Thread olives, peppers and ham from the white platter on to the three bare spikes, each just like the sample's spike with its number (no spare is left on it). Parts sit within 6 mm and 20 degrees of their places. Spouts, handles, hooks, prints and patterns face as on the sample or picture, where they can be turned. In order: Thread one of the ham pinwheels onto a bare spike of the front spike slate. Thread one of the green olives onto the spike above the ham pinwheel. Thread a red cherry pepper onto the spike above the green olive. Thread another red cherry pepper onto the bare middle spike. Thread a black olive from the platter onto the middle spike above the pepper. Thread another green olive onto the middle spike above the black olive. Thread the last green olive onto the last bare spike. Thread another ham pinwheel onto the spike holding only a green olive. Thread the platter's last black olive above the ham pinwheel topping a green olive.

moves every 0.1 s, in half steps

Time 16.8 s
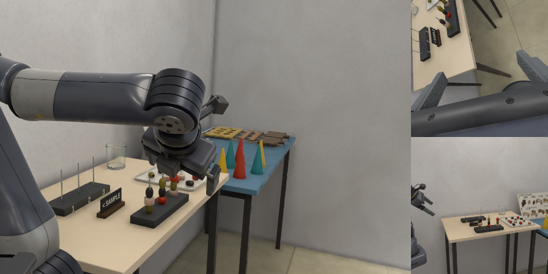C512 R489552423501568574589533468110e407508400

hold
B498495503
B494483512
B490468522
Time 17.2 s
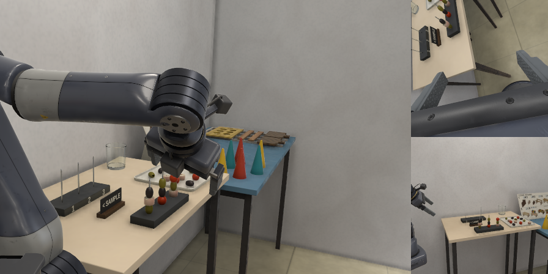C512 R492552423500568574590533470110e410508398

B487457530
B485452534
R500500500 B485453533
B488461527
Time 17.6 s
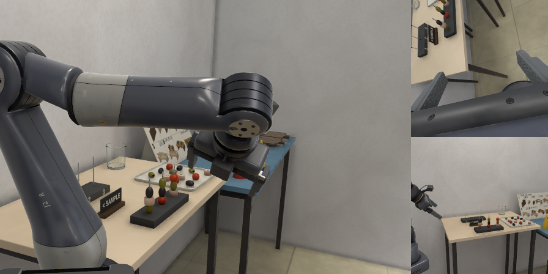C512 R509552423492567573592533479110e428508391

B492475519
B497490508
B500497503
B502495504
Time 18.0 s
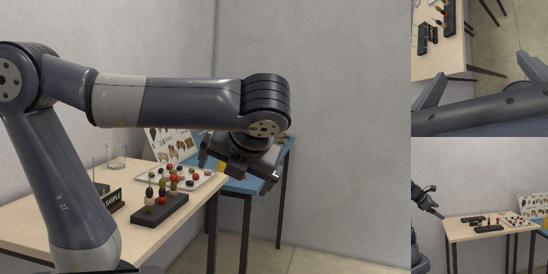C512 R512552424491568573593533481110e434508389

B503489507
B504483510
B504479513
B505475516
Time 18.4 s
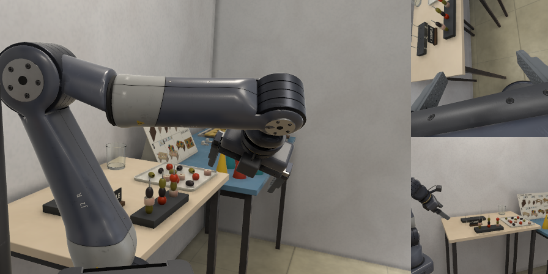C512 R518552429488568573593533484110e440508391

B507472519
B508468521
B509463524
B510459526
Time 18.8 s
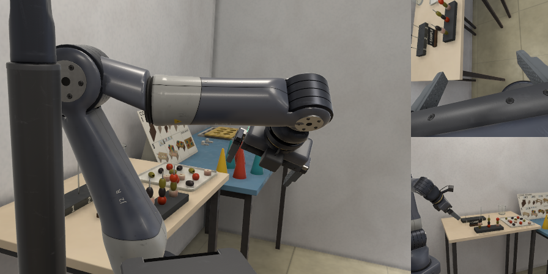C512 R527552439483567572594533491110e452508396

B511456529
B512452532
B513450534
B514446536
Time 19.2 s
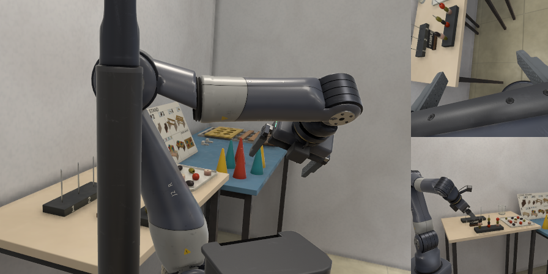C512 R540552455476567570594533500110e469508404

B515443537
B515440539
B516438541
B517436542
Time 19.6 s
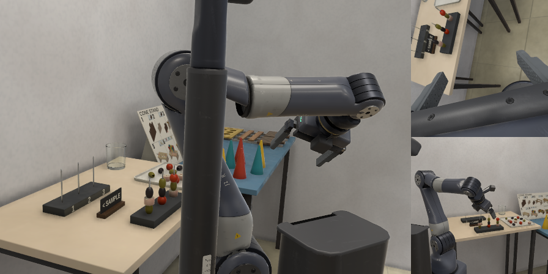C512 R554552475468567566594533512110e489508416

B517434544
B517433545
B519430546
B519429546
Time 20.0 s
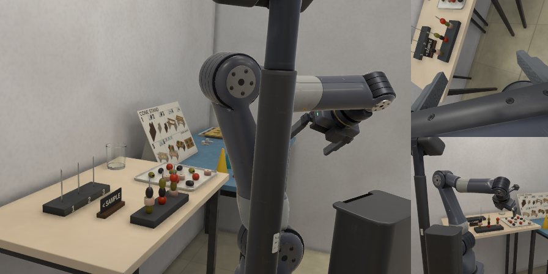C512 R566552501459567561591533524110e510508433

B519429547
B519429548
B520427548
B519427548
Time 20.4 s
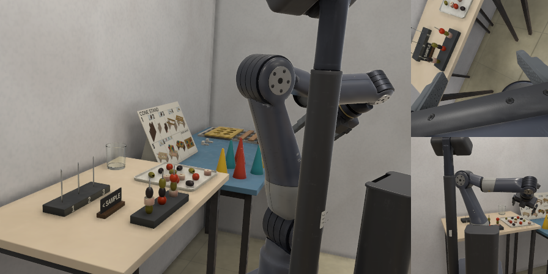C512 R575552530451568555587533537110e529508454

B519428547
B519429547
B519430546
B518431546
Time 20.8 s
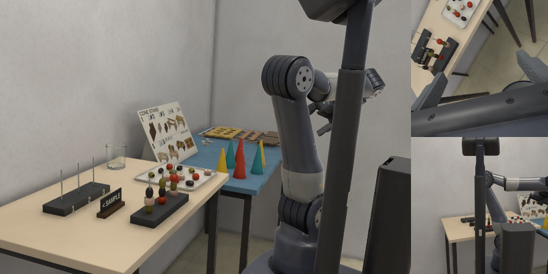C512 R580552559443568547580533549110e545508477

B518432545
B518432545
B517434544
B516437542
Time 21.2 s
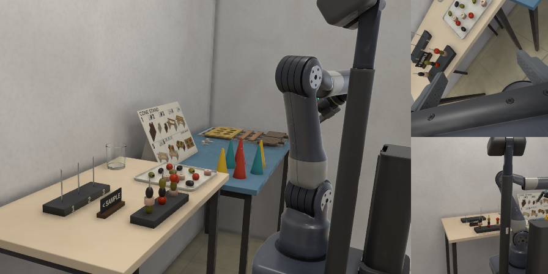C512 R580552586437568539573533560110e557508501

B516439540
B515441538
B514445536
B513448534
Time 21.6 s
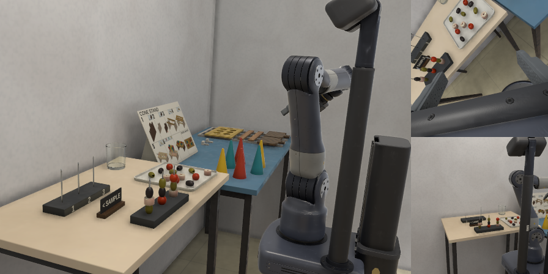C512 R578552610433568531566533568110e565508523

B513451532
B512454531
B511458529
B509462525
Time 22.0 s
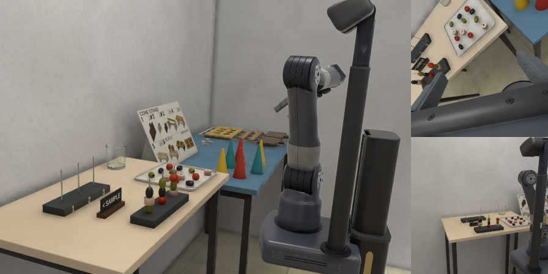C512 R574552628431568525559533574110e569508541

B508466522
B507470520
B506473518
B505477515
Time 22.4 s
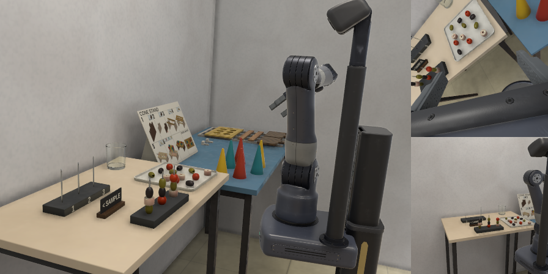C512 R571552640429568521555533577110e571508553

B504482511
B503487508
B502492506
B501496503
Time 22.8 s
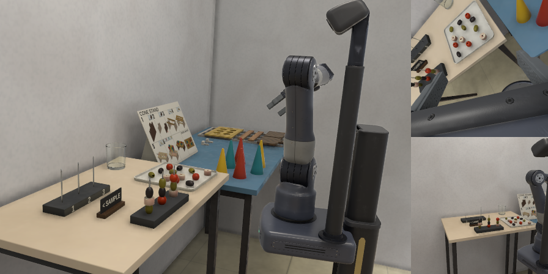C512 R569552644429568519553533578110e572508559

hold
hold
R498502501500500500460
R488514505500498500460
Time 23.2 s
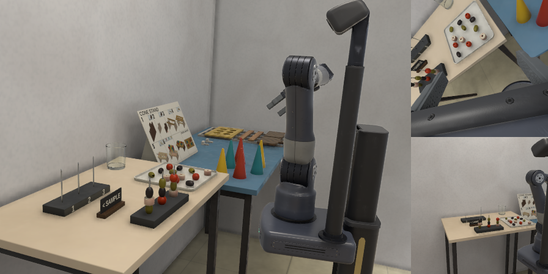C512 R569553645429568519553533578104e572508559

R475528508503496500460
R462544514507488502460
R452558517510482505460
R446568519512478505460
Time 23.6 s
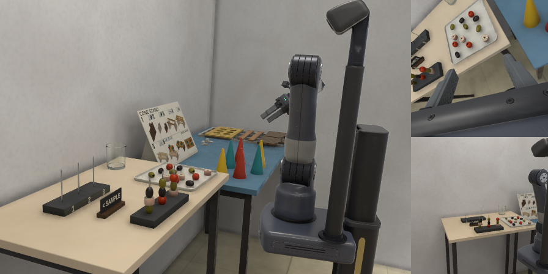C512 R560564647425565515544530585068e576507560

R444572521515476506467
R443570522515474506500
R438568523514472504500
R438566523514472504500
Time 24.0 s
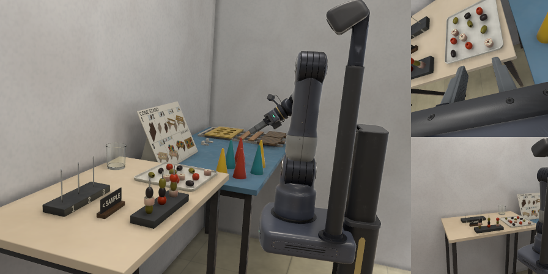C512 R547579652421561506524522595040e583505572

R440564522514474504500
R443558522513474502500
R443554522513474502500
R438554523513474500500
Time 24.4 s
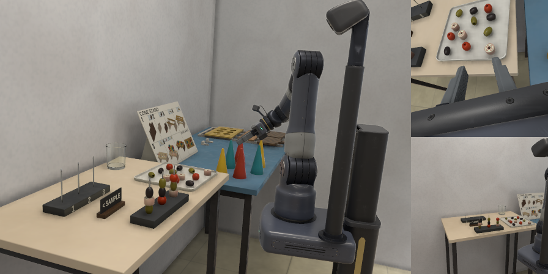C512 R534591657419559496504513599040e585504591

R437554522513474500500
R436554517513474497500
R435556516512476495500
R441556511510478497500
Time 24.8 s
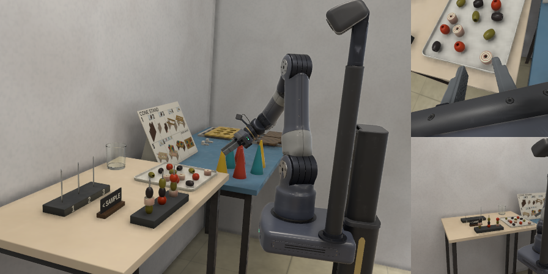C512 R520604660423562486486504599040e580507609

R448554507509482498500
R463544502506488498500
R476530499503494497500
R490516498
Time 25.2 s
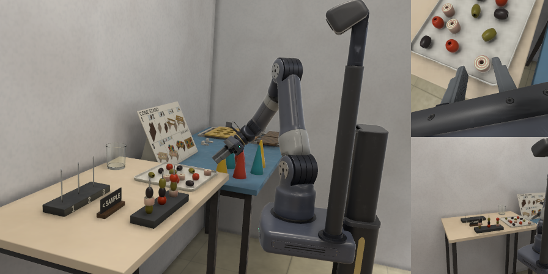C512 R513612661425564482477501597040e574511619

hold
hold
hold
hold
R493508498
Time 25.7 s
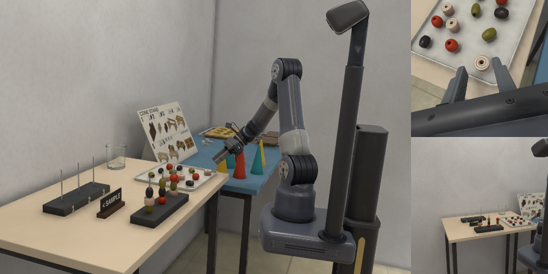C512 R512613661425564482478501598040e574511620

R486520496
R479530494
R476534494
R476536494
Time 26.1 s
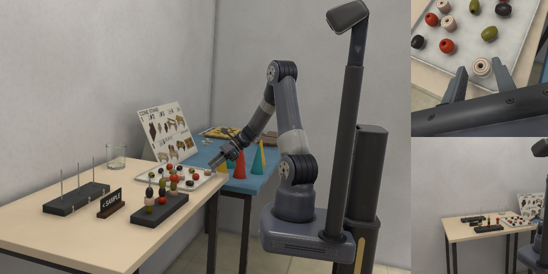C512 R508620660425564482478501597040e571514624

R481534495
R486524496
R492516496501500502497
R495508497
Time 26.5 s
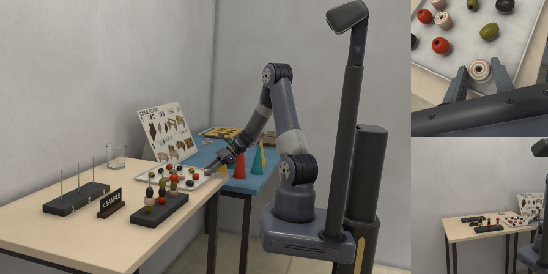C512 R505625659425563482478501598037e567516628

R496504498500500500497
hold
hold
R502500499500500500497
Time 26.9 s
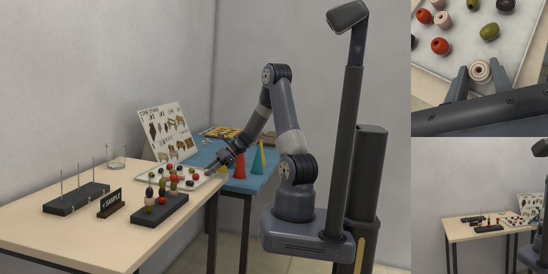C512 R504625659425564482478501598031e567517628

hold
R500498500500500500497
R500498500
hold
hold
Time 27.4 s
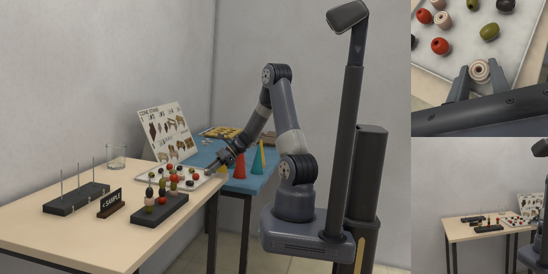C512 R504625659425564482478501597030e567517628

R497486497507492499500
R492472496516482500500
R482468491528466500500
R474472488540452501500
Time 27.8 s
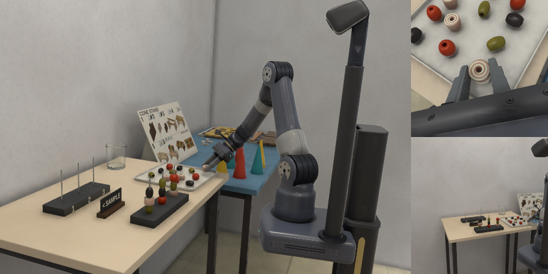C512 R502620657429567479460485590030e567515624

R467474483544446502500
R462476480545442504500
R458480475545442504500
R457482474545440504500
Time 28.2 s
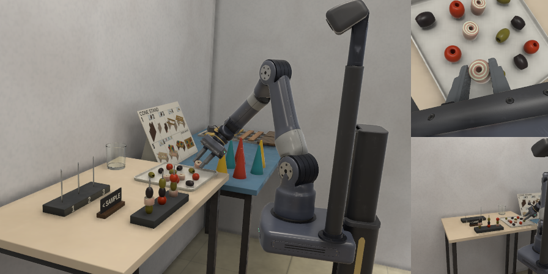C512 R493615653437574474428458555030e564513619

R456484472545440507500
R454486471545440507500
R453486469545440507500
R452484467543438508500
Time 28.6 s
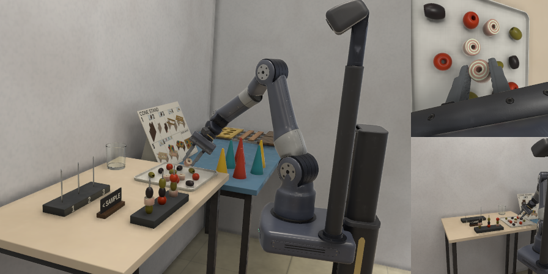C512 R483612646446580473417444501030e560512615

R452486465542438509500
R453488463540438508500
R453488463540438508500
R452486462540438511500
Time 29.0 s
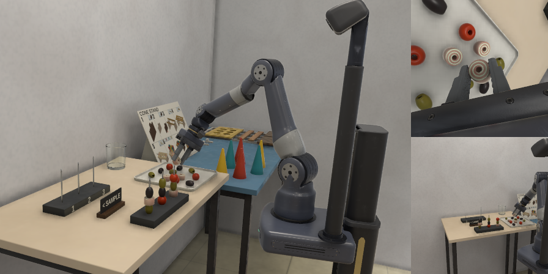C512 R472609638453585475434448446030e555513610

R451486460540438511500
R450486459542438509500
R451486457539436509500
R453486456539436509500
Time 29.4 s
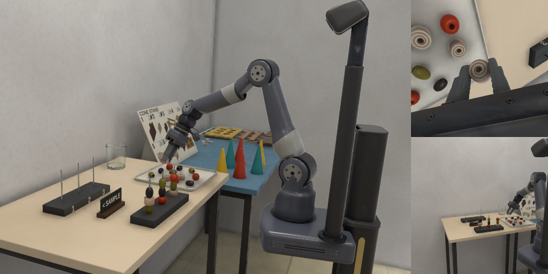C512 R461607629458588480473467410030e551513606

R453486456540436511500
R451486455540438511500
R451486455539436509500
R452486452539436509500
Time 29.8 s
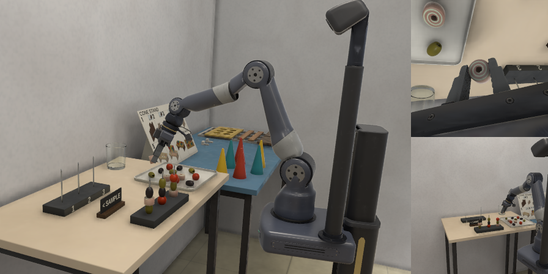C512 R450604619459590488522496402030e546514601

R453486453539436509500
R454484452540436511500
R453484451540436511500
R453484451539436509500
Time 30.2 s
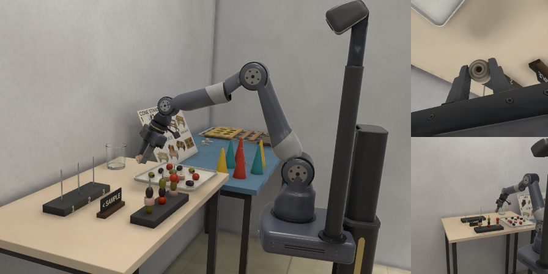C512 R440601608456590495564527427030e542515596

R453482451539436509500
R455482449540438511500
R455482446543438511500
R456482448542438509500
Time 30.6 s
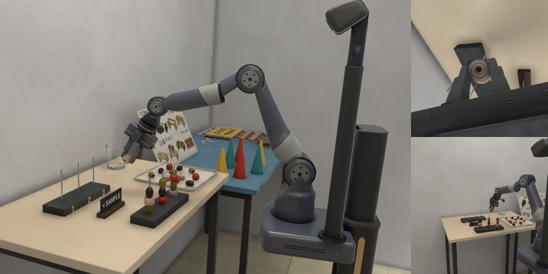C512 R429597596451587501585548476030e538517590

R456482448542438509500
R455482446543438511500
R456480445544440512500
R458482447545440510500
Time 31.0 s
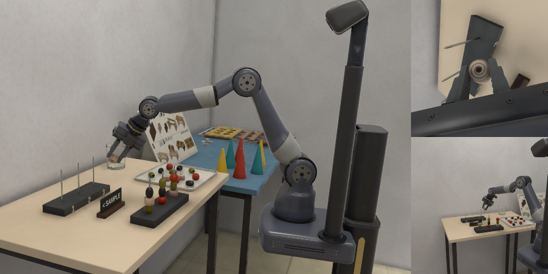C512 R419593584443582505579552533030e533520585

R459480448545442510500
R459480448544442512500
R459480445546442514500
R461480447547444513500
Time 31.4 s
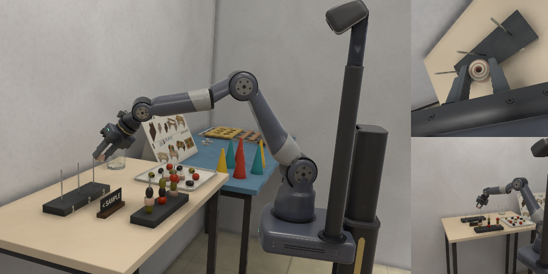C512 R410590572434575505550538578030e530523580

R459480445550444513500
R459482448548446514500
R463486453546450514500
R467488460539460512500
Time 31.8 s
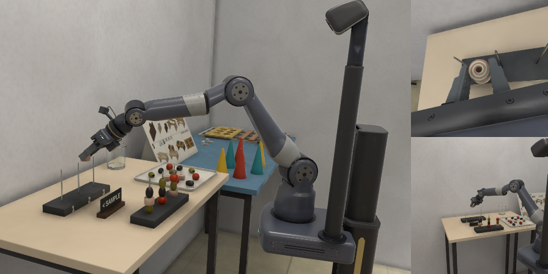C512 R401587561426567504512508599030e526527575

R474492472523476509500
R482496481510488505500
R492498494
R500496500
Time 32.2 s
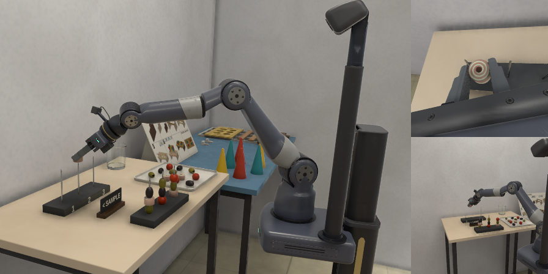C512 R397586558423564502504501600030e523530573

hold
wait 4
R505496503
hold
hold
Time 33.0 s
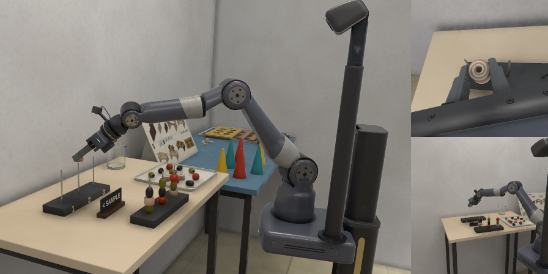C512 R397586558423564502504501600030e523529573

hold
R489498493
R477500485
R465504477
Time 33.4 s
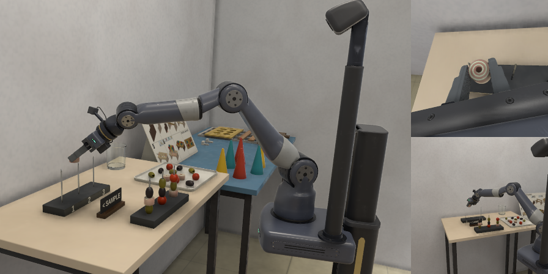C512 R394586555423564502504501600030e521532572

R460502474
R465506477
R476508484498500501500
R488508492
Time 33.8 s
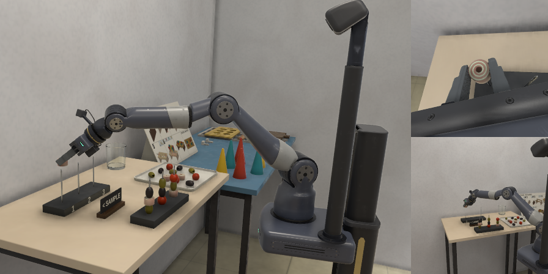C512 R386588551423564502504502600030e514541569

R495510497
R500514500
R501514502
R503514503
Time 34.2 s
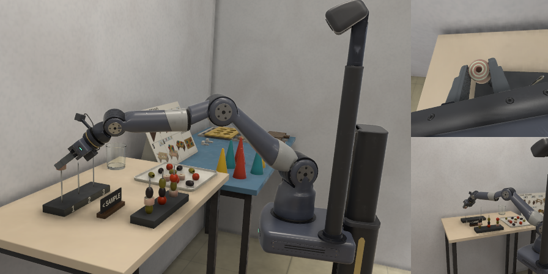C512 R386591550423564502504502600030e512543569

R503512503500500500507
hold
hold
hold
hold
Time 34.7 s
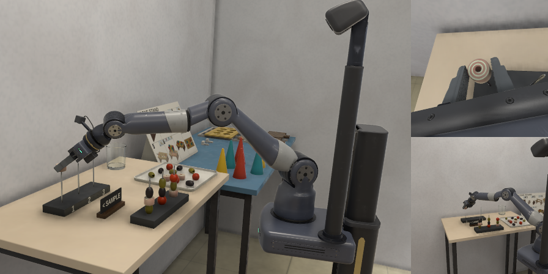C512 R386593550423564502504502600037e512543569

hold
R504478502
R504460502
R504460502
R504472502
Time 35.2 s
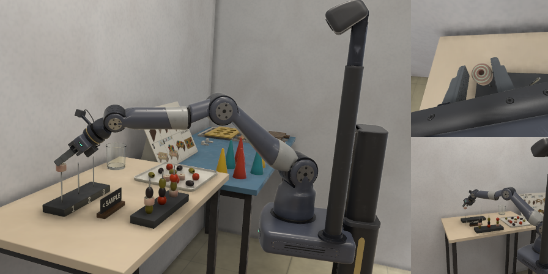C512 R386587550423564502504502600037e513542569

R504484502
hold
hold
R501498502500500500472
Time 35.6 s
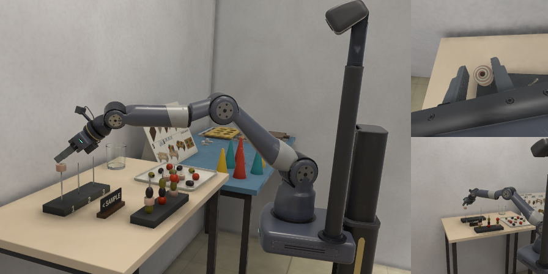C512 R386585550423564502504502600037e513541569

hold
hold
hold
hold
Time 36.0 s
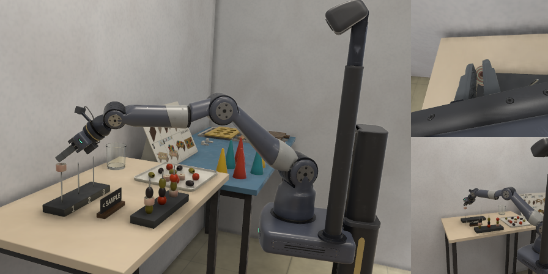C512 R386585550423564502504502600008e513542569

hold
R504502502
R504520502
R501542502
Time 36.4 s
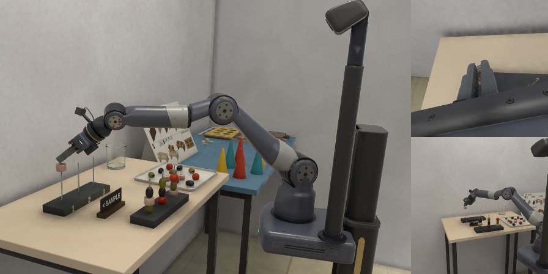C512 R386587550423564502504502600008e513542569

R501564502
R504588502
R503598503
R503598503
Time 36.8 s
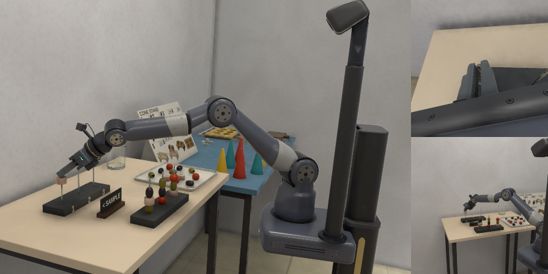C512 R386601550422563502504502600008e511544568

R503584503
R504566502
R504546502
R504532502
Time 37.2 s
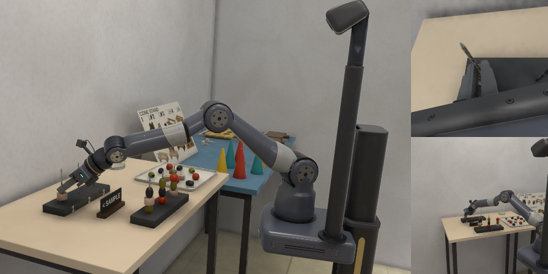C512 R386613550422563502504502600008e509548568

R503520503
R503514503
hold
hold
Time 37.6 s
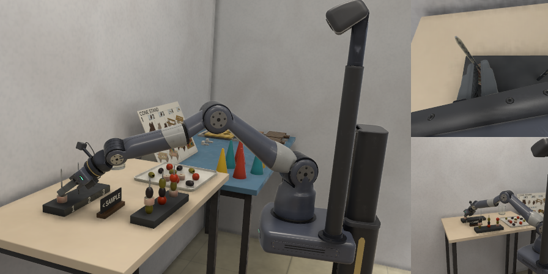C512 R386614550423563502504502600008e509549568

R504498502500500497525
R508486501
R527468501
R548454504497502500500
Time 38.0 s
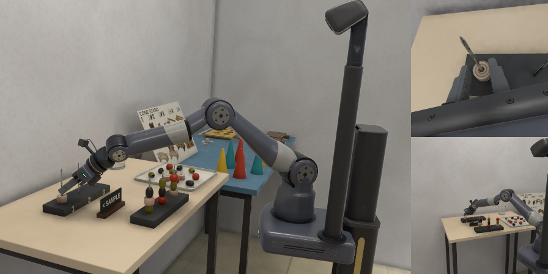C512 R390610550423564502504502600032e511546568

R554452515487512498500
R549462530475524492500
R547476552463536490500
R551486572456546488500
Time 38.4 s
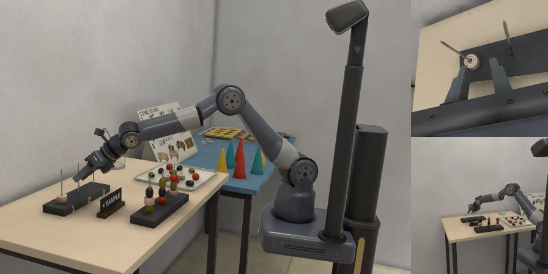C512 R400604559428569503525522594033e519534572

R555492584454550489500
R555500587455550490500
R555502590454550492500
R556504591454550492500
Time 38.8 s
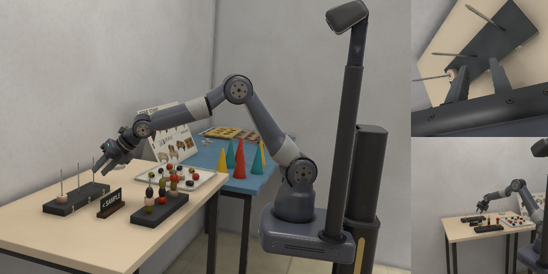C512 R412604578434575504559548565033e526526580

R559504592455550493500
R560504590459548495500
R562504589459550495500
R562504586461550497500
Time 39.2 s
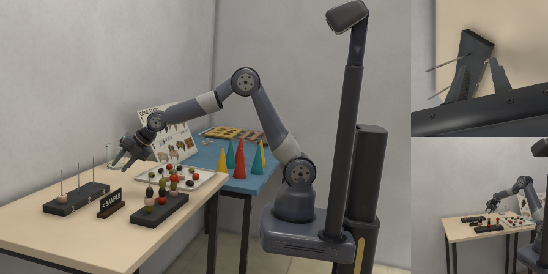C512 R424605597439579503578559521033e533520589

R565504586461550497500
R567504585459548498500
R567504582460548499500
R565502581463550500500
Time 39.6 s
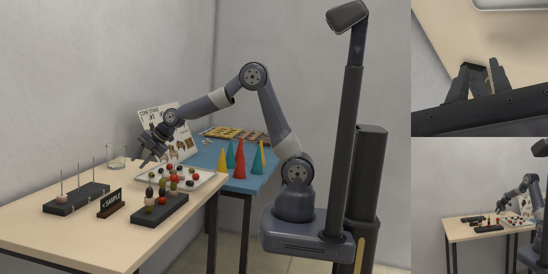C512 R438606616440580501577558473033e542516596

R567502580463550500500
R569504578462552501500
R569504575462552501500
R569504573463552502500
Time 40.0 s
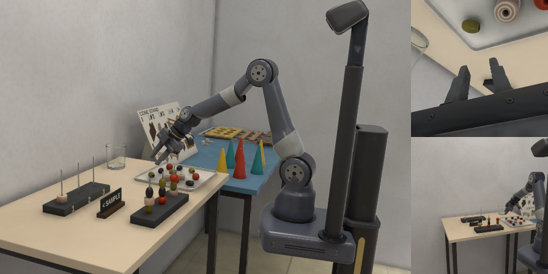C512 R453607632440580501557544431033e550513602

R568506568463552502500
R568508565461554504500
R566510562461556507500
R560512556461556507500
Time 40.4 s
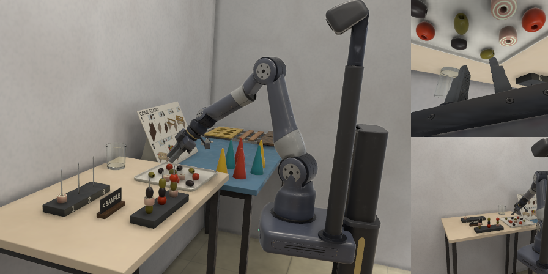C512 R467609646437578503521520404033e556511606

R547520547464554507500
R534526537468548506500
R517528523478532505500
R503524510488516502500
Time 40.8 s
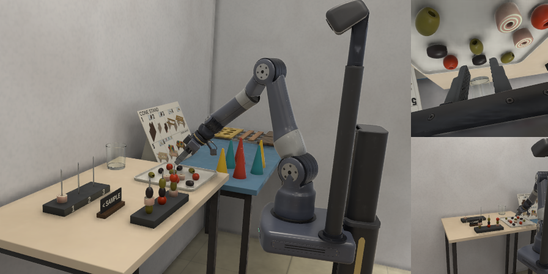C512 R473614653435576506491499400033e557512610

R500514503
R500504500500502500500
hold
hold
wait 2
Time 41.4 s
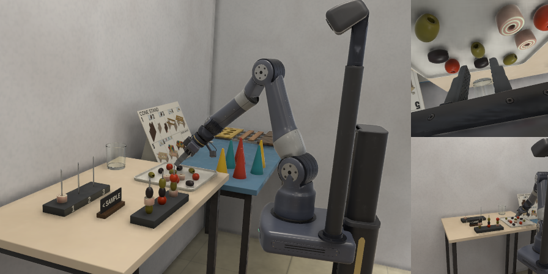C512 R472616654436576506489499401033e556512611

R499500498
hold
R499500498
hold
hold
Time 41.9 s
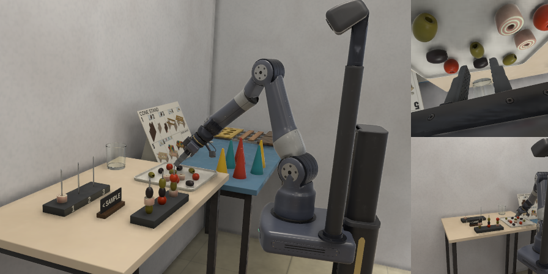C512 R472616653436576506489499401033e556513611

hold
R497512500
R493524501
R487532500
R486534502500502500500
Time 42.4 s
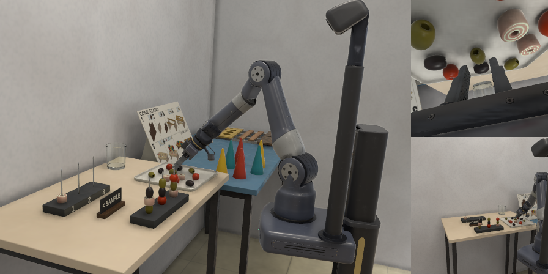C512 R470620653436576506489499401033e552515613

R488528502
R493520501500500500497
R496512498500500500496
R497504500
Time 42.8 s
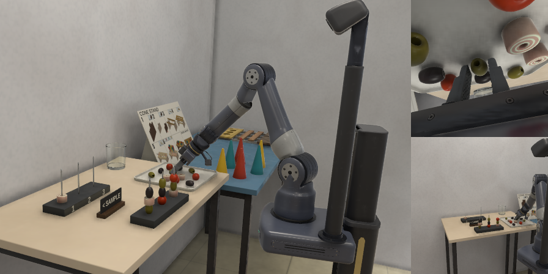C512 R468625654436576506488498401029e549517615

R500500500500500500497
hold
hold
R502498499500500500497
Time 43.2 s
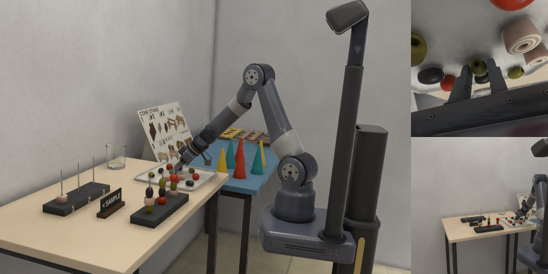C512 R468626654436576506488499401026e549517616

hold
R502500499500500500497
hold
hold
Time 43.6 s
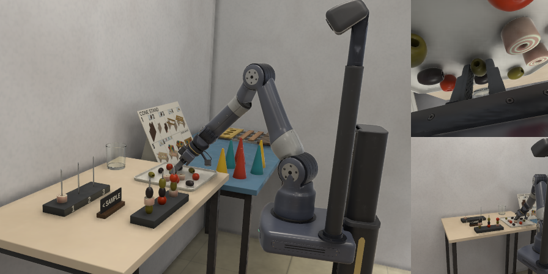C512 R468625654436576506488499401022e549517615

R501500502500500500496
R501500502500500500509
hold
R502500499
hold
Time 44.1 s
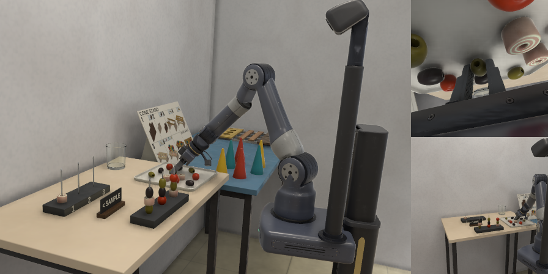C512 R468625654436576507488499401022e549517616

hold
R497482497504492499500
R488466492512480498500
R473458483523464499500
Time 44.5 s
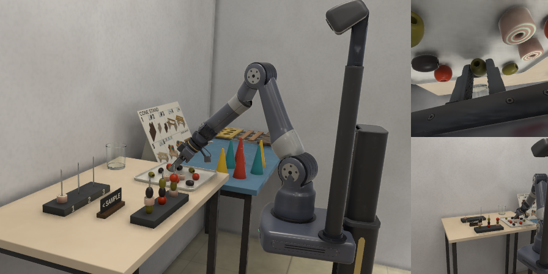C512 R466621652436577505499505400022e550516614

R460460474533450499500
R449464464537442498500
R441468455540440498500
R439472449541440499500
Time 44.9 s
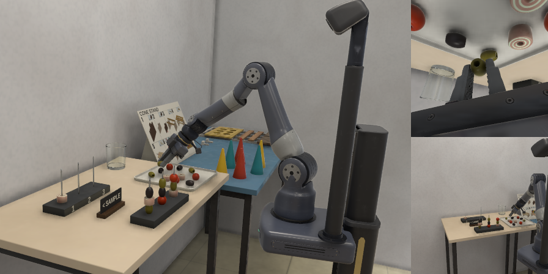C512 R454614644436577499540532414022e548516610

R438474442541440499500
R440476441541442499500
R440478438543442501500
R442478434544444502500
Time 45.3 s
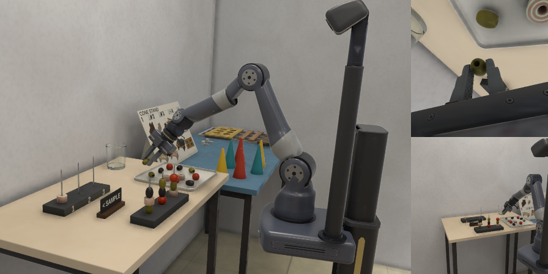C512 R441609631438578496571554455022e543517605

R442476431542444504500
R444476427542444504500
R444476424544444502500
R446474423544446505500
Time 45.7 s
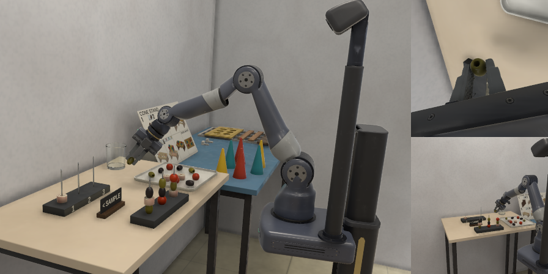C512 R428604614438578496578562507022e537519599

R447474422545448507500
R449474418545448507500
R450472416545450507500
R452470415546450508500
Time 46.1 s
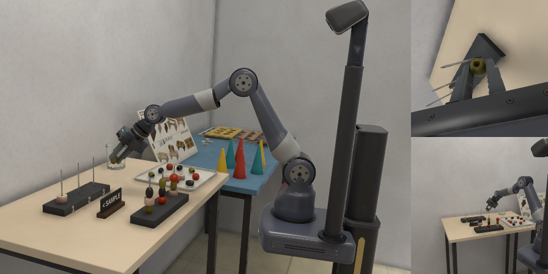C512 R417598596435576498562554556022e533521592

R453470414546450508500
R456470414545454510500
R458468413546454511500
R457468411547456513500
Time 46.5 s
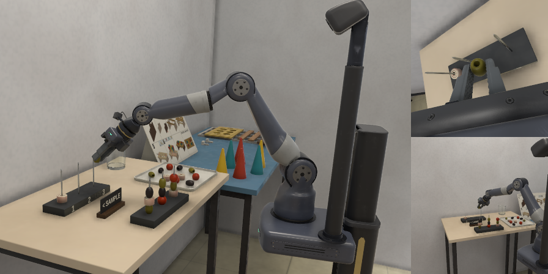C512 R407592577430572500533531589022e528524583

R458468413547458513500
R459474417544460512500
R462480430536468512500
R472488451522480508500
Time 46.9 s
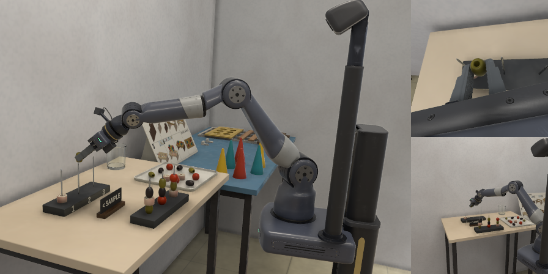C512 R398587560424565502505503600022e523529575

R484494474508492504500
R495496491
hold
hold
R503498503
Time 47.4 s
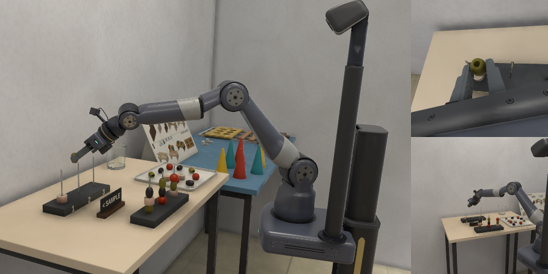C512 R396587557424564502504502600022e521531573

R501498502
R493498495
R484500487
R475502479
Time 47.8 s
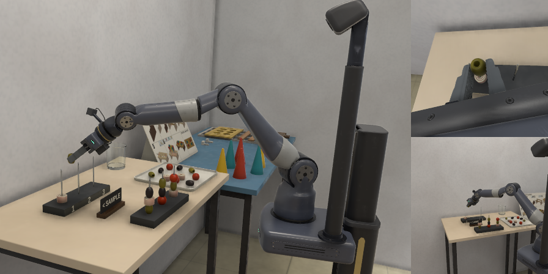C512 R393587555424565502504502600022e520533572

R471502475
R474502478
R481504484
R491506492
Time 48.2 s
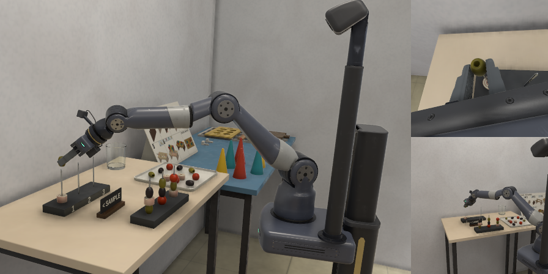C512 R387589550424565502504502600022e514540569

R497506497
R501512502
R503516503
R503514503
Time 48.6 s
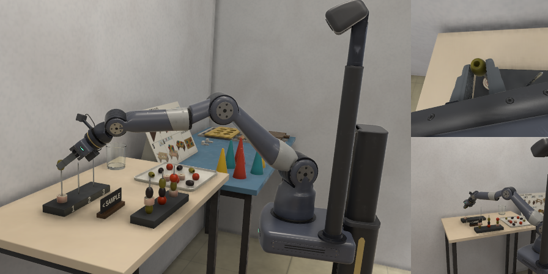C512 R387592550424564502504502600022e513541569

R504510502500500500510
R503506500500500500507
hold
hold
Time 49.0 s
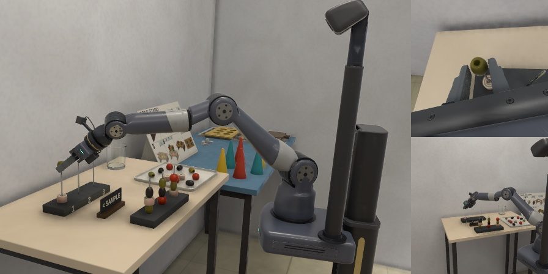C512 R387593550424565502504502600029e513542569

hold
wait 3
R503496503
R504496505
R507496505
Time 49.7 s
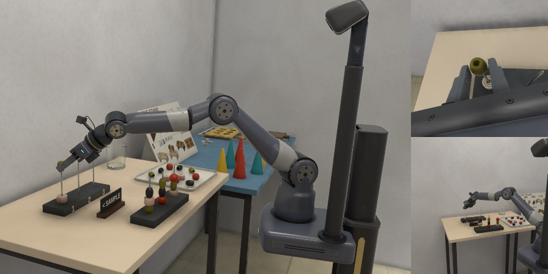C512 R387593550424565502504502600029e513542569

hold
hold
hold
R498472501
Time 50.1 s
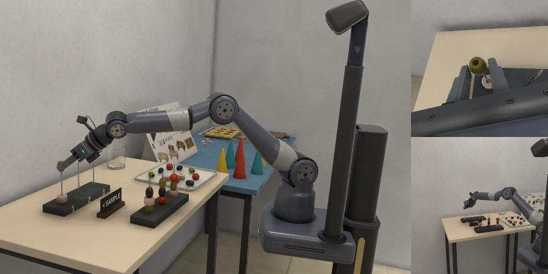C512 R387593551424565502504502600029e513541569

R497446503
R497448503
R500466503
R501484502
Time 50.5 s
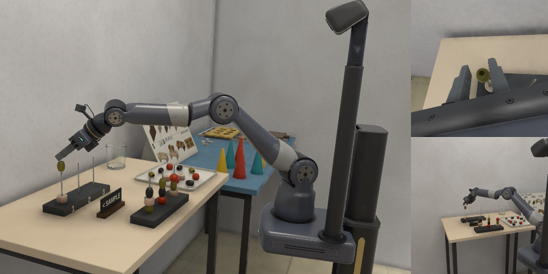C512 R386583551424565502504502600029e513541569

hold
hold
R501496502501500502480
hold
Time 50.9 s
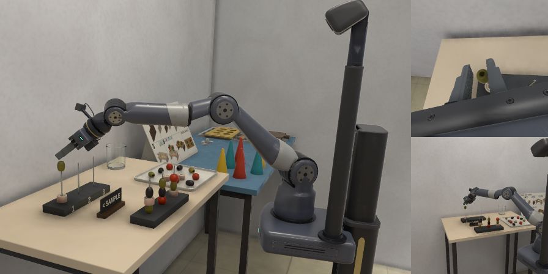C512 R386583551423564502504501600019e513541569

R504498502
hold
hold
hold
R501508502
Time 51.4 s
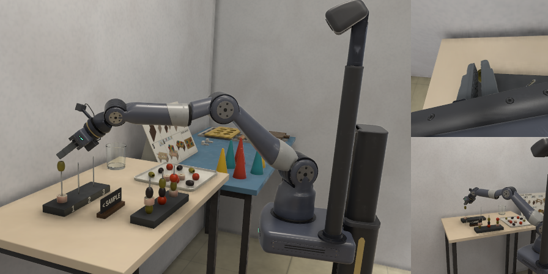C512 R387583551423564502504501600008e514541569

R501524502
R501544502
R504556502
R504568502
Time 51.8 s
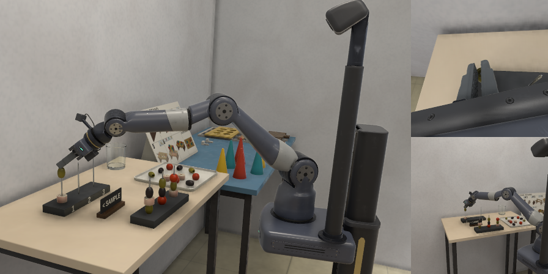C512 R386593551423564502504501600008e513542569

R504574502499500498500
R503566503
R503552503
R504536502
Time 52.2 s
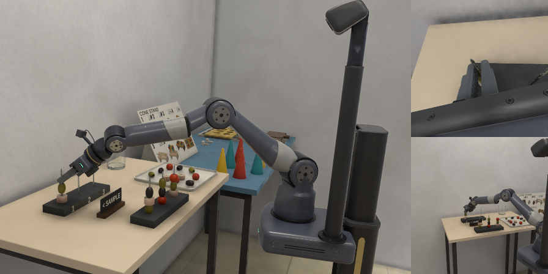C512 R386605551423564502504502600008e511545569

R504524502
R503514500
hold
R503508503
R503508503
hold
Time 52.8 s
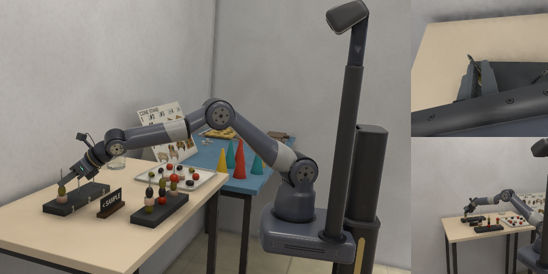C512 R386607551423564502504502600008e510546568

R504502502500500497531
R504492502
R517476501
R540458501
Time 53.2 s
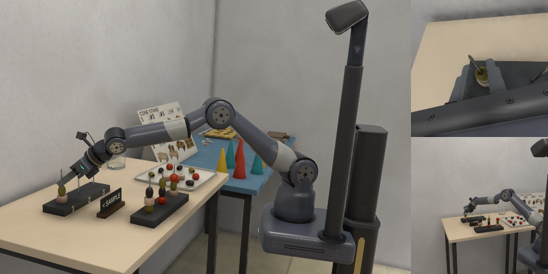C512 R387605551424565502504502600028e511544569

R554452512499506498500
R553456531498518494500
R549472558497530487500
R549488587496540485500
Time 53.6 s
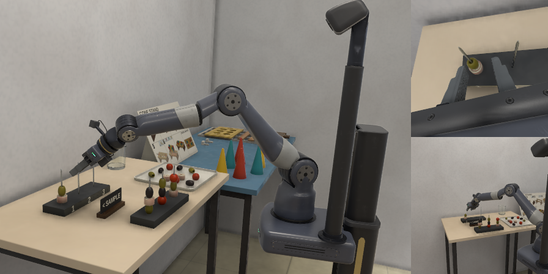C512 R398597557427568510516503599039e520533570

R550502607496544485500
R552508611497546487500
R550512609499544490500
R552514608501542492500
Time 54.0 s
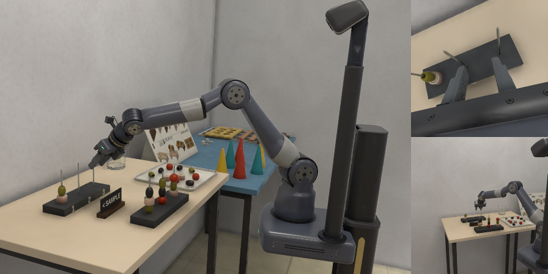C512 R409598580441575530548502588039e523529575

R555514608502542493500
R557512609502542493500
R558514606502542496500
R560514606503540497500
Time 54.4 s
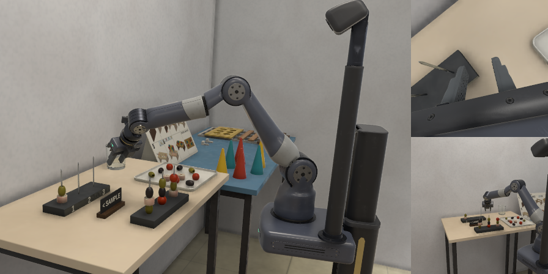C512 R420602603457577547573499569039e524527581

R562514602506540498500
R565512602507540499500
R567512598508540501500
R570512598510540502500
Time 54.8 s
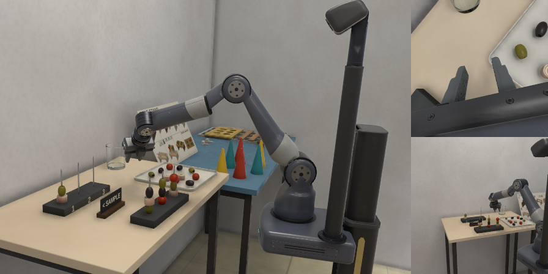C512 R434605626473574561590496544039e526526587

R570514595511540504500
R573514596511540504500
R574514592514538504500
R576516590515538506500
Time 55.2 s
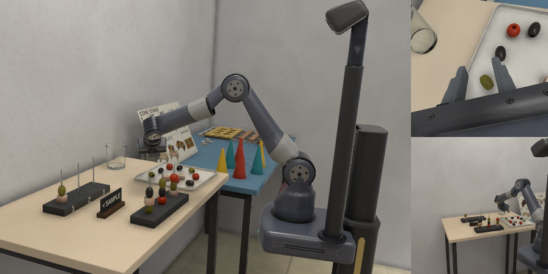C512 R449608647491568573599496515039e526526594

R570520583515536506500
R564526576515534506500
R547526559514526504500
R528526539510516502500
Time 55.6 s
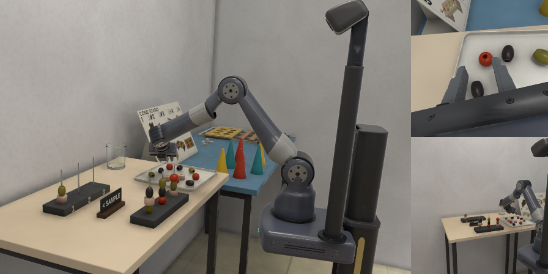C512 R462614663507559580600500491039e524529600

R514518522
R508508509501502502500
hold
hold
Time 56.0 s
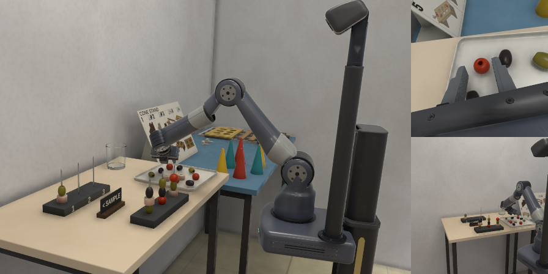C512 R464616666509558581599501487039e523531602

hold
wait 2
R500498497
hold
R502500499
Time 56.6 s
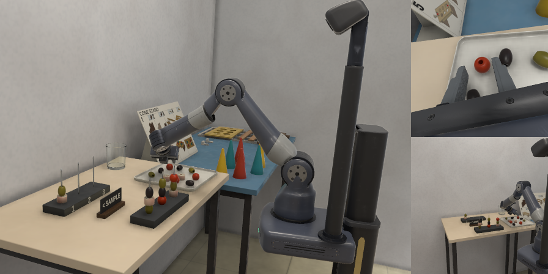C512 R463616665509558581599501488039e523531602

hold
hold
R504508507
R504520517
R507528523
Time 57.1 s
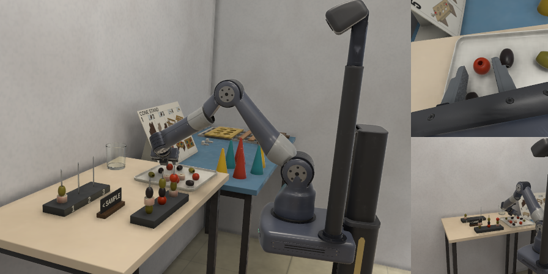C512 R464619668509558581599501488039e522532603

R507530523
R505526519
R503518513500500500497
R504508507
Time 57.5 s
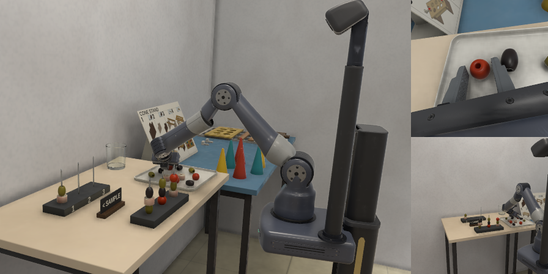C512 R464625671510558581599501487036e519535606

R503502503
R501500502500500500497
hold
R503498500500500500497
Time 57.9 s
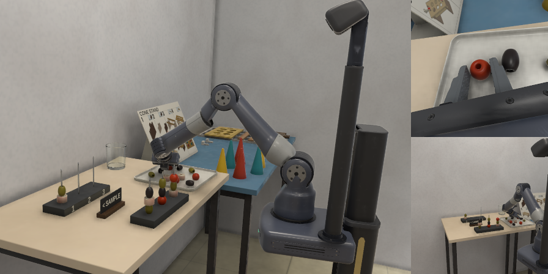C512 R464625672510558581599501487030e519536606

hold
R503498500501500502497
hold
R503500500500500500500
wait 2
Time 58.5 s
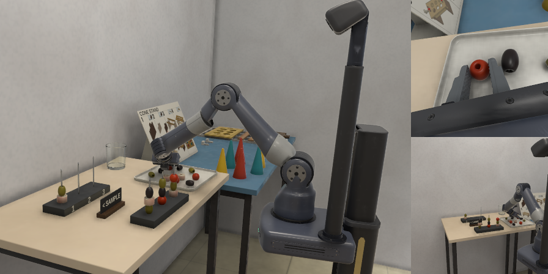C512 R464625672509557581599501487029e519536606

R497476490
R488456476
R473448449497496500500
R461452426496488498500
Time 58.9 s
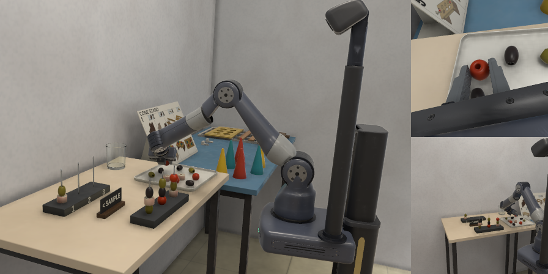C512 R460616664508559581599501490029e521533602

R453456407493478498500
R449466399489470496500
R445470395486462496500
R444472393487460498500
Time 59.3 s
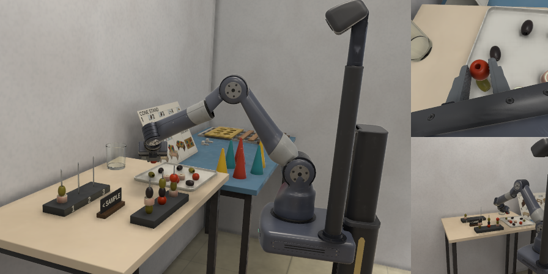C512 R448609641490565575599498514029e524527592

R446474396490458498500
R444476393490456498500
R445474392492456499500
R445474395493454501500
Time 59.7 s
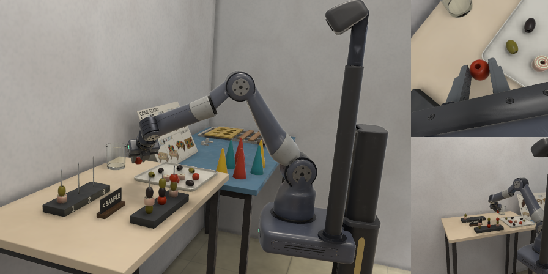C512 R436604617468570564589499546029e528524584

R444472396494454502500
R442470394495452504500
R441470393498452504500
R442468394500452506500
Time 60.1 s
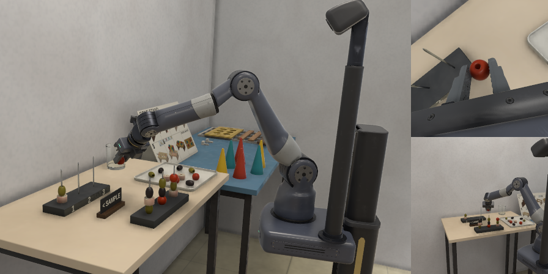C512 R423598594446570547567501574029e530522578

R441468396502450509500
R442468397503450510500
R442466400503450510500
R439466402503452513500
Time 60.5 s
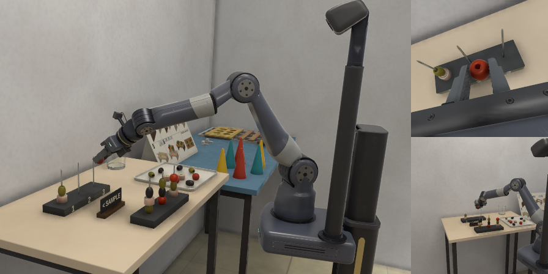C512 R410590571428564525535503594029e530524574

R439472412504456515500
R444478424506462513500
R459486451503478510500
R475494474500490506500
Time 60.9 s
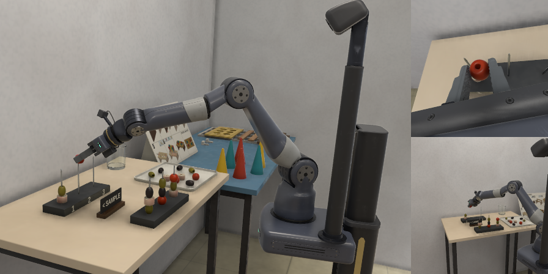C512 R399587556419557510513501599029e525528571

R489498491
hold
hold
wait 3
R504496505
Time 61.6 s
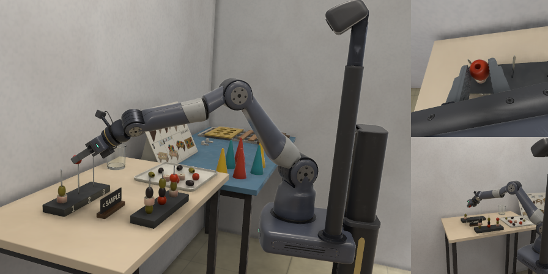C512 R398587555418557509512502599029e524529570

hold
hold
hold
R490498498
R478500492
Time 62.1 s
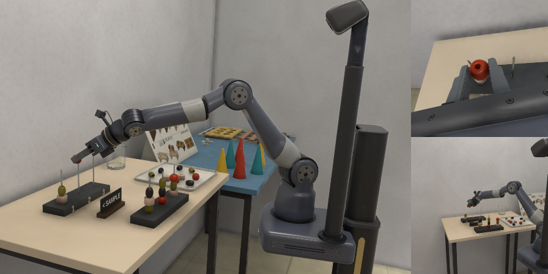C512 R397586555418557509512502599029e523530570

R467504486
R462502483
R467504486
R478506490
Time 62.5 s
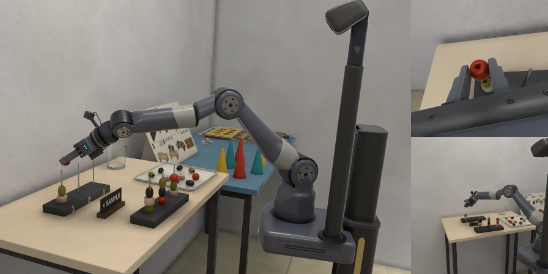C512 R389588552419557509512502599029e517538568

R488506495
R496506498
R500510500
R501516502
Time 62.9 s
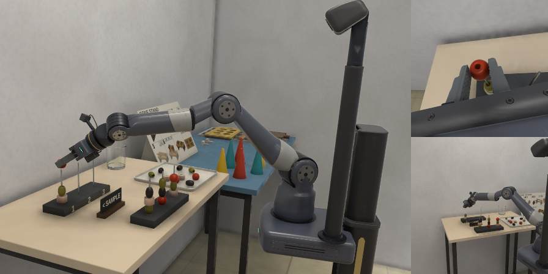C512 R387590551419557509512502599029e515540567

R501516502
R503510503500500500507
R504504502
hold
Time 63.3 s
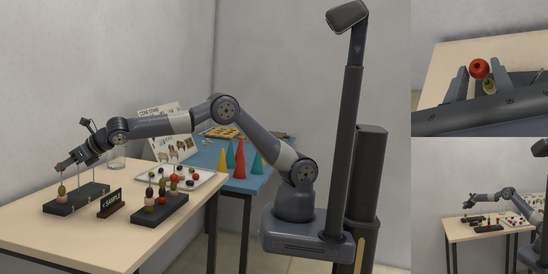C512 R386593551419557509512502599036e514541567

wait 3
R503498503
hold
hold
R504474502
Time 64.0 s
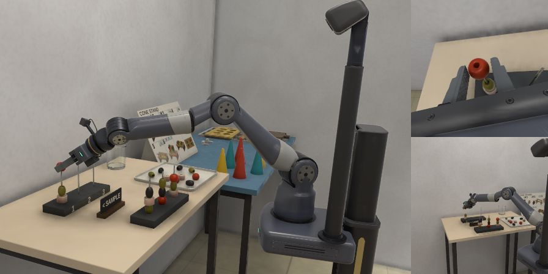C512 R387593551419557509512502599036e514541567

R501452502
R503454503
R503470503
hold
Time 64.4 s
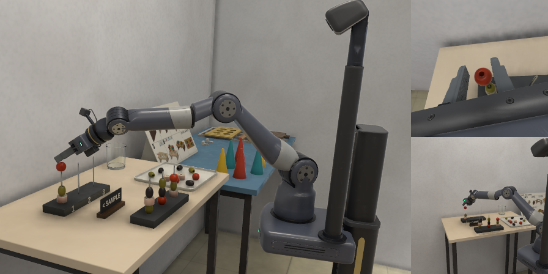C512 R386585551419557509512502599036e515540567

R503492500
hold
R504496502500500500472
hold
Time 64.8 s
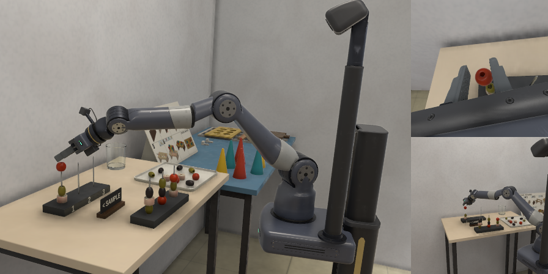C512 R387584551419557509512502599028e515540567

hold
hold
hold
hold
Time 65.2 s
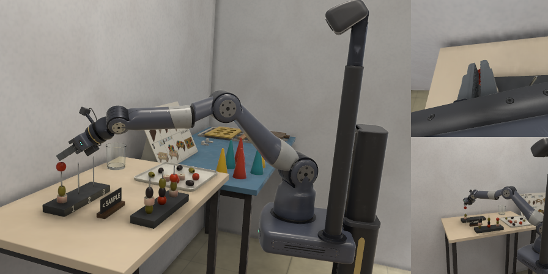C512 R387584551419558509512502599007e515539567

R501508502
R501524502
R504542502
R504556502
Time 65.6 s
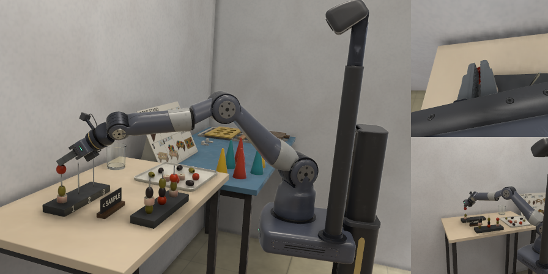C512 R387590551418557509512502599007e515540567

R504562502
R501554502
R503538503
R503526503
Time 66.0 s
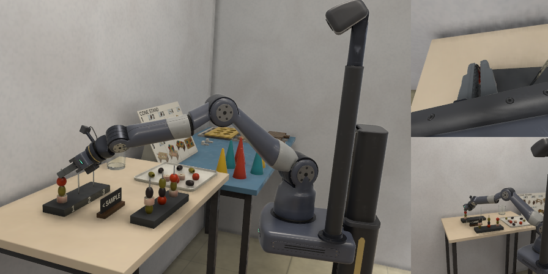C512 R386599551418557509512502599007e513543567

R503516503
hold
hold
R504498502500500497532
R508486501
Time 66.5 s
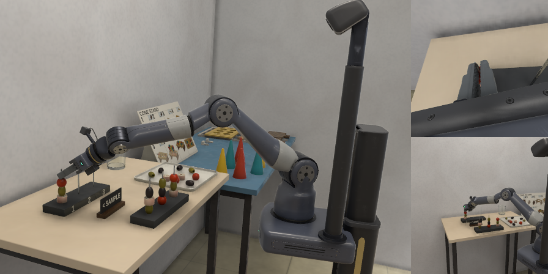C512 R387600551418557509512502599007e513543567

R527468498
R550454500500502500500
R560450512499508498500
R560460531496516493500
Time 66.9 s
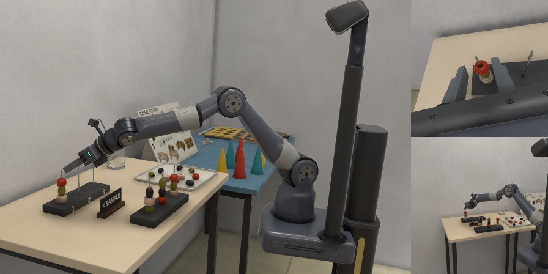C512 R395592551419558511515502599039e520534567

R565474555495526488500
R574488576494532487500
R578500586495532488500
R576508587497532490500
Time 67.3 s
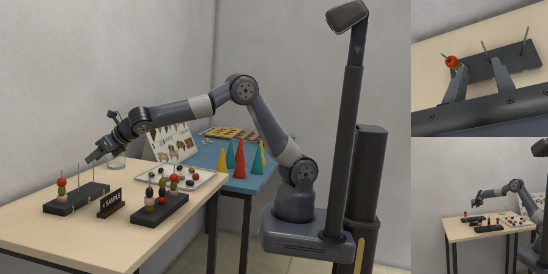C512 R410589566428565525536504593039e529524571

R576512585498532491500
R580514582498530494500
R583518579498530494500
R581520578499530496500
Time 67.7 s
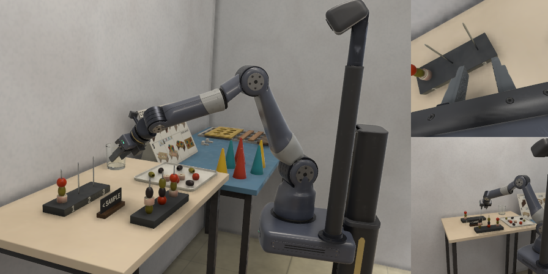C512 R427593583439569538556503583039e538518576

R582522575502530496500
R583522571502528496500
R586522568502528499500
R589524566502528499500
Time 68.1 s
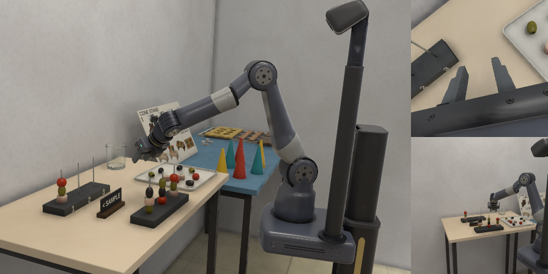C512 R445598599450570551572501569039e545513580

R588526562503526500500
R587530560504526502500
R587534560504526502500
R586538558504528502500
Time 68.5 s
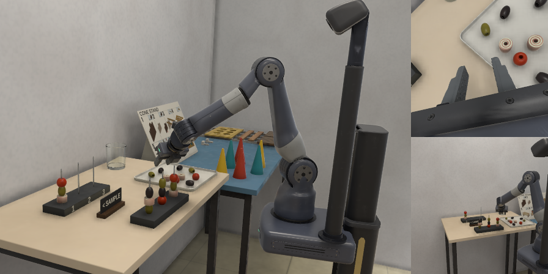C512 R464605613460568562584501554039e551510582

R574542550505526503500
R560546546505522503500
R535542536504514502500
R514532522501508502500
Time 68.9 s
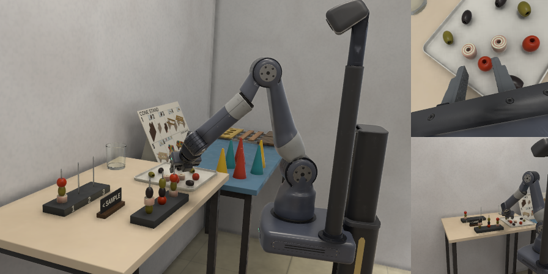C512 R476614622469565570592501540039e548512584

R503516510
hold
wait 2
R501500502
R500506506
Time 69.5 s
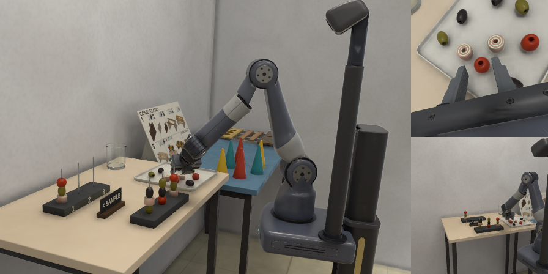C512 R476616624470565570592502538039e546512584

R498516510
R496526517
R495532519
R494530518501500502500
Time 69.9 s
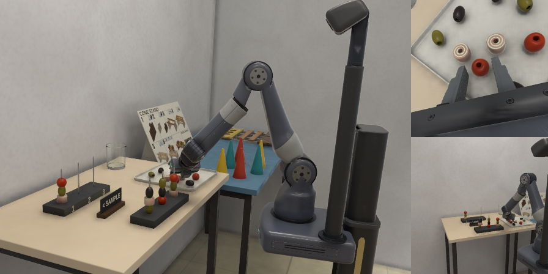C512 R475621627470565570592502538039e542515586

R496522514
R498514510500500500497
R500508506
hold
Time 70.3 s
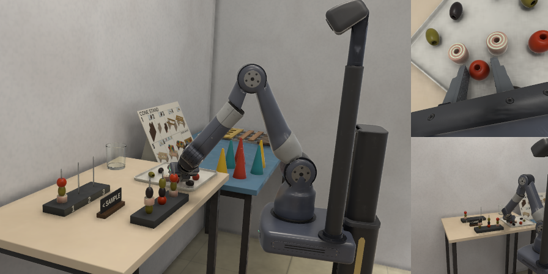C512 R474625629470564570592502538036e538517587

R501500502500500500497
hold
R501498502500500500497
hold
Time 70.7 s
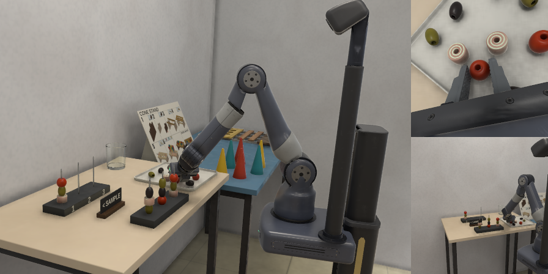C512 R474625629470564570592502538030e538517587

R502498499500500500497
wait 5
R501500502
hold
R500500500
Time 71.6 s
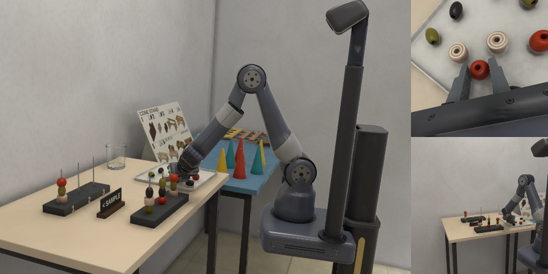C512 R474625629470564570592501538030e538517587

hold
hold
R503500500
R502496499
R496478495
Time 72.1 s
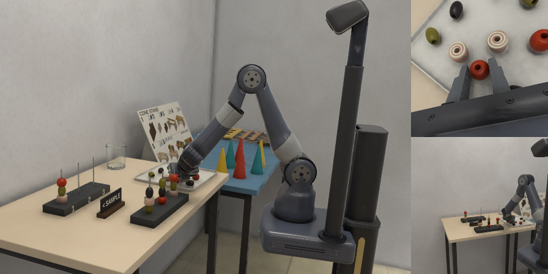C512 R474625628470564570592501538030e538517586

R487456490
R466444471499496498500
R442442450497490497500
R425448435496482495500
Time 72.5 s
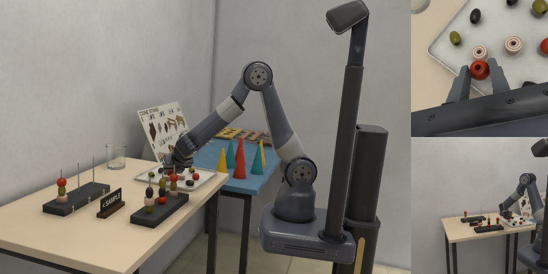C512 R466614622468565569591501542030e542514584

R415454427495474494500
R414460426495470494500
R411462426496466495500
R411460426496462498500
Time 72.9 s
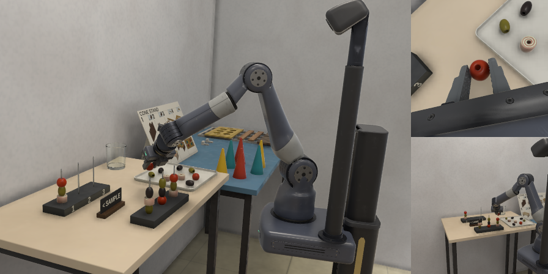C512 R447605605457569558580498560030e540516580

R413458427494460500500
R413456427497458503500
R410454430500458506500
R410454430501458507500
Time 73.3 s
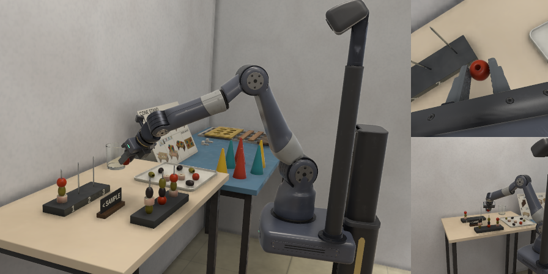C512 R428596589442570541558500582030e537518577

R409456433502456509500
R415462443502462509500
R427472457502470509500
R448486473501482507500
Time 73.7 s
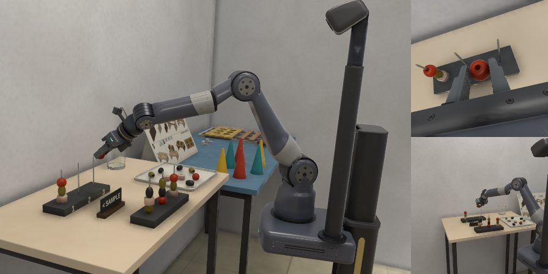C512 R409588576429566524533501594030e530523576

R471494488501492504500
R489496496
hold
hold
hold
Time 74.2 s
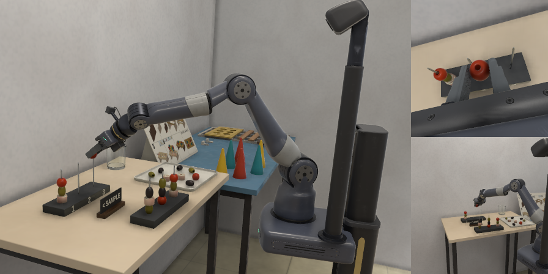C512 R405587574427564522530501596030e527525575

hold
hold
hold
R503496503
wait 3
R490500498
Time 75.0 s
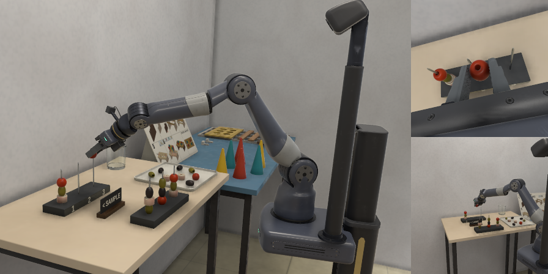C512 R404587574427564522530501596030e527525575

R478500495
R467504491
R462504493
R468504493
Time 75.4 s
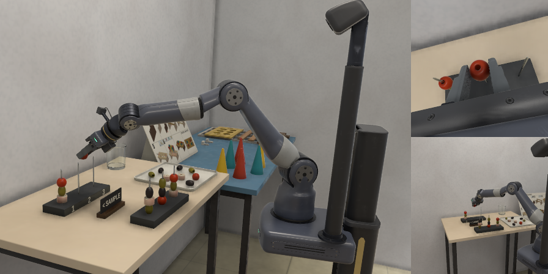C512 R396588572427564522530501596030e521531574

R478504495
R487506498
R494508500
R500512500
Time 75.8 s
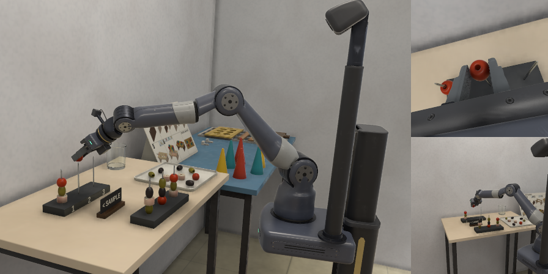C512 R393590571427564522530501596030e518535573

R501516502
R503514503
R503510503498500501506
hold
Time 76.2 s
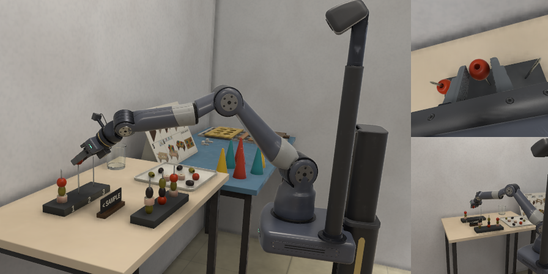C512 R393593571426564522530502596036e517535573

hold
hold
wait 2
R504474502
R504452502
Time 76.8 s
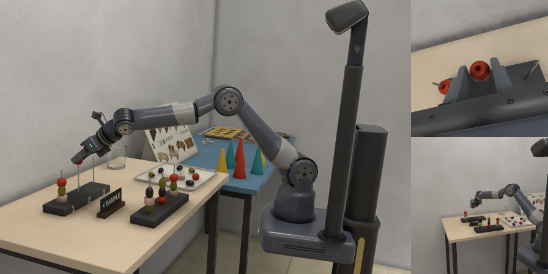C512 R394590571426564522529502596036e518535573

R504452502
R501470502
R501486502
hold
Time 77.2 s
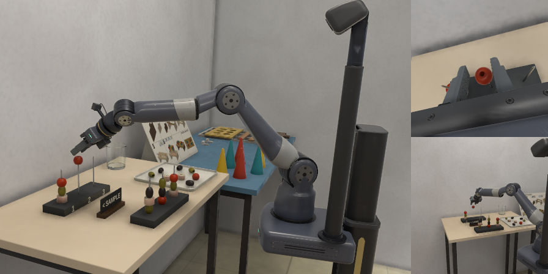C512 R394585571426564521529502596036e519534574

hold
R503498503500500500473
hold
hold
hold
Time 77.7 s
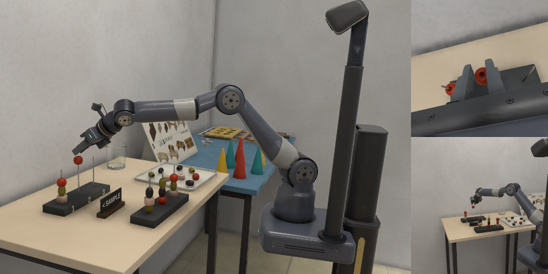C512 R393585571427564521529502596016e519534574

hold
hold
R503500500
R503520500
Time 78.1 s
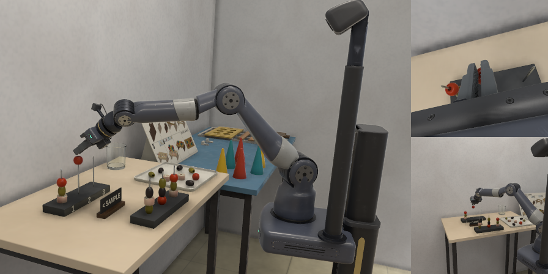C512 R393585571426564521529502596007e519534574

R503542500
R503562500
R504582502
R503592503
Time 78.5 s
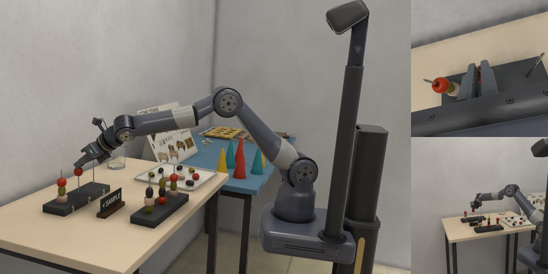C512 R394599571426564522529502596007e516536573

R501588502
R501574502
R503556503
R503538503
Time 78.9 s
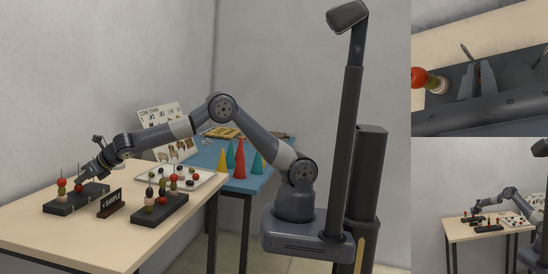C512 R393613571426564522530502596007e513541573

R503524503
hold
hold
hold
R504498502500500497525
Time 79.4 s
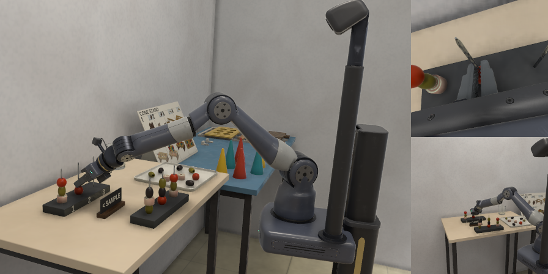C512 R393614571426564522529502596007e512542573

R509486498
R528468492
R546454490498504501500
R550454494490514503500
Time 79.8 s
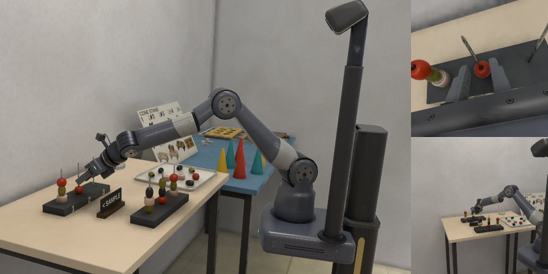C512 R399608570427564522531502595032e517536572

R542464504477528504500
R538476517467542507500
R539484527461552509500
R537492534461556509500
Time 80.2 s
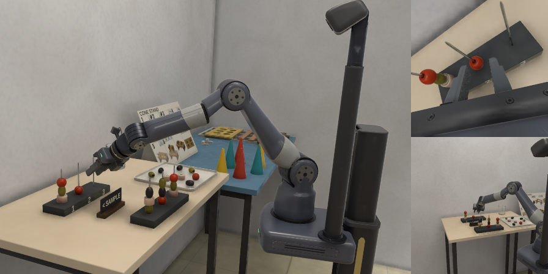C512 R407603573431566528556524580032e523530572

R538496539461556509500
R536498543462558514500
R537500547463560515500
R537502547464558517500
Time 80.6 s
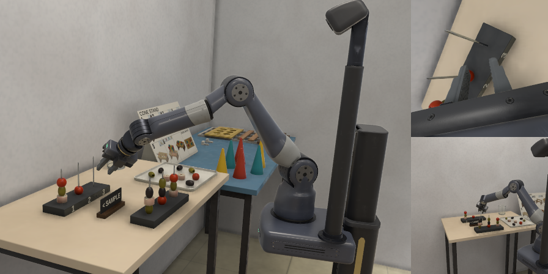C512 R415603582439570537579548539032e526527574

R536502548464558517500
R535504551466560518500
R537504553467560520500
R537502553468562521500
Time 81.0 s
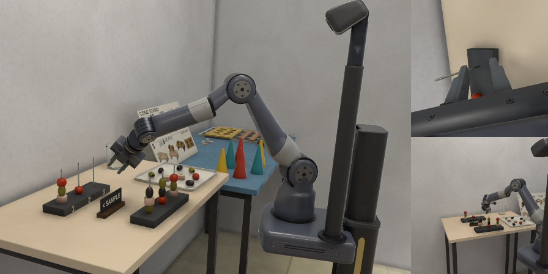C512 R422604592447572544577563489032e528525577

R536504556471562522500
R536504556472562523500
R536502556472562523500
R536502556475562523500
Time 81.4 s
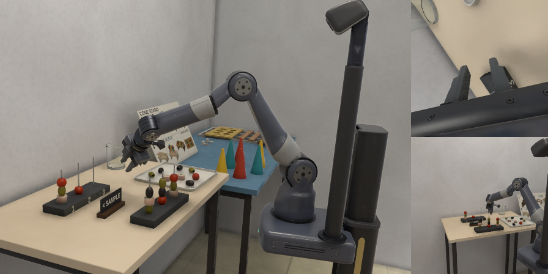C512 R429605604457575551549567444032e529523581

R535504557477562525500
R535504557479562528500
R535502557481562527500
R536502556482564528500
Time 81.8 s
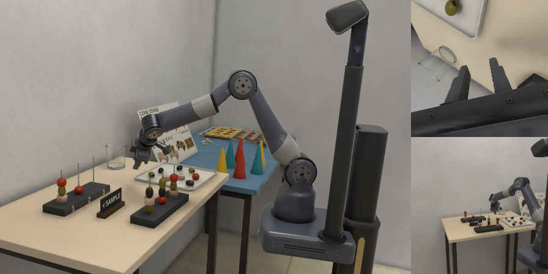C512 R437606616467576556503560420032e530522585

R535502557483564530500
R535504557486562530500
R535504557486564530500
R534504555487564532500
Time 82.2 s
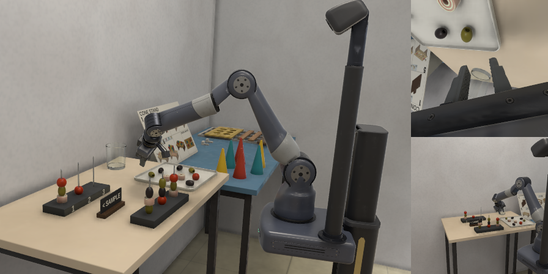C512 R444607629478577560453546425032e530522589

R534504555490564532500
R532504554492564531500
R531506552493564532500
R531510552496564532500
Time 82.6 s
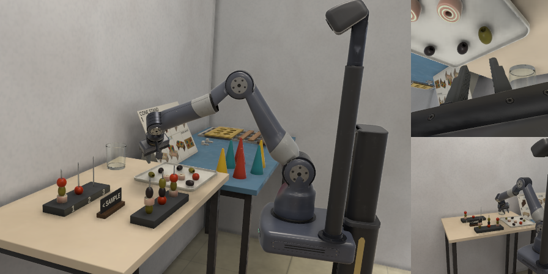C512 R450609641490577562414525456032e529523594

R528512549499562533500
R522516544500558531500
R519522539501552526500
R513524528501534517500
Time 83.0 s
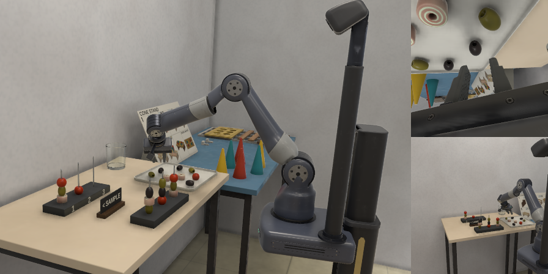C512 R455613650501577564400503497032e526526598

R510522521501518510500
R505512509501508504500
hold
hold
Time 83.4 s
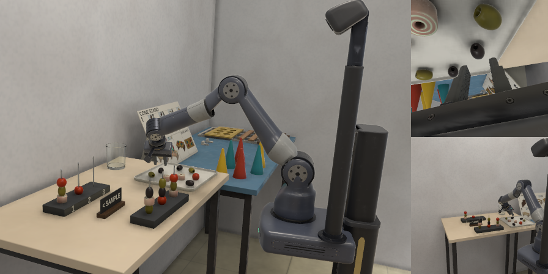C512 R456616653503577564400499506032e525528600

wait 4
R502498499
hold
hold
hold
R502512506
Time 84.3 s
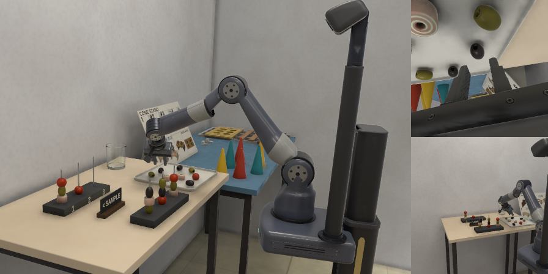C512 R456616653503577564400499506032e525528599

R503524513500502500500
R503532516
R503532516500502500500
R504528515
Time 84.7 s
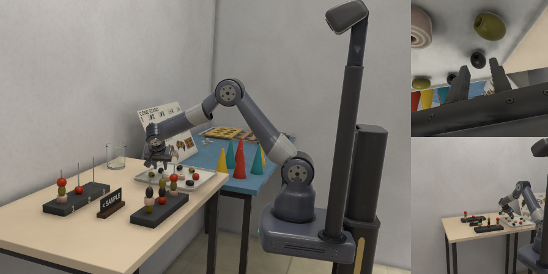C512 R456622656504577564400499508032e522532601

R503518510500502503497
R502510506500500503496
R503504503
hold
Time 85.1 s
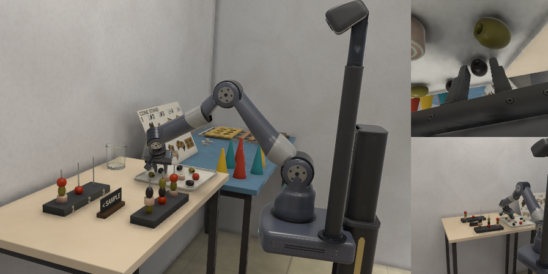C512 R456625657504577564400498508032e521533603

hold
R503498500500500500497
hold
R502498499500500500497
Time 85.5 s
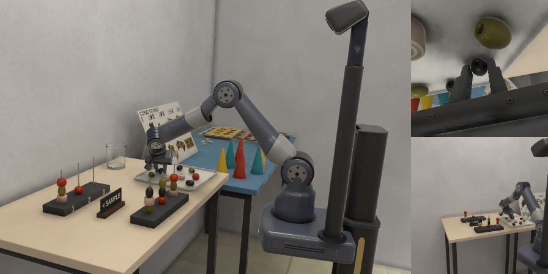C512 R456625657504577564400498508025e521533603

hold
R503500500500500500497
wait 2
R501498502500500500496
R501498502500500500509
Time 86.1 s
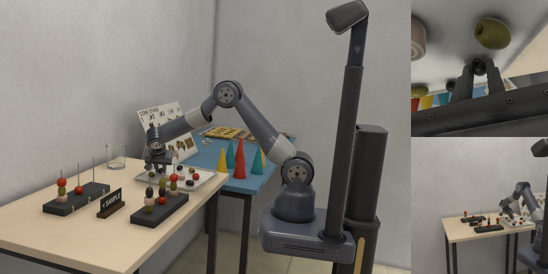C512 R456625657504577564400498508021e521533603

hold
hold
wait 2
R499480496497502505500
R494460487490506513500
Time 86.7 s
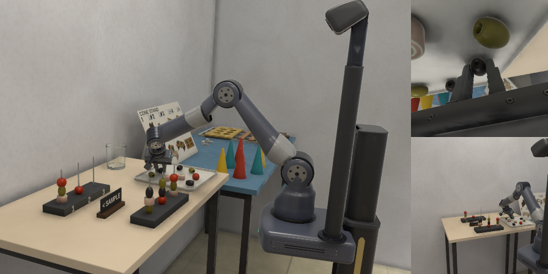C512 R456624657503577563400497508022e522532602

R484452472482512525500
R471452456474518535500
R461458444471522540500
R456464435468524540500
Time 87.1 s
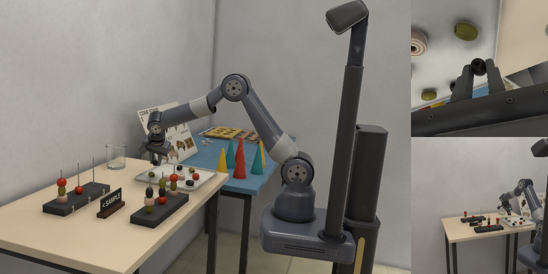C512 R450614648491586550405477523022e528526601

R451466429467524541500
R449468428465522540500
R450470425464524538500
R448470423463524537500
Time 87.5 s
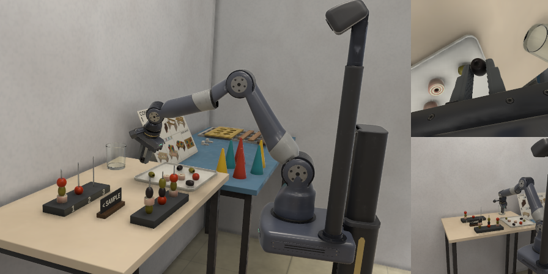C512 R438607632472591530422460548022e531523598

R446470420462524535500
R446468423460524533500
R444464421459524532500
R446464420459522529500
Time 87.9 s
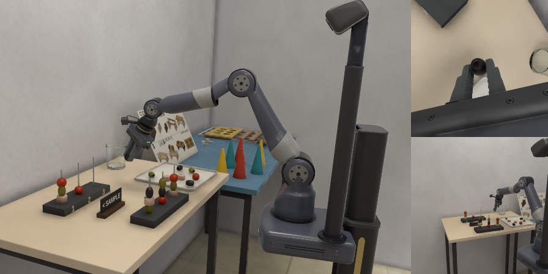C512 R426601614453588510443461573022e532522595

R445464419459522529500
R443462420456524529500
R443460420455522525500
R445462419457522523500
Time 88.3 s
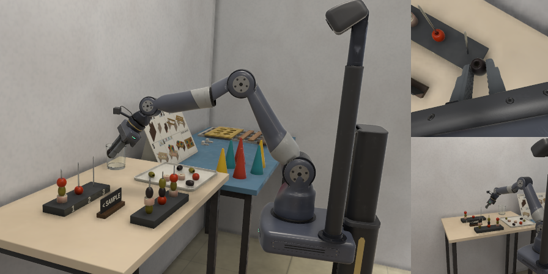C512 R413592596436577493464479591022e530522592

R448468423460520521500
R453474432463516518500
R462482448476510512500
R476492465488504505500
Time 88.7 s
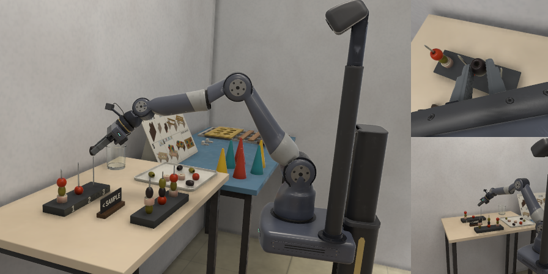C512 R403587582426565483477500597022e527525588

R491496484
R499498496498500501500
hold
R504498502
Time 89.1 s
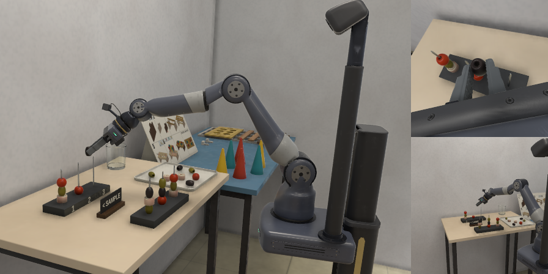C512 R401587579425564482478502597022e526526588

R503498500
R496498493
R489500481
R481502471
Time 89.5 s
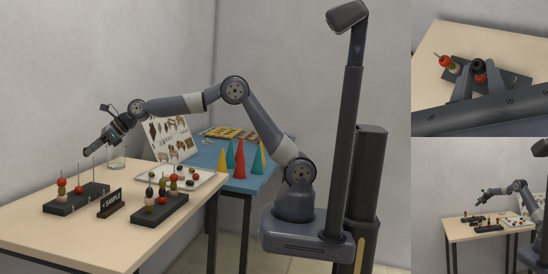C512 R399587576426564482478502597022e524527587

R479502468
R481504471
R488504479
R494506490
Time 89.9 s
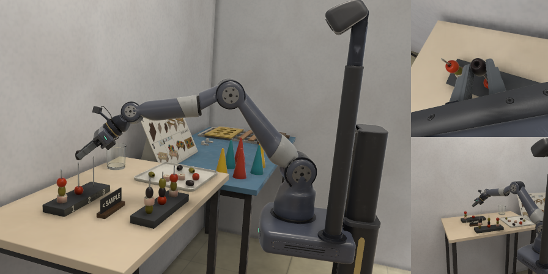C512 R395589571426564482478502597022e521531584

R499508496
R502512499
R503514500
R503514500
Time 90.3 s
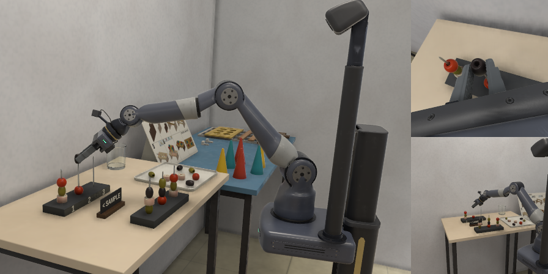C512 R394592570426564482478502597022e520532584

R503510503500500500510
R504506502500500500508
hold
hold
hold
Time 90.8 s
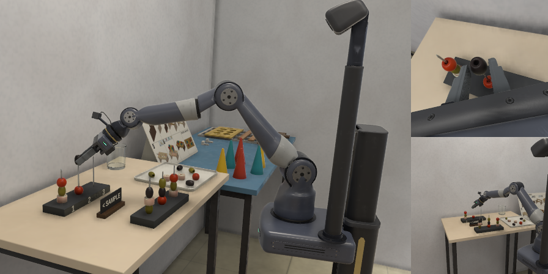C512 R395593570426564482478502597030e519532584

hold
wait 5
R500470503
R497446503
R498448501
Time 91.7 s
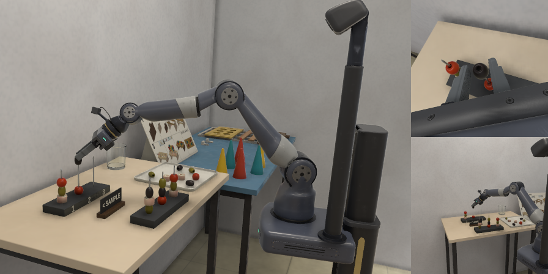C512 R394587570426564482478502597030e520531584

R500468500
R500482500
hold
hold
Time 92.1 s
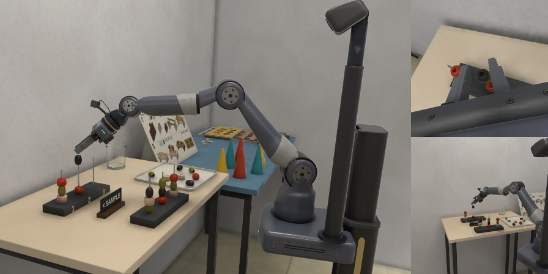C512 R394583570426564482478502597030e520531584

R503498500500500500479
hold
hold
hold
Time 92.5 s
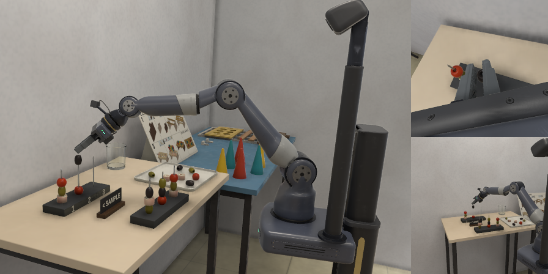C512 R394583570426565482478502597008e520531584

R503500503
R503514503
R501532502
R503548500
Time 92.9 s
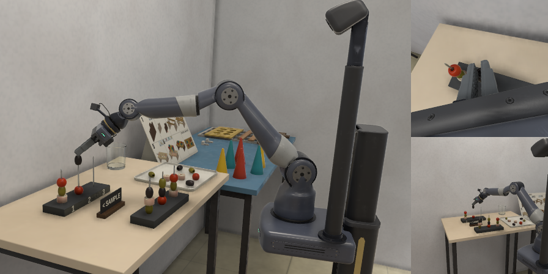C512 R393587570426564482478501597008e519532584

R503560500
R503568500500500500500
R503568500
R504556502
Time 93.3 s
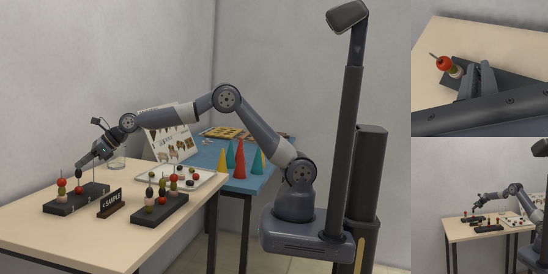C512 R393599570425564482478501597008e517535584

R504544502
R503528500
R503518500
R503510500
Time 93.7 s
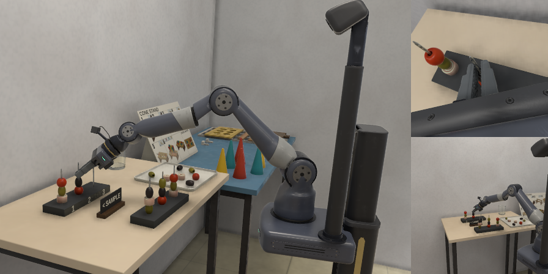C512 R393606570425564482478501597008e515537584

hold
hold
R504496502500500500524
R510486502
R528468508
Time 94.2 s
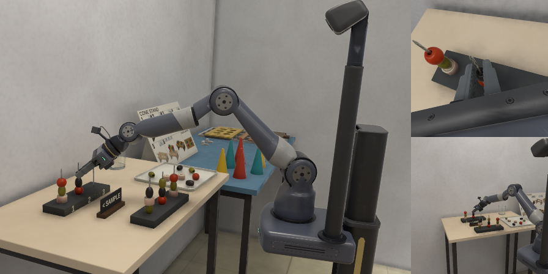C512 R394605570425564482478501597018e516536584

R548456514502500499500
R556454526514496498500
R553464539529490497500
R556478560542486494500
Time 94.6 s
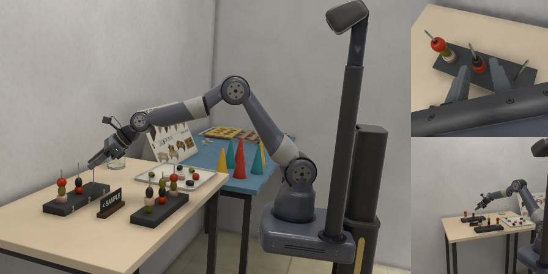C512 R404597575426566487474491596032e526526585

R563492578552482490500
R569502585556478489500
R572508588555478488500
R575510589551478486500
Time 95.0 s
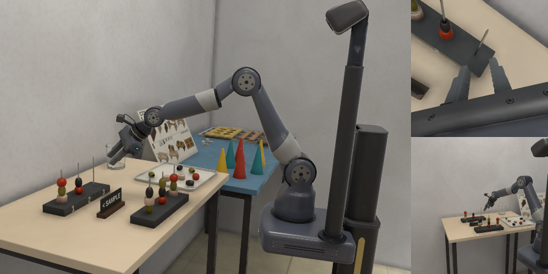C512 R418597593432573504459457580032e535519588

R576512587550476482500
R578514586549476480500
R581514584546476480500
R585514583544474478500
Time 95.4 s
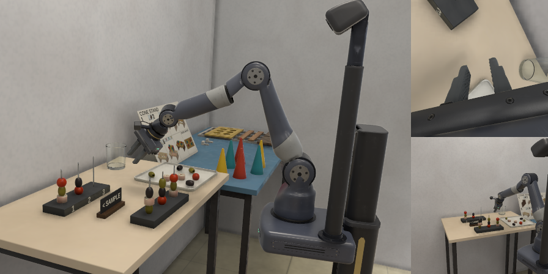C512 R435600612440577520439440552032e543514591

R587512581543472477500
R587512578542472475500
R587512576541472474500
R589512574541472471500
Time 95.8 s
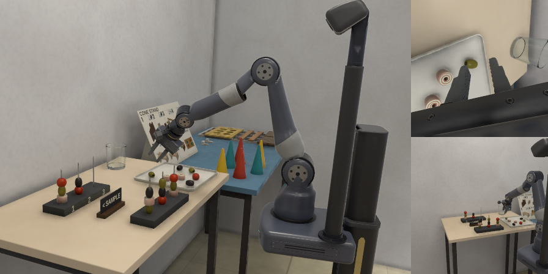C512 R454603629448579533421441517032e552510594

R590512573541470471500
R593514570537470469500
R595514569535468468500
R592516566536466465500
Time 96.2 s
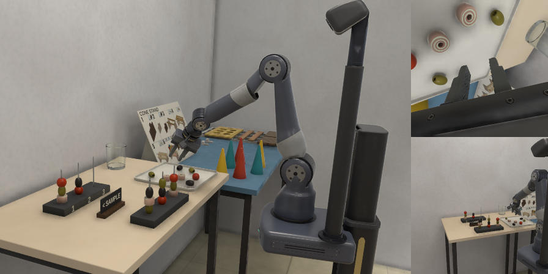C512 R474606645457578545410461481032e560508595

R587520560534466463500
R575528555532468463500
R557534546527472467500
R533532533516482479500
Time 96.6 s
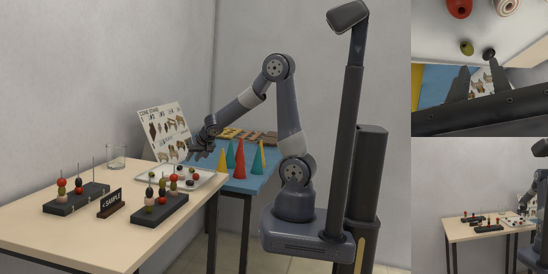C512 R490612657465577554412493453032e562508598

R511526519508490491500
R502514509
hold
hold
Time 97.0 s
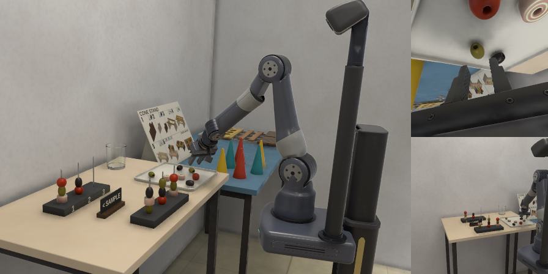C512 R491616660466576555414499449032e560509600

hold
hold
R497500500
hold
hold
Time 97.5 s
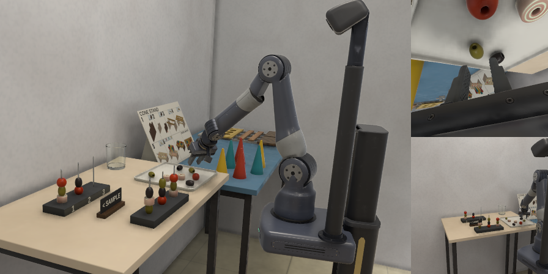C512 R491616660466576555414498449032e560509600

hold
R498512504
R495524510500502500500
R493532514
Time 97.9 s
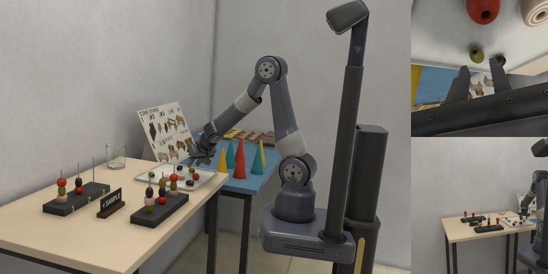C512 R490619661467576555413498450032e557510602

R494534515
R495530512
R496520508500500500497
R498510504500500500496
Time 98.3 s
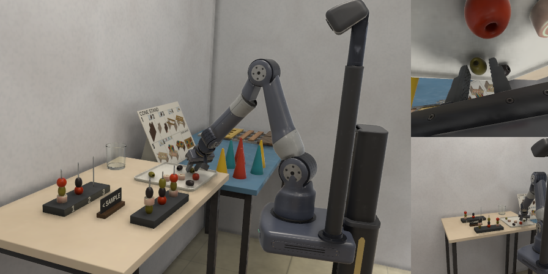C512 R489625663467576555413499450028e551513605

R500504503
R500502500500500500497
hold
hold
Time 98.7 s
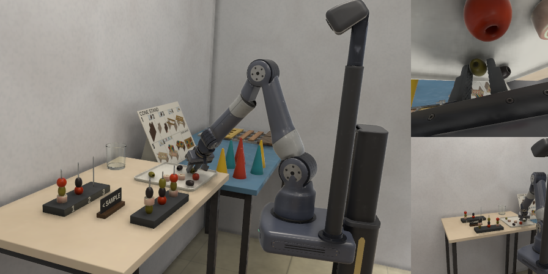C512 R488626664467576556413499450025e551513606

R503498500500500500497
hold
R500500500500500500497
R500500500
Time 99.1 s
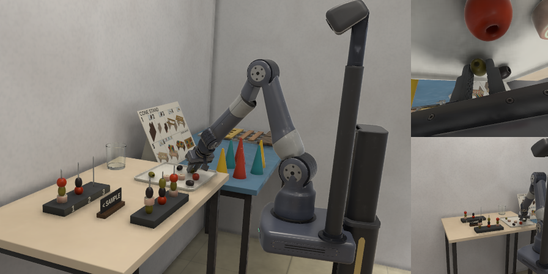C512 R488626664467576556413499450022e551513606

hold
R503498500500500500496
R502498499500500500509
hold
R500500500
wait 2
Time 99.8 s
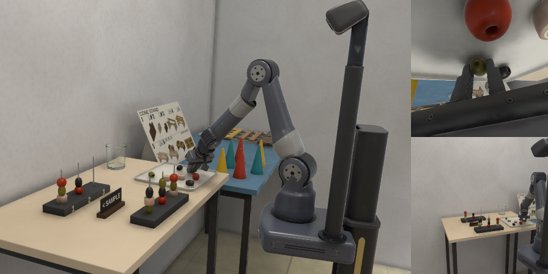C512 R488626664467576556413499450022e551513606

hold
R499486498500502503500
R492470496495506507500
R471458485489518517500
R451454473482532528500
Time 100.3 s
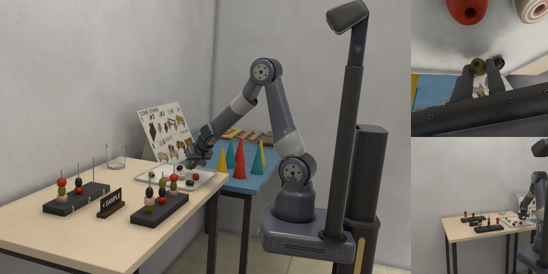C512 R485620662466576554411491456022e553512604

R432458460474538535500
R423464449471538537500
R417470439468538537500
R419472435467536536500
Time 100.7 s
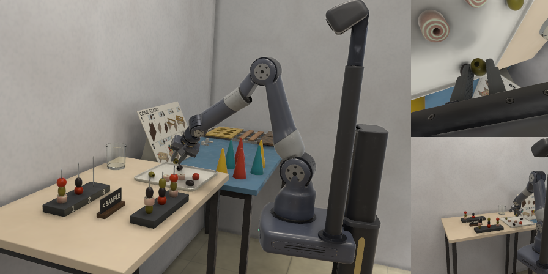C512 R469612651460578549409461489022e551511599

R421474431465532532500
R423474427463530531500
R426476424462530529500
R426476418459528529500
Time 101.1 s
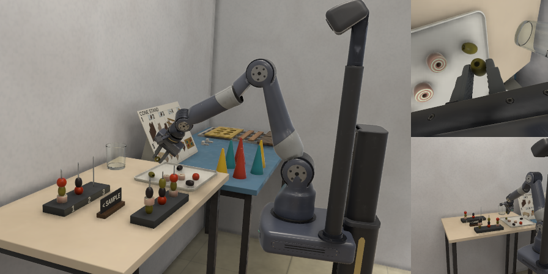C512 R452607635453580538422442524022e547513595

R429474419458526528500
R430472417458526525500
R433472415457524523500
R435472414456520522500
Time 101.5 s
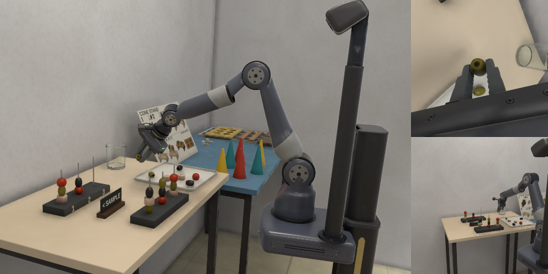C512 R436601616444580522441442556022e543515592

R437470412454520520500
R439470412453518519500
R440468410452516517500
R442468413452514514500
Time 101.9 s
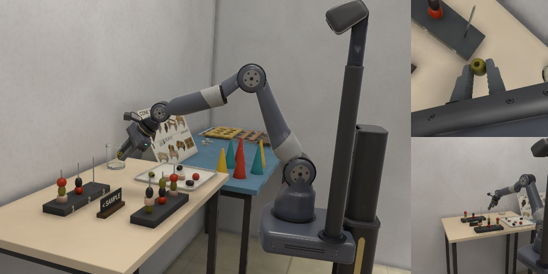C512 R422595597435576503458460581022e538517589

R442468413449514514500
R443470414449512511500
R446472423454508510500
R450478438460504508500
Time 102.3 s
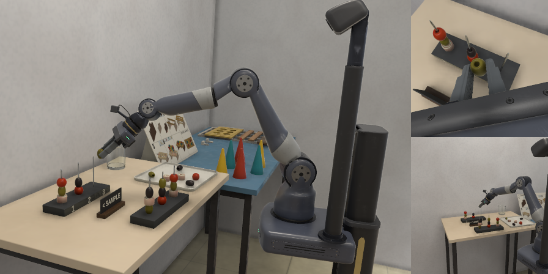C512 R410588578429568482468491594022e531521587

R462488461474502503500
R476496481490502501500
R489498491
hold
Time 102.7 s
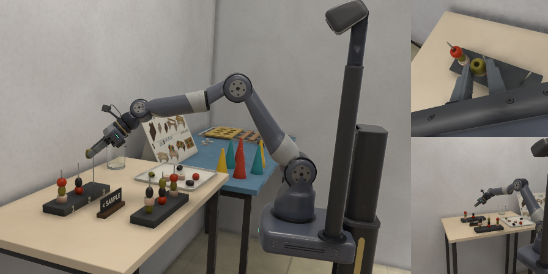C512 R403587571428565476469502595022e526525586

hold
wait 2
R503496503
R505496503498500501500
hold
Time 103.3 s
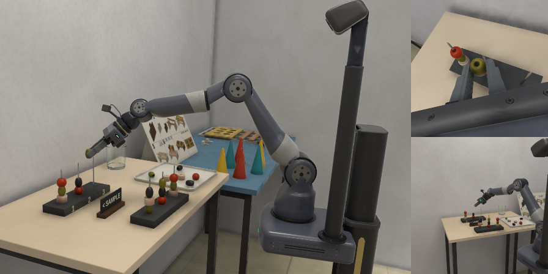C512 R403587571427564475469502595022e527525586

hold
hold
R493500501
R482500500
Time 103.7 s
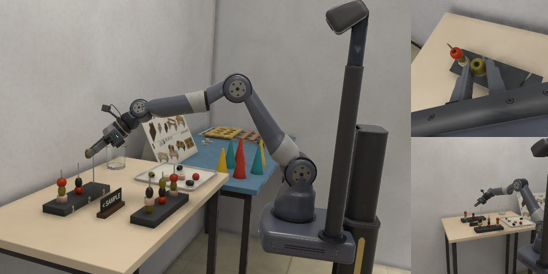C512 R402587571427564475469502595022e526525586

R473502496
R469502495
R473504496
R480506498
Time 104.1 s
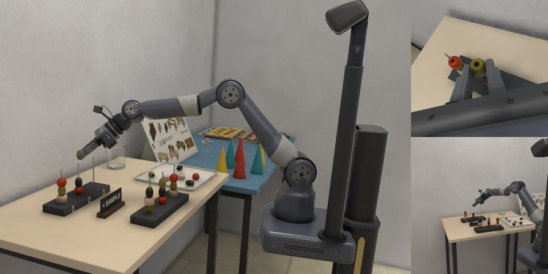C512 R396588570427564475469502595022e521531586

R490506501
R497506500
R501512502
R503516500
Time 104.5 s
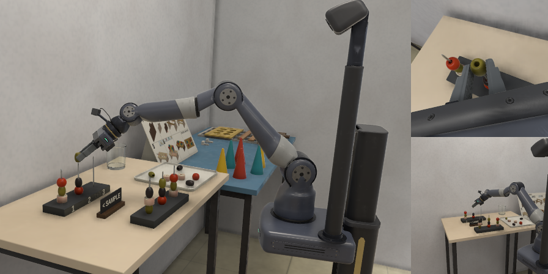C512 R394591570427564475469502595022e519532585

R504514502
R503510500500500500510
R503506500500500500508
hold
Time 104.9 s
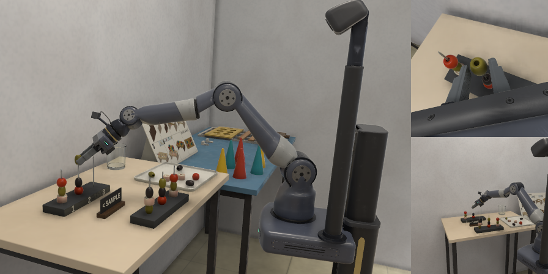C512 R394593570427564475469502595030e518533585

hold
R503496503
hold
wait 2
R500472500
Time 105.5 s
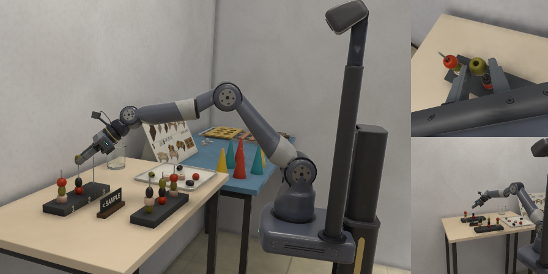C512 R394593570427564475469502595030e518533586

R497448500
R499448498
R500466500
R501482502
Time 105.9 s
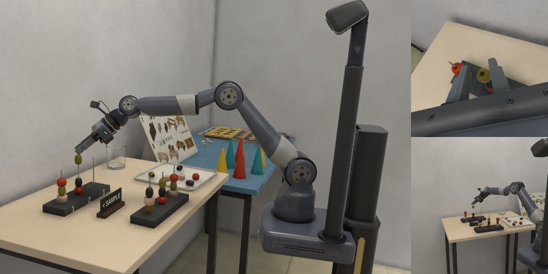C512 R393583570427564475469502595030e519532585

hold
hold
R503498500500500500479
hold
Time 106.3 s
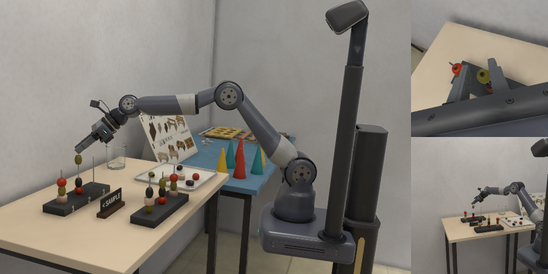C512 R394583570427564475469502595024e519532585

hold
hold
hold
hold
R501506502
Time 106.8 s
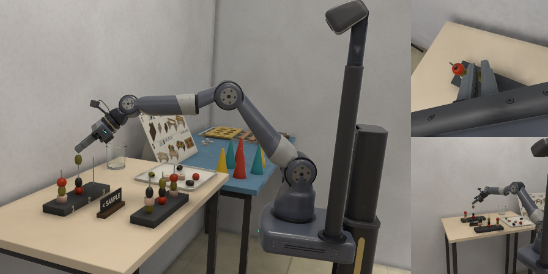C512 R394583570427564475469502595008e519532585

R501522502
R501540502
R504552502
R504556502
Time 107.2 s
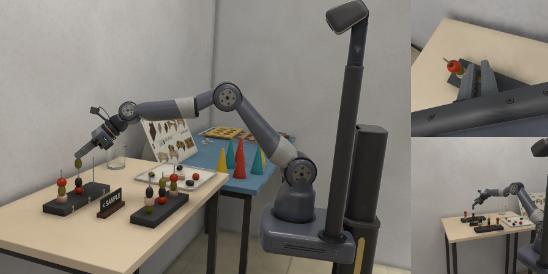C512 R393591570427564475469502595008e518533585

R503546500
R503532500
R503522500
R503514500
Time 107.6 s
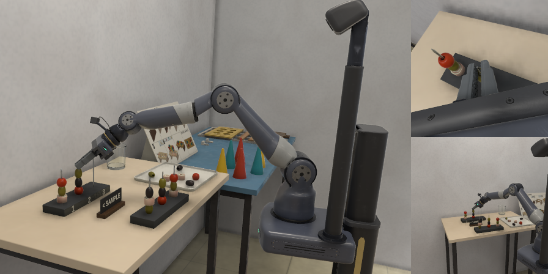C512 R393598570427564475469502595008e516535585

hold
hold
R504496502502500499524
R508484504
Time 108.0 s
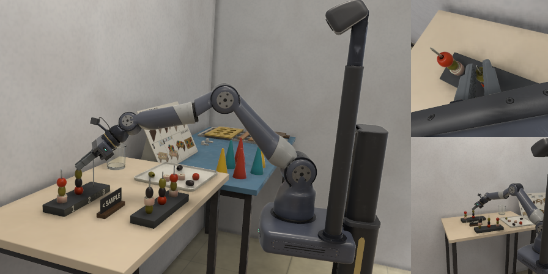C512 R394598570427564476470501595018e517535585

R525468508
R547456515503498500500
R556454523514494498500
R554464530527490495500
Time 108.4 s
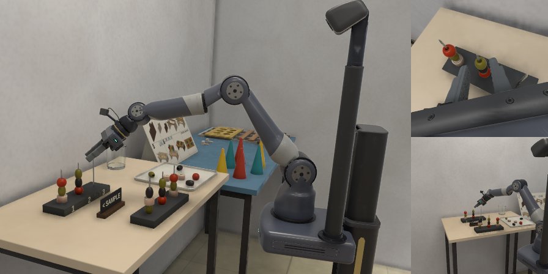C512 R403590574428566479467494594032e524527586

R552484540540482492500
R555500550552478490500
R558510556555476488500
R557516559557472486500
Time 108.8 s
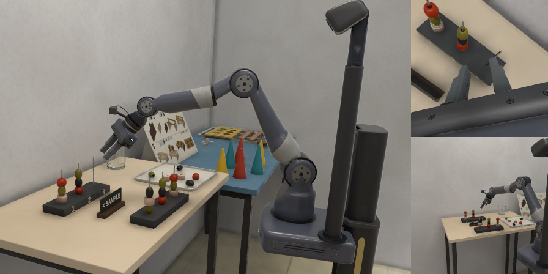C512 R414590585436577495450464579032e532521587

R556522560555472485500
R556524563554470483500
R556522563553470482500
R557524564551468480500
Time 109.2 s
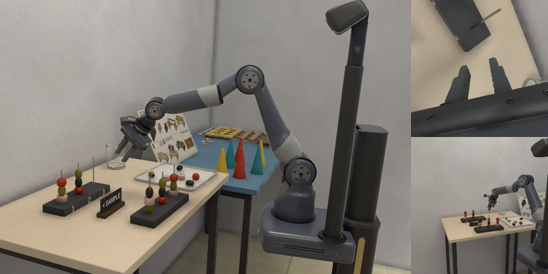C512 R426596598445582514430445546032e536518587

R555524566552468477500
R555524566552468477500
R553524566549466477500
R553522566548466476500
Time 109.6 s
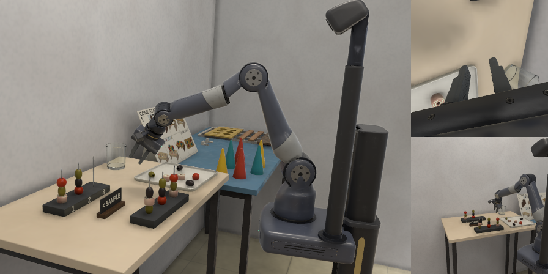C512 R438602613453582532414449504032e540516589

R551524567548466473500
R550524565548464473500
R545526566546464471500
R541526565545464470500
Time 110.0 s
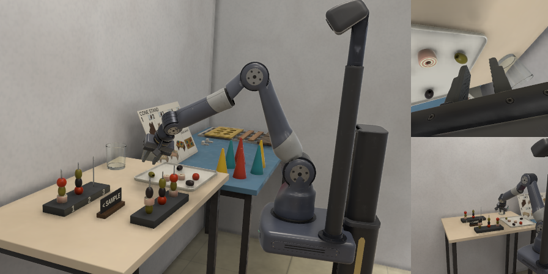C512 R447607627459577549410474465032e541515590

R531530558539468472500
R518534550535472476500
R508534538524480482500
R501528523514490491500
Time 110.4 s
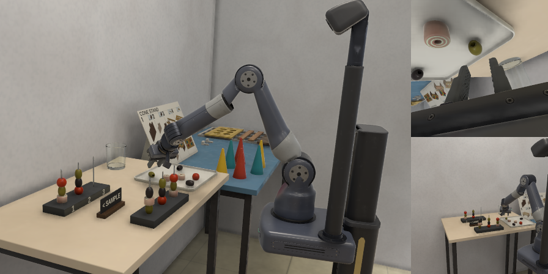C512 R450614637460571558416498445032e537518593

R501516510
hold
hold
R503498500500500500500
R501500502
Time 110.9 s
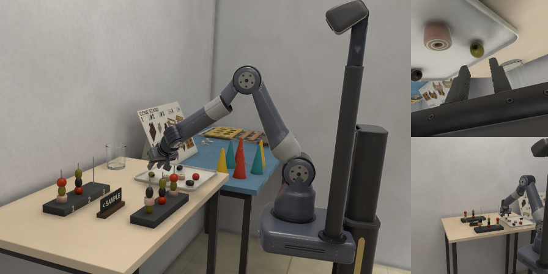C512 R450616638460570559416499445032e536519594

R498510507
R493522511
R492530515
R492532515
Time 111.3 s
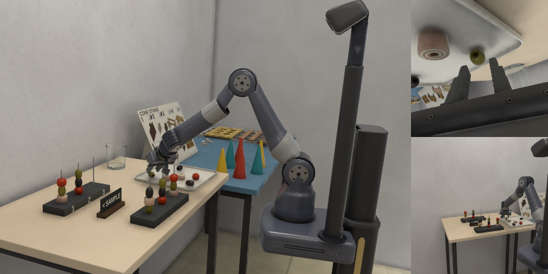C512 R449621640460570559416499445032e533521595

R493528514
R496520511500500500497
R500510506
R501504502
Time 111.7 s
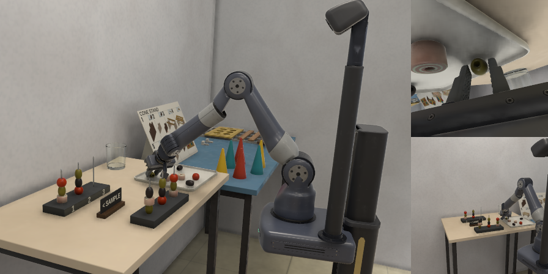C512 R447625642460570559416499445029e529524597

R500500500500500500497
hold
hold
R503498500498500501497
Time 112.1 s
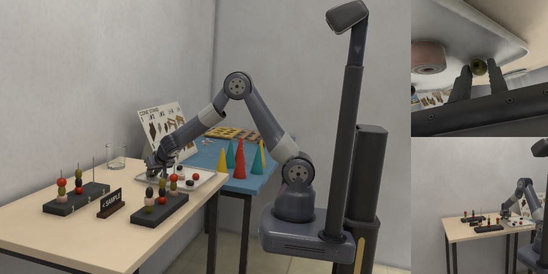C512 R447625642461571559416499445023e529524597

hold
R503498500500500500497
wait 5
R502500499
hold
hold
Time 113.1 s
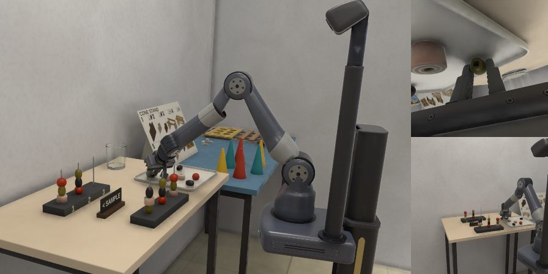C512 R447625642460571559416499445022e529524597

hold
R500480497494506505500
R496462493489514512500
R491452484478526521500
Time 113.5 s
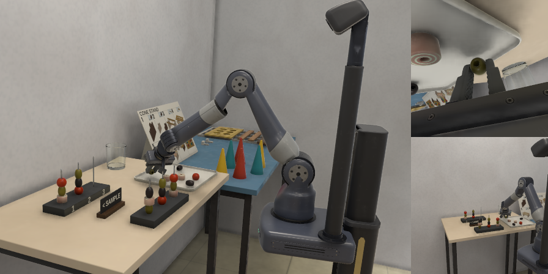C512 R447620641460572557413490452022e531522596

R485452473466536528500
R479456466459542535500
R476464460457544536500
R475468455456544535500
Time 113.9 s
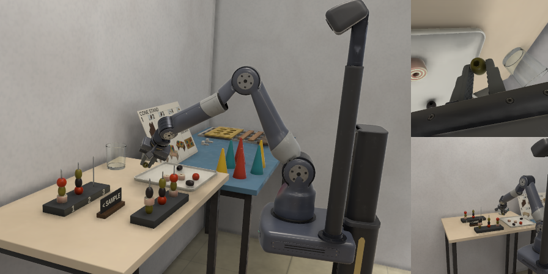C512 R442612632458578547410458489022e535519594

R474468454455544533500
R473470452453542531500
R472470451452542530500
R472468451451540528500
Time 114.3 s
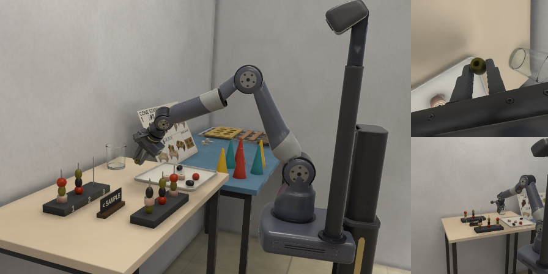C512 R435605621453582533426443535022e537518592

R472468451449538527500
R470466449449538527500
R469466448450538524500
R466464447447536524500
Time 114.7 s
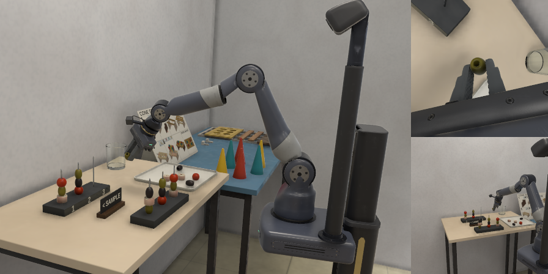C512 R428598610444581516452453574022e538517592

R463462447446532522500
R459460448446532519500
R455462446445530518500
R450468450449526517500
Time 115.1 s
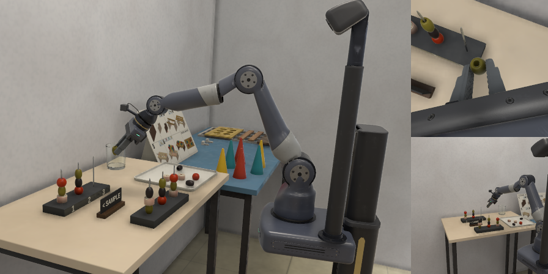C512 R418590598434575497477484596022e537518591

R451474457456522513500
R459482469471514509500
R470492480485506504500
R487496490
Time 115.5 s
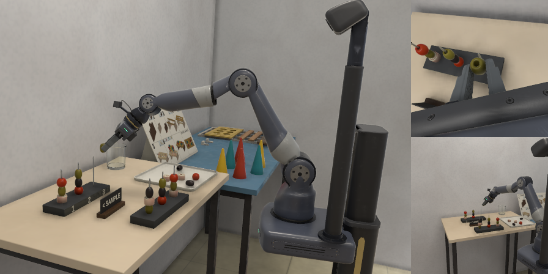C512 R410587592430571490487502599022e532521591

hold
hold
R503498500
R500498500
R493500501
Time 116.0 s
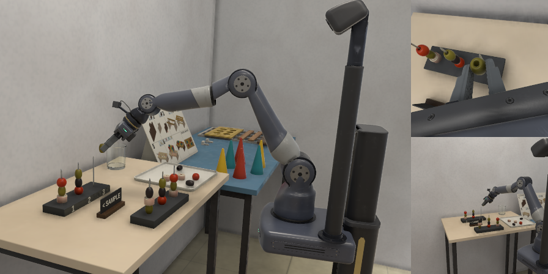C512 R410587592430571490487501599022e531522591

R484500500
R477502498
R473504496
R476504497
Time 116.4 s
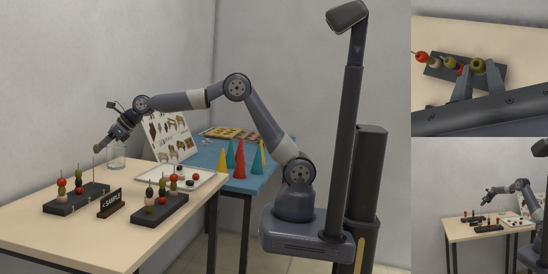C512 R404588591430571490487501599022e527525591

R483506499
R492506499
R498508501
R501510502
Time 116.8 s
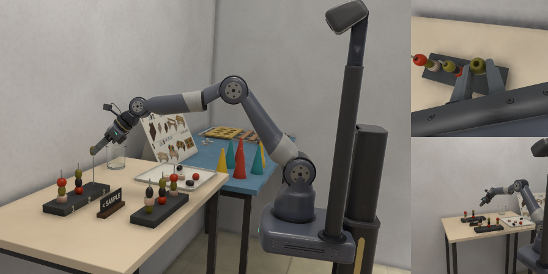C512 R402590591430571490487501599022e524527591

R503514503
R503516500
R503512500500500500508
hold
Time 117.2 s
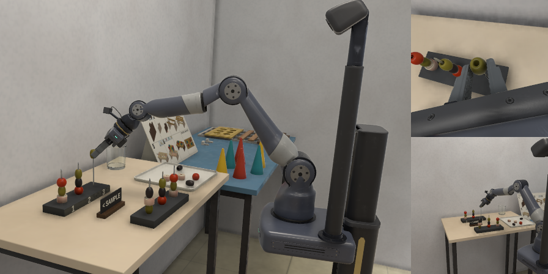C512 R402593591430571490487501599029e524528591

hold
hold
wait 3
R498472501
R494448500
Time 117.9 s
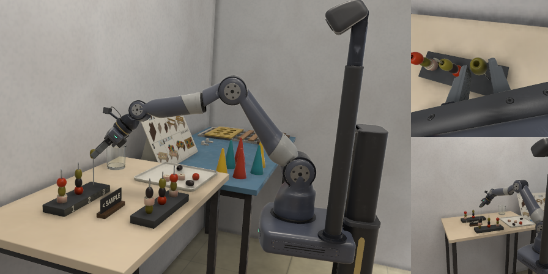C512 R401591591430571490487501599030e524528591

R494448500
R497466500
R498482501
hold
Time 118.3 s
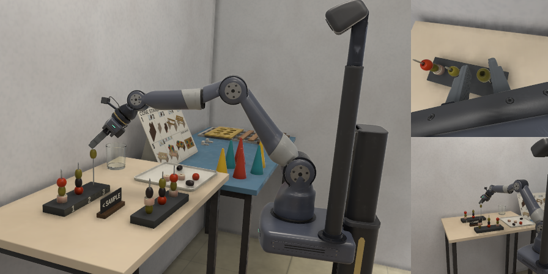C512 R400584590430571490487501599030e524528590

hold
R504498502500500500479
hold
hold
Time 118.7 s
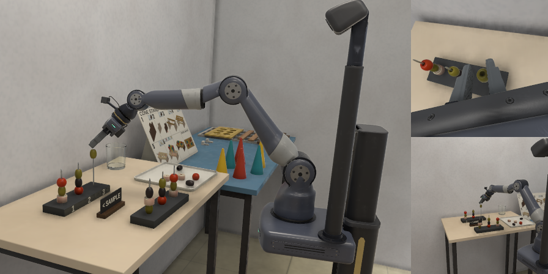C512 R400583590430571490487501599018e524528590

hold
hold
hold
R503502500
R503520500
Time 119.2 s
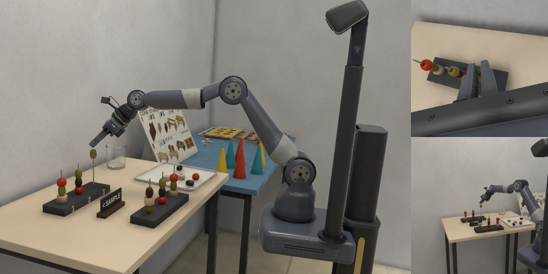C512 R400584590430571490487501599008e524528590

R503544500
R503564500
R503582500500500500500
R501590502
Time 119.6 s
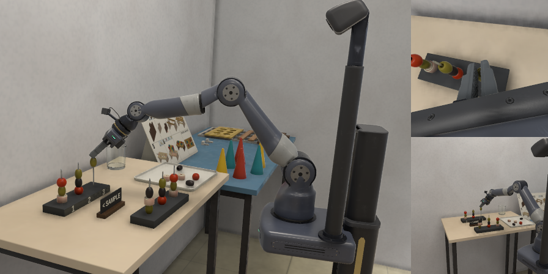C512 R400596590430570490487501599008e522530591

R503590500
R504576502
R503556500
R503536500
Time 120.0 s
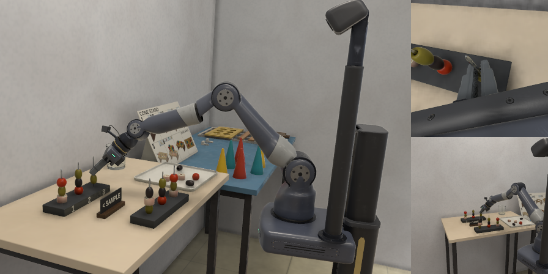C512 R400611591429570490487501599008e517534591

R503522500
R503512500
hold
hold
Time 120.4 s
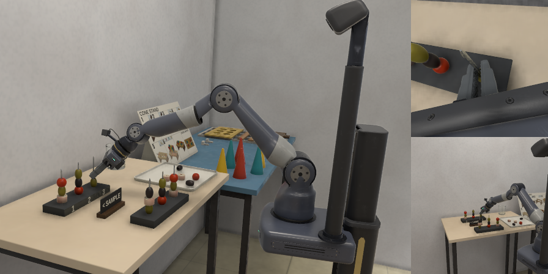C512 R400613590429570490487501599008e517535591

R504496502499500498532
R510486502
R528468505
R549456508
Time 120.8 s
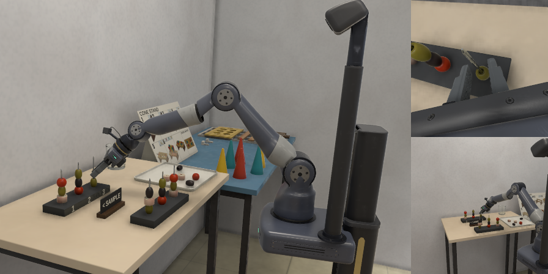C512 R402610591430570489487502599032e519532591

R559452521499498498500
R558460535496498498500
R564474551492496499500
R573490562487494500500
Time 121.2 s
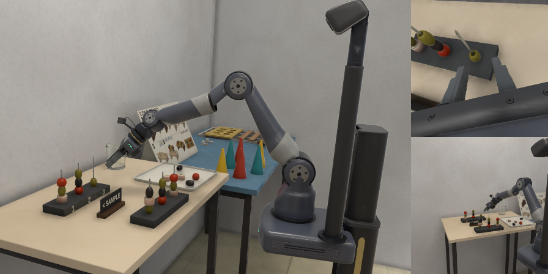C512 R415602598430570486485505599040e530523595

R575500565485496504500
R577506563485500507500
R577508558489506509500
R576508553493508511500
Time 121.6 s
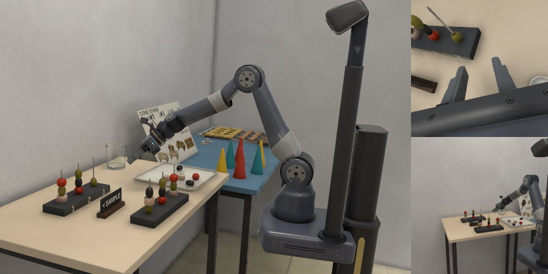C512 R432603612427565479485514598040e540517601

R575508549496512511500
R576510546499514511500
R576510543501518510500
R577508542502520509500
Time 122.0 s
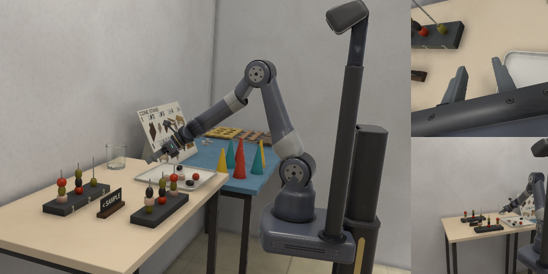C512 R448605622420558487494515599040e549513603

R580508540506522508500
R582508538510526505500
R581508534510528502500
R577510529510526499500
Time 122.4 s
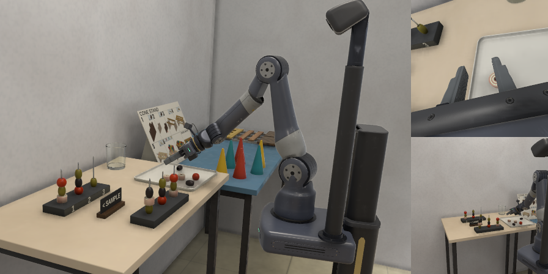C512 R465607631416554505513509599040e559509601

R574512526512524495500
R570514524510522494500
R562522521506516495500
R547532518503508497500
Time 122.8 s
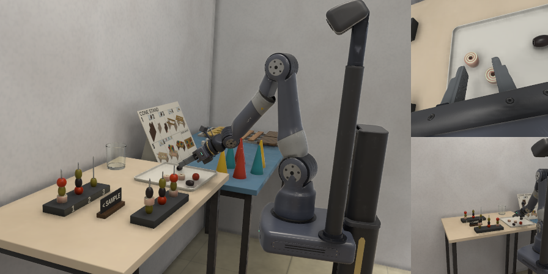C512 R481611636420556522528502596040e565507599

R524532513502504499500
R504524507
R495512504
hold
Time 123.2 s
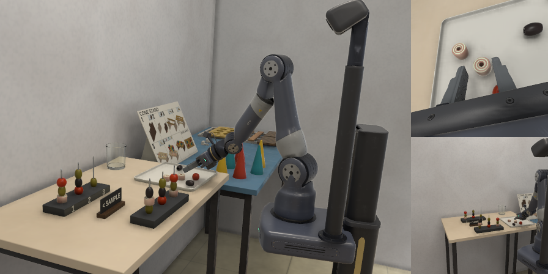C512 R483616638421556524530501595040e561509602

hold
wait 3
R499498498
hold
hold
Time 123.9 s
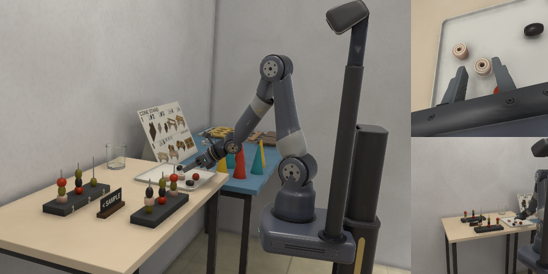C512 R483616638421556524530501595040e561508602

hold
R494510505
R487522506
R482530507
R481532505
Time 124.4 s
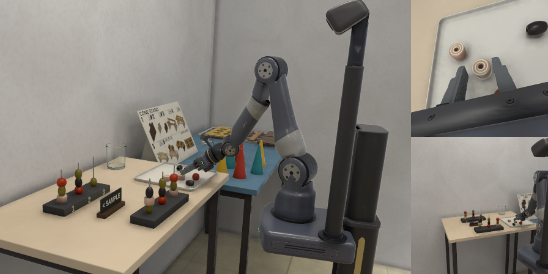C512 R480620639421556524530501595040e556511605

R484526506
R488518505500500500497
R494510502
R498506501500500500497
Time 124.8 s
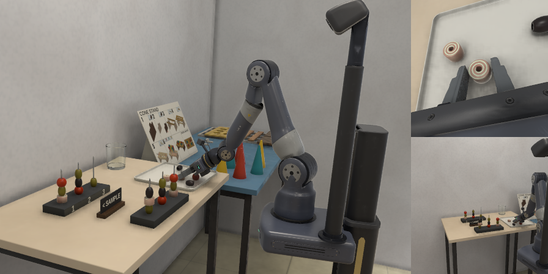C512 R477625640421557524530501595037e551514608

hold
hold
R500498500500500500497
hold
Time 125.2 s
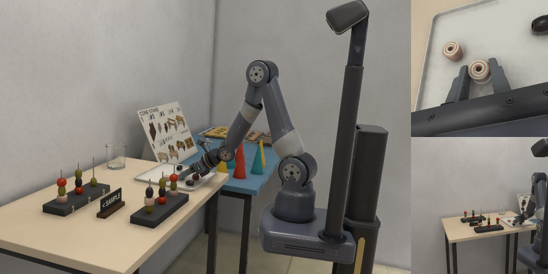C512 R477625640421556524530501595031e550514609

R500498500500500500497
hold
hold
hold
R497484500500496503500
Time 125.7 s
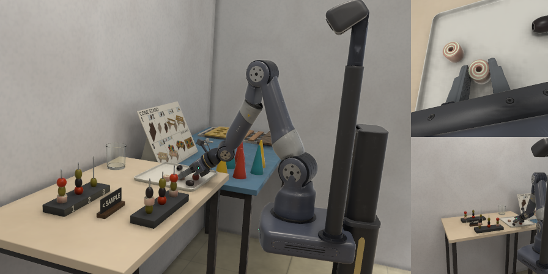C512 R477624640421556523529501596029e550514609

R487466500501492507500
R463456502501484517500
R436454499501476523500
R417460494501470526500
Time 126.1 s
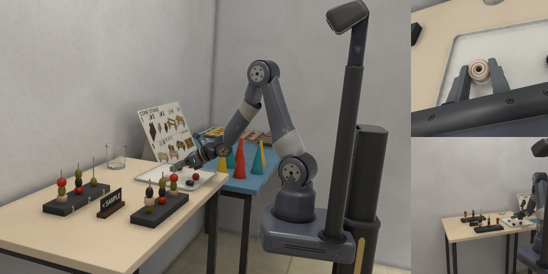C512 R466615640412545512515504599029e551514610

R409466488499466524500
R409470479498464523500
R413472471497464518500
R419474463497466515500
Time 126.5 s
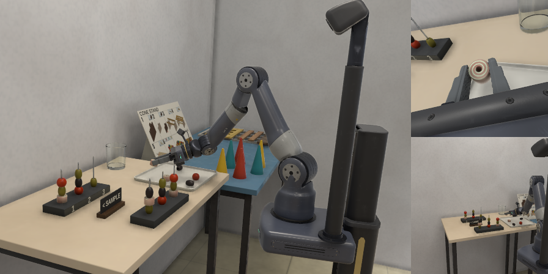C512 R447609635406531487488505599029e543520615

R423472455499464511500
R431472446499462508500
R438470439501462504500
R446468430504460502500
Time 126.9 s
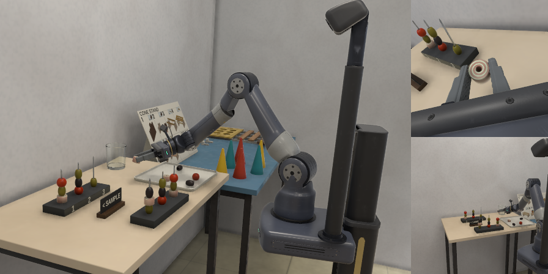C512 R432603622412527461460504592029e535526616

R452464425506460498500
R461464423506464492500
R468460422511466488500
R472458424514468486500
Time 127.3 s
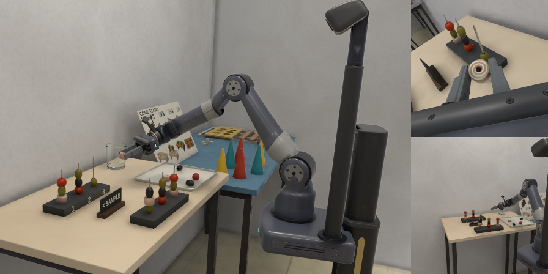C512 R423595605428537441437502578029e530527612

R472458429516472484500
R470464439517480483500
R469470450517488483500
R469478460512492487500
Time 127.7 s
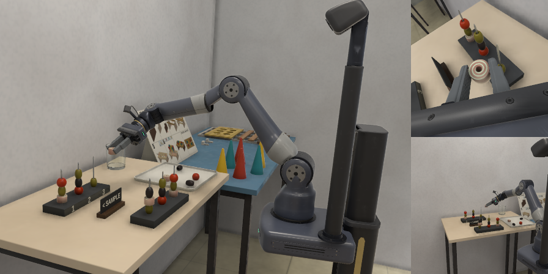C512 R416588592443553437427501568029e526529606

R470486470511494491500
R475492482
R481496490
R490498495500500500500
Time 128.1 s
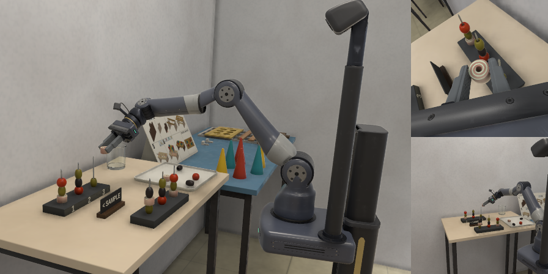C512 R411587589446557438426501567029e522532604

hold
hold
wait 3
R504496502
hold
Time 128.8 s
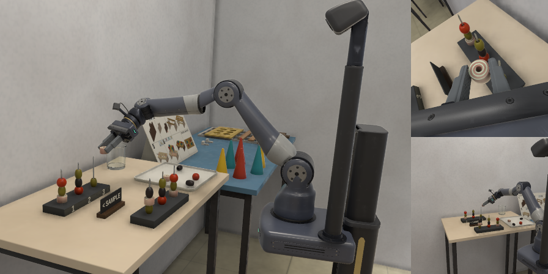C512 R411587589446557438426501567029e522532603

R504498502
hold
hold
R490498501
R479500502
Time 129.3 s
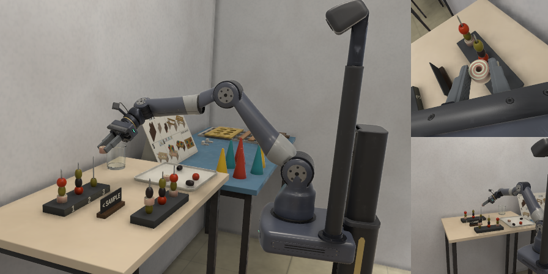C512 R409587589446557438426501567029e521533604

R467504501
R464502501
R470504502
R479504502
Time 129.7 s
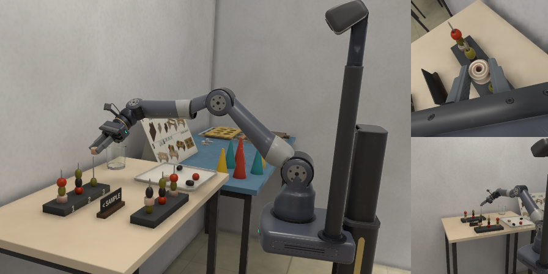C512 R402588589446557438425501567029e515540605

R488506502
R496508501
R500512500
R503516500
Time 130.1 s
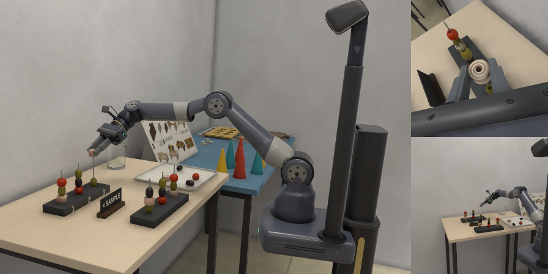C512 R400591589446557438425501567029e513543605

R503516500
R503510500500500500508
R503506500
hold
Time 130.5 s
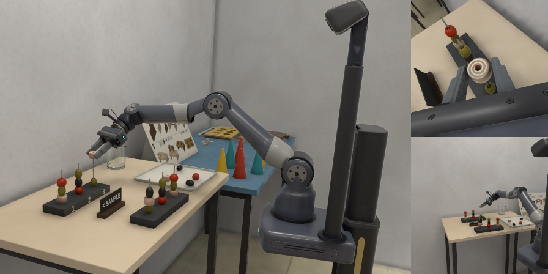C512 R400593589446557438425501567037e513544605

hold
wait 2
R501478502
R503458503
R505460503
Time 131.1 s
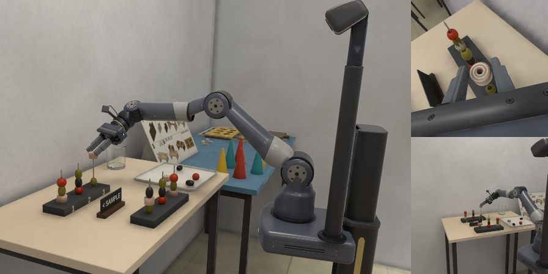C512 R400589589446557438425501567037e513543605

R504474502
R501486502
hold
R503498500
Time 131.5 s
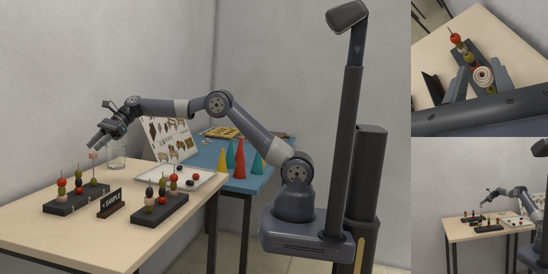C512 R401585590446557438425501567037e514542605

R503498500500500500471
hold
hold
hold
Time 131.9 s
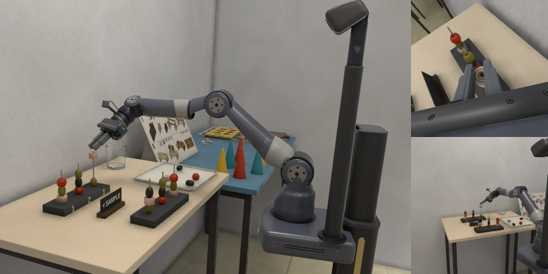C512 R401585590446557438425501567010e514542605

hold
hold
R503500500
R503514500
R503532500
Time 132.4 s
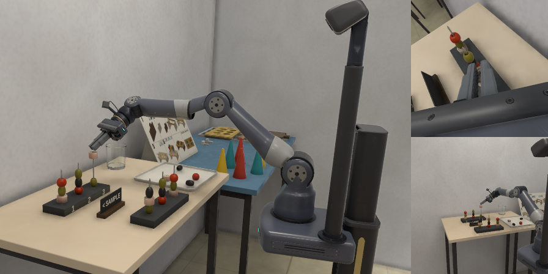C512 R401587590446557438425501567007e514542605

R503548500
R503560500500500500500
R501570502
R503568500
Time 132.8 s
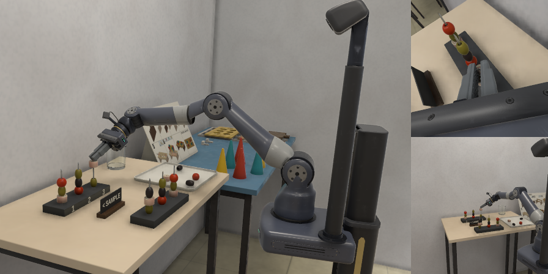C512 R401597590445556438425501567007e512545605

R503556500
R503544500
R503532500
R503522500
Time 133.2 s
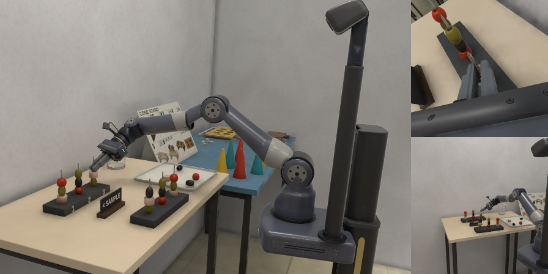C512 R401606590445556438426501567007e510547606

hold
hold
hold
R504498499502500499525
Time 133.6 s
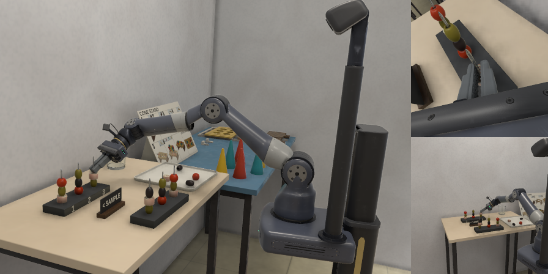C512 R401607590445556438426501567007e510548606

R507486502
R518468519
R534456537502500499500
R544456546510498494500
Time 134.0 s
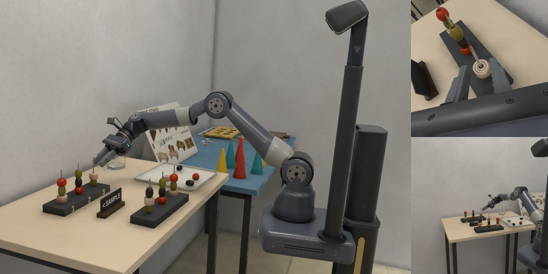C512 R405601595446558439426501567032e514543607

R550466550520496486500
R555480556530496480500
R562494561536496475500
R566504562539494472500
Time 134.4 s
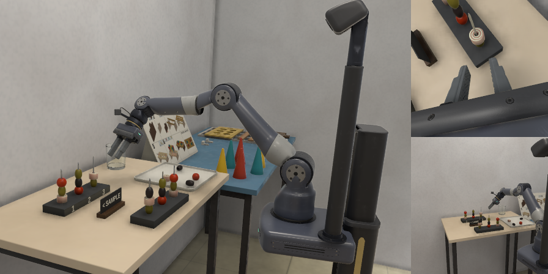C512 R418597608459579454423497564032e520536608

R567510564541494474500
R568514565541494474500
R570514564541494474500
R568516565541494471500
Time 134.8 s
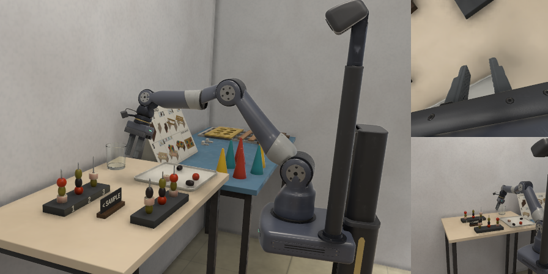C512 R432600622477595479420494559032e524532607

R571516566541494471500
R571514566542494472500
R571514566542494472500
R571514566542494472500
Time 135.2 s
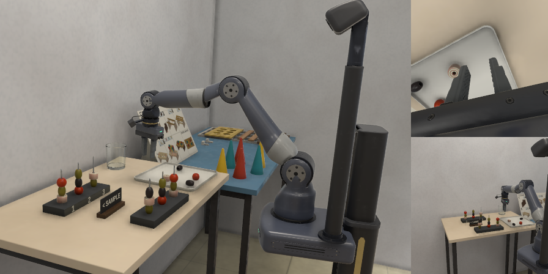C512 R447604637498600509416493554032e526529606

R571512566542494472500
R568514565541494471500
R567514567539494472500
R565516565541494474500
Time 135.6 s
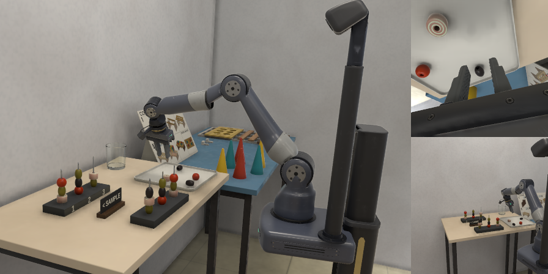C512 R461607651516591538413495549032e527527605

R564518564541492474500
R557526559538494473500
R547530552533496477500
R529530538522496486500
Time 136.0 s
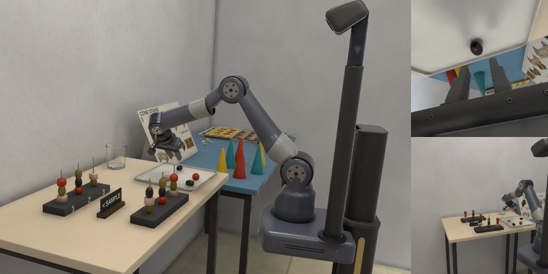C512 R472613664529574561410498545032e526529605

R519528523512498493500
R512516511
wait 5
R502500499
hold
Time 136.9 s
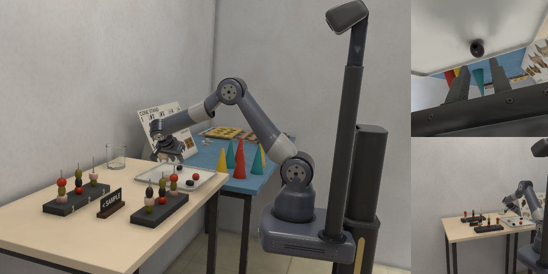C512 R474616666530571563410499544032e524530606

hold
hold
R505510506
R507524512
R509532516
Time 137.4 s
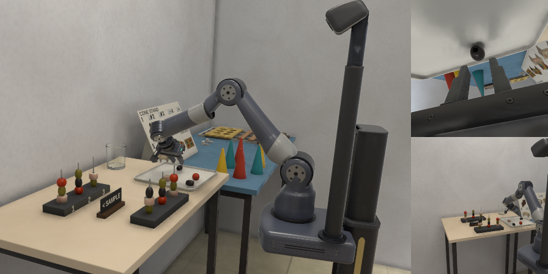C512 R474618667530571564410499544032e524532607

R510532518
R510528515
R506520510500500500497
R504510505500500500496
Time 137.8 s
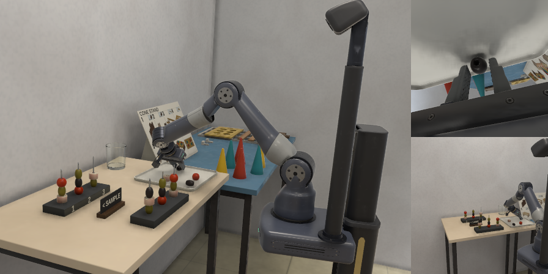C512 R475625670530571563410499544029e522534609

R503504503
R504500502500500500497
hold
R502498499501500502497
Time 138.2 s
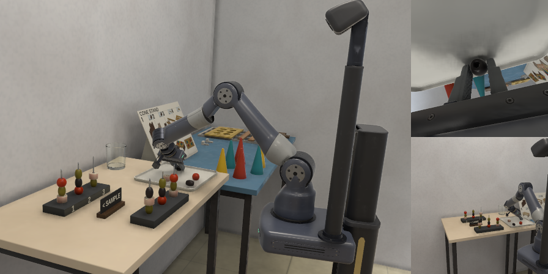C512 R476625671530571563410499544025e522534610

hold
R502498499500498500497
hold
R503498500500500500500
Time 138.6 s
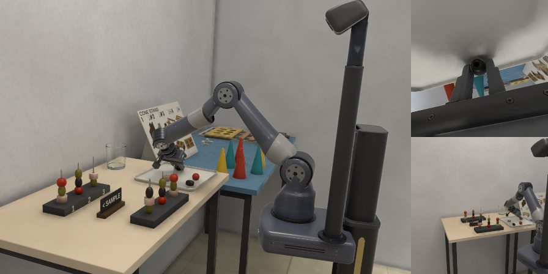C512 R476625671530571564410499544021e522534609

R503500500500500500496
R503500500500500500509
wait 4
R499480496497502505500
R493460488493504514500
R478450471487508524500
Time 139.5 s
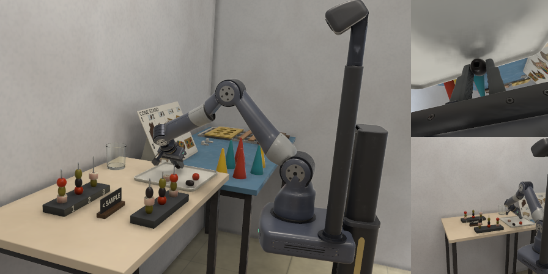C512 R475621669527574562411495545022e524531609

R464454454480512535500
R453458441477514541500
R449462430474514543500
R444468424474516543500
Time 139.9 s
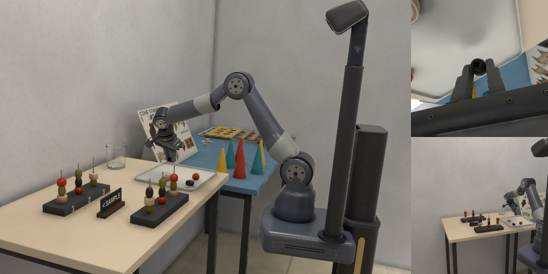C512 R465612657509588546419479555022e531524605

R440470420474516543500
R438470417471516543500
R439470418469516541500
R436468418470518539500
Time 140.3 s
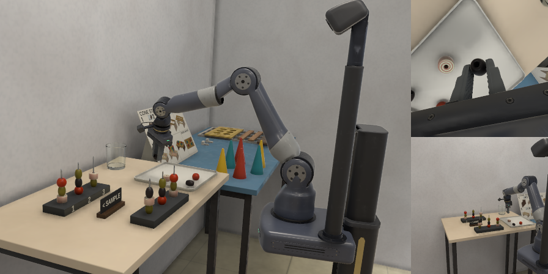C512 R451606639484595527436470570022e536520601

R436468418468518537500
R433466415467516538500
R433464415466516537500
R435462416466518534500
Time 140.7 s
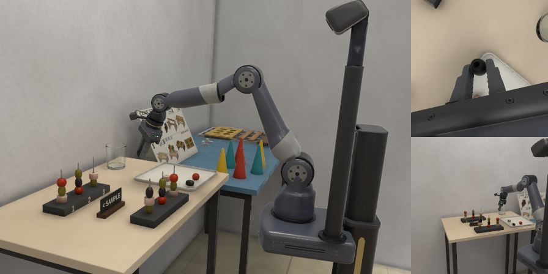C512 R437599620461592507454474585022e537518597

R432462416466518534500
R430462420465518532500
R428462424463516531500
R431468430465514527500
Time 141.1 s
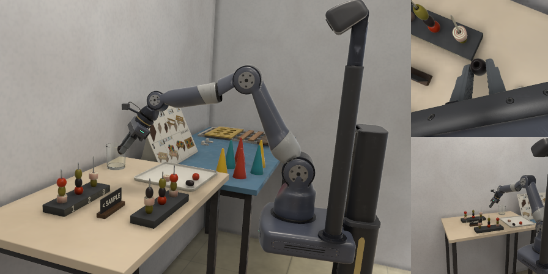C512 R421590603440580491471489595022e536519594

R436476439471514522500
R451486457480508514500
R469492476491504508500
R485498492
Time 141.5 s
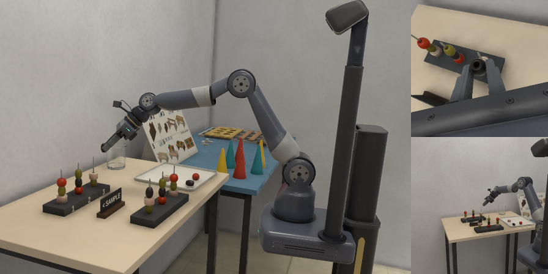C512 R410587593431571484478501598022e531522593

hold
hold
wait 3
R504496502
hold
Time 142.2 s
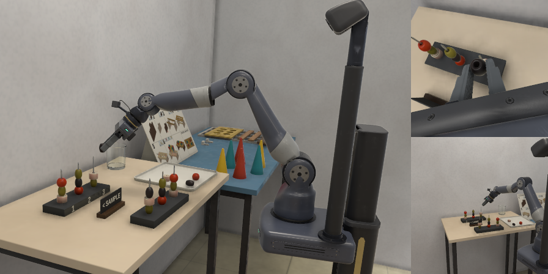C512 R410587592431571484478501598022e530522592

hold
hold
R494500500
R485500497
R475502495
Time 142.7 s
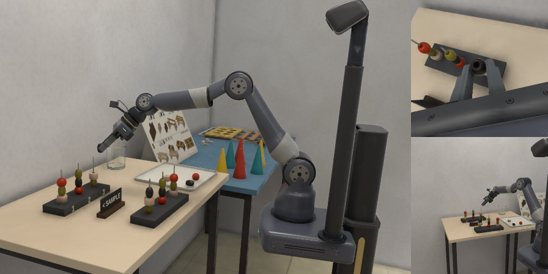C512 R407587592431571484478501598022e529524592

R472502495
R478506495
R485506497
R492506499
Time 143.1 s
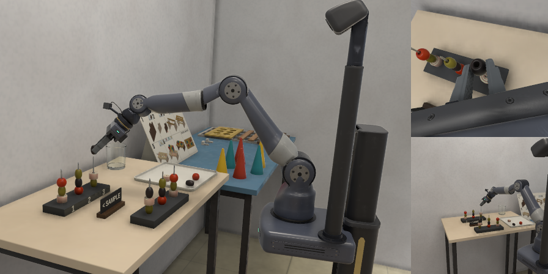C512 R402589591431571484478501598022e524528592

R497506500
R500512500
R503518500
R503516500
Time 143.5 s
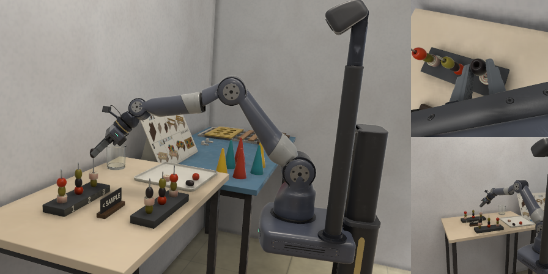C512 R401592591431571484478501598022e523529592

R503508500498500501510
R504504502500500500508
hold
R503498500
hold
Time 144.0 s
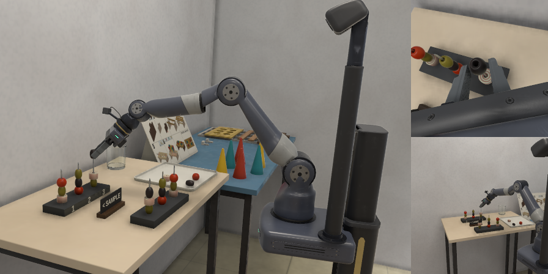C512 R401593591431571484478501598030e523529592

hold
hold
R498472501
R496448501
R497448500
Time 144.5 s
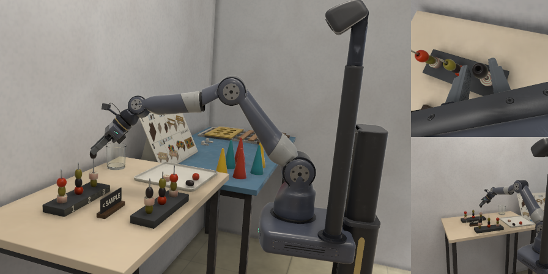C512 R401588591431571484478501598030e523529592

R499466498
R500484500
R501494502
hold
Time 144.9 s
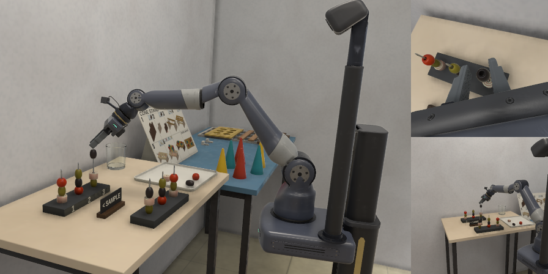C512 R400584590431571484478501598030e523528592

R503498500498500501479
hold
hold
hold
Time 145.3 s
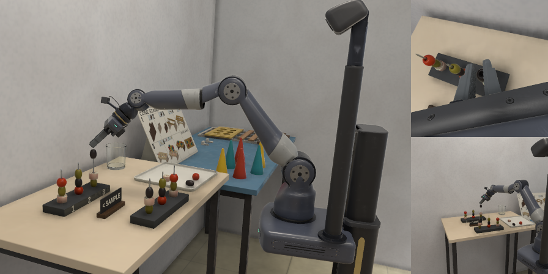C512 R400583590431570483478502598009e523528592

hold
hold
R503502500
R503516500
R503534500
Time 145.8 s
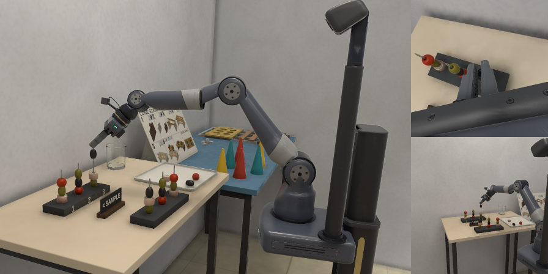C512 R400585590431570483478502598008e523529592

R501550502
R501558502
R503554500
R504542502
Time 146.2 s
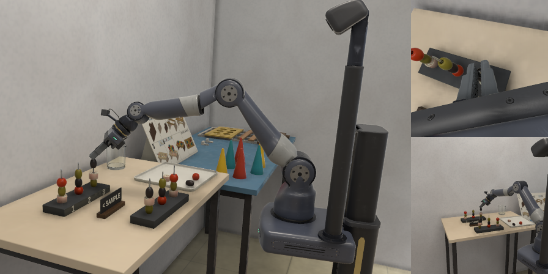C512 R400596590431570483478502598008e521531592

R503528500
R503518500
hold
hold
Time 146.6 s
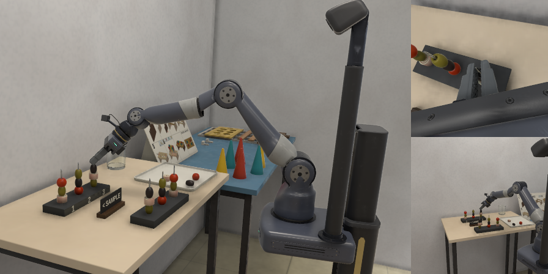C512 R400600590430570483478502598008e520532592

R504496502500500497540
R510486502500500497540
R526468507500500500540
R546452511501500502540
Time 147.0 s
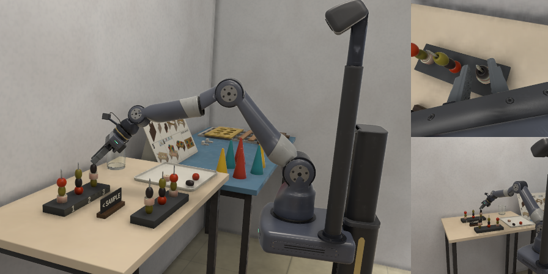C512 R402597591431571483478502598031e523529592

R550438513500500500538
R540428511
R528414508
R522402505
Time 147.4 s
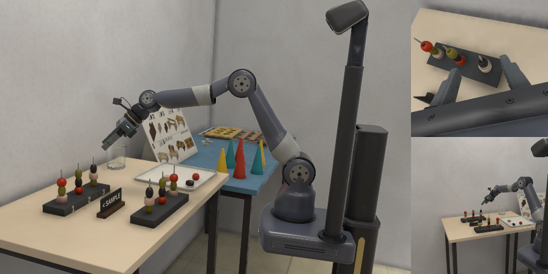C512 R411582593431571483478502598067e533521593

R521404503
R521416503500500503500
R517438504
R514458504
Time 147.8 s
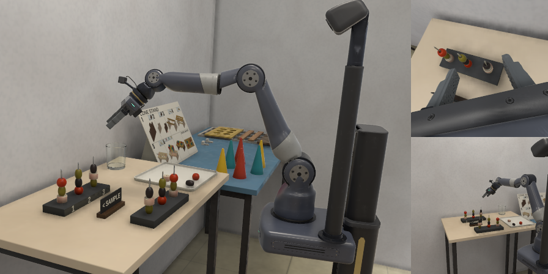C512 R415564594430570483478501598069e539517592

R508478504
hold
hold
hold
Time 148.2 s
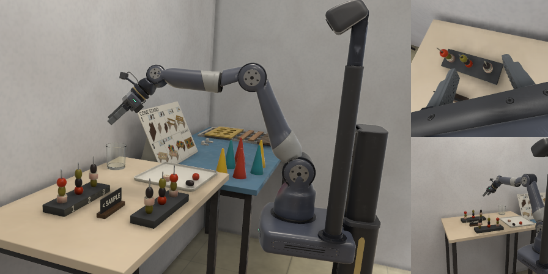C512 R416561594430570483478501598069e540516592

hold
hold
hold
hold
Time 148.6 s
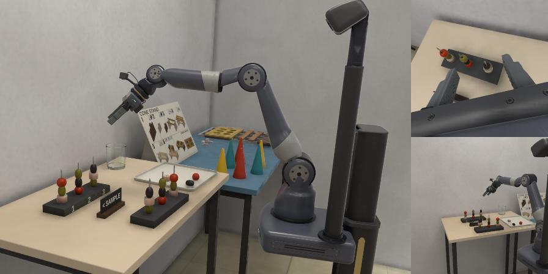C512 R416561594430570483478501598069e540516592

R503498500
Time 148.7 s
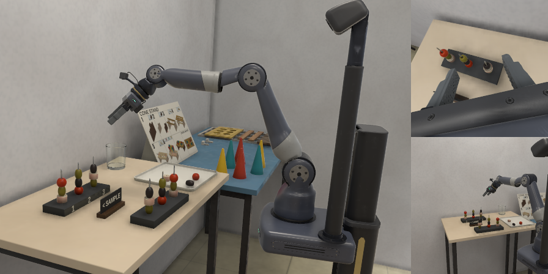C512 R416561594430570483478501598069e540516592

done
